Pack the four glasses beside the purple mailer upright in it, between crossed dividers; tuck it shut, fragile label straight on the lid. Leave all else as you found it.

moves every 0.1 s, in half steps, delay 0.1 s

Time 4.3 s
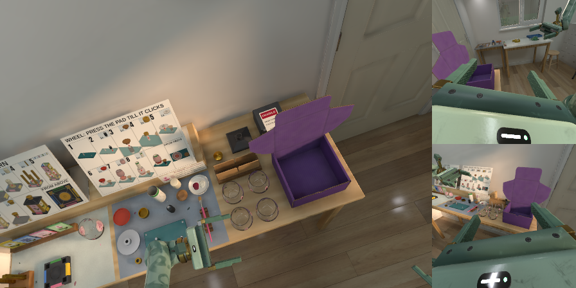C561 R570711251440507579575473560110e620640185 L474710282597507521518534408110e436654222

hold
R498500501
R494498507504498494500
R485496517508496486500
R476494527512492476500
R466492535519488467500
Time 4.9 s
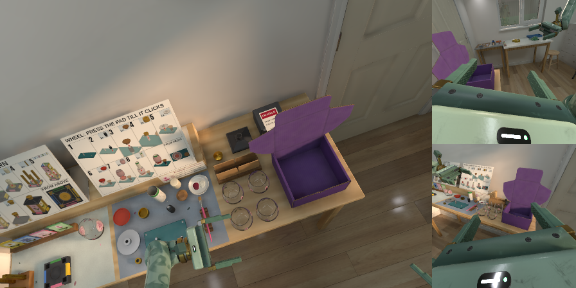C561 R568711254439508578572465560110e620640186 L475710282597507521518534408110e436654222

R458488542525484458500
R452484553529482448500e503494531
R448478559535478441500e506492536
R445472562541474435500e504492537
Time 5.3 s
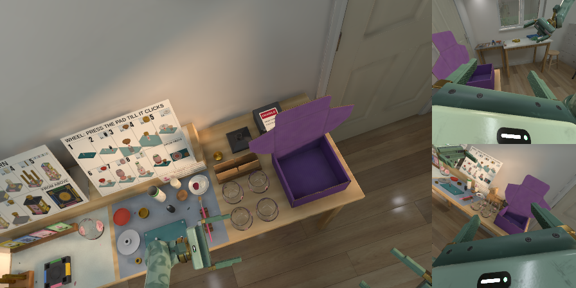C561 R558708264433515573547432557110e620640192 L475710282597507521518534408110e436653222

R444466567547472428500e504492537
R447458568551470422500e503490540
R450450569556468418500e504486543
R458442568559464415500
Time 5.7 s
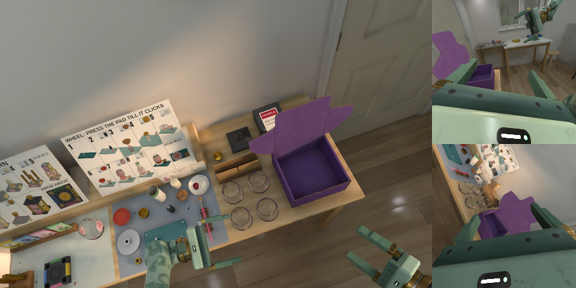C561 R548701277430525567499406535110e621638198 L475710282597507521518534408110e436654222

R464436563560462412500
R473426562563462409500e504480543
R480420559565462408500e501480542
R489414554563462407500e501478542
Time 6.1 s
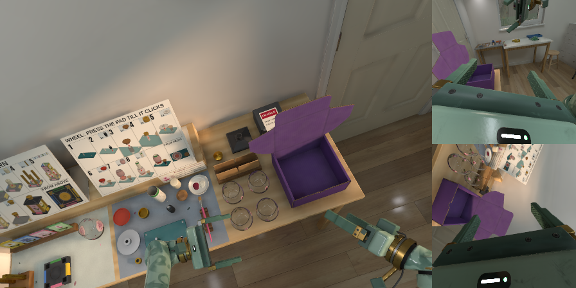C561 R540685293435542563432430477110e621634210 L475710282597507521518534408110e436653222

R499410548561464408500e503476540
R508406542559466408500e504474537
R512406536554470413500e501476536
R518408530549472417500e500476532
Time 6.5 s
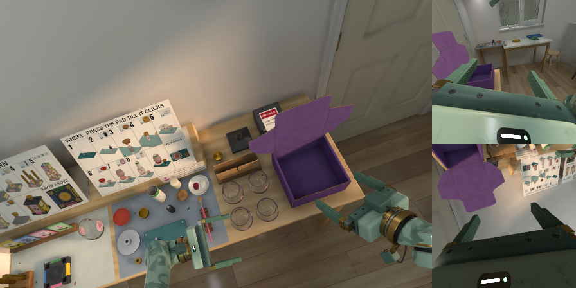C561 R540666303450552570420505440110e622628218 L474710282597507521518534408110e436653222

R519412522543476423500e500478528
R522414519540482431500e501480523
R522424513533486440500e499484520
R520434507527488447500e500486517
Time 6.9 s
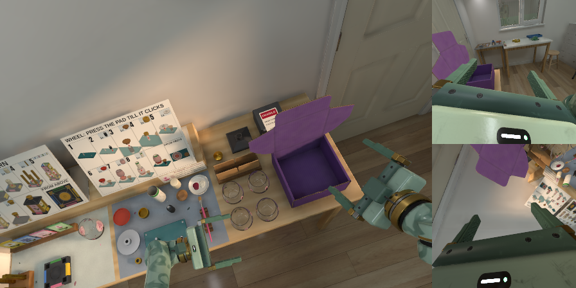C561 R544649307465551578445557438110e622625222 L474710282597507521518534408110e436653222

R515446505520492458500e499488515
R512460504514496471500e498492511
R507474502510498481500e498496505
R502488499
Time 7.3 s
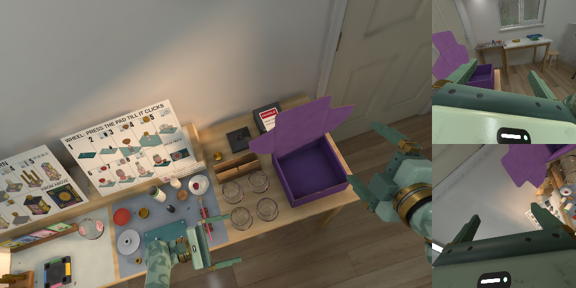C561 R548637309476548585473581447110e622622225 L474710282597507521518534408110e436654222

R502496499501500497500
hold
hold
hold
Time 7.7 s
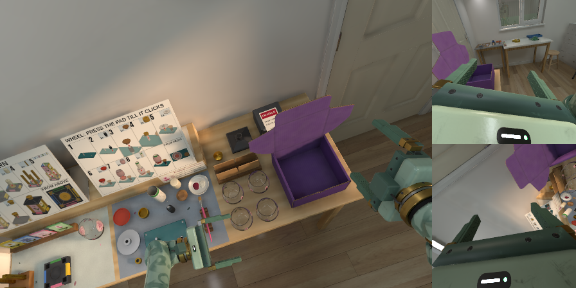C561 R548636308477547585476582448110e622622226 L475710282597507521518534408110e436653223

hold
L498502501504502505500
L497506503509504512500
L494512507514506518500
L491518510520510524500
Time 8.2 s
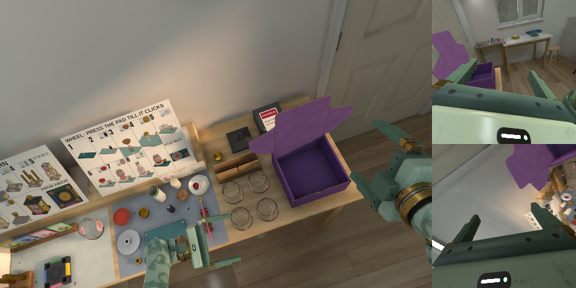C561 R548636309477547585476582448110e622622226 L474711282597512520514539409110e436653222

L487522516527514530500
L480526521532516539500
L473528525539520545500
L465530531546526551500
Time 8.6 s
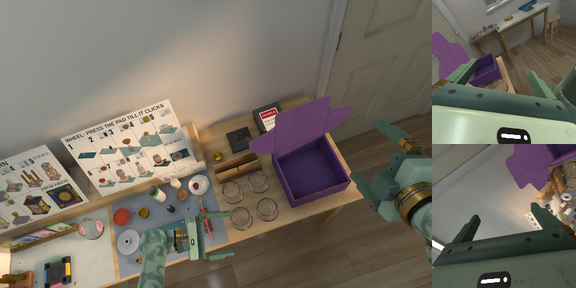C561 R548636309477547585475582448110e622622226 L470717287592536513487561422110e434652225

L456530541553532559500
L447528551560538565500e482492509
L438522563565546569500e478490511
L428510575571554573500
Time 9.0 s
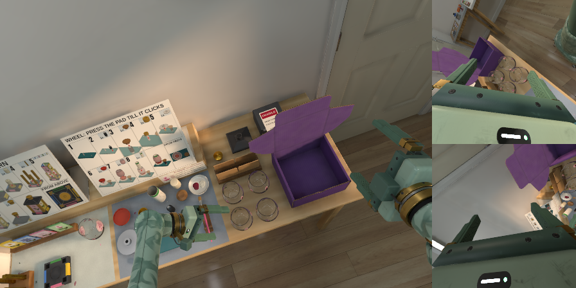C561 R548636309477547585475582448110e622622226 L459723297571569513438570463110e430650228

L423494588576562580500
L420474604581570587500
L423450616583576592500
L433420627583582597500
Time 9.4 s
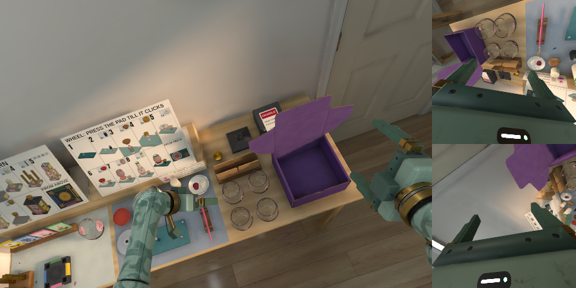C561 R548636309477547585475582448110e622622226 L442718319531589535408518535110e426647231

L448392632583586603500
L468368628582586606500
L492346619582584607500e473480513
L516334601582580606500e475478512
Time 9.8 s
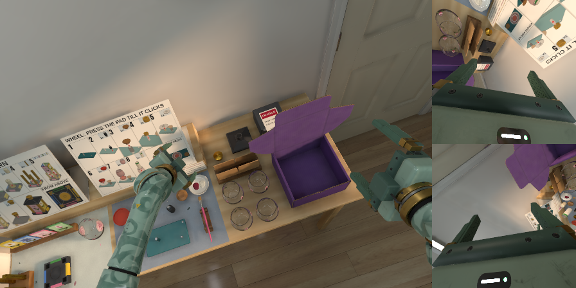C561 R548636309477547585475582448110e622622226 L435691346503566575467430563110e420642235

L537326580582576606500e471474513
L556330556578572601500e466470513
L567346530574570596500e465468514
L570364509571568588500e462464513
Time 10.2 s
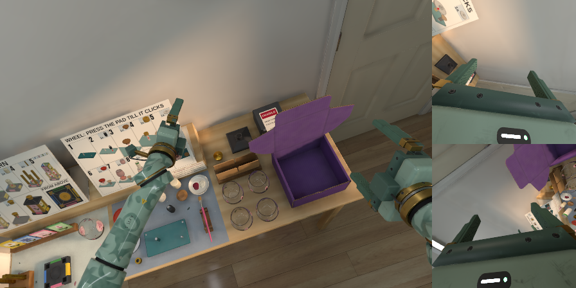C561 R548636309477547585475582448110e622622226 L446656359518522596554416509110e413635238

L567390489563566580500
L557422471553562576500
L542450460541560572500e462458506
L523478455531558569500
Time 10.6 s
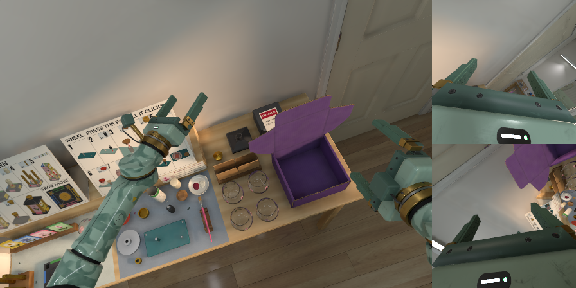C561 R548636309477547585475582448110e622622226 L458638354554506584580467450110e405626240

L503506452520552567500e463456504
L483524451510548565500e464458501
L464536452503542563500e468460500
L446544455496536562500e470458499
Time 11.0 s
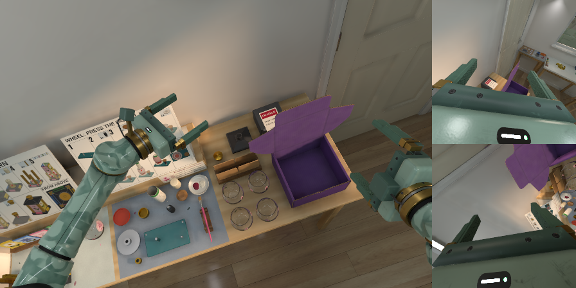C561 R548636309477547585475582448110e622622226 L456643344572530562563510423110e397618240

L433546455491530559500e473460496
L421544458489524554500e474464495
L416540460487518550500e476466494
L413534463483514545500e481470495
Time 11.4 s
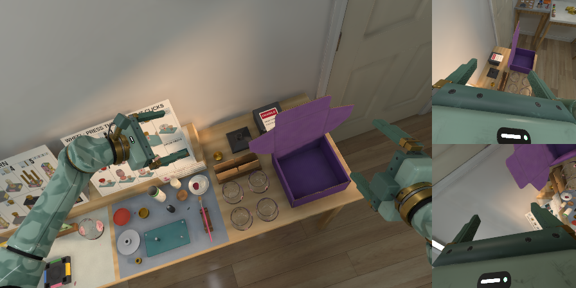C561 R548636309477547585475582448110e622622226 L440653335563562546539526412110e391610239

L416526466484510541500e483474496
L424520470486506536500e485478495
R500498500 L432514475487502528500e488484492
L445508479489500521500
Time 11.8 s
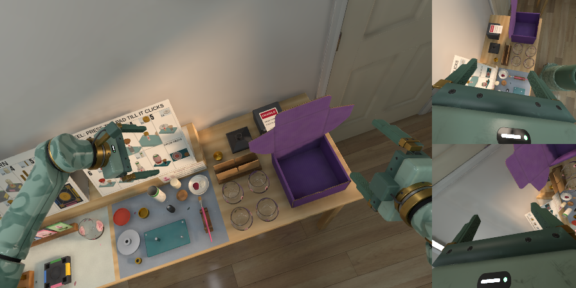C561 R548636309477547585475582448110e622622226 L424658328546581536527525407110e388606237

L457504484491500516500
L470502490494500513500
L484502493497500508500
hold
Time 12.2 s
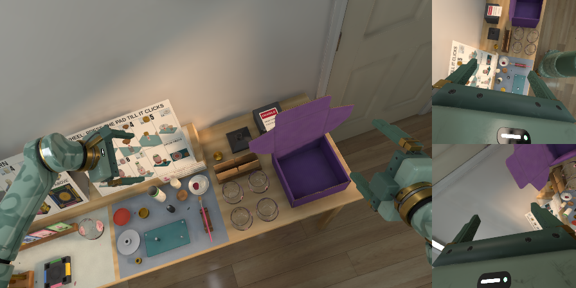C561 R548636309477547585476582448110e622622226 L417658325538587532525523406110e387603237

L499500498
hold
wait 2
B503498502
B507495506
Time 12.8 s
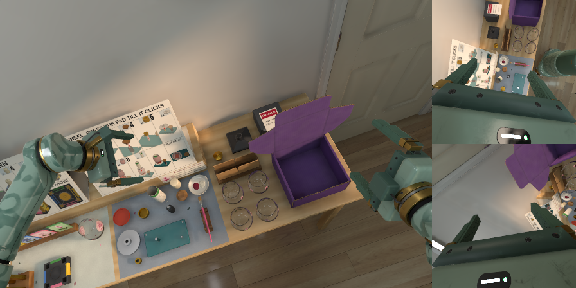C561 R548636309477547585476582448110e622622226 L417659325538587532525523406110e387603237

B511492510
B515490512
B519487515
B522485518
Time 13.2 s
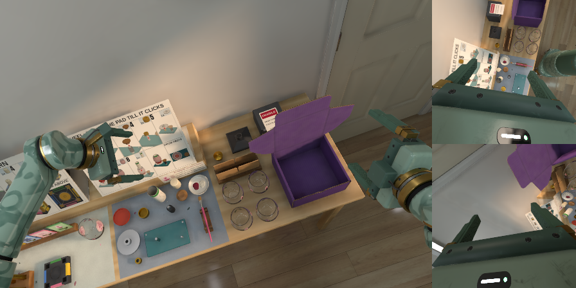C561 R548636316474547584477582447110e625622237 L417659328537587533528523407110e389603239

B524483520
L500498500 B526482522
B527481523
B528481523
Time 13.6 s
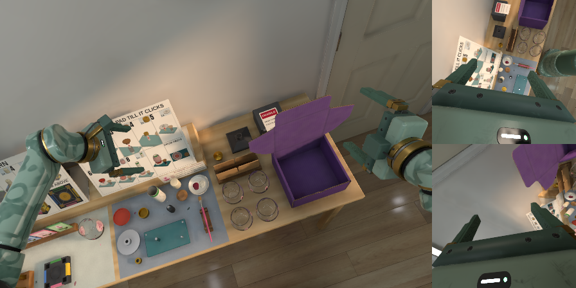C561 R547636328469547583480582446110e628622250 L415658332535587535534523409110e393603241

B528481523
B526482522
B524483520
B522484518
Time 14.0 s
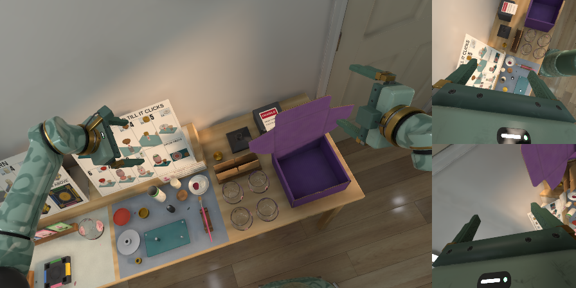C561 R545636344463547580484582445110e632622274 L414659338533587537540523411110e398603246

B519487515
B516489513
B512492510
B507495506
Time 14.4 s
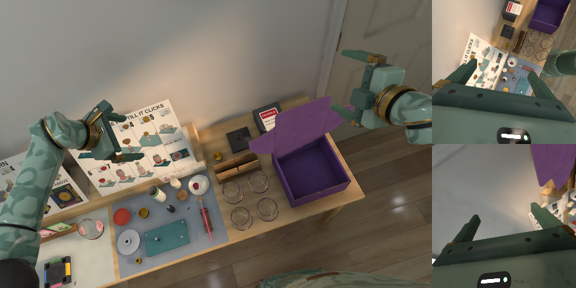C561 R544636352460547579487582444110e633622286 L413659342531587539544523413110e401603248

hold
hold
hold
hold
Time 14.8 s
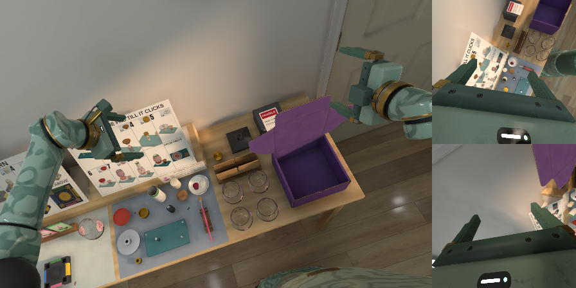C561 R543636352460547579487582444110e634622287 L412658341531587539544523413110e401603248

hold
hold
hold
hold
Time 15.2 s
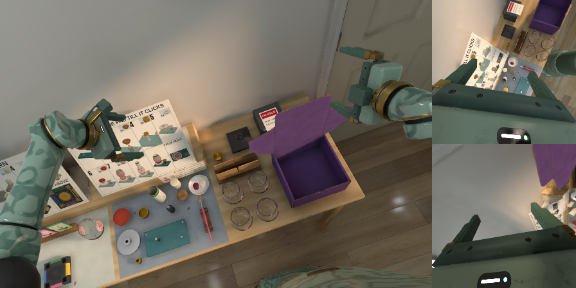C561 R543636353460547578487582444110e634622287 L412659342531587539544523413110e401603248

L548508508498506486460
L597518521498512472460
L620522527497516468460
L618520528497516468460
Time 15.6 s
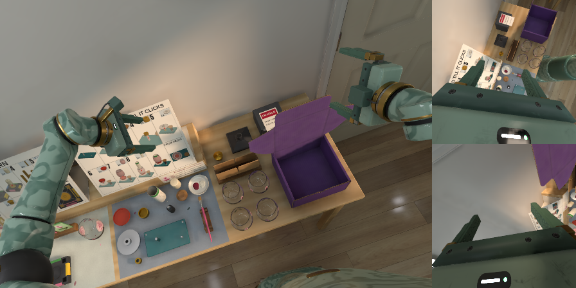C561 R543636352460547579487582444110e634622287 L425661344544583535541516410070e404606252

L618520526497516466460
L615520522497514466485
L615520522497514466500
L607516521499514470500
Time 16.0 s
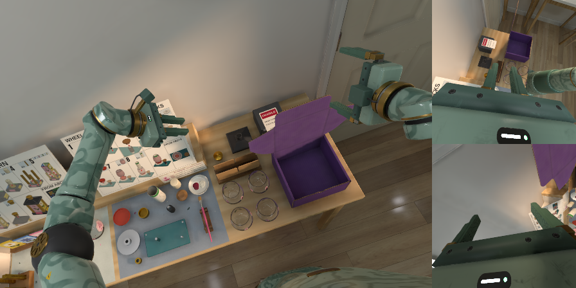C561 R543636352460547579487582444110e634622287 L450666350567570527533504406026e415613263

L567508513499508482500
L523502504
L500498498500500498500
hold
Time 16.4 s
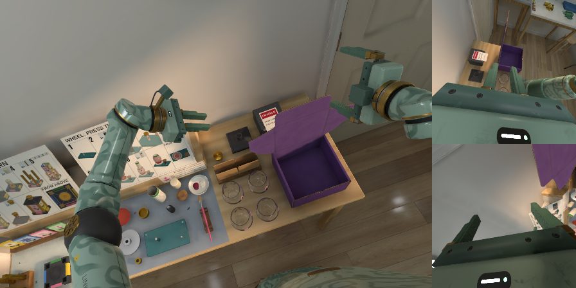C561 R544636353460547578487582444110e634622287 L462668352576562522528500404026e425617270

hold
hold
R502504500 L500504502
R502510500e498514498 L500510500e500510500
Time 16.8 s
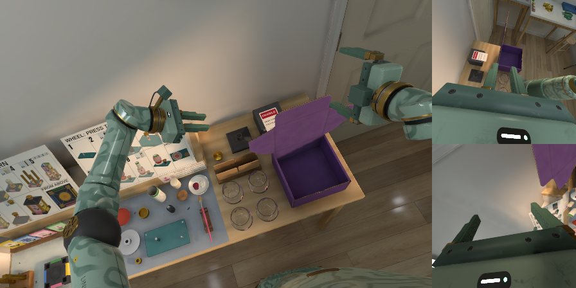C561 R543636352460547579487582444110e634622287 L462668352576561522528500404026e425617270

R500516498e497526496 L500516498e498518500
R498524498e498534498 L500524498e498526498
R498530498e498538498 L498530500e498530500
R500538500e498546498 L500538500e498536500
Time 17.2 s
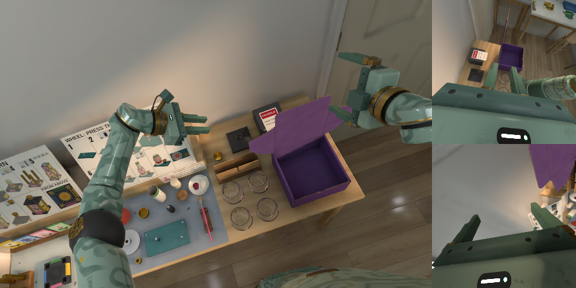C561 R543641352460547578487582444110e633628286 L462673352576561522529500404026e425622270

R502542500e497550496 L500542500e498540500
R502548500e499552494 L500548498e502544500
R500552498e499552494 L500552498e504546501
R500548498e499548496 L502548498e502544502
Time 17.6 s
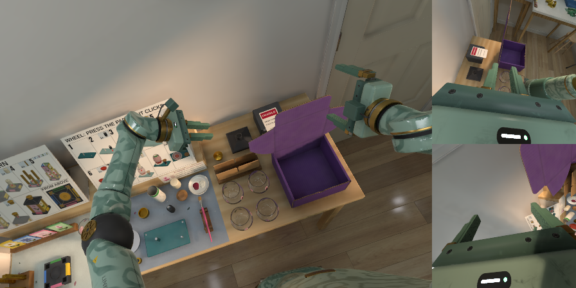C561 R543652352460547578487582444110e633639285 L462684352576561522528500404026e425631270

R500542500e500546498 L502542500e500542500
R500540500e498546498 L500540500e498542500
R502540498e498546498 L500540500e498542500
R500540498e500544498 L500540500e498542500
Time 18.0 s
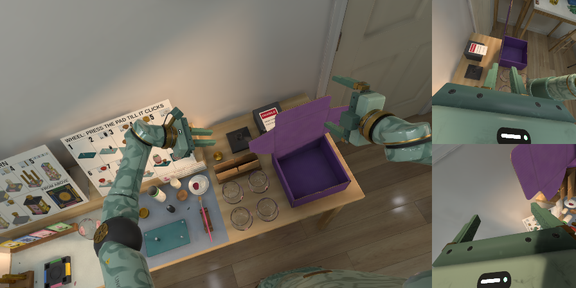C561 R543661352460547578487582444110e632649285 L462693352576561522529500404026e425641270

R500542500e500544498 L500542498e498542500
R500540500e498544500 L500540498e498540500
R500542498e500546498 L500542500e498542500
R500542498e500546500 L500540500e498542500
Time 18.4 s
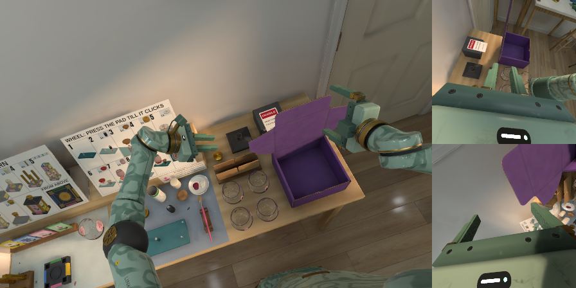C561 R543670352460547578487582444110e632659285 L462702352576561522529500404026e425649270

R500540500e498544500 L500540498e496542499
R500538500e498542500 L500538498e496540499
R500538500e500542500 L500540500e498540500
R500538498e500544500 L500540500e496542501
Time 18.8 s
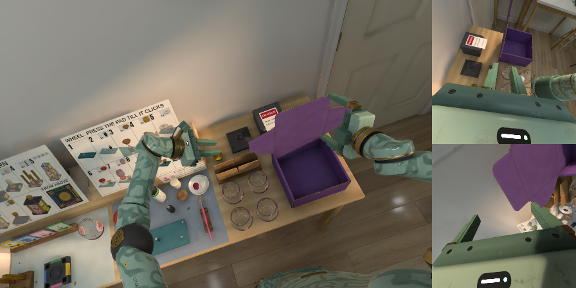C561 R543679353460547579487582444110e632668285 L462711352576561522529500404026e424658270

R500542498e500546500 L500542500e496544501
R502542500e500546500 L500540500e496544499
R502544500e500546500 L502542498e496544501
R500542498e498546500 L500542498e496544499
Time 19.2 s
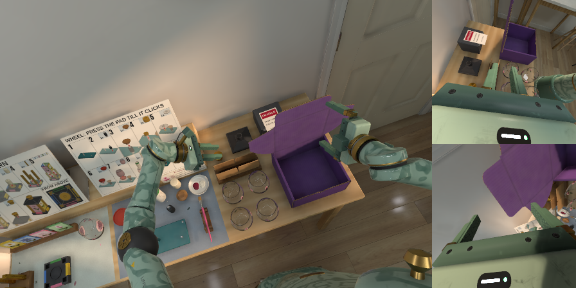C561 R544688353460547578487582444110e632678285 L462720352576561522528500404026e423668270

R500538498e498544502 L500540500e496542501
R500542500e498546502 L500542500e496542501
R500544500e500546500 L500544498e494544501
R500542500e498546502 L500540498e494544499
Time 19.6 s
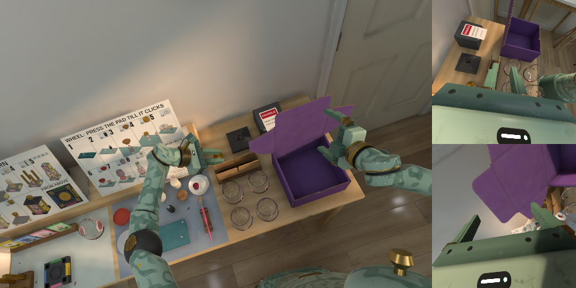C561 R543698353460547578487582444110e632688285 L462729352576562522528500404026e422677270

R500538500e498544502 L500540500e494542499
R500540498e498544502 L500540500e494542501
R500540498e500546502 L502540500e494542499
R502540500e498546502 L500538498e492542499
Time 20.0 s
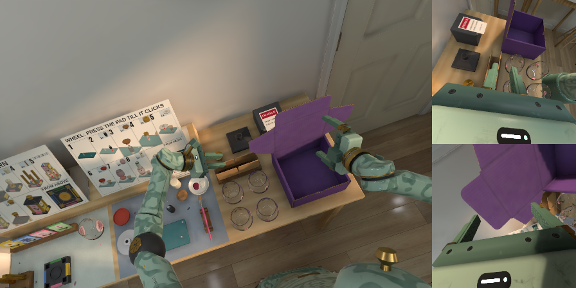C561 R543706352460547579487582444110e632698285 L462738353576562522529500404026e421686270

R500540500e498546502 L500540498e492544499
R500540500e498546502 L500540498e492544499
R500538500e499544504 L500540500e492542501
R500542498e498546502 L500540500e492544501
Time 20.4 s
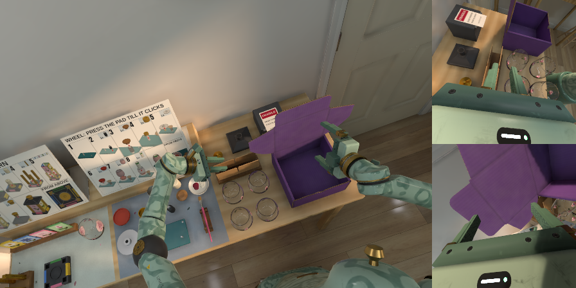C561 R543715353460547578487582444110e632707286 L462747352576562522528500404026e419695270

R502540498e498548502 L500540500e492544499
R500538500e498548502 L500538498e490542500
R500534500e499544504 L500534498e488540500
R500528498e497542509 L502526500e486538498
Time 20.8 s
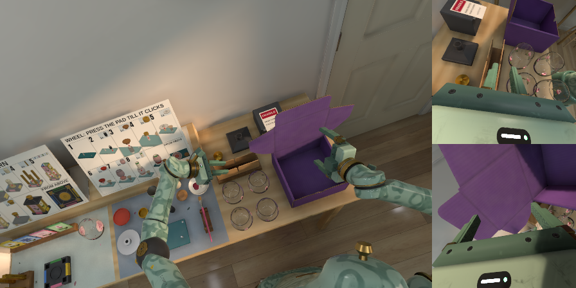C561 R543723353460547578487582444110e631715286 L462754352576562522529500404026e417702270

R502520498e499534506 L502520500e490528500
R500514498e498522500 L500512500e494516499
Re498510498 Le500506500
hold
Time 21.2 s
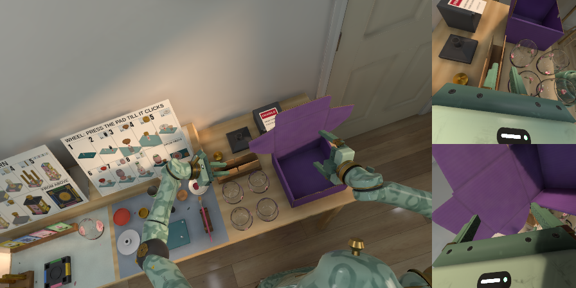C561 R543726352460547579487582444110e631723287 L462758353576561522529500404026e415709270

hold
hold
L500502498 E504499
E524494
E554488
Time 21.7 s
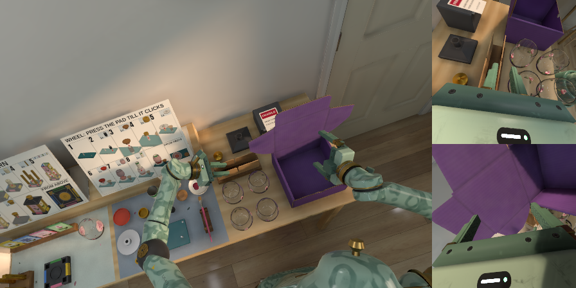C561 R543726352460547579487582444110e631723287 L462758352576561522529500404026e415709270

E580482
E588480
E572483
hold
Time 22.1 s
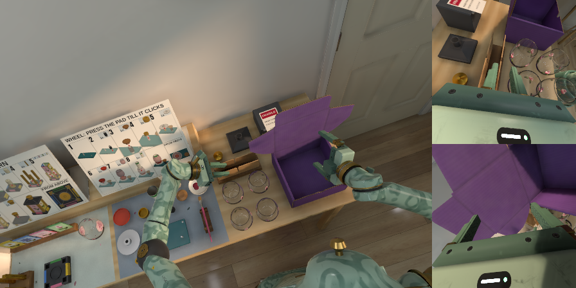C561 R543727352460547579487582444110e631723287 L462758352576561522529500404026e415709270

hold
hold
hold
hold
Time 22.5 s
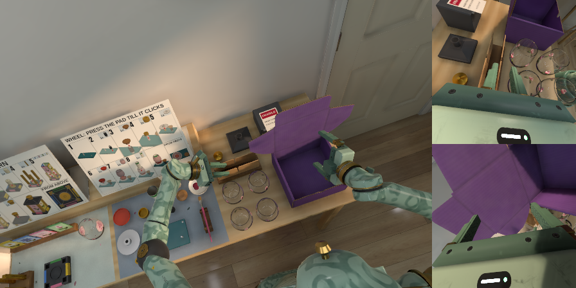C561 R543727352460547579487582444110e631723287 L462758352576561522529500404026e415709270

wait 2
L495526503502500501494
L492554506
L495560505
L498552501
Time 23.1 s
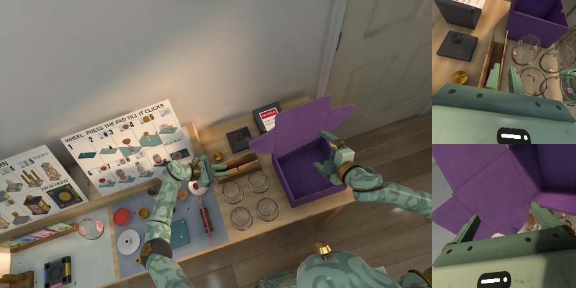C561 R543727352460547579487582444110e631723287 L461766353576561523528500404020e419712272

L501532498
L501514498
hold
hold
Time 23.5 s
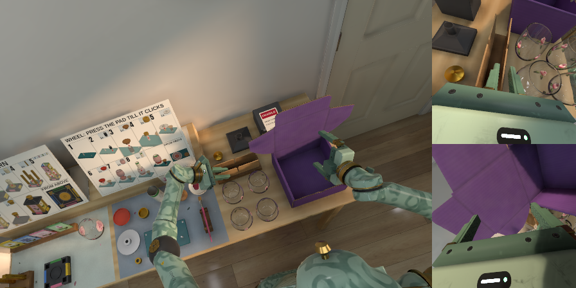C561 R543727352460547579487582444110e631723287 L461771353576561523528500404020e422714273

L500498500499500502480
hold
L500498500500500500500
L501500498
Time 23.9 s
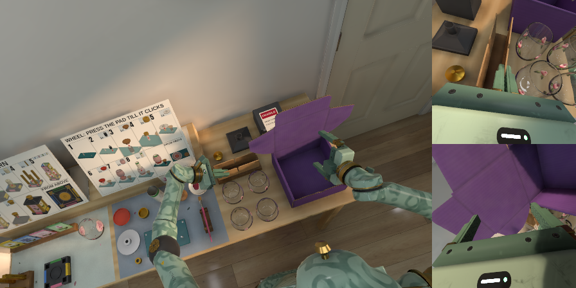C561 R543727352460547578487582444110e631723287 L461771354575562523529501404002e421713273

hold
hold
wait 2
L501498496
hold
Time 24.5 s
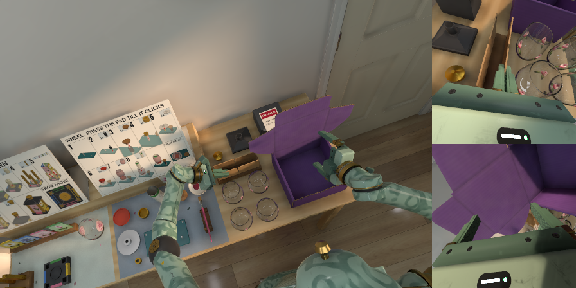C561 R543727352460547578487582444110e631723287 L461771354575562523529501404002e421714272

hold
L501474496
L499448496
L497430489
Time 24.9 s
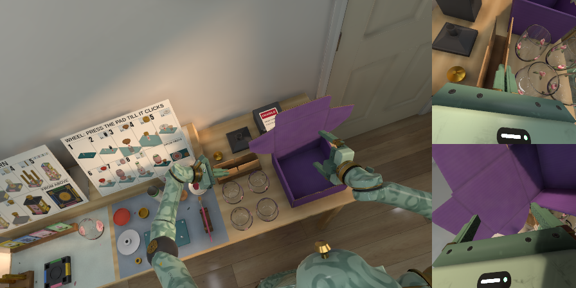C561 R543727353460547578487582444110e631723287 L461766353575562523529501404002e418712271

L495422482499500498500
L488412468
L484406452
L484412436497498497500
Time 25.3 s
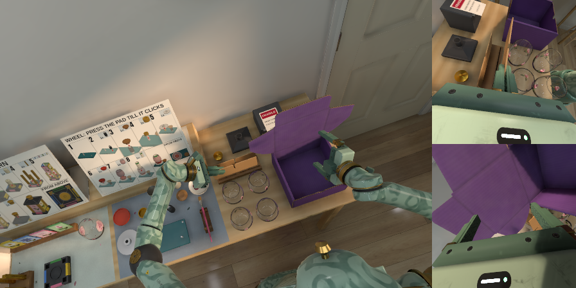C561 R543727352460547578487582444110e631723287 L458749347575562523529500404002e407705263

L491428427493494494500
L499456444487488488500
L506478471480480482500
L509490488477476479500
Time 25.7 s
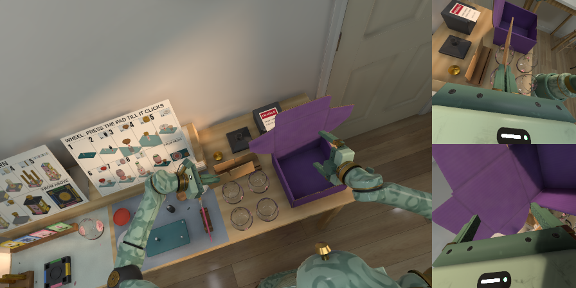C561 R543726352460547579487582444110e631723287 L457739336577559525536492407002e400701253

L510494494477474479500
L510494494476476481500
L510496494476476481500
L510496494478474482500
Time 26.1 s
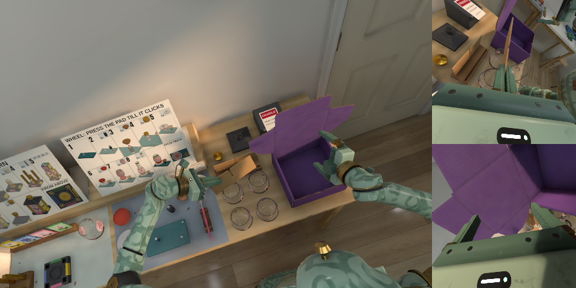C561 R543727352460547578487582444110e631723287 L459737335580553529549470418002e399702249

L510496494478474482500
L510494494478476482500
L508494494478476482500
L508496494478476482500
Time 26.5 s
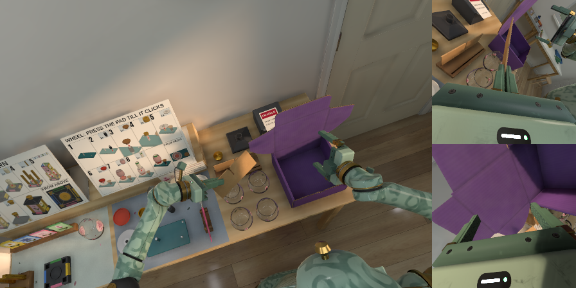C561 R543727352460547578487582444110e631723287 L462736333581546537558447438002e397703244

L510496494478476482500
L510496494476474481500
L508496494478474482500
L508496494479476480500
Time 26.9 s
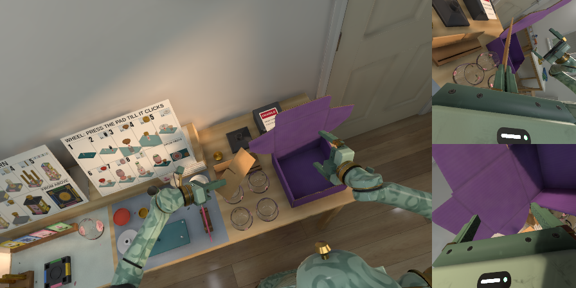C561 R543727352460547578487582444110e631723287 L464736332579542544560431460002e396703240

L508496494479476480500
L507498496476476481500
L507498496476476481500
L507496496478476482500
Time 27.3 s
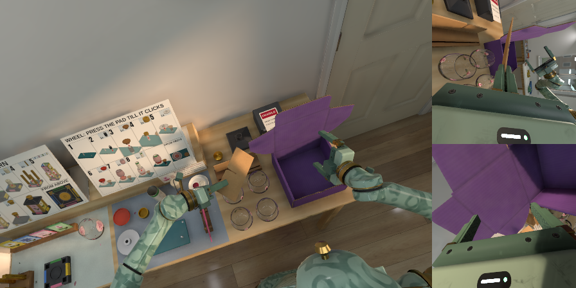C561 R543727352460547579487582444110e631723287 L465735332577539550554418480002e396702238

L508496494478474484500
L508496494476474483500
R495498495500498500460 L506496493478476482500
R459498474500492500460 L508498494478476482500
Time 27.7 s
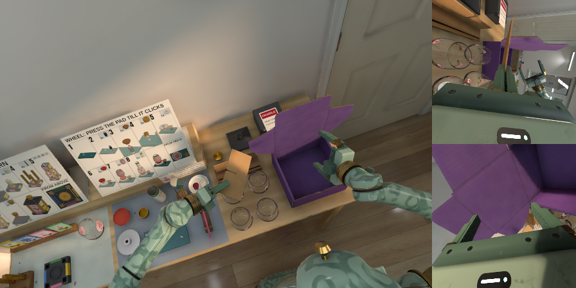C561 R543726352459547578487582444102e631723287 L467735330571538559543410507002e394699236

R420500451500486500460 L508498494476474481500
R401500438500482500460 L505498495476474481500
R399500435500482500460 L505498495476476481500
R401498438500482500488 L506498493476476481500
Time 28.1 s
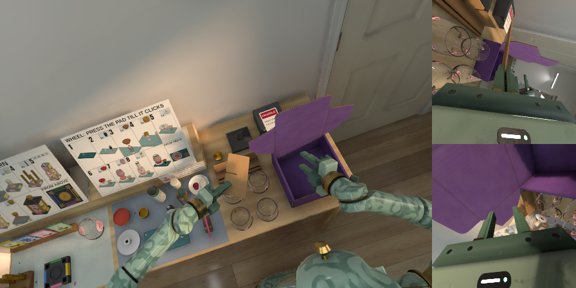C561 R524727340451547573494582443029e617731290 L468734329565539565527408529002e393694236

R399500437500480500500 L508498492476474481500
R399500435500480500500 L506498493476474481500
R399500435500480500500 L505498495476474481500
R401498436500480500500 L505498495476474481500
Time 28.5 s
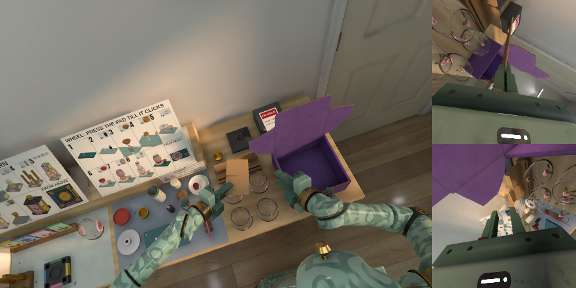C561 R502727327441547565502582443026e598736291 L470734328558543569507413548002e394699234

R409498440500482500500 L506498493478476482500
R444498462 L503500497489484489500
R481500487499496502500 L501500498
hold
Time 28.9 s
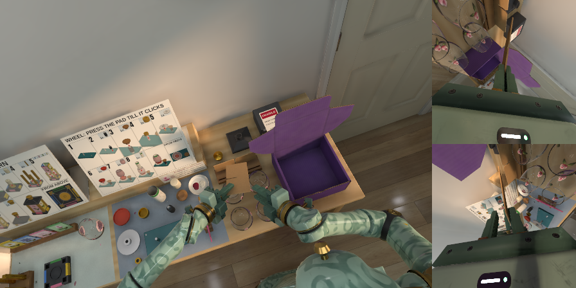C561 R489726318436547560507582443026e587738290 L470734327554545571493418557002e395703232

R504500501
hold
hold
R489506509
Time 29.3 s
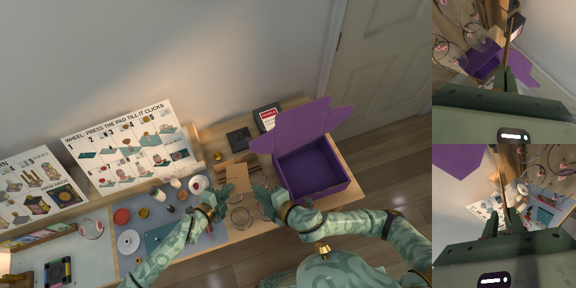C561 R490726319435547560507582443026e587738290 L470734327554545571493418557002e395703232

R478514519
R471518523
R470520525
R470520527e487486517
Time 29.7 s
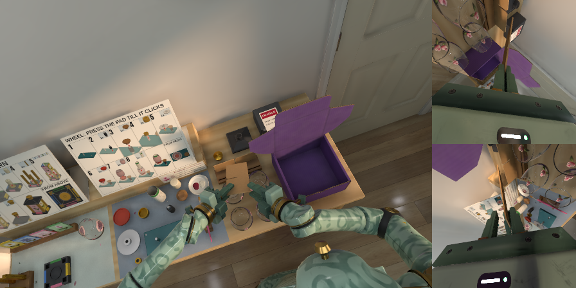C561 R485730323435547560507582443026e585737291 L470734327554545571493418557002e395703232

R472518526
R483512518
R492506506
hold
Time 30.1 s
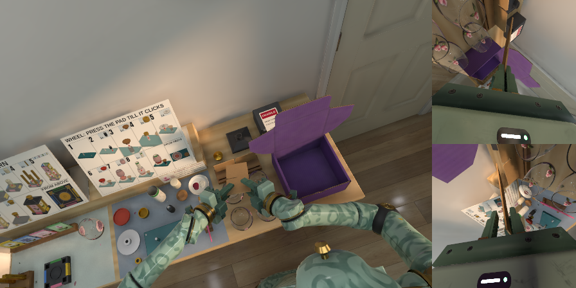C561 R480733327435547560507582443026e583735294 L470734327554545571493418557002e395703232

hold
R502500501500500500474
R502500501
hold
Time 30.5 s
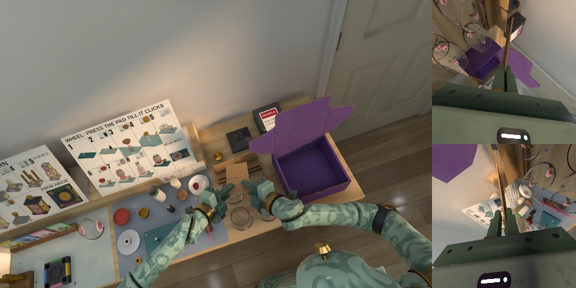C561 R480734327435547560507582443003e583735294 L470734327554545572493418556002e395703232

hold
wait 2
L501500498498500499524
hold
hold
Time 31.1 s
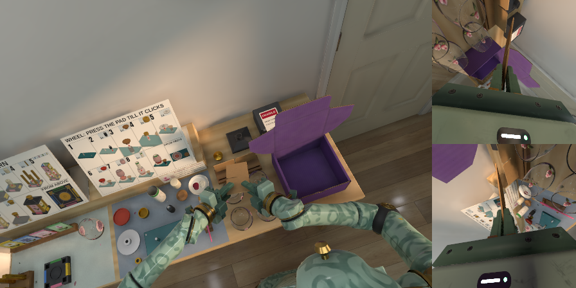C561 R480733328435547560507582443002e583735294 L470734327554545571493418557026e395703233

hold
L483494487501502502500e487470486
L450482464503506505500
L442482461508512508500
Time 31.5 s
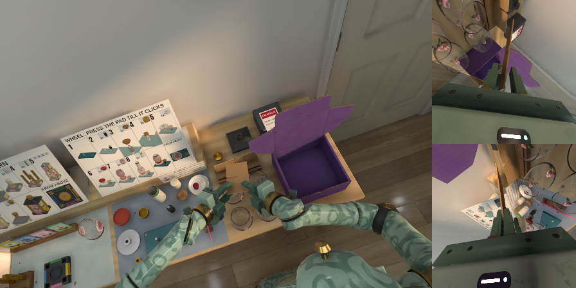C561 R480733328435547560506582443002e583735294 L466733324555545570495418557026e392696229

L463492484513522514500
R501496498506496493500 L486500507518526517500
R502492501514488485500 L494502515520528518500
R502488499518484478500 L494506513518530519500
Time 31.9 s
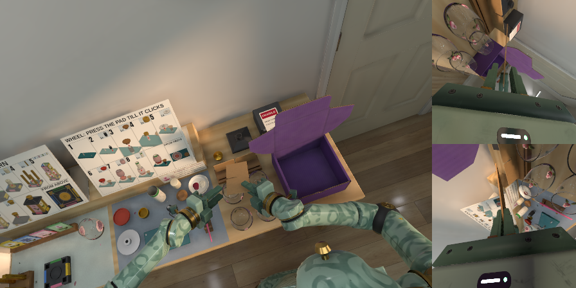C561 R480733327435547560513584448002e583733296 L460732323561544566514412546026e390689227

R503488497519482476500 L497504512518530519500
R505486497521482477500 L497504512519530520500
R504486499521482477500 L497504512519528520500
R503486497521482477500 L494506513519528520500
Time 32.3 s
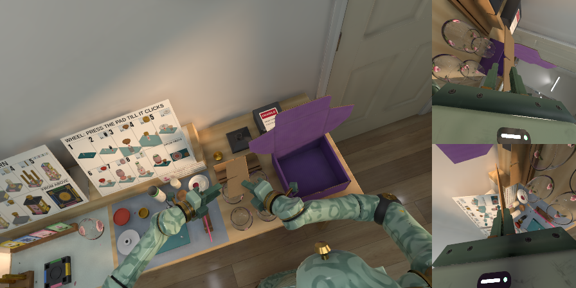C561 R481730327436550559534587464002e584728302 L459733326568545558535411528026e391692231

R503486497521482477500 L494506513519528520500
R503488497521482477500 L495506511518528519500
R503488497519482476500 L494506513518528519500
R505486497519482476500 L494506513519528520500
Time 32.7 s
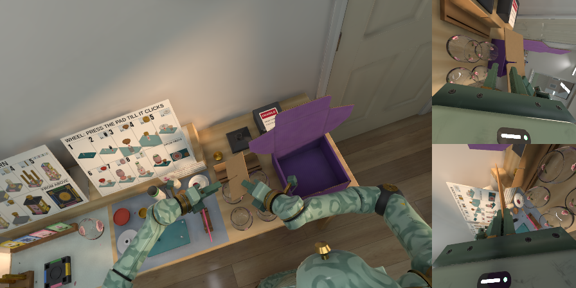C561 R481727326437552558553583483002e584722307 L458735329573548549552415507026e393696235

R504486499521482477500 L492506512519528520500
R502486499521482477500 L492506512519528520500
R503488497521482477500 L492508512518528519500
R504488495519482476500 L492508512518528519500
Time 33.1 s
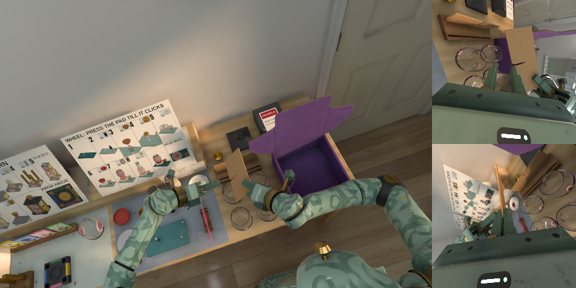C561 R482725326439554558568573504002e583715311 L456736332575552541562424483026e395698241

R505486497519482476500 L494506513518528519500
R502486499521480477500 L492506512519528520500
R502486499521482477500 L493508511518528519500
R503486497521482477500 L492508512518528519500
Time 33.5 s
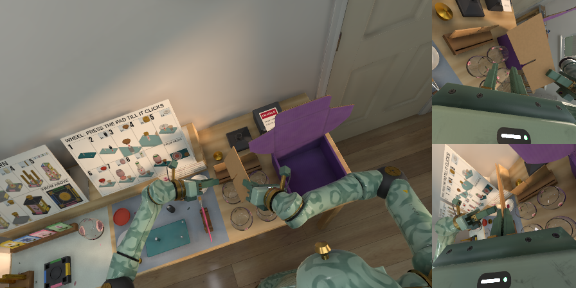C561 R483722326440555558577560522002e583710314 L455738334575557533566435463026e396698245

R503486497521482477500 L492506514519528522500
R505486497521482477500 L492508512519528522500
R505486497519482476500 L492508512518528519500
R503486497519482476500 L492506514518528519500
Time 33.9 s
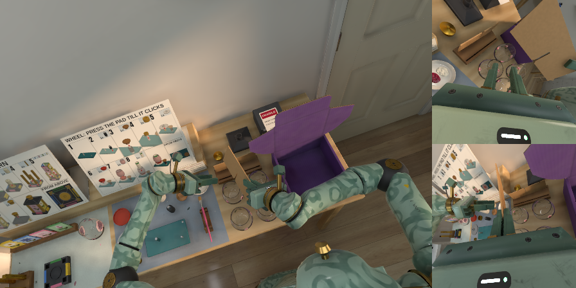C561 R484720325442556559582541540002e582703317 L453740337572564526565452441026e398698251

R503486497521482477500 L490506514518528519500
R504486499521482477500 L491508512518528519500
R504486499521482477500 L490508514519528520500
R503488497520482479500 L492506514519528520500
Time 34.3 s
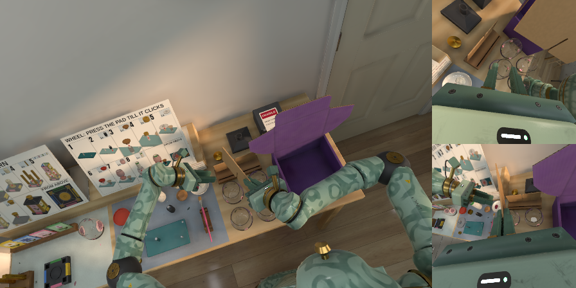C561 R484717325445557560580516558002e581694320 L451742340567572520554472421026e401696259

R503486497520482479500 L490508514518528519500
R502488499515486481500 L493510517518528519500
L496514524519528520500
L507524537518524519500
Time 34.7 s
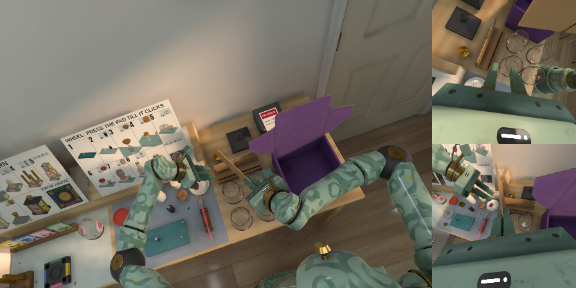C561 R485715325446558561575500566002e580689321 L449744345560579517538491408026e404695264

R502498501500500500500 L522542558512520516500
L536554574508514510500
L544560580
L537548562
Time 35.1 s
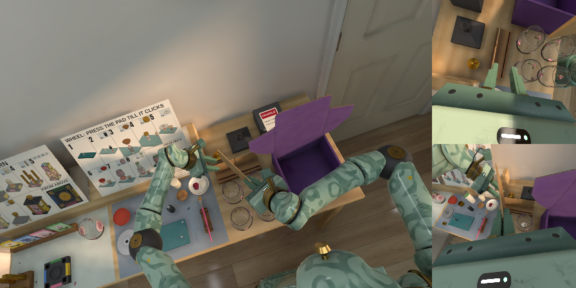C561 R485715325446558561575500566002e580689321 L455755359555582515528499404026e419698280

L519524528502498501500
hold
L498498499502498501500
R501500498
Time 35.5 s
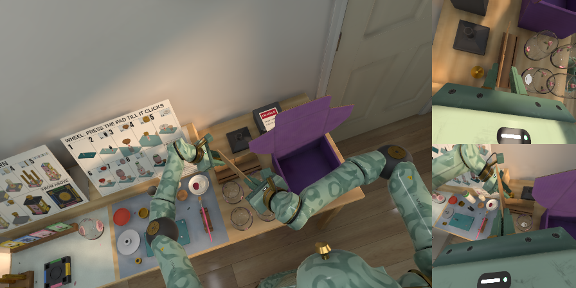C561 R485715325446558561575500566002e580689321 L458758363555582516529499404026e424699283

hold
hold
hold
L502500501
R502500499
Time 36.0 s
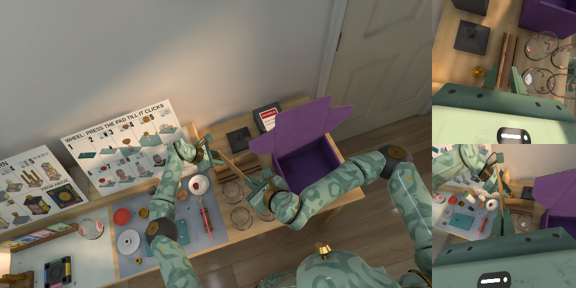C561 R485715325446558561575500566002e580689321 L458758363555582516529500404026e424699283

hold
hold
L498526499500500500494
L500556500
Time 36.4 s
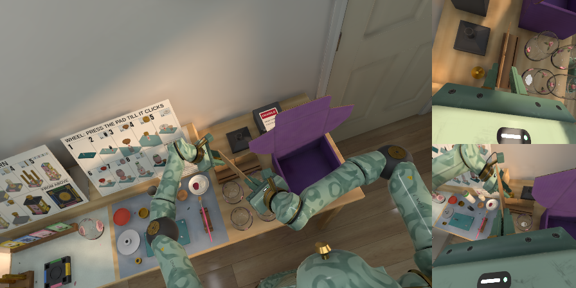C561 R485715325446558561575500566002e580689321 L458760363555582516529500404020e425700284

L502564499
R500498500 L501554498
L501532498
L500512500
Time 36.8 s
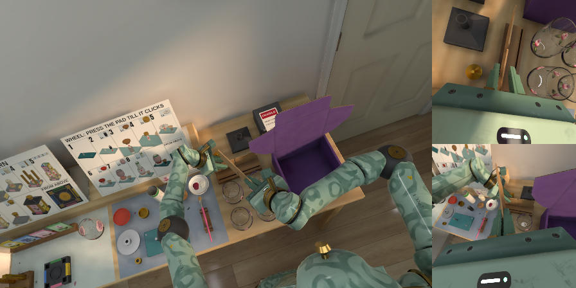C561 R485715325446558561575500566002e580689321 L458772363555582516529499404020e431705285

hold
hold
L500500500502500501480
hold
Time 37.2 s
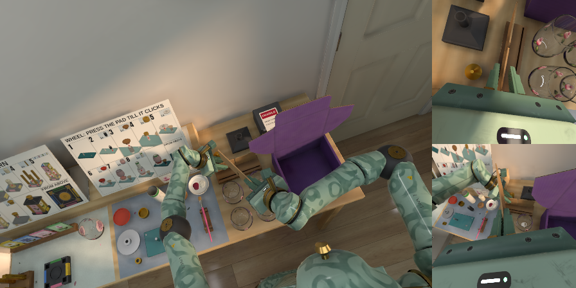C561 R485715325446558561575500566002e580689321 L458772363555582516529500404012e432705285

L501498498
hold
hold
hold
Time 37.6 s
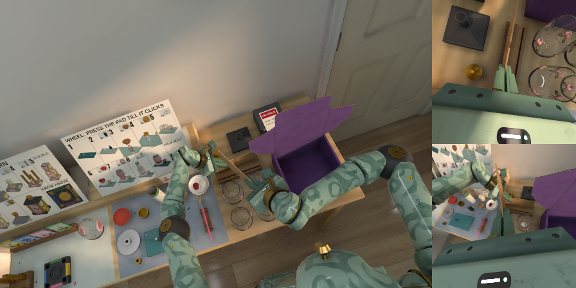C561 R485715325446558561575500566002e580689321 L458772363555582517529500404002e431705285

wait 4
L501476496
L499452496
R501498498502500501500 L493436496
L487432494498500499500
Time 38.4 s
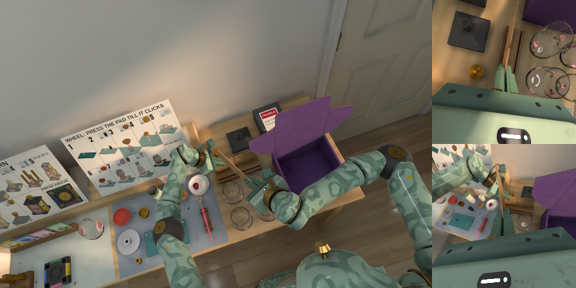C561 R485715325446557561575500566002e580689321 L457764363555582517529500404002e426701283

L472424490
L457418482
L461420469
L476426452
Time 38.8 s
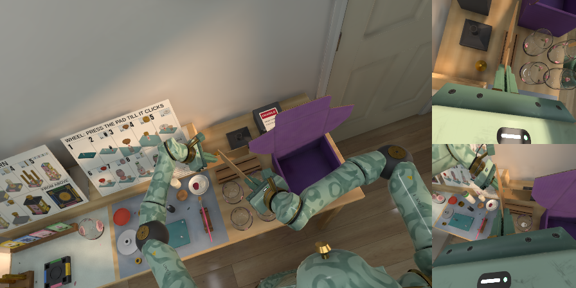C561 R485715325446557562575500566002e580690321 L451749360555582517529500404002e419695280

L504446431500498500500
L529464417498492499500
L543482416499480498500
L549494426499472498500
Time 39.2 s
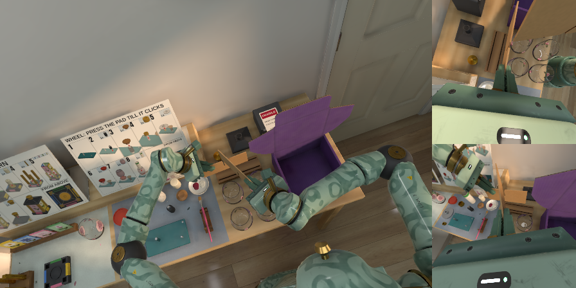C561 R485715325446557561575500566002e580690321 L454739343553582521537500407002e402691263

L550502437499468498500
L551504443500464500500
L549504443500464500500
L544504446501468498500
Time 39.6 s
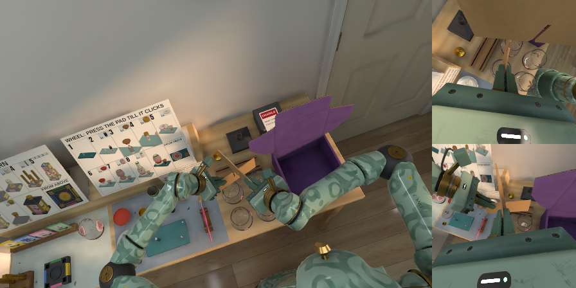C561 R485715325446557561575500566002e580690321 L465739331546582534559500419002e397693253

L528502466501480498500
L511500489
hold
L500500500498500499500
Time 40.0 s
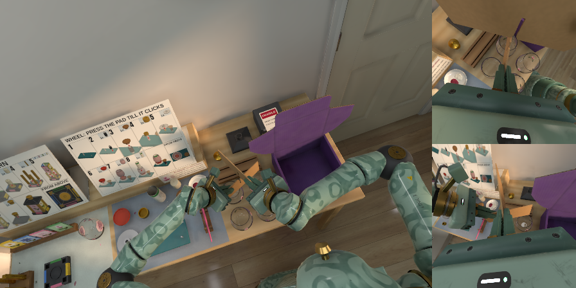C561 R485715325446557562575500566002e580690321 L468740326543582538566500425002e397693251

B500499500
B499494502
L502498501 B498483506
B497471510
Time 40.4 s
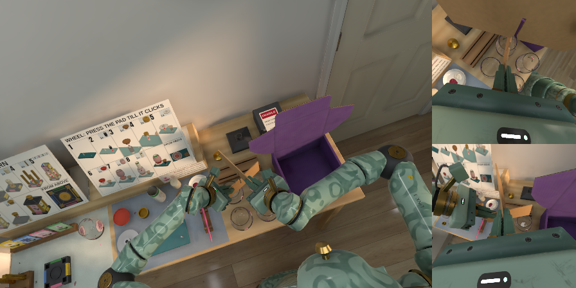C561 R486715325446557561575499567002e581689322 L469740326543582538567499425002e398693251

B497461513
B496453516
B495449517
B495448518
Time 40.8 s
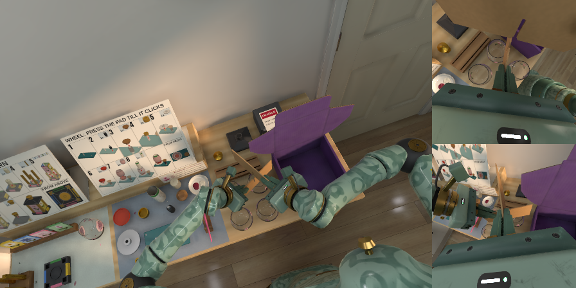C561 R502715325443557559571500570002e597689326 L485740326541582540570499429002e418693247

B495449517
B496454515
B497462513
R496500499 B497473510
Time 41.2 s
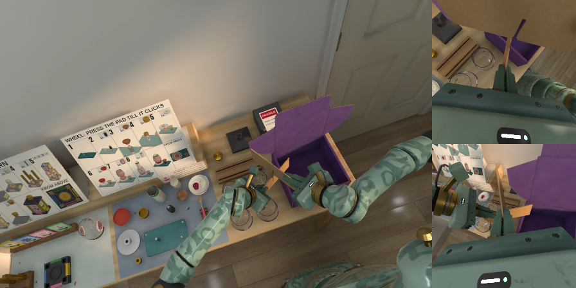C561 R517715325440557556568500573002e612690331 L500740325539582542573500432002e436693244

B498485505
hold
hold
hold
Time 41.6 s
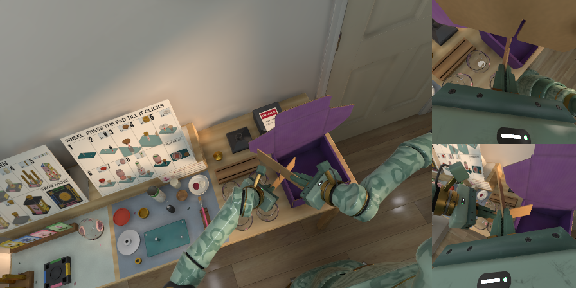C561 R519715325440557555567500574002e615690332 L502740325539582542574499433002e440693243

hold
hold
hold
hold
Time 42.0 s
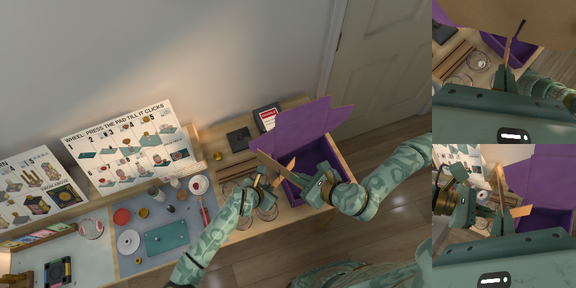C561 R520715325440557555567500574002e615690332 L503740325539582542574500433002e440693243

R523504511500516500500 L527502519500516500500
R550508522500530500500 L556506539500530500500
R560510528500536500500 L569508548500534500500
R562508528501538498500 L568508546502536501500
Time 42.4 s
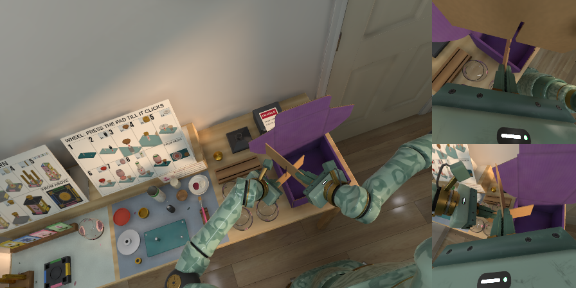C561 R528716329450557565579500561002e616691332 L512741332546582534561499421002e445696255

R559508525501538498500 L564506544503536499500
R560508523501538498500 L564506544501536498500
R561510526498538499500 L564506546502536501500
R557510524498536499500 L561506543502534501500
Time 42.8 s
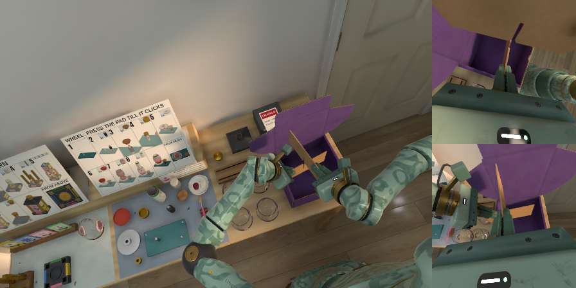C561 R540718335469557576593500538002e618693332 L526743342554582521537500407002e456697271

R535506514501522498500 L537504525502520501500
R514500503 L512500507
hold
L499498497
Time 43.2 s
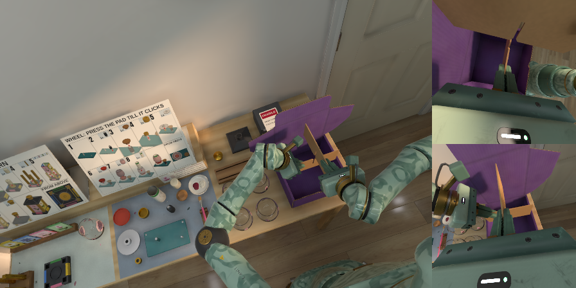C561 R545718337477557579596499529002e619692332 L530743346555582517528500404002e461697276

R500502500
R499510502
R497520503502500501500
R497522501
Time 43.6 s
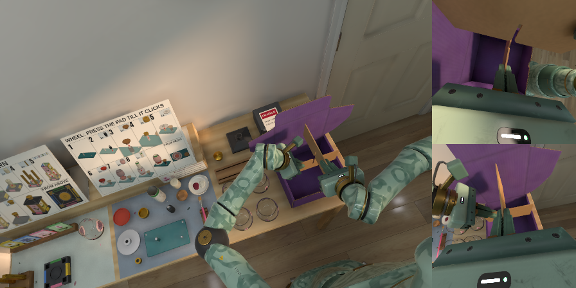C561 R544721337477557579596499529002e619694332 L530743345555582517529500404002e461697276

R500520500
R500520500
R500522500
R501532498
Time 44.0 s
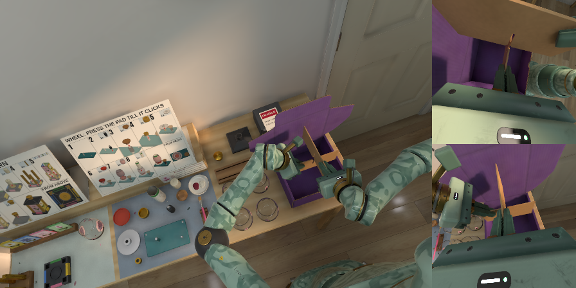C561 R544725337477557579596499529002e619697331 L530743345555582517529500404002e461697276

R501542498
R501548498
R501548498
R501548498500500500500
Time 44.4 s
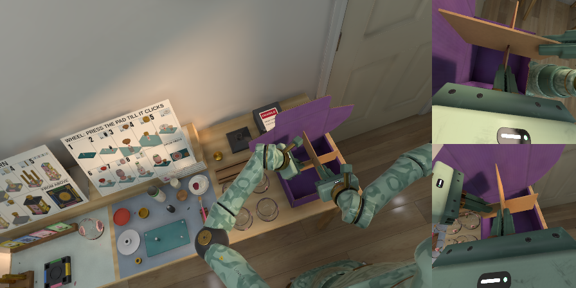C561 R544735337477556579596499529002e620701330 L530744346555582517529501404002e461697276

R502546501
R502528501
hold
hold
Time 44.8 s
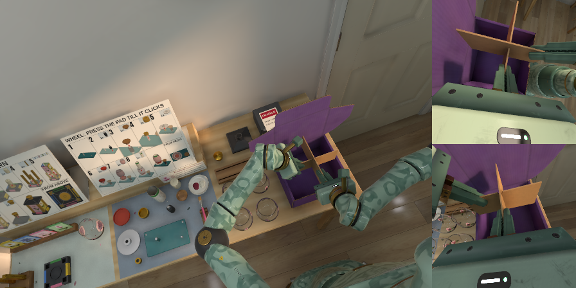C561 R544742337477557579596499529002e620703329 L530744346555582517529501404002e461697276

hold
R500500500500500500540
R500500500500500500540
R500500500500500500531
hold
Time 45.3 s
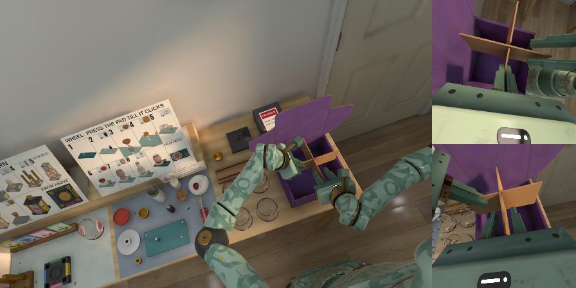C561 R544742337477557579596499529043e620703329 L530743345555582517529500404002e461697276

hold
hold
L499502502
L494524509
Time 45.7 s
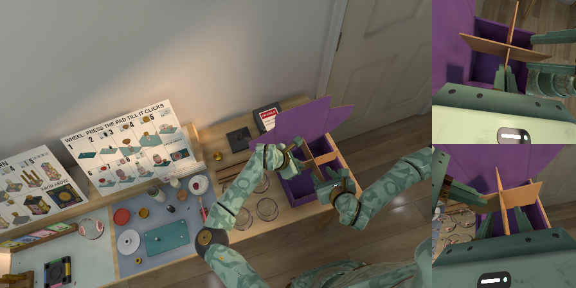C561 R544742337477557579596499529044e620703329 L530743345555582517529500404002e461697276

L492548514500498500500
L494568510
R501498496500498500540 L497580503
R502494484496488499540 L500584500
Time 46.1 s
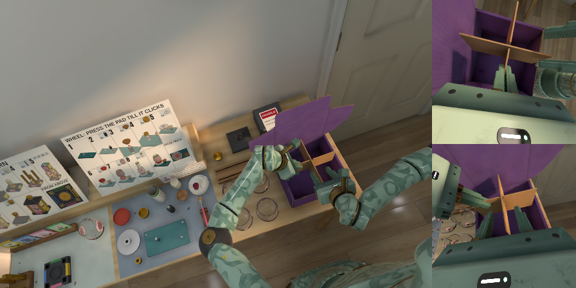C561 R544742337477557579596499529044e620703329 L529753348555582517529500404002e463701276

R503488471493476495540 L501582498
R503486465490470494515 L501558498
R504488463489468496500 L501534498
R503488465489468496500 L500520500
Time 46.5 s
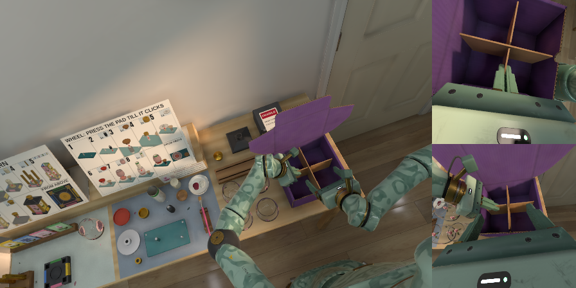C561 R545740331466562570589498545092e626698331 L529770348555582517529500404002e467709275

R502488467489470496500 L500518500
R502492477493482497500 L500510500
hold
hold
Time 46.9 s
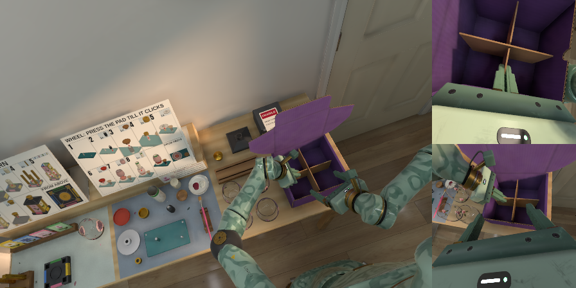C561 R545738326456567560580499560092e630694333 L529773348555582517529500404002e468711275

hold
hold
L501502498500500500516
hold
L500500500
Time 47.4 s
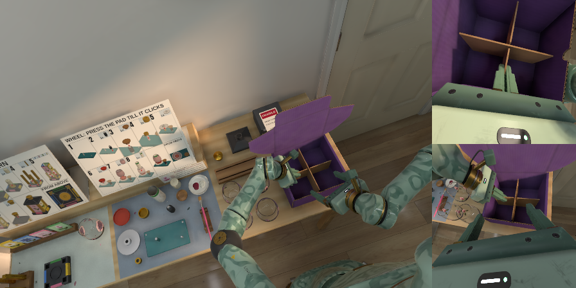C561 R545738326456567560580500559092e630694333 L529773348555582517530500404018e468711275

hold
L498490499
L487454495
L469416490500500500540
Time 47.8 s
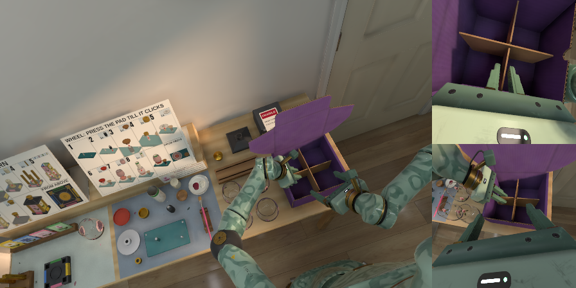C561 R545738326456567560581500559092e630694333 L529772348555582517530500404018e468710275

L450408485501496498540
L434420481500492496540
L415444475500486496533
R494502498 L401464472502482494500
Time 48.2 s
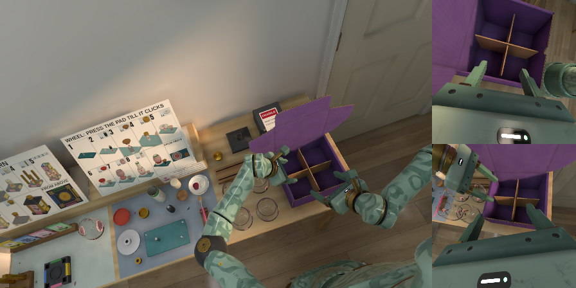C561 R545738326456567560580500559092e630694332 L517754345555581520534500406086e454700267

R462514492500496500500 L394478469502480494500
R429528485500492500500 L393480471502480494500
R412534483500490500500 L395480472502480494500
R410534482499490502500 L395480472502480494500
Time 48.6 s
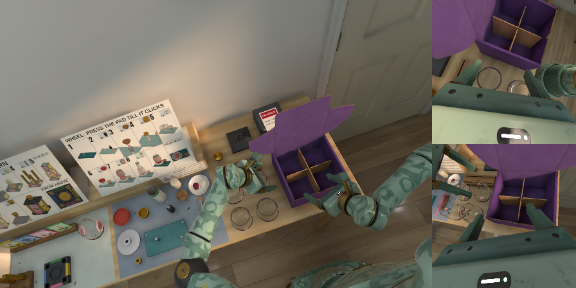C561 R535742324454567558578499562092e619697331 L494749338554578530548501412092e444697251

R411534480499490502500 L396480470502480494500
R414534479500490500500 L396478470502480494500
R411536480500490500500 L395478472502478494500
R409534480501490503500 L401480474502480494500
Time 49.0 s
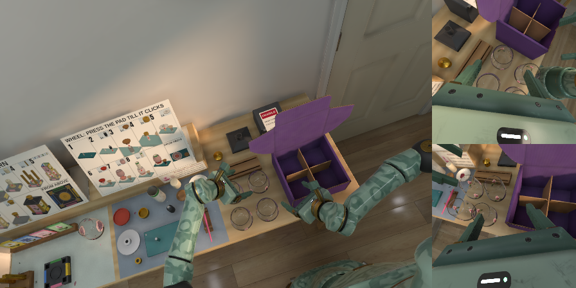C561 R516750320451568555574500567092e603701326 L472744332552575540561500420092e438693237

R411534480501490503500 L440488483501488498500
R419532481499490502500 L479496494500496500500
R449518489499492502500
R483504495
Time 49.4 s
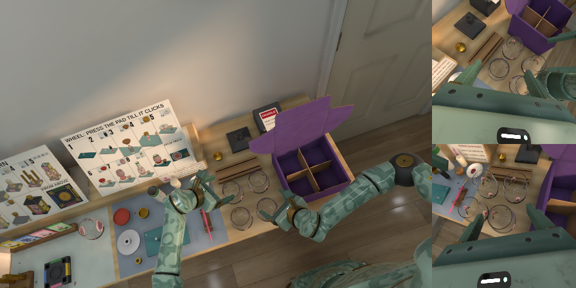C561 R498757317447567552570500572092e591704319 L461742329550574545567500425092e437692233

hold
hold
hold
R500500500
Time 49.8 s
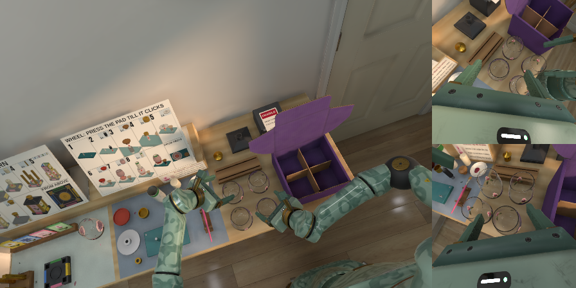C561 R497757317446567551569500573092e591704319 L461742329550574544566500425092e437692233

L502498501
hold
L502500501
hold
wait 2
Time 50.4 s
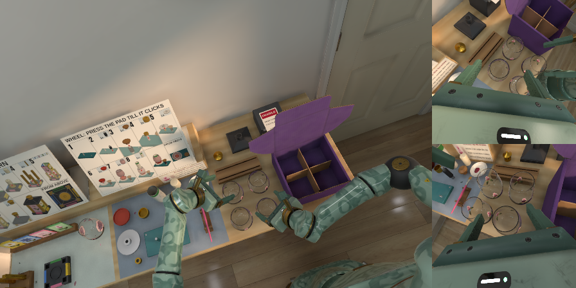C561 R497757317446567551569500573092e591704319 L461742330550574544566500425092e437692234

R495518496
R491536494
R494542493
R500538496
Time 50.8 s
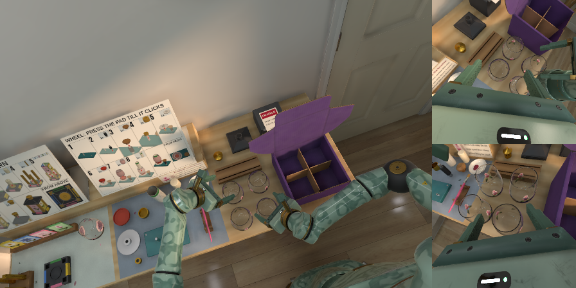C561 R496764316446567551569500573092e589707316 L461742330550574544566500425092e437692234

R501522498
hold
hold
R500498500500500500492
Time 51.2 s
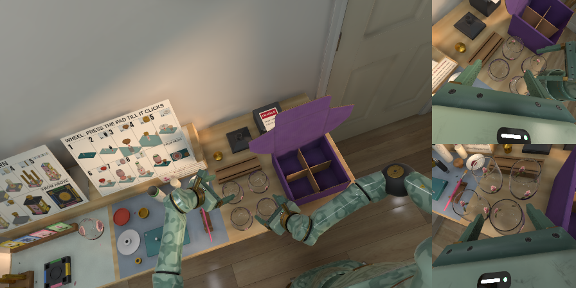C561 R496767316446567551569500573092e589708315 L461742330550574544566500425092e437692234

hold
hold
R500498500500500500492
hold
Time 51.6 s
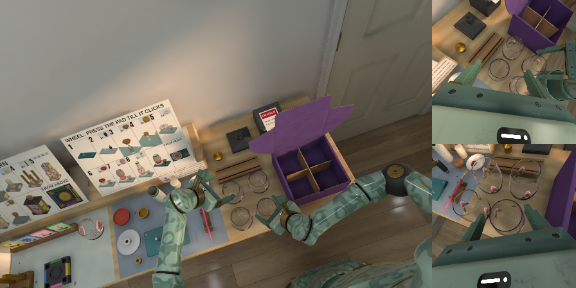C561 R496766316446567551569500573076e589708316 L461742330550574544566500425092e437692234

R501500498500500500492
hold
R503500499500500500492
hold
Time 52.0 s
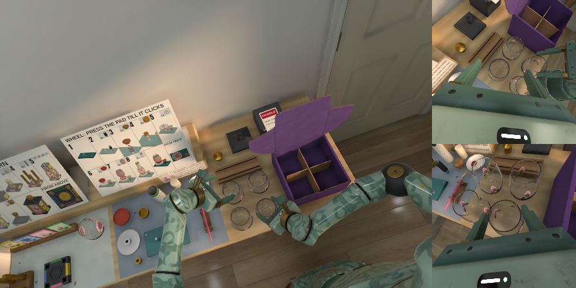C561 R496766316446567551569500573072e589708316 L461742330550574544566500425092e437692234

hold
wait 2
R500456500e497472514
R500412500
R500390500
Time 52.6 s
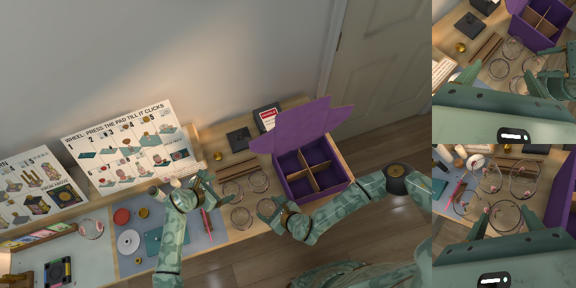C561 R496760316446567551569500573071e589703318 L461742330550574544566500425092e437692234

R499390502 L501498498
R503398514500496500500
R511412532500492500500
R521446562502486501500
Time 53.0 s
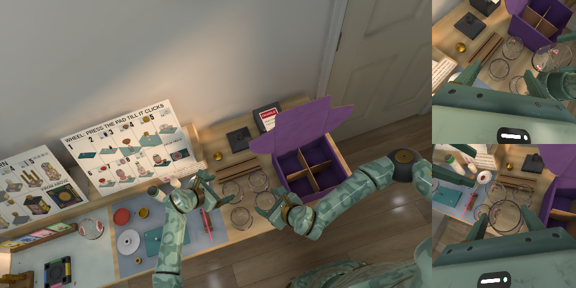C561 R497739318445567550567500574071e592692324 L461742330550574544566500425092e437692234

R529478584502482501500
R535496597502480501500
R538498596502480501500
R536498596502480501500
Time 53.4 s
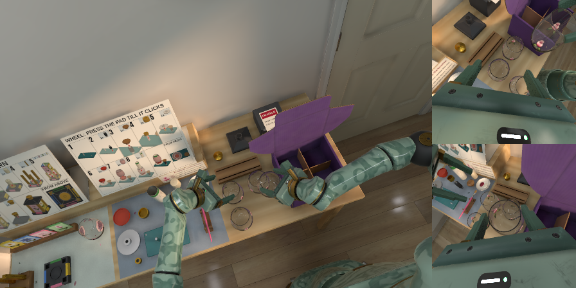C561 R503735336439567542557500582071e608687331 L461742330550574544566500425092e437692234

R534498588499480502500
R523498556499488502500
R509496521
hold
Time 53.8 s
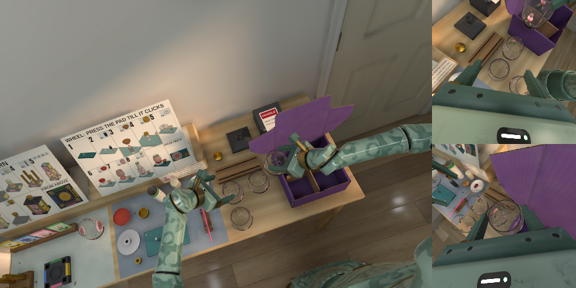C561 R509735351435567535548501588071e616685333 L461742330550574544566500425092e437692234

hold
hold
hold
R538504519 L533514515503490499500
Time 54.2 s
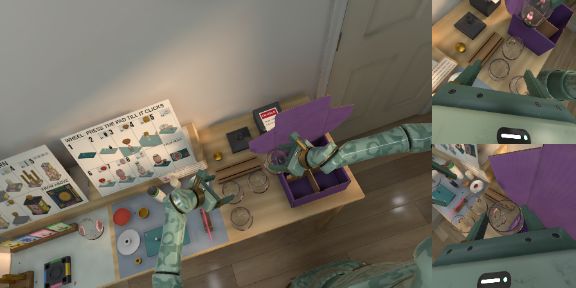C561 R509735351435567535548500588071e616685333 L461742330550574544566500425092e437692234

R570510540 L564528529505480498500
R575524544 L579534535506478496500
R554538532 L579534535506476496500
R528550517 L575536534506476496500
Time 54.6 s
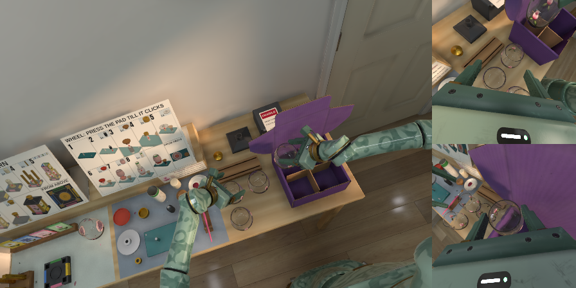C561 R521739358435567535548501588071e628687334 L473748336545572553576500435092e439697237

R509556505503500499500 L575536534507476494500
R503562499 L577534534507476494500
R503564499 L574532531506478496500
R501562498 L547518518505486498500
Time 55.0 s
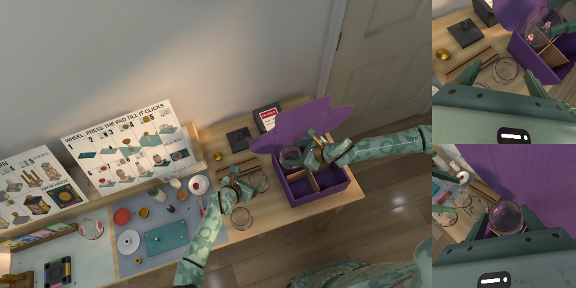C561 R523752359435567536548500588071e628695332 L489756343538568563586500449092e444706243

R501560498
R501544498 L500498500
R501528498
R503520499
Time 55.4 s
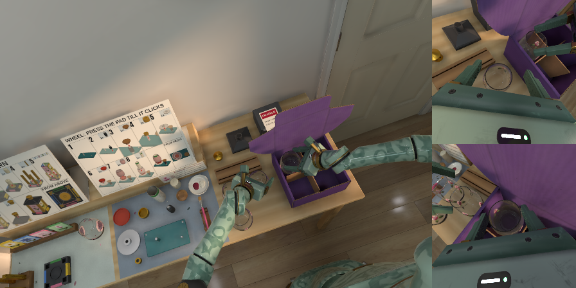C561 R523763359435567536548500588071e626700330 L493757345536567566588500452092e445707244

R503518499
R501510498
hold
hold
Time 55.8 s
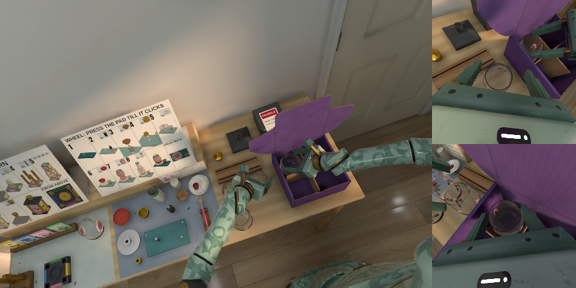C561 R523766359435566536548499588071e626703330 L493757345536567566588500452092e445707244

hold
R501504498498500499510 L496524499
R501496498498500499509 L492546499
R501458498 L494550500
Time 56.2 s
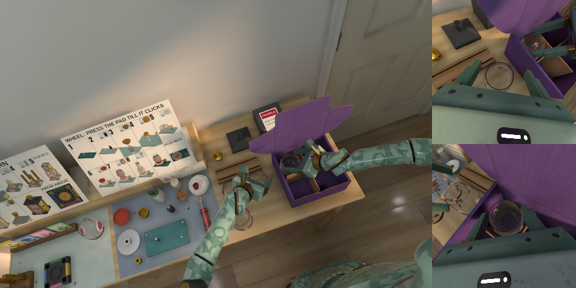C561 R523766359435567535548500588080e626703330 L492763345536567565588500452092e446709244

R504414501500502500492 L498538499500500500492
R518410498495512507500 L501522498
R533430498493522512492 L501508498499500502492
R543458500490528515500
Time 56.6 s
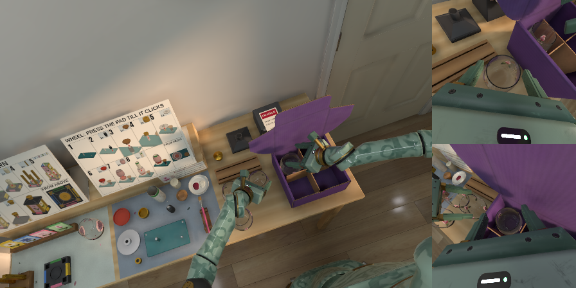C561 R526750359435565539555504584064e632696332 L492768345535567565588500452076e447711244

R548480499489530517492 L502498501500500500492
R549490500488532519500
R549492500490532520492 L500498500
R549490500491532518500
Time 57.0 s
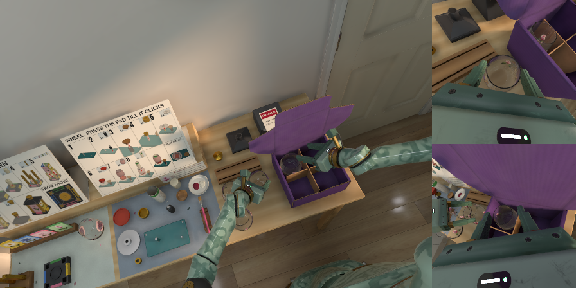C561 R535746359436560547569518570048e641700330 L492768345536567565588500452073e447711244

R549490500491532518492 L500498500500500500492
R549492500489532517500
R548494497489532517492
R548492497491532518500
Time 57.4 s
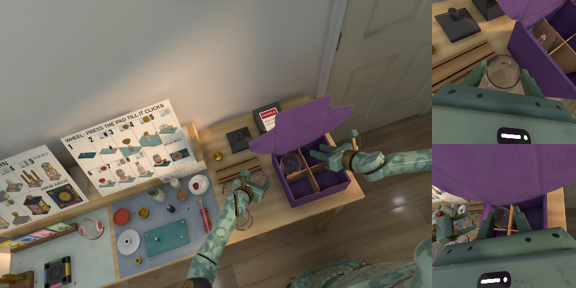C561 R547744359442556559581534548032e652708324 L492768345536567565588500452073e447711245

R550492498491532518494
R550492498491530518500
R548492497489530517500
R550492498489532517500
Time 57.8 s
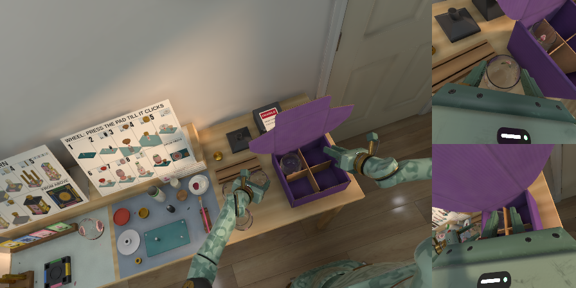C561 R558743359449553567584548525026e659712318 L492768345536567565588500452073e447711245

R550492498491532518500
R550494498491532518500
R550494498489532517500
R550494498489532517500
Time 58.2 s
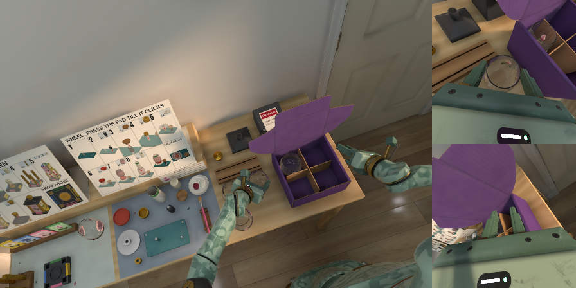C561 R567741358457553573580559504026e663714314 L492768345536567565588500452073e447711245

R546494497492528516500
R529496498496518511500
hold
R500498500
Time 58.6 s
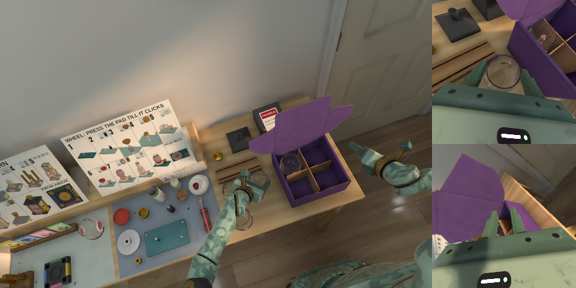C561 R575740358464553577573567488026e667716310 L492768345536567565588500452073e447711244

hold
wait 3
L501496498
hold
hold
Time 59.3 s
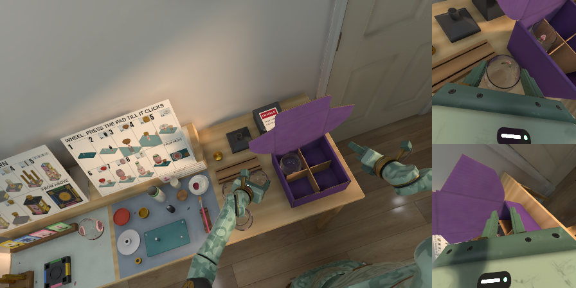C561 R575740358465553577573567488026e667716310 L492768345536567565588500452073e447711244

hold
R515484510487504501500 L500458500
R532470521473508502500 L498416499
R540466524467510502500 L498398499
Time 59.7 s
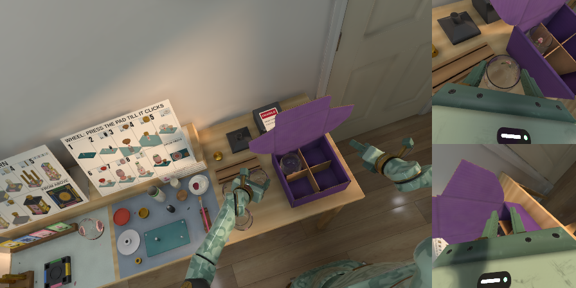C561 R578737361466559573572566480026e669712312 L491759345535567565588500452073e445708244

R540466524466510504500 L503398499e479454498
R539464526468510505500 L508400501e483456504
R537464525468510505500 L519412505e492466514
R537464525468510505500 L550442515502502501500e508488535
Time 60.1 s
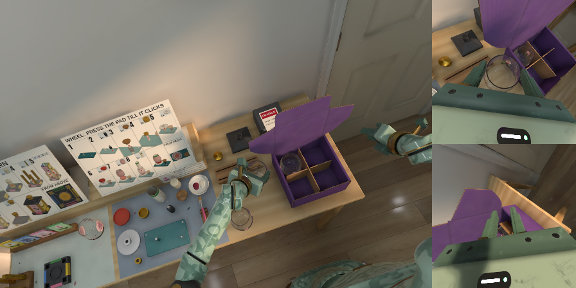C561 R586730366469574559568561459026e672702315 L493739345535567565588500452073e442699245

R539464526469510503500 L580472525503504499500
R540466524466508504500 L596494529501506498500
R534466522469508503500 L594498528500506500500
R521476512481506503500 L595498526500506500500
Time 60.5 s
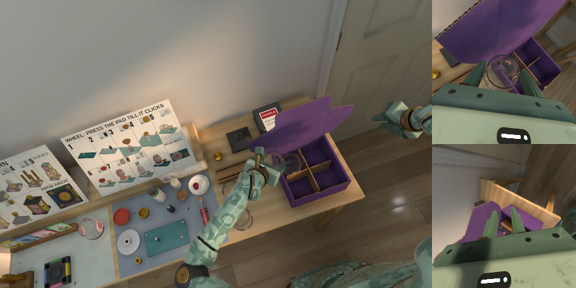C561 R594724371470585544564552443026e674696317 L510736351538567564586500449073e446701254

L595498526500506500500
L595500526500506500500
L587498525
L554498515502502501500
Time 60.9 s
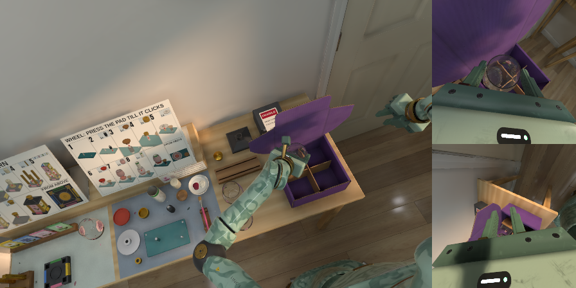C561 R596722372470587540562550439026e674693317 L532737357540567562584500446073e460705271

L518498503
hold
hold
hold
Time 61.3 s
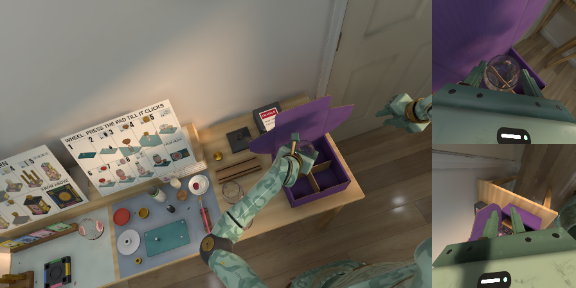C561 R595722372471587541562550440026e674693317 L534737358540567562584500445073e462706272

hold
L536502523
L571508545
L574522546500500500500
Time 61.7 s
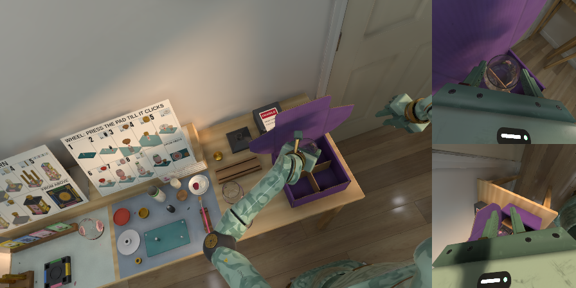C561 R595722372471587541562550440026e674693317 L539737361541567562584500445073e464706275

L555534534
L529548518
L507558503
L499562497
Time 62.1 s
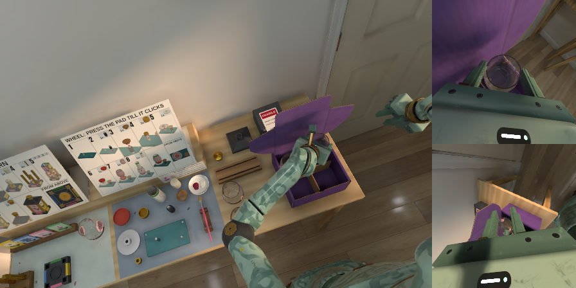C561 R595722372471587541562550440026e674693317 L549748368541567562584500445073e477712281

L499564497
L501564498
L501560498
L501544498
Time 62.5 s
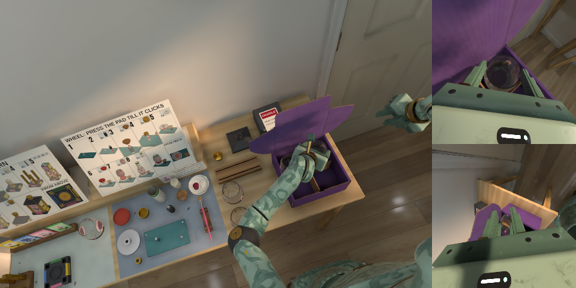C561 R595722372470587541562550440026e674693317 L549762368541567562584500445073e481718278

L498528499
L498520499
L501518498
hold
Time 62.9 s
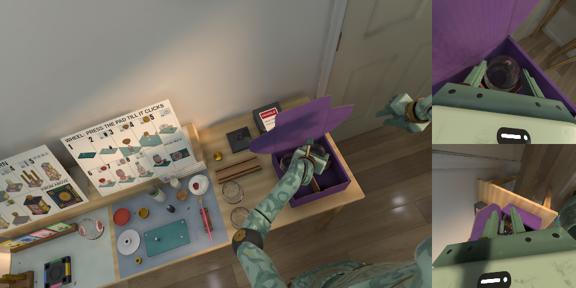C561 R595722372470587541562550440026e674693317 L549767368541567562584500445073e483721277

hold
hold
L501500498500500500510
L501500498500500500507
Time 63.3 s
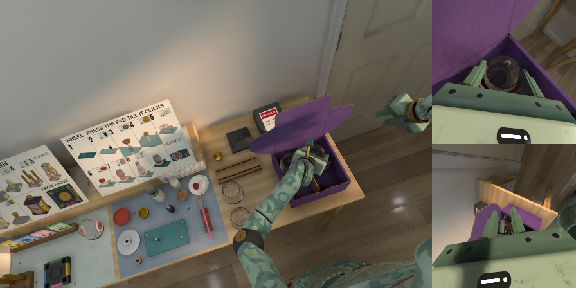C561 R595722372470587541562550440026e674693317 L549767368541567562584500445077e483721277

hold
hold
L498474499e486482508
L494430498
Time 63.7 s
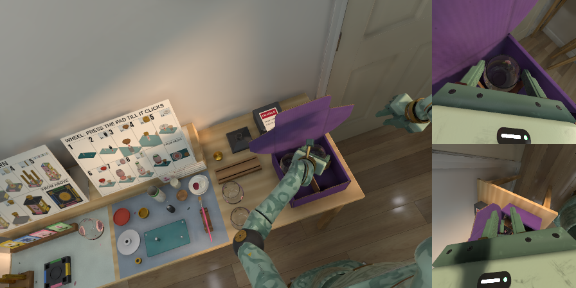C561 R595722372470587541562550440026e674693317 L549767368541567562584500445080e483721277

L477416482494500504500
L446438457484500509500
L421470439478498513500
L409490430475498514500
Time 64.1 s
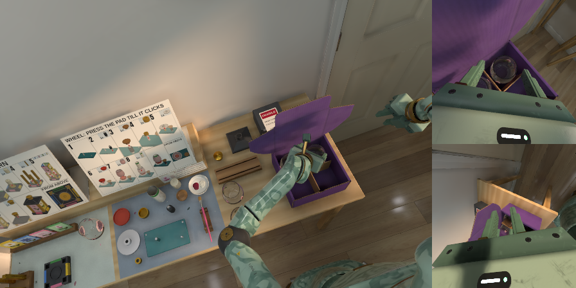C561 R596722372470587540562550440026e674693317 L539753360536574556584500446080e469710277

L407500425473498515500
L407502425473498515500
L407502425473498515500
L405502424472498517500
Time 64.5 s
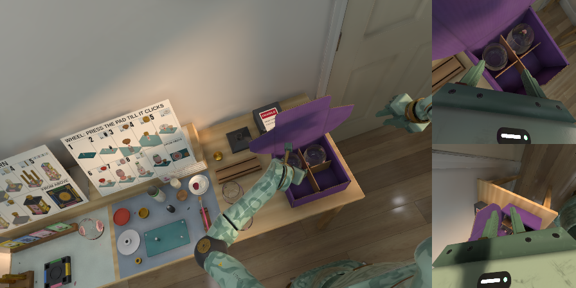C561 R596722372470586540562550440026e674693317 L519753344527587542585499448080e456702268

L403502424472496517500
L406502422470496516500
L408500423471498514500
L405500424473498515500
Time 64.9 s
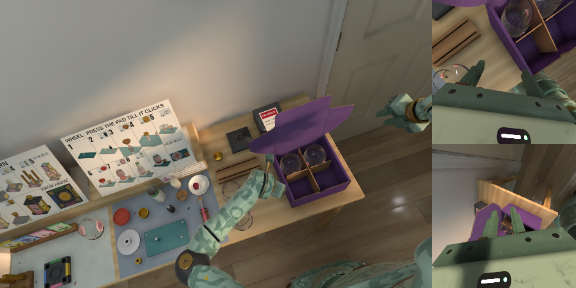C561 R595722372470586540562550440026e674693317 L499753328515596524587499450080e446693259

L403500424472498517500
L403498424472496517500
L414512430475496516512
L430538443479498511500
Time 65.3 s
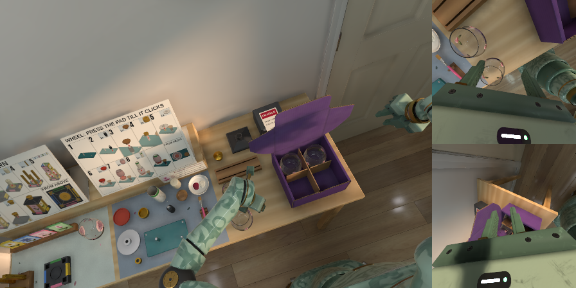C561 R595722372470586541562550440026e674693317 L480754313504600507588500452087e440687249

L454542463486500508500
L479522481494500504500
L494506493
hold
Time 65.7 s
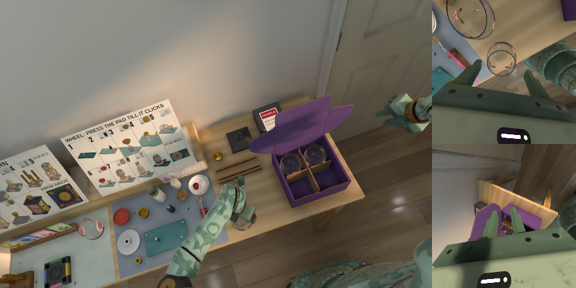C561 R595722372470587540562550440026e674693317 L474759308501600501588500452092e439688246

hold
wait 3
L496522500
L491546501
L493552502
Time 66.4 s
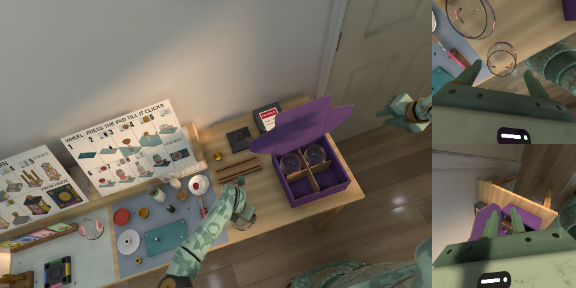C561 R596722372470586541562550440026e674693317 L473763308500600500588500452092e440690246

L497542501499500502500
L501524498
L501508498500500500500
hold
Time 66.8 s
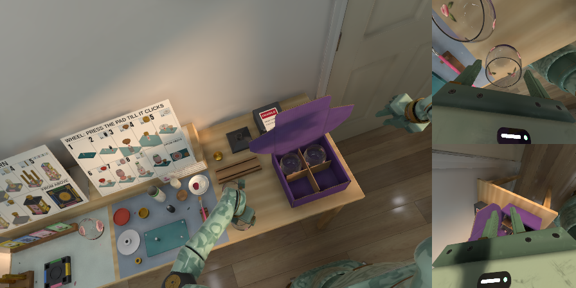C561 R595722372470587541562550440026e674693317 L473770308500600500588500452092e441693247

L500498500500500500492
hold
hold
L501498498500500500492
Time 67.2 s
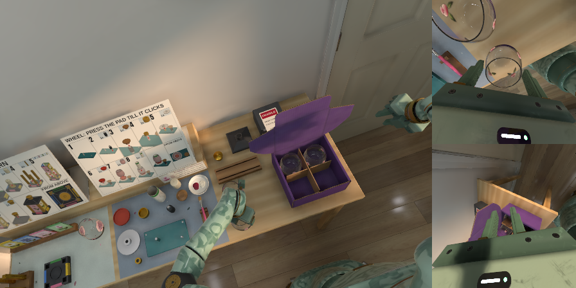C561 R595722372470587541562550440026e674693317 L473770308500600500588500452084e441693248

hold
L500500500500500500492
hold
hold
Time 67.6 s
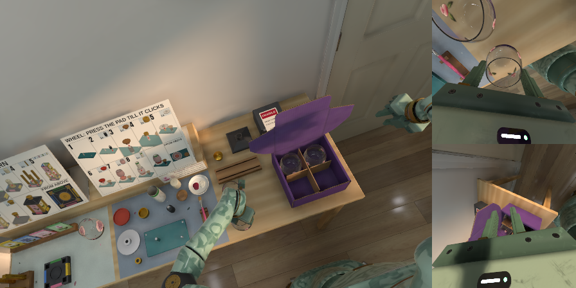C561 R595722372470587541562550440026e674693317 L473770308500600500588500452074e441693248

hold
L501500498500500500492
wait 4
L500502500
hold
hold
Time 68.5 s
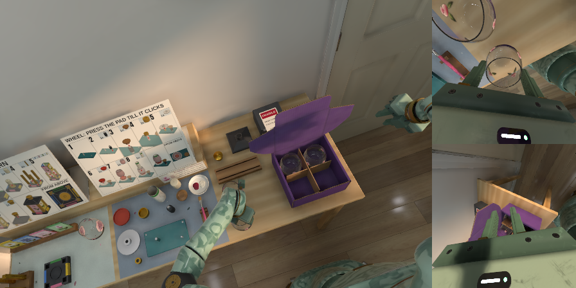C561 R595722372470587541562550440026e674693317 L473770308500600499588500452074e441693248

L501458498
L501414498
L500390500
L502390501
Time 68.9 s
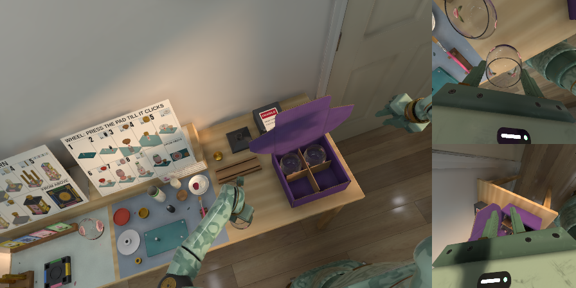C561 R595722372470587541562550440026e674693317 L472756308500600500588500452074e439686246

L517398507
L535414516
L563448527502500501500
L586480538
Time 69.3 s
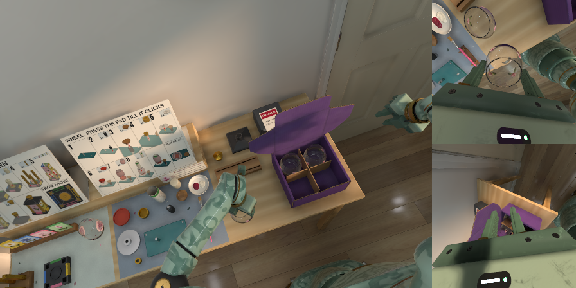C561 R595722372471587541562550440026e674693317 L480739311500600500588500452074e440680251

L597496542
L599498543
L598498540
L598498540
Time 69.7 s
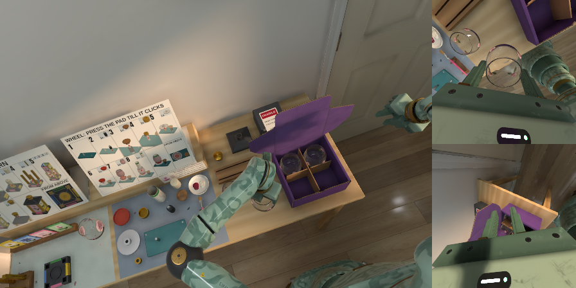C561 R595722372471587541562550439026e674693317 L501739320500600500588500452074e450682269

L597500542
L597500542
L598500540
L598498540
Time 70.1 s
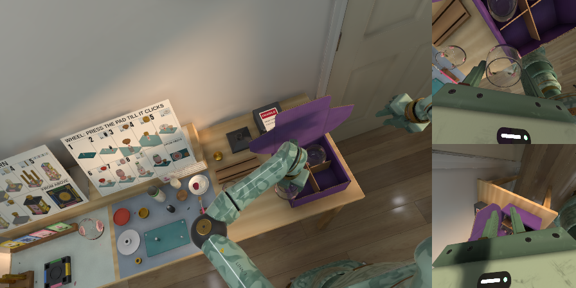C561 R595722372471587541562550439026e674693317 L522739329500600500588500452074e466683284

L597498542
L592498540
L557498524
hold
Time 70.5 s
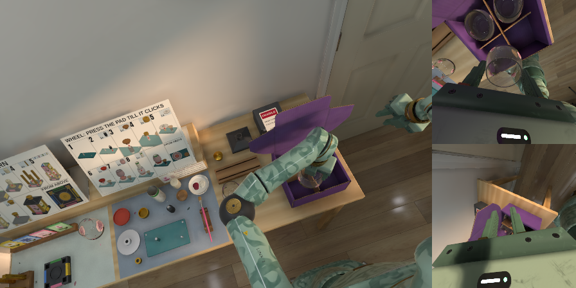C561 R596722372470587540562550439026e674693317 L540739337499600500588500452074e482683294

hold
hold
hold
hold
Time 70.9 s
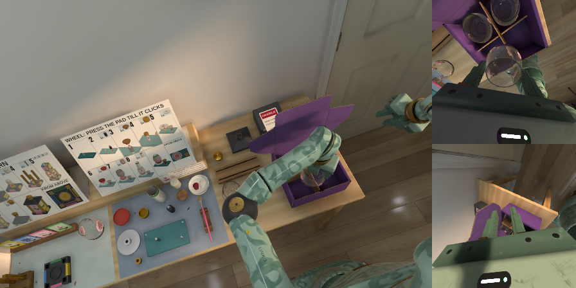C561 R595722372470587541562550440026e674693317 L539739337500600500588500452074e482683293

L500498500
hold
L500498500
hold
hold
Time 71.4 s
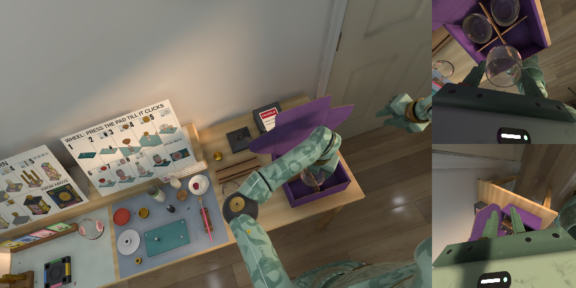C561 R596722372470587540562550440026e674693317 L539739337500600500588500452074e482683293

hold
L540502513
L578508526
L584522526
L561534520
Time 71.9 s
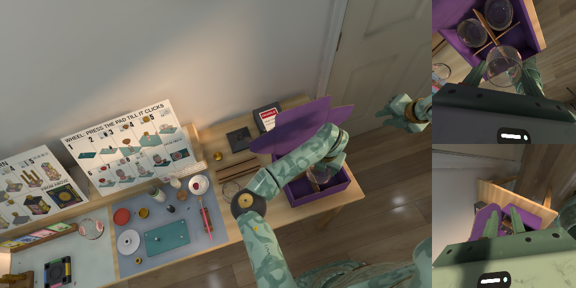C561 R595722372471587541562550439026e674693317 L550741341500600500588500452074e494684297

L531548510
L510558502
L501562498
L501562498
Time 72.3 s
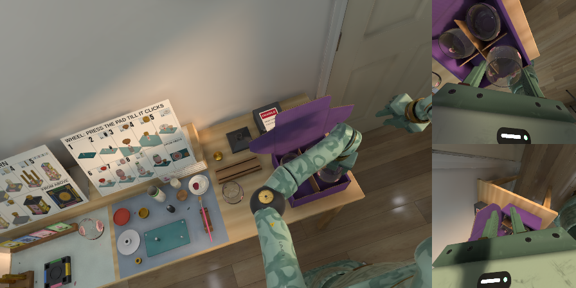C561 R595722372471587541562550440026e674693317 L555752343500600500588500452074e500691297

L501562498
L501560498
L500544500
L500528500
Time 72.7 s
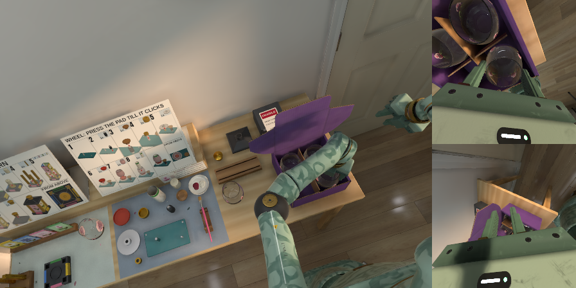C561 R595722372470587541562550440026e674693317 L555765343500600500588500452074e502698296

L501518498
L499516497
hold
L501504498
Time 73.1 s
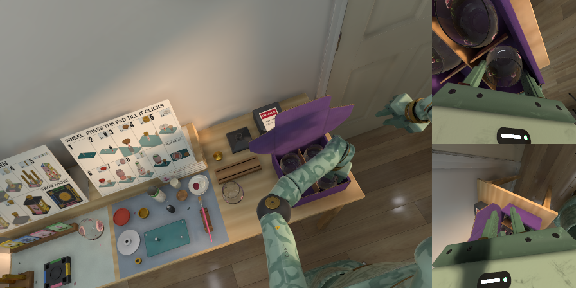C561 R596722372470587541562550440026e674693317 L555769343500600500588500452074e503700295

hold
hold
L499504497498500499510
L499504497498500499506
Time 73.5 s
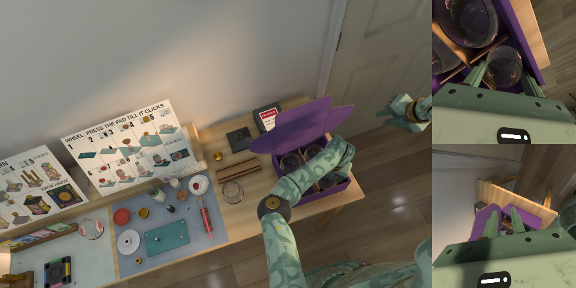C561 R596722372470587541562550440026e674693317 L556769343500600501588500452074e503700295

hold
hold
L501492498
L498456499
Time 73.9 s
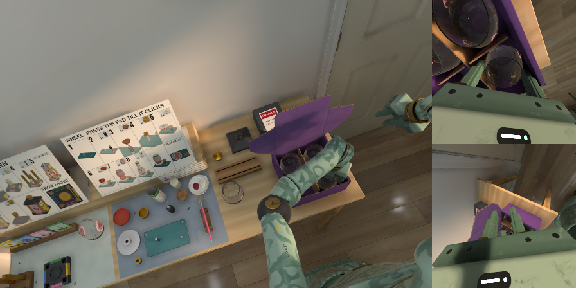C561 R596722372470587541562550440026e674693317 L555770343500600500588500452080e503700295

L491420496e474462507
L464420488
L434446476
L413472470
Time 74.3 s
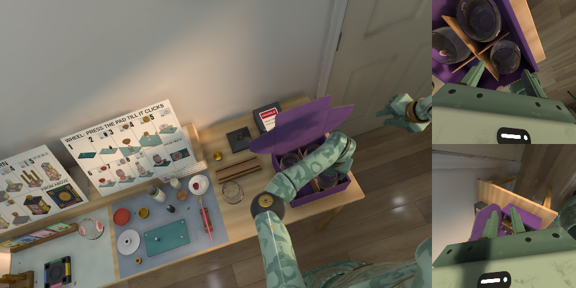C561 R596722372470586541562550440026e674693317 L551756341500600500588500452080e492693295

L402488466
L400494465
L400496465
L397496466
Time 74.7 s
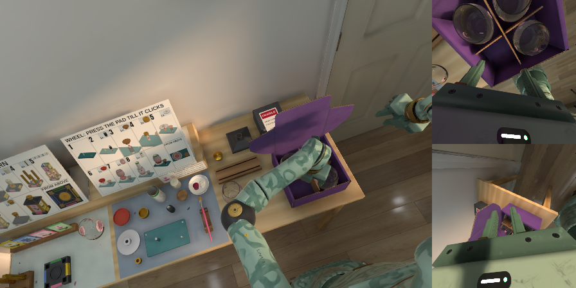C561 R595722372470587540562550440026e674693317 L530754334500600500588500452080e472691287

L399496467
L398496471
L398498475e436494443
L396498485e445494444
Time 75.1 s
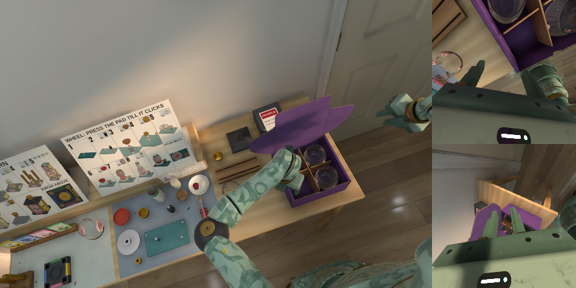C561 R595722372470586541562550440026e674693317 L509753328500600500588500452080e457689275

L396498496
L396496509
L397498518
L398500525
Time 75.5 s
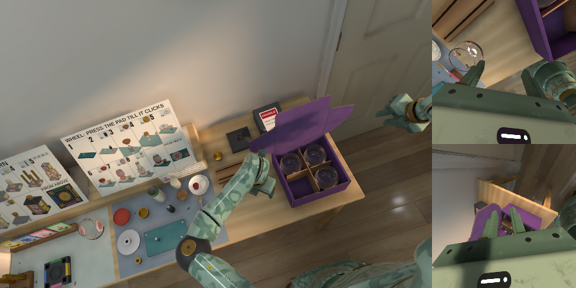C561 R595722372470586541562550440026e674693317 L486753328500600500588500452080e449686266

L404504527500498500512
L422524523
L442544516501500503500
L469536507
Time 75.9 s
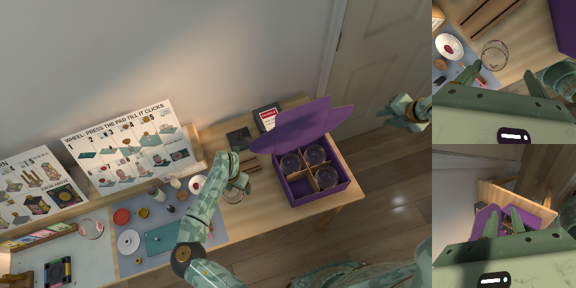C561 R595722372470587541562550440026e674693317 L469755333501600499588499453092e448686265

hold
hold
hold
hold
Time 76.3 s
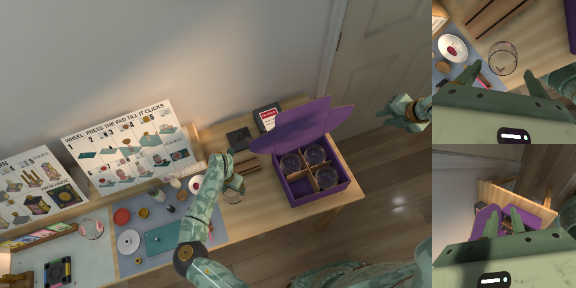C561 R596722372470587541562550440026e674693317 L465759334500600500588500453092e449688265

L500500500
hold
hold
L498522499
L496546499
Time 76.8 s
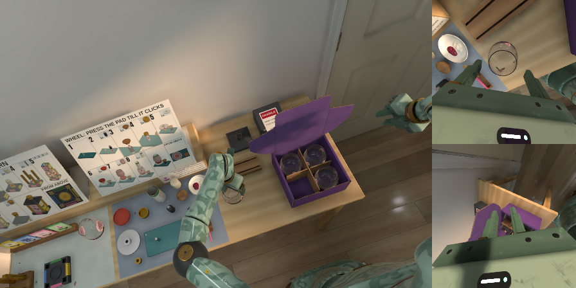C561 R596722372470587541562550440026e674693317 L465761334500600500588500453092e449689266

L498552499
L500542500
L501522498
L501508498
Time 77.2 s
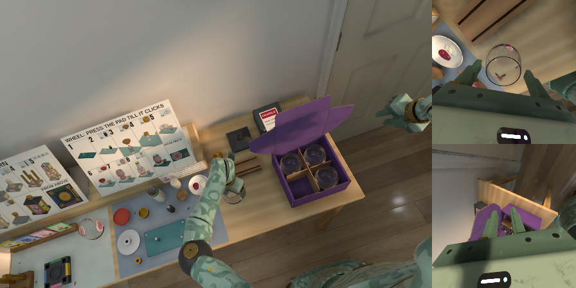C561 R595722372470587540562550440026e674693317 L465770334500600500588500453092e451694266

hold
L500498500500500500492
hold
L500498500500500500492
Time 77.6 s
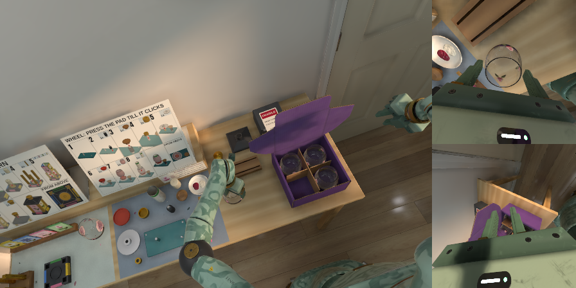C561 R595722372470587541562550440026e674693317 L465770334500600500588500453084e451694266

L501500498500500500492
L501500498500500500492
L501500498500500500492
hold
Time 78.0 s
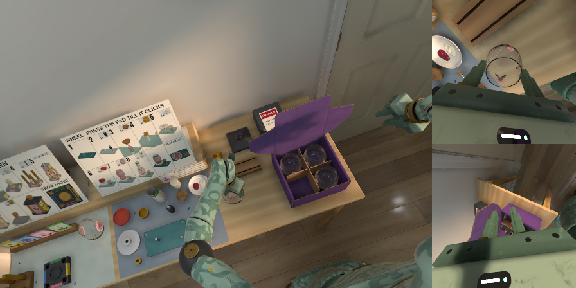C561 R595722372470587541562550440026e674693317 L465770334500600500588500453074e451694266

hold
L500500500500500500492
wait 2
R494500509486504508500 L501454498
R490500520473508515500 L501410498
R489498523467510517500 L500388500
R489500522467508517500 L503390499
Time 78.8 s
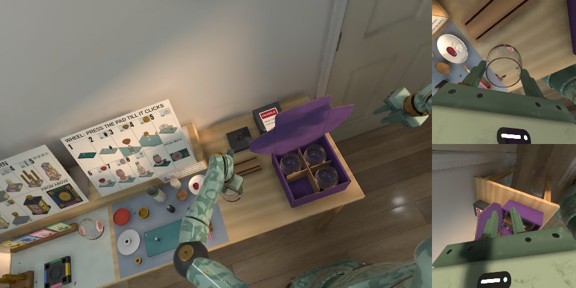C561 R594722375466589530557545431026e672693319 L465758334500600500588500453074e449689265

R489498523467508519500 L518398498
R487498523469510520500 L540414496
R487498523469510518500 L571450493
R489498523469510518500 L595482492
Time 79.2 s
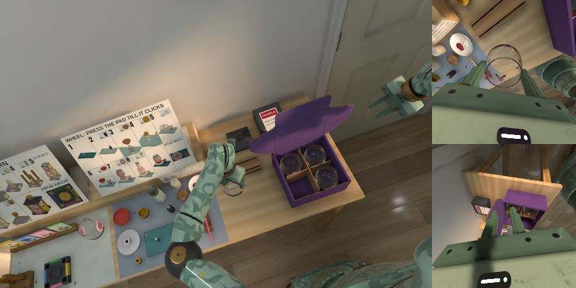C561 R591722381454588508545532416026e664693324 L473739333500600500588500453074e448678266

R489498523467510517500 L606496492
R489498523467510517500 L609498491
R486496525469510518500 L609500491
R487496523469510518500 L608500493
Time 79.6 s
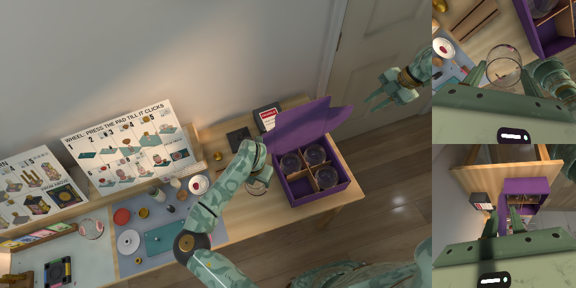C561 R588722386442581491535515408026e655692328 L496739332499600500588501453074e454679273

R489494523469510518500 L609498491
R489496523470510516500 L601498490
R492498514481506510500 L562500494
R496498505494502504500 L520500497
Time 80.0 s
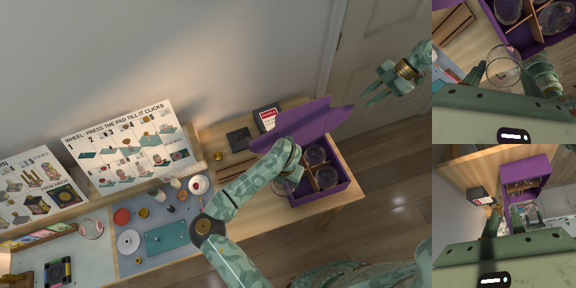C561 R586721390433571479529499404026e643689332 L516739330499600500588500453074e462681282

hold
R501498498
hold
hold
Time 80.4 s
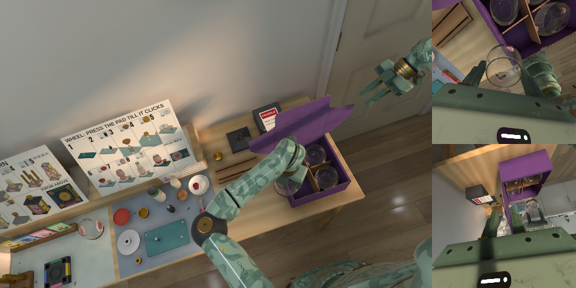C561 R586721391433571479529500404026e643689332 L516739330500600500588500453074e462681282

R503500499
hold
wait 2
L542500512e532512523
L579506524
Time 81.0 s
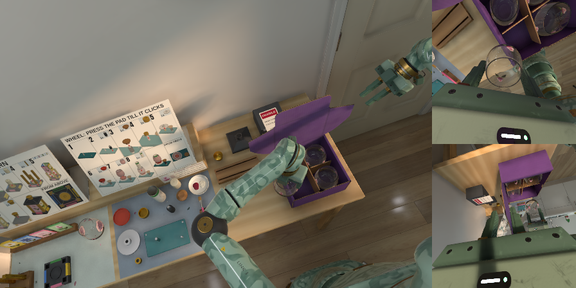C561 R586721391433571479529500404026e643689332 L516739330500600500588500453074e465682283

L582522526
L561536520
L531550508
L508558501
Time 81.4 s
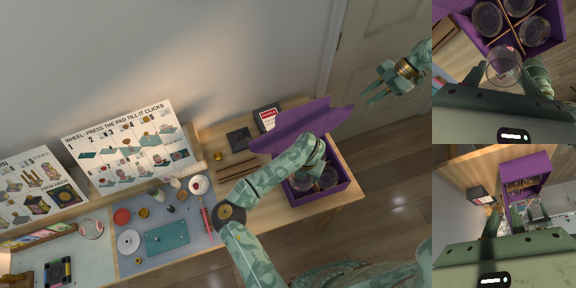C561 R586721391433571479529500404026e643689332 L532745336500600499588500452074e476687290

L501562498
L501562498
L501562498
L501560498
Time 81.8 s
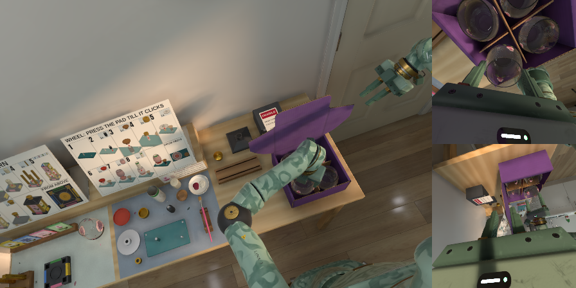C561 R586721391433571479529500404026e643689332 L532757335500600500588500453074e477693289

L501544498
L500528500
L500520500
L501516498
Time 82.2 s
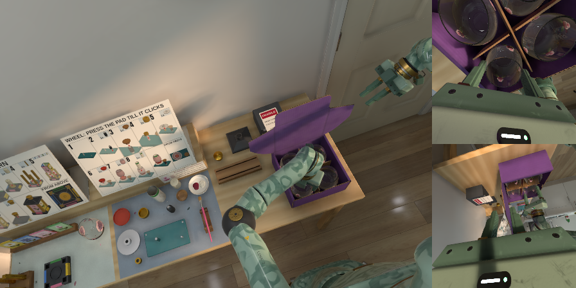C561 R586721391433571479529500404026e643689332 L532768336500600500588500453074e479699288

L501508498
hold
hold
L499502497500500500510
L499502497500500500506
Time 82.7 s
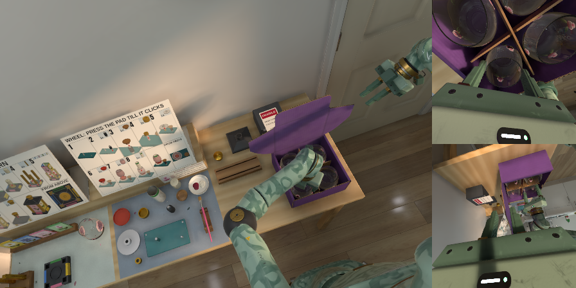C561 R586721391433571479529500404026e643689332 L532769336500600500588500453074e479700288

hold
hold
L500476500
L500434500
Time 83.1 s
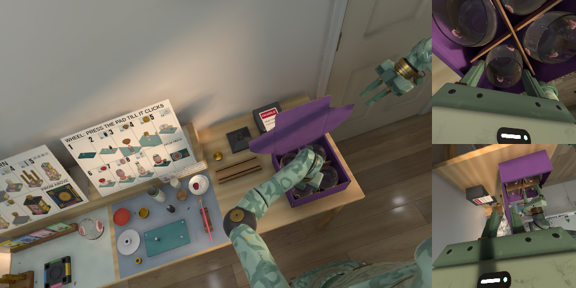C561 R586721391433571479529500404026e643689332 L532770335500600500588500453080e479700288

L491408496504504495492
L473410492508508490500
L456428487514514486492
L444450484518518481500e416496439
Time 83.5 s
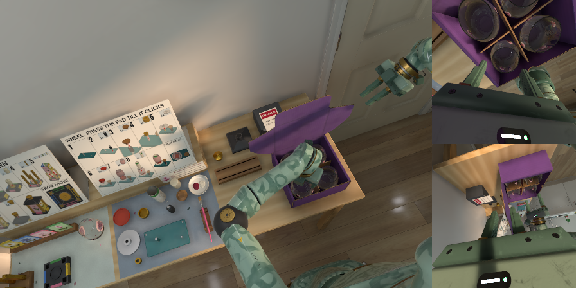C561 R586721391433571479529500404026e643689332 L529754335503600503587499450072e472691287

L439462480520520478492
L437466480520520478500
L438468482519520479492
L439468480519520479500
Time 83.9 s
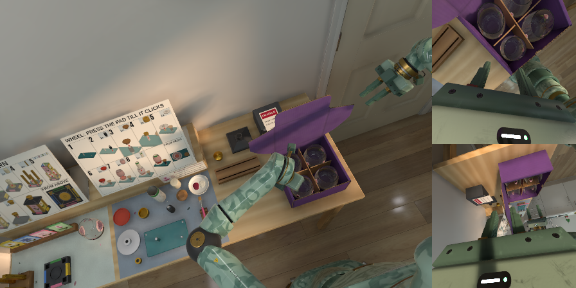C561 R586721391433571479529500404026e643689332 L515743331521596518577494436048e451691267

L439466480521520478492
L439466480521518478500
L439466480519518478492
L441466481520520478500
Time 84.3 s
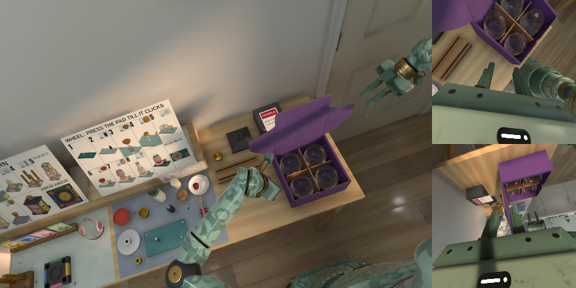C561 R586721391433571479529500404026e643689332 L503737327537589527567494426040e443691253

L439464480520520478494
L440464479521520478500
L440464479521520478500
L438466478519520478500
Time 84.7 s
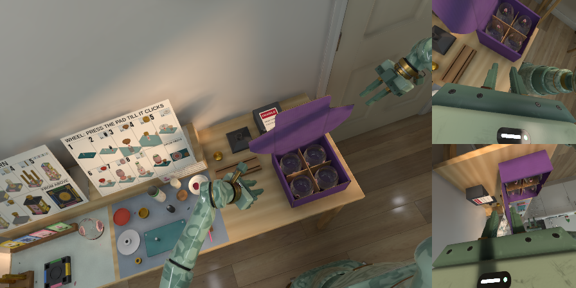C561 R586721391433571479529500404026e643689332 L491730323555577532555496416026e437689237

L453472484515516482500
L478486491
hold
hold
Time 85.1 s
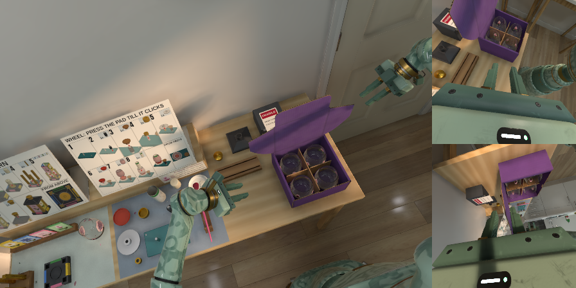C561 R586721391433571479529500404026e643689332 L481724319566567534545500411026e436687229

hold
L502498501501500498500
L505496504501500496500
L508490512503498493500
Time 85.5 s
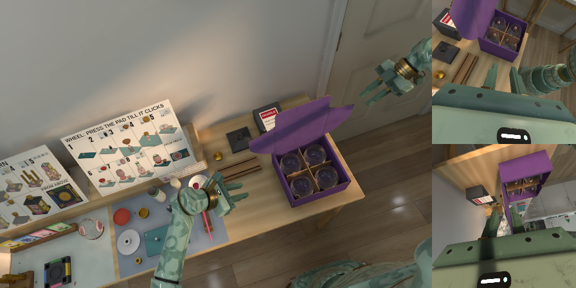C561 R586721391433571479529500404026e643689332 L481724320567566534545500411026e436688229

L514482520504494489500
L521474530505490483500
L524466537505488476500e502504516
L527458547507486471500e503504519
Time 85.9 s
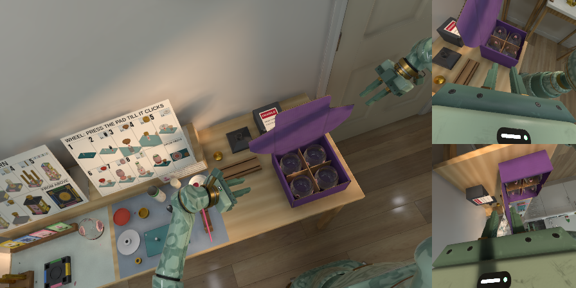C561 R586721391433571480529500404026e643689332 L485720325572558539550497413026e436689232

L526450553509482465500e505510519
L524442561508478458500e508514524
L519434567506476453500e509516527
L511428575505472448500e512518530
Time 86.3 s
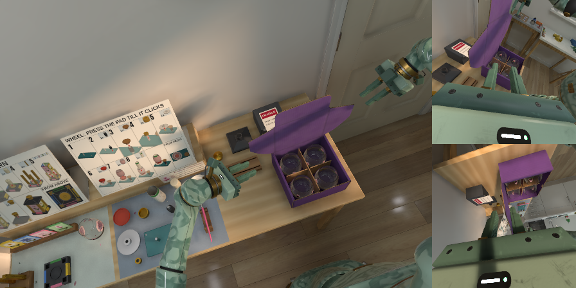C561 R586721390433571480529500404026e643689332 L490709337578535552559487420026e438691238

L503424581503468443500e513520533
L491428583498464439500e515520534
L479432586493462435500e517522534
L465442589486460430500e520522538
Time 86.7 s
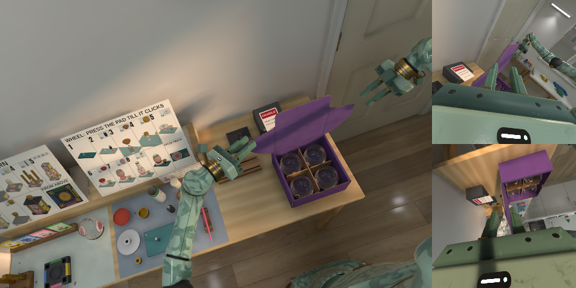C561 R586721391433571480529500404026e643689332 L489693355572503570565460435026e441695246

L454456590482458426500e523524541
L446476588474458423500e525524540
L443502585468458423500e529524541
L445528580461460423500
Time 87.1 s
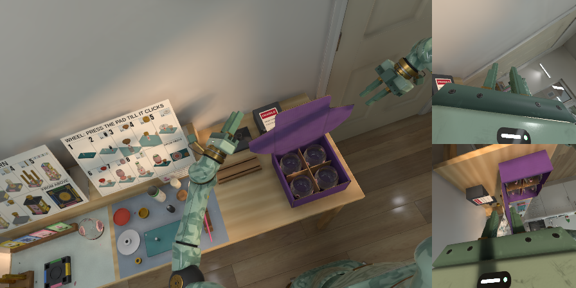C561 R586721391433571480529500404026e643689332 L480686374544484588546420462026e446699255

L455554572453464422500
L469578563449466422500e537524542
L483594549444468424500e540526541
L493608534438472428500e539522539
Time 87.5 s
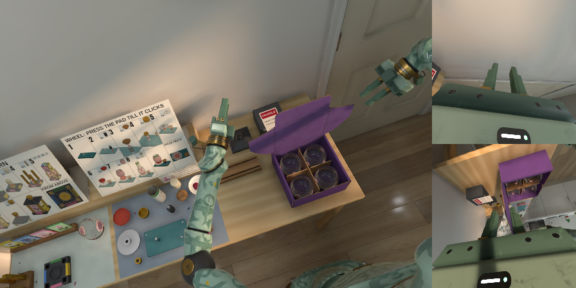C561 R586721391433571480529500404026e643688332 L471699389514500599498400501026e454704264

L491606518435474436500e533512537
L483596500434476449500e528502532
L475576482436480460500e520492527
L478558468440488468500e515486523
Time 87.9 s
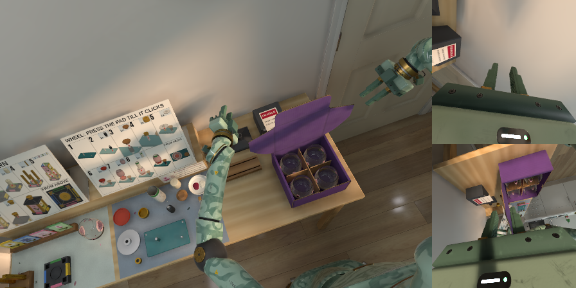C561 R586721391433571480529500404026e643688332 L468720392505542591453421539026e459705271

L489544457443498469500e511484521
L504532450447506471500e511484521
L519520447453514471500e512484520
L527508446460518471500e511484517
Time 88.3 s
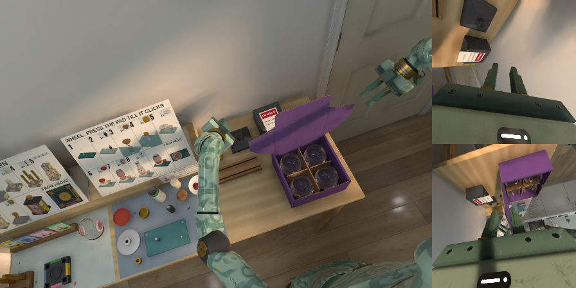C561 R586721391433571479529500404026e643689332 L467729383518571568439454565026e462702275

L532498446465524474500e511484517
L533490448471526476500e511484517
L532484452479528477500e509486514
L531480454483528478500e508486512
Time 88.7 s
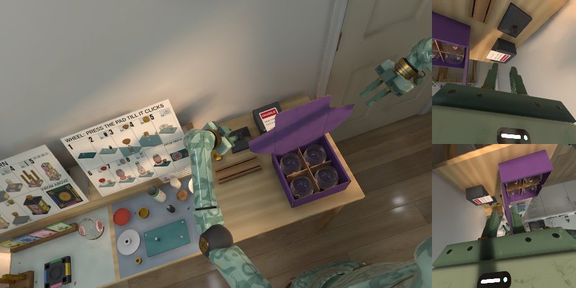C561 R586721391433571479529500404026e643689332 L473729373540579547444480580026e463700277

L525480458488528480500e508488512
L521480463491526484500e508490512
L518480471494522487500
L514482475495518490500
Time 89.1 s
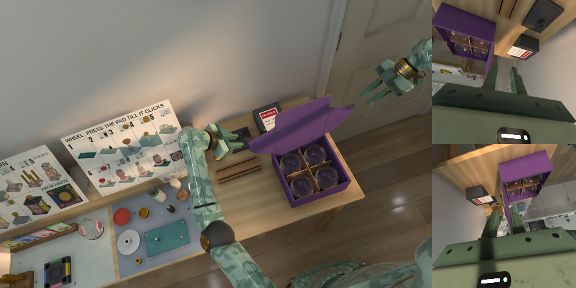C561 R586721391433571479529500404026e643689332 L479724363560574529461497592026e465697279

L510484480497516490500
L507490483498512493500
L504494489500508496500
L502496494
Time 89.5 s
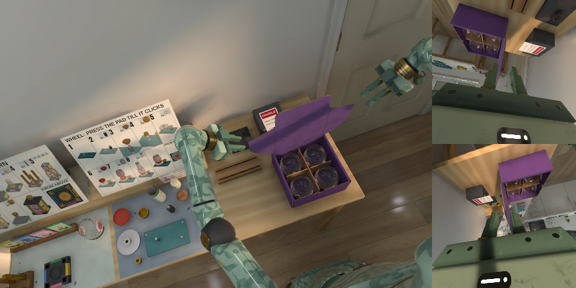C561 R586721391433571479529500404026e643689332 L481722360567571521470500595026e465696280

hold
hold
R471528491 L527528508
R445556483 L552554516
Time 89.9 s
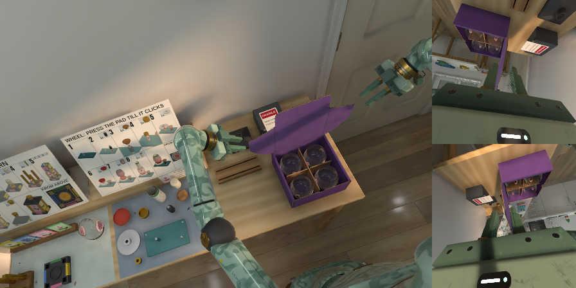C561 R586721391433571480529500404026e642690332 L482722360568571520471500596026e466697281

R442560484 L554558517
R456544487 L542544512
R476524491 L526524506502500501500
R491510494 L511510500
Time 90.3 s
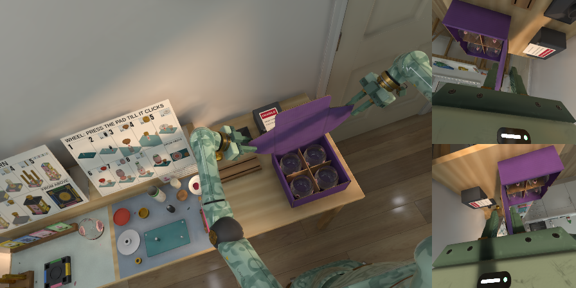C561 R574733387433571479529499404026e639696331 L492733363568571520471500596026e471703282

hold
L500500500
hold
R501498498500502500474 L500498500500500500474
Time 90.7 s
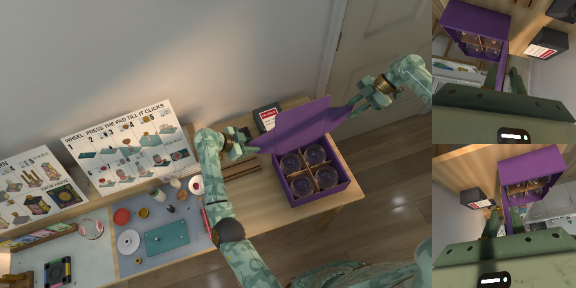C561 R574734387433571479529500404026e639696331 L493734363568571520471500596026e471703282

hold
L501498498
hold
hold
hold
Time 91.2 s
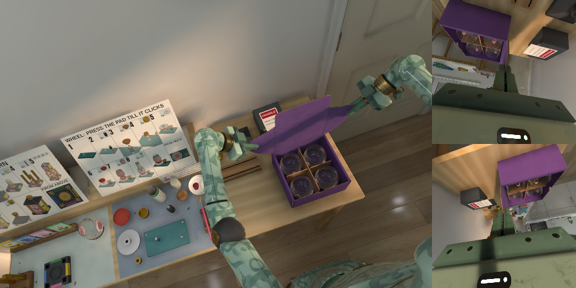C561 R574734387432571480528500404002e639696331 L493734363568571520471500596002e471703282

hold
hold
R500498500
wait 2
R500496489500516500509 L504498491500484500509
R502496479500532500500 L507498481500468500500
R503494471502538501500 L513498473500462500500e468562434
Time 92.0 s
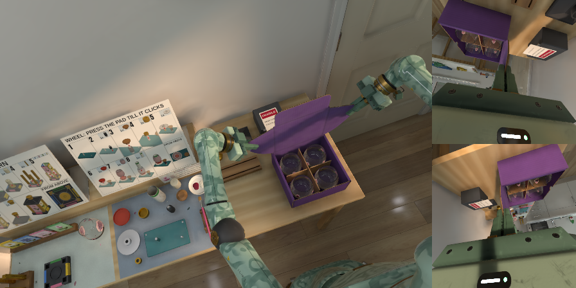C561 R574734386432571485520499402003e647700328 L493734362566571525464500593003e467708276

R503494471500538500500 L515498474501462498500
R498494473499538502500 L517498479501462498500
R495494474499540502500 L517498479499462497500
R494492472499538502500 L519496479499462497500
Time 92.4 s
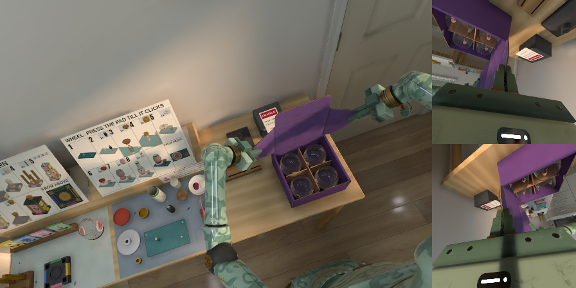C561 R574734381431572506492500400003e661702322 L495733358555571544438499579003e462718263

R494494472501538503500 L521498480501462498500
R491494475501538503500 L522498483500464500500
R491494475500540500500 L523500485498464499500
R488494476500540500500 L525500486498464499500
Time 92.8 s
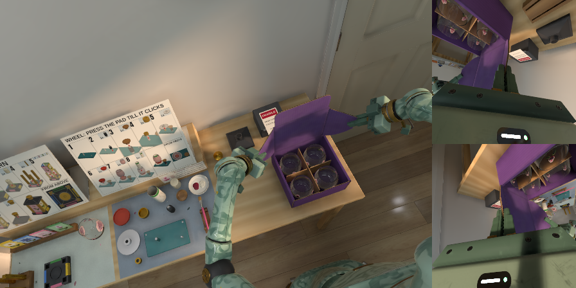C561 R573733375435571526463500407003e668702318 L499733354540571558418499557003e461722256

R487496478500538500500 L525500486500464500500e516522491
R485496479500538500500 L524500488500462500500e522524498
R484496481502538501500 L525500491501462498500e526524504
R482496480502540501500 L527500491501464498500e532522511
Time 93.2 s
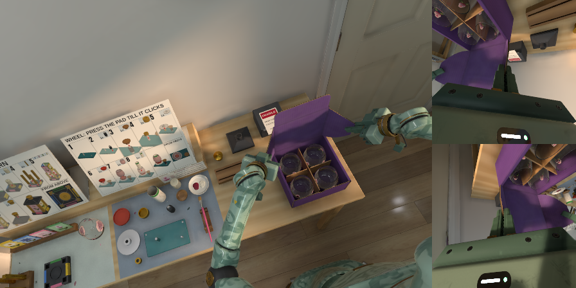C561 R570732370445571543439500421003e666704318 L503733352522570567405500531003e465726255

R482496480502540501500 L529500492500464500500
R481496482502540501500 L528500494502464501500
R481498482504540501500 L528502494504462501500
R481500482506538502500 L529504492504462500500
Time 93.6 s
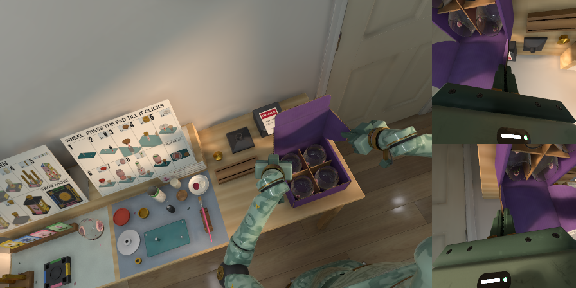C561 R567732366457571556420500439003e660707320 L508733350505570572400500507003e471730258

R481500482509538504500 L529506492508464501500
R482504480513536505500 L530508490513466501500
R483508476517534507500 L529514486516468502500
R489516472524528509500 L527520480522474504500
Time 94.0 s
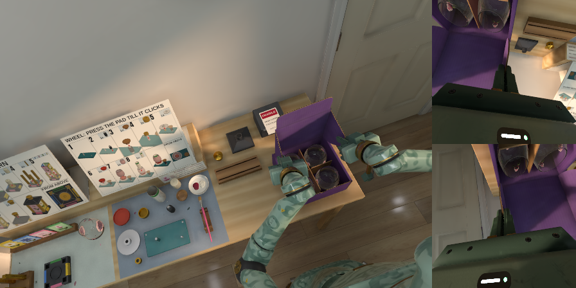C561 R563733362475564572406500467003e646718320 L514734349481563575403500476003e487738259

R497522469531520510500 L523528475530482505500
R503528469534510511500e508532473 L516534470534492507500e473514453
R507532471537502510500e522520476 L512538470535500509500
R510536474538498508500e526516478 L508542473536504512500
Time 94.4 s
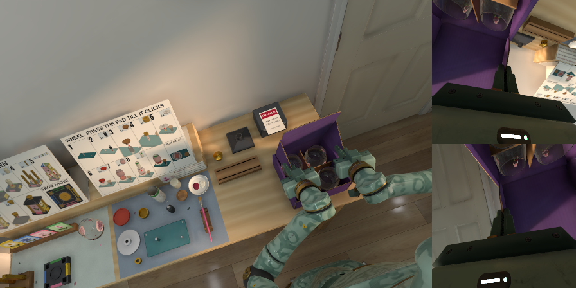C561 R562738355479544588402497478003e646725313 L518739343469543585407503465003e484741250

R509536478534496507500e519514479 L508544475532504511500
R506524485522498504500e509510488 L504532484519504507509
R501508496e501502496 L502516494506504502500
hold
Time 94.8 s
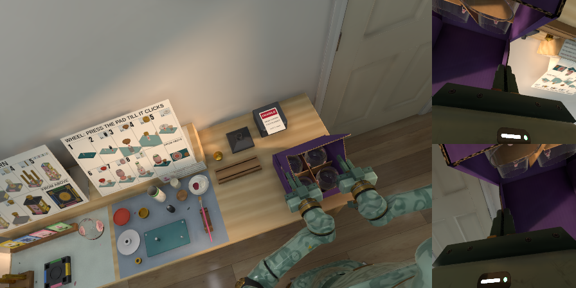C561 R564745351476524594403497476003e649727311 L519745339469524592406503467004e479741245

hold
hold
hold
R499498502501500498517 L500504500499500502490
hold
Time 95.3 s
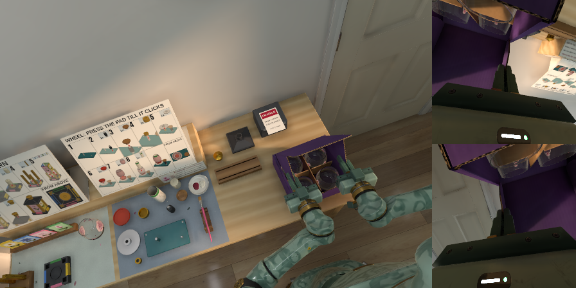C561 R564745351476524594403497476003e648727310 L519745339469524592406504467003e479741245

hold
hold
R508492480499498497500
R523480442498496495500
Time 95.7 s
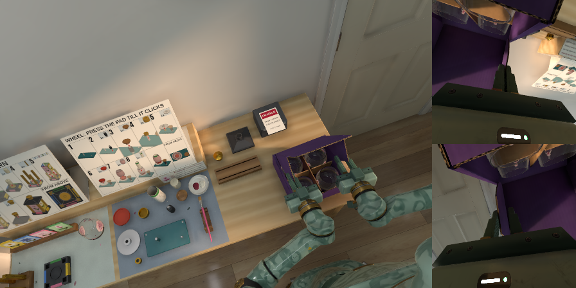C561 R564744351476524594403498476020e649727310 L519745339468523592406502467002e479741245

R522472431494490489500
R507470454491482479500e517488507
R494470478491478475500e507472526
R487472490489476472500
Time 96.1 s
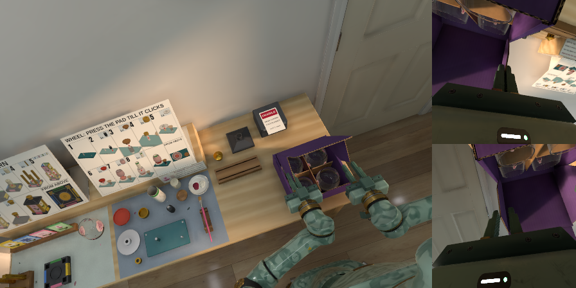C561 R567739340470532590406507466020e653726310 L519746339469523592406502467002e479741245

R488474493489476472500
R488474493489476474500
R488474493487476473500
R488472493487478473500
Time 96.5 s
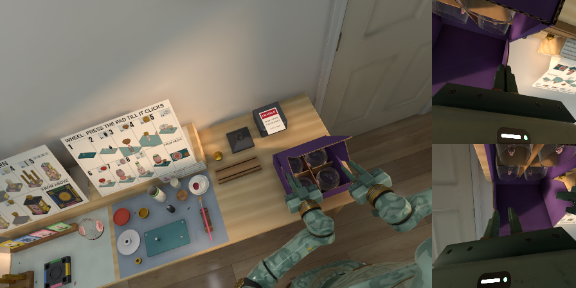C561 R564733338463545581416521449020e653719316 L519746339469523592406502467002e479741245

R488472493489476474500
R488474493489476474500e485458533
R488474491489476474500
R488474491487476473500
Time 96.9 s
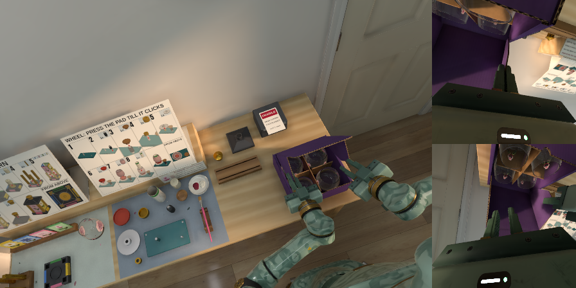C561 R562728337460560570432532434020e650711323 L519746339469523592406502467002e479741245

R490474492488478472500
R490474492489478472500
R491474490487476473500
R493474491487476473500
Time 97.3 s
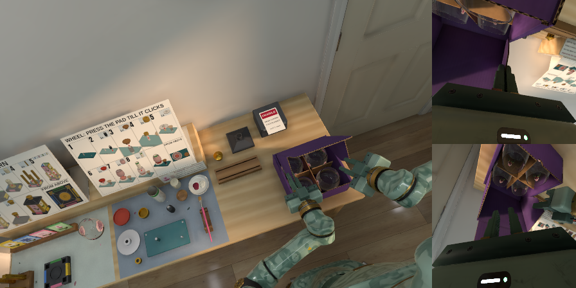C561 R559722335463573557452538421020e645701328 L519746339469523592406502467002e479741245

R492472493489476474500
R490472492489476474500
R491470490489476474500
R490466492492472476500
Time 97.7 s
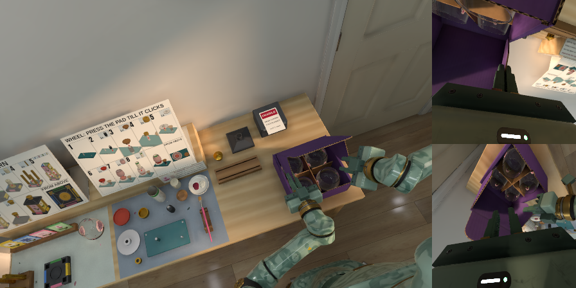C561 R558716333469584544475538411020e639690333 L519746339469523592406502467002e479741245

R488464493499470480500
R485460494505468487500
R484456498511466494500
R483456500516466498500e491500501
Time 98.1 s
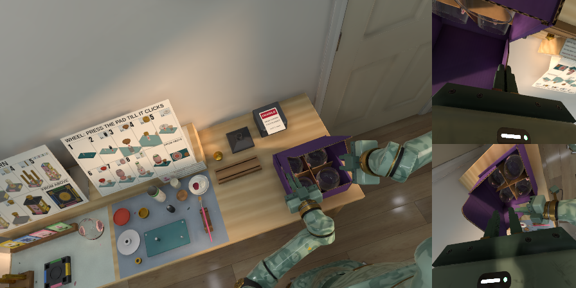C561 R555708332471588538501540408020e635683334 L519746339469523592405502467002e479741245

R483458500517468500500
R482458497518468503500
R480458501518466503500
R481458505518468503500
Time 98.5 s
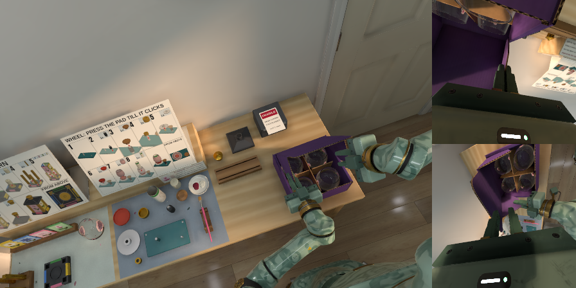C561 R552700332463583541520550416020e634683334 L519746339469523592406502467002e479741245

R479460522522472500535
R475462546525478497500e481518499
R475468570524486494500e473522498
R474474582524492494500e469520497
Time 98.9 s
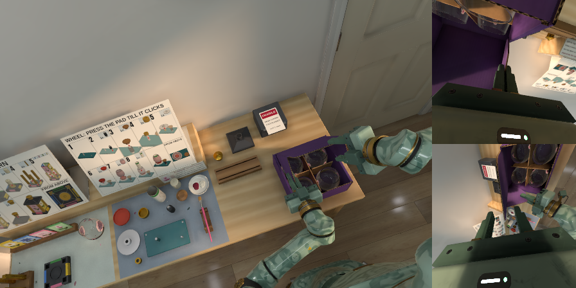C561 R546691339454577545538563432055e629687334 L519746339469523592406502467002e479741245

R479490580522498494500e474524496
R485512565519500495500e480536492
R492534538514500497500
R501548503
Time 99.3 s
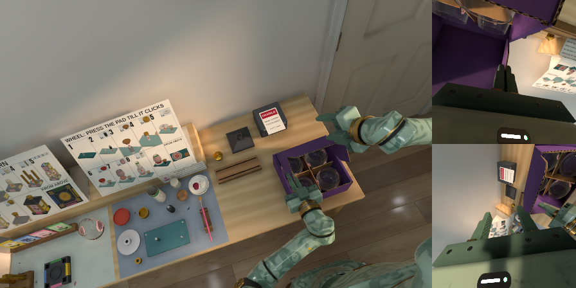C561 R542691354457572554544569443055e625693333 L519746339469523592405502467002e479741245

R508556473
R514556458
R514558458
R511568468
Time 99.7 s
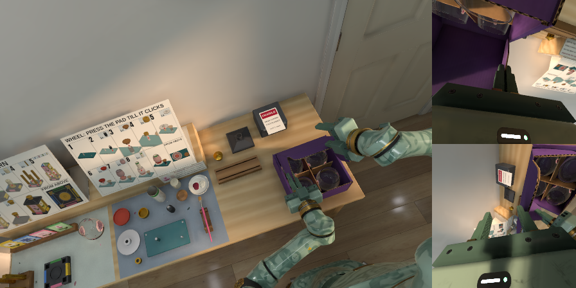C561 R544702348456570556543571444054e630701330 L519746339469523592405502467002e479741245

R505578487e514558475
R497578507501500498500
R496562516
R497532512
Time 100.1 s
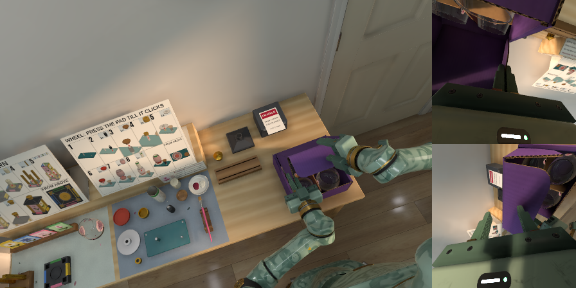C561 R545716346456571556544571444055e632712325 L519746339469523592405502467002e479741245

hold
hold
hold
L499502502497500497516
hold
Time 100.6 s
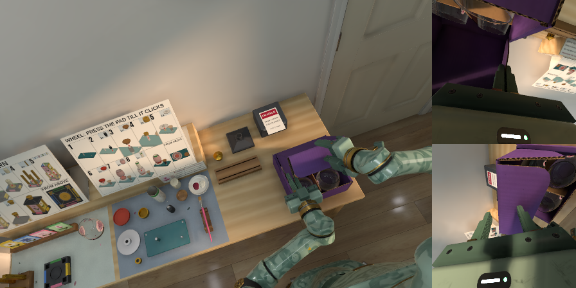C561 R544718347456570556544571445054e633712325 L519746339469523592405502467002e479741245

hold
hold
L507496481494500498500
L517490451486502497500
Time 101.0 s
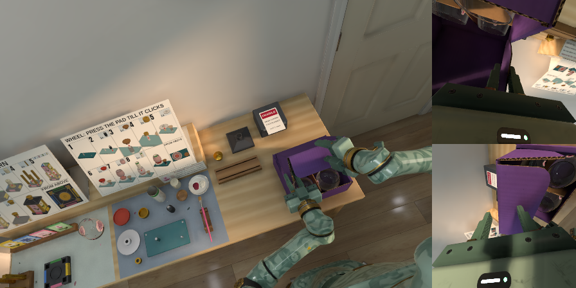C561 R544718347456571556544571445055e633712325 L519746339469524592406503467018e479741245

L522488438476502495500
L517492445469502492500e528516477
L516498455465502491500e536516486
L512500458462502492500e547520488
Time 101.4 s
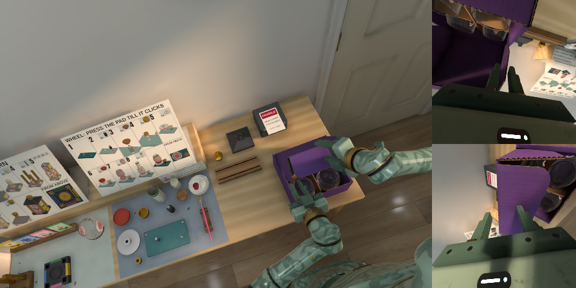C561 R544718346456571556544571445055e633712325 L523744327472542586405502469018e485745238

L492498460463506496500
L459496469465512501500
R504510495 L434496481469518507500
R508528480 L425496494472524511500e444478502
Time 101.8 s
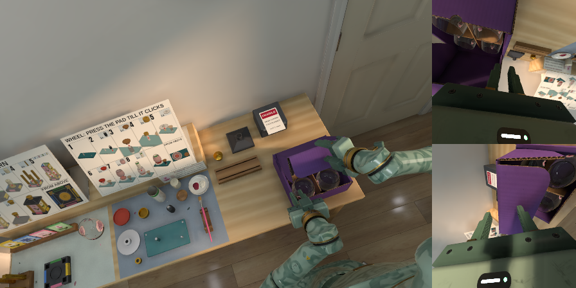C561 R544719346456571556544571445055e633713325 L518744319479564574403496476018e485746235

R512544470 L431498512473526513500e434468515
R514548469 L438500532477528515500
R514550471 L441502546479530515500
R512552475 L444504551480530514500
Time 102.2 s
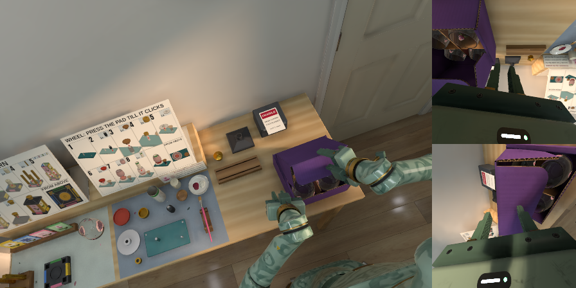C561 R547727340456570556544571445055e637719321 L504744323486575565401483498018e472738240

R509554476 L445504554482528514500
R509554478 L444504551482528514500
R507554481 L457502539487524510500
R508556484 L478498517494512504500
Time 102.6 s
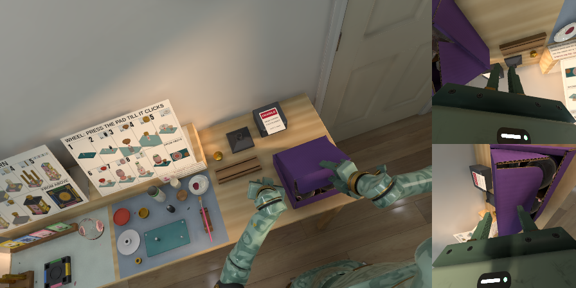C561 R549738334456571556543571444055e640724316 L492745334490582556406474522018e464730248

R506544490
R504524495
L502500501
hold
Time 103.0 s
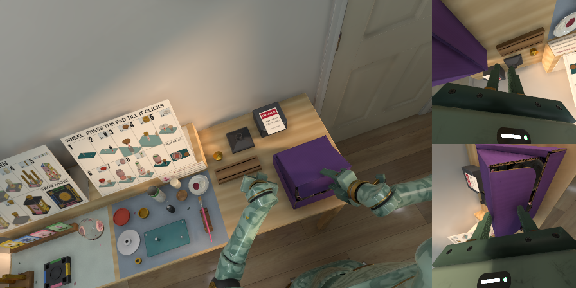C561 R550745332456571556543571444055e642726313 L491744336491583555407474525018e464729248

hold
R500512506 L514502531500510511540
R499524508 L527502562500522522540
R500530506 L535502576501528526540
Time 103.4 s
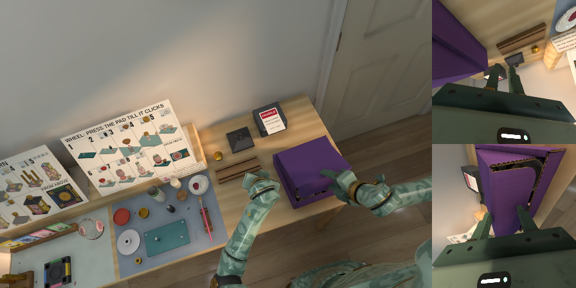C561 R549747332456571556544571444056e643727313 L493745342489582556411467532051e467729254

R501528503 L535500576500528528525
R502522494 L535498576502528529500
R504520491 L536498574502528527500
R505522487 L536500574501528526500
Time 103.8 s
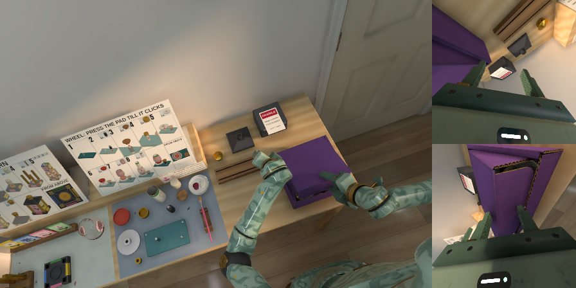C561 R550752331456571556543571444056e644728311 L501745358485580558428451549076e474725267

R507524483500500500530 L536500574501528526500
R506532485 L536498574502528527500
R504538489 L534498573502528527500
R503540493 L534498573502526527500
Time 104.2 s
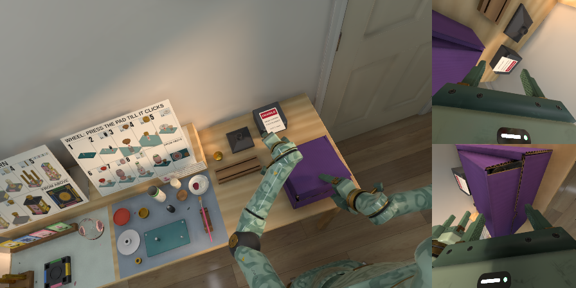C561 R551759329456571556543571444086e646730308 L508745374482577562450439561076e482718279

R501542492 L535500576502528527500
R503540493 L537500575501528526500
R504536491 L535498570501526524500
R504532491e501504496 L522496543503516514500
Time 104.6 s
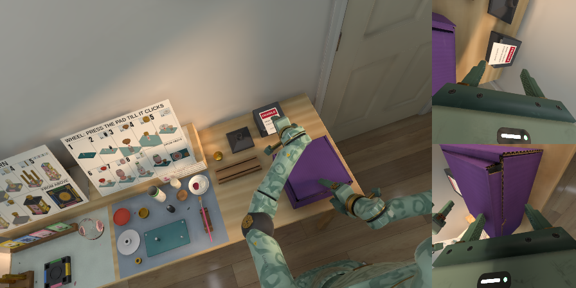C561 R551766327456570556543571444086e647732306 L514746388480573565473432568076e491711287

R504528491e501504496 L508496514502506505500
R503518493e500502496
hold
hold
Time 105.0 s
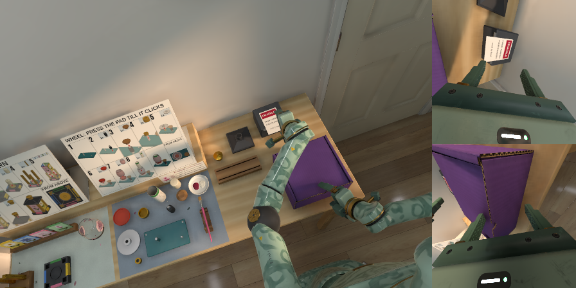C561 R552771326456570556543571445086e648733305 L516745392480572567479430569076e496708291

R501502498499500497500
hold
hold
R501504498
R501508498
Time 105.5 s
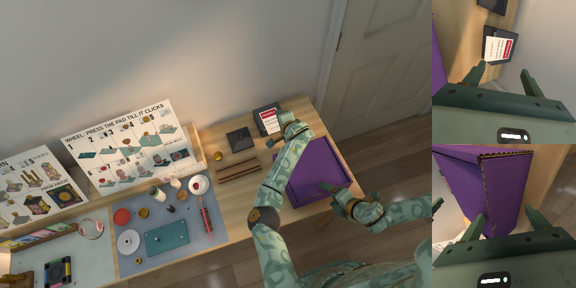C561 R552771326457570556544571445086e647733305 L516745392480572567479430569076e496708291

hold
hold
hold
R503474493
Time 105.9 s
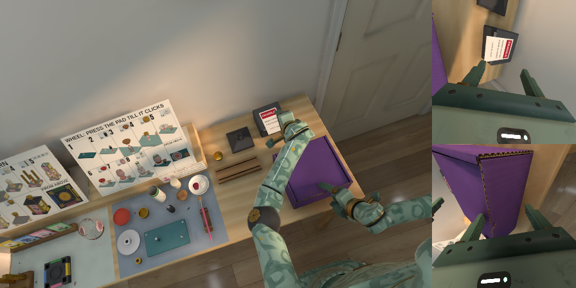C561 R552771326456570557543572445087e648733305 L516745392480572567479430569076e496708291

R505442487496500499460
R512424492498500499460
R519426505500498500460
R523438541497486501460
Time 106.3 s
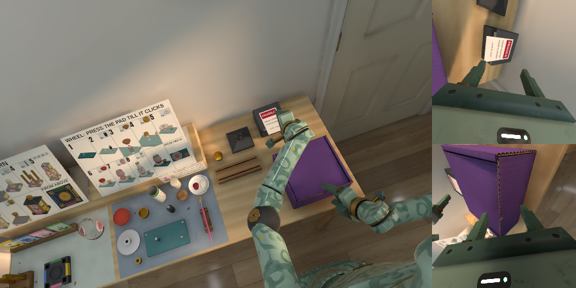C561 R554760324456571555544571444044e649731306 L516745392480572567479430569076e496708291

R525448574495472502460
R527452590492464503485
R528452593493462506500
R527452590493462508500
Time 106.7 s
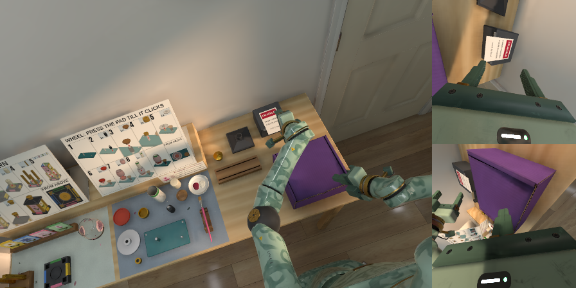C561 R559749340446572542554569451000e663713315 L516745392480572567479430569076e496708291

R529450591493464508500
R530448593493464506500
R527452586493466506500
R516466553496478505500
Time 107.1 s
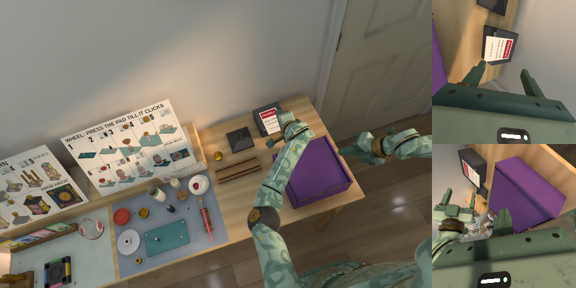C561 R565740359434572522562569463000e668698319 L516745392480572567479430569076e496708291

R505484519
hold
R501500498502500501500
R501500498
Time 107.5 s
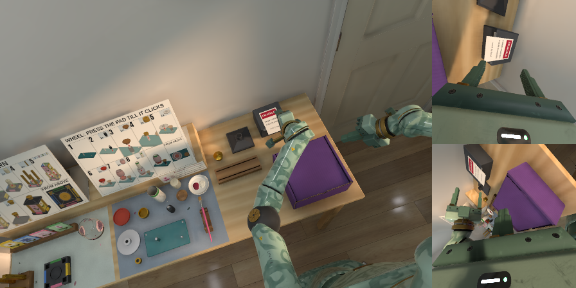C561 R567737363432571517564569466000e668697320 L516745392480572567479430569076e496708291

hold
hold
hold
R498506499 L501506498e503510499
R500520500e498534499 L500522500e510538497
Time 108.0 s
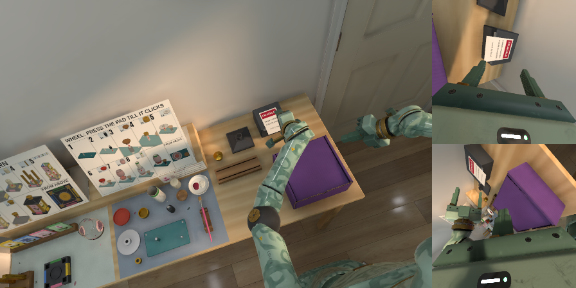C561 R566738363431571517564570467000e668698320 L516746392480572567479430569076e496708290

R500538500498500499500e498560499 L500538500e514566497
R500548500e498568499 L500546500e514578497
R500544500e500562500 L500544500500500500500e514576497
R499530497e502550501 L500530500e516566498
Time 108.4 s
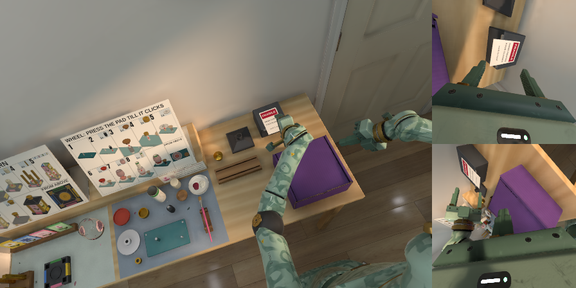C561 R567746364432571516564569466000e668708320 L516754392480572566479431569076e498719290

R499512497502500501500e502532501 Le519544497
R501500498e501512498 L501498498
hold
hold
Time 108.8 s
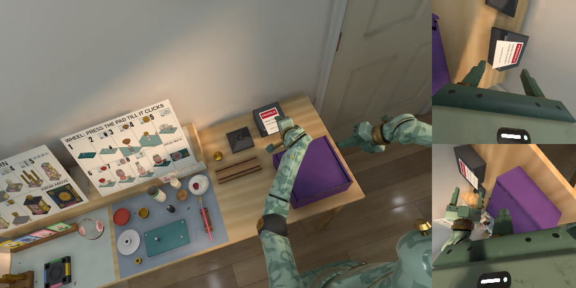C561 R567748363431571517563570466000e668715320 L516756392480572566479431569076e501729289

hold
L485520522
L472538543
L474540544
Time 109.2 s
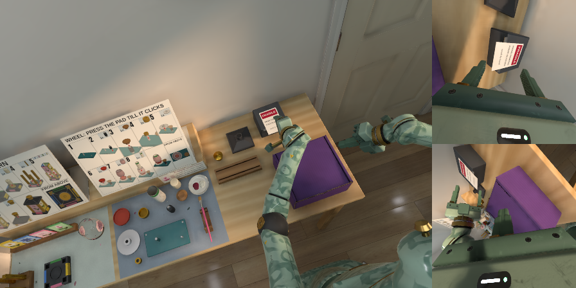C561 R567749363431571517564569466000e668715320 L513761397480572566479431569076e502725292

L486530531
L493516517
L498506506
hold
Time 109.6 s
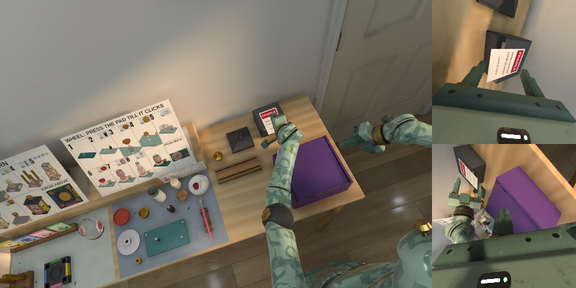C561 R567749363431571517564570466000e668715320 L511765401480572566479431569076e506720295

hold
L500498500
L500498500502500501460
L500498500502500501460
L498500499500500500460
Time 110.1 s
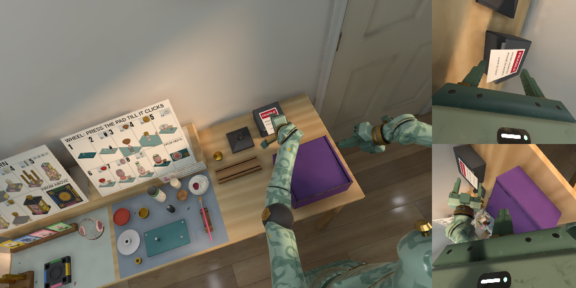C561 R567749363431571517564570466000e668715320 L511765401480572567479430569046e505721294

L500500500500500500465
hold
L501498498
hold
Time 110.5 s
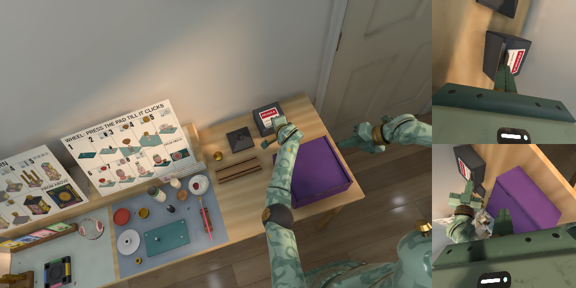C561 R567748363431571517564570466000e668715320 L511765401480572567479430569000e505721294

hold
L501470496
L504440491
L507426481502500501500
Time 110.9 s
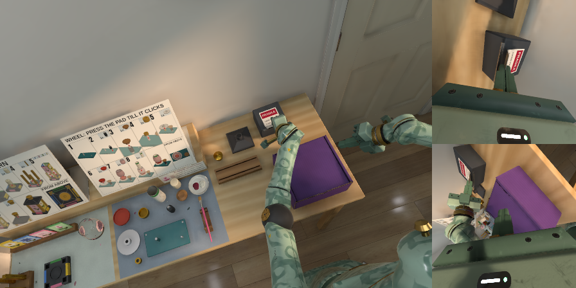C561 R567749363431571517564569466000e668715320 L511763401480572567479430569000e505721294

L513426473506498500500
L526428456512498503500
L537432439517498505500
L542448426519498507500
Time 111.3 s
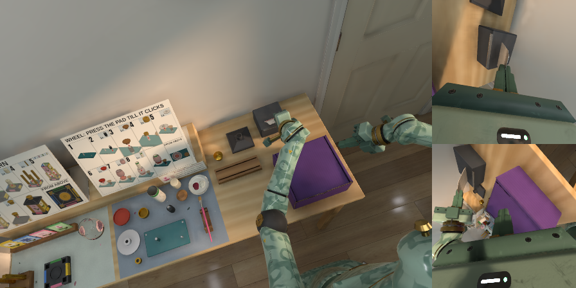C561 R567749363431571517564570466000e668715320 L516745394479567571480426564000e500729289

L547466418519498507500
L549486414517500507500
L546500410515500506500
L547506407515500506500
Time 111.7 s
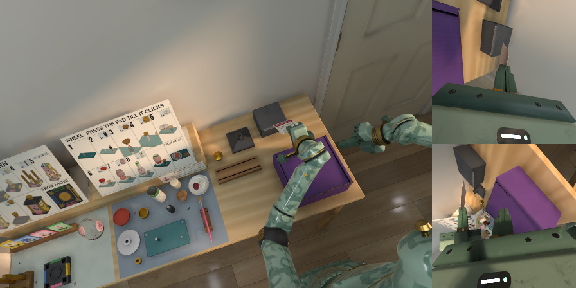C561 R567749363431571517564570466000e668715320 L526739376476556579483417553000e501742278

L549506407515498506500
L549506407513498505500e516544444
L549508407514500503500e513538445
L546510409514500503500e514536443
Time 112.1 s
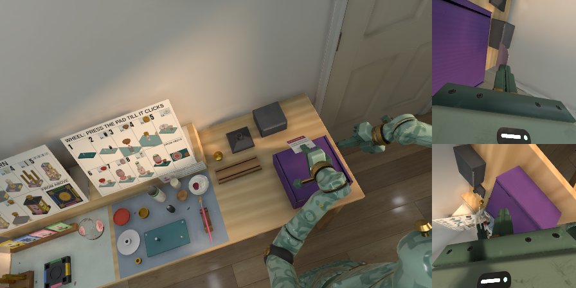C561 R567749363431571517564570466000e668715320 L536741356474546585486411544000e504752266

L544516414513498505500e513532445
L534536436509498504500
R494502500 L519558462506500502500
R462522504500502500500 L508572484
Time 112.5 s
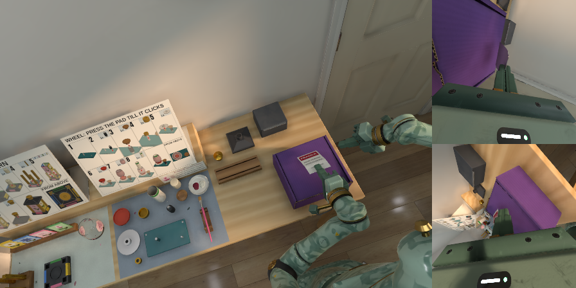C561 R567749363431571517563570466000e668715320 L544746341472538588488408536000e504757256

R434538509 L502568494
R448530506500502500500 L498542499
L500514500
hold
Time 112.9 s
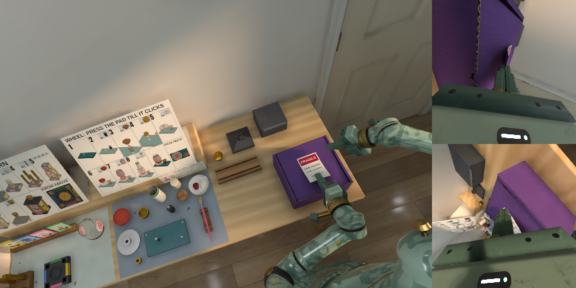C561 R557754364432571517563569466000e660719323 L544757340472537588488407536000e502758253

hold
R463506485
R430514470
R421520465 L499500497
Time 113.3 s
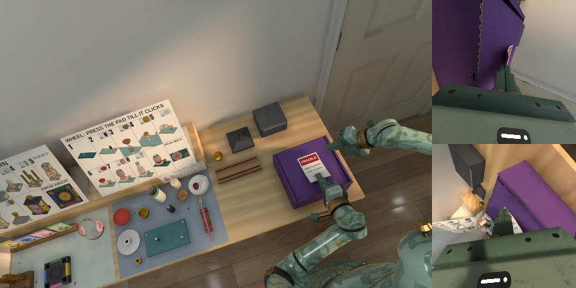C561 R552755362431571518563570466000e654721324 L544758340472538588489407536000e502758253

R434524470
R462526483
R488526493
R499518497
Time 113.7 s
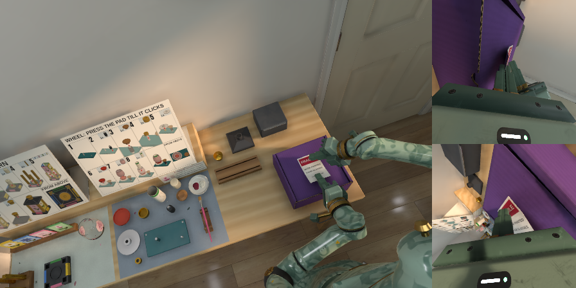C561 R541760358432571518563570466000e647726324 L544758340472538588488407536000e502758253

hold
hold
L500498500500500500510
hold
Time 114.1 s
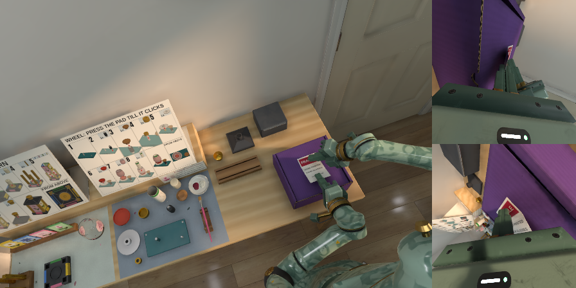C561 R541761358431570518562570466000e647726324 L544758340472538588489407536000e502758253

hold
L501500498
L501498496
L505492476
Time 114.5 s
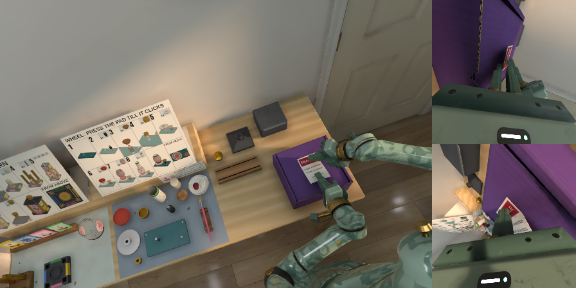C561 R541761358431570518562571466000e647726324 L544758340472538588489407536010e502758253

L503484458498504499500e495506481
L477478465492512499500
R503508499 L446476483486522499500
R501496498 L430474492482528497500
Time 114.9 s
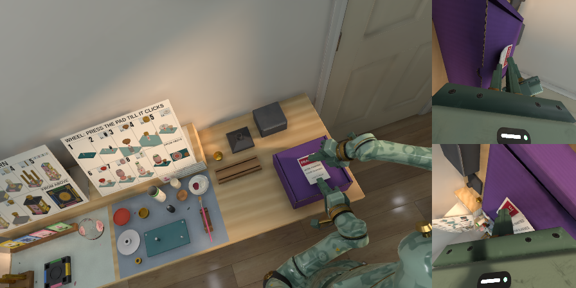C561 R541761358431570518562571466000e647726324 L543755334476540588490408539010e499759250

R503486493 L427474495482528497540
R512486464 L425472499482526497540e396456496
R521498440 L420472501484526498540e390444496
R514514452 L414474505487520499511e393436488
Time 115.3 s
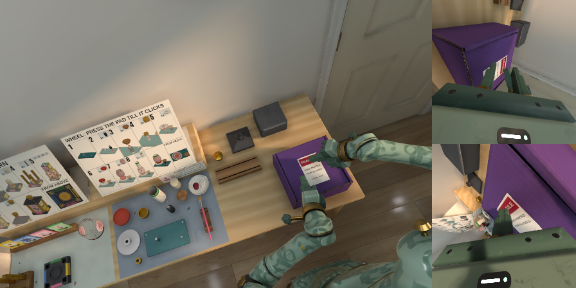C561 R542759354431571518563570466000e649725324 L528749333495552585497415552049e478752248

R505522481 L409478512491516501500e402432481
R501514498 L407478517492514499500
L407480517494512500500
L407480517494512500500
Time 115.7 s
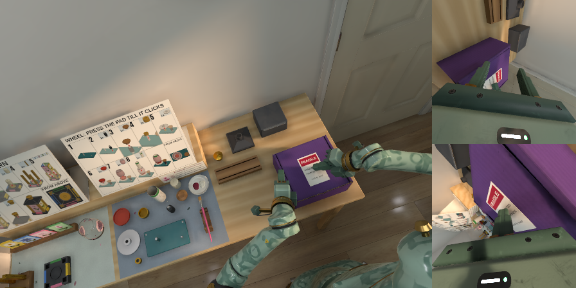C561 R543761348431570518562570466000e652727321 L507744335507559580505419559060e453734242

R500506500 L414482516494510500500
R500496500 L444488510497506501500
R502486494 L479496505
R511486466 L497498501500500500500
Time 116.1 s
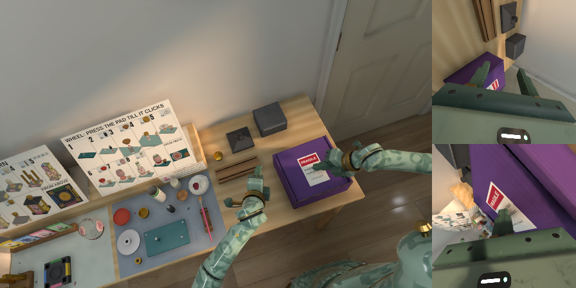C561 R543760348431571518563570466000e652727322 L492741338512562578509421561060e445725238

R520498439
R515514450
R505520481
R501516498
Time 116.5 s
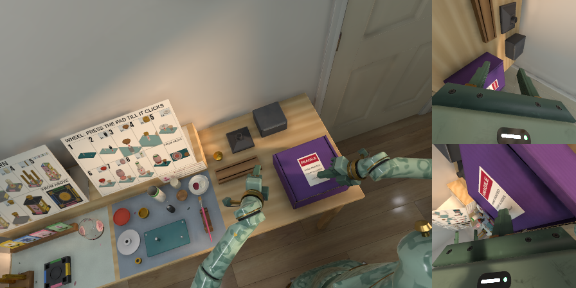C561 R546760340431571518563570466000e656728319 L492740338512562578509421561060e445725238

hold
hold
R504468501
R513430501
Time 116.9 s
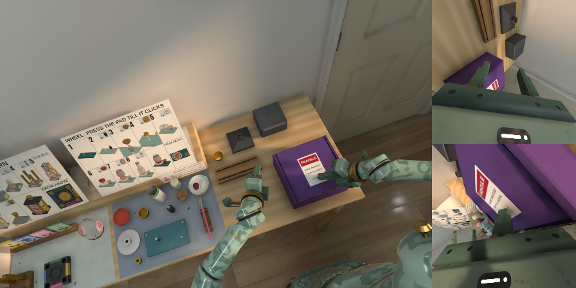C561 R547761339431570518563570466000e656728319 L492741338512562578509421561060e445725238

R540420496
R571440493500500500540
R588454494500500500540
R593464493500498500540
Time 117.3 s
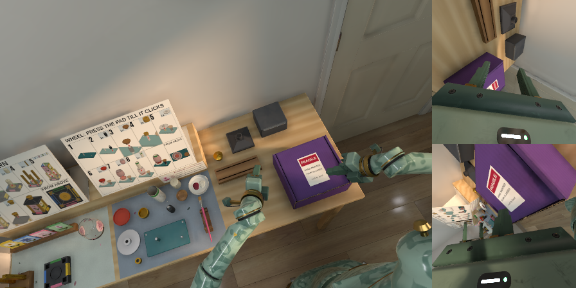C561 R557747338432570518563570465015e669717318 L492741338512562578509421561060e445725238

R595472494500498500530
R591478493
R558486495
hold
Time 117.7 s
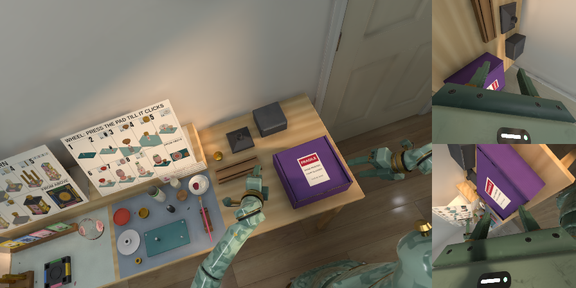C561 R574742337431570518563570466060e683709310 L492741338512562578509421561060e445725238

hold
hold
hold
hold
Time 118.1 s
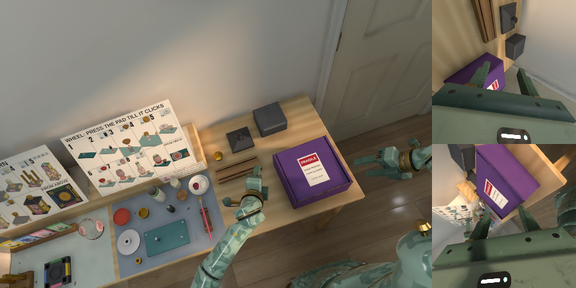C561 R577741337431571518563570466060e685707309 L492741338512562578509421561060e445725238

hold
R500500500
hold
hold
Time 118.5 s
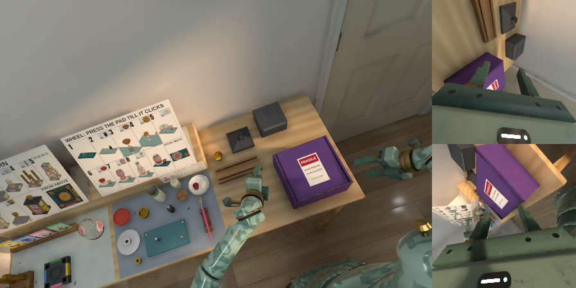C561 R577741337431571518563570466060e685707309 L492741338512562578509421561060e445725238

hold
hold
hold
hold
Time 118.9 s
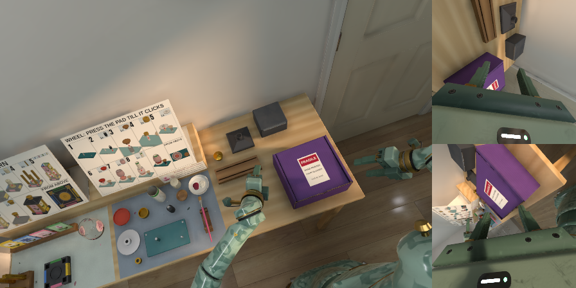C561 R577741337431571518563570466060e685707309 L492741338512562578509421561060e445725238

done
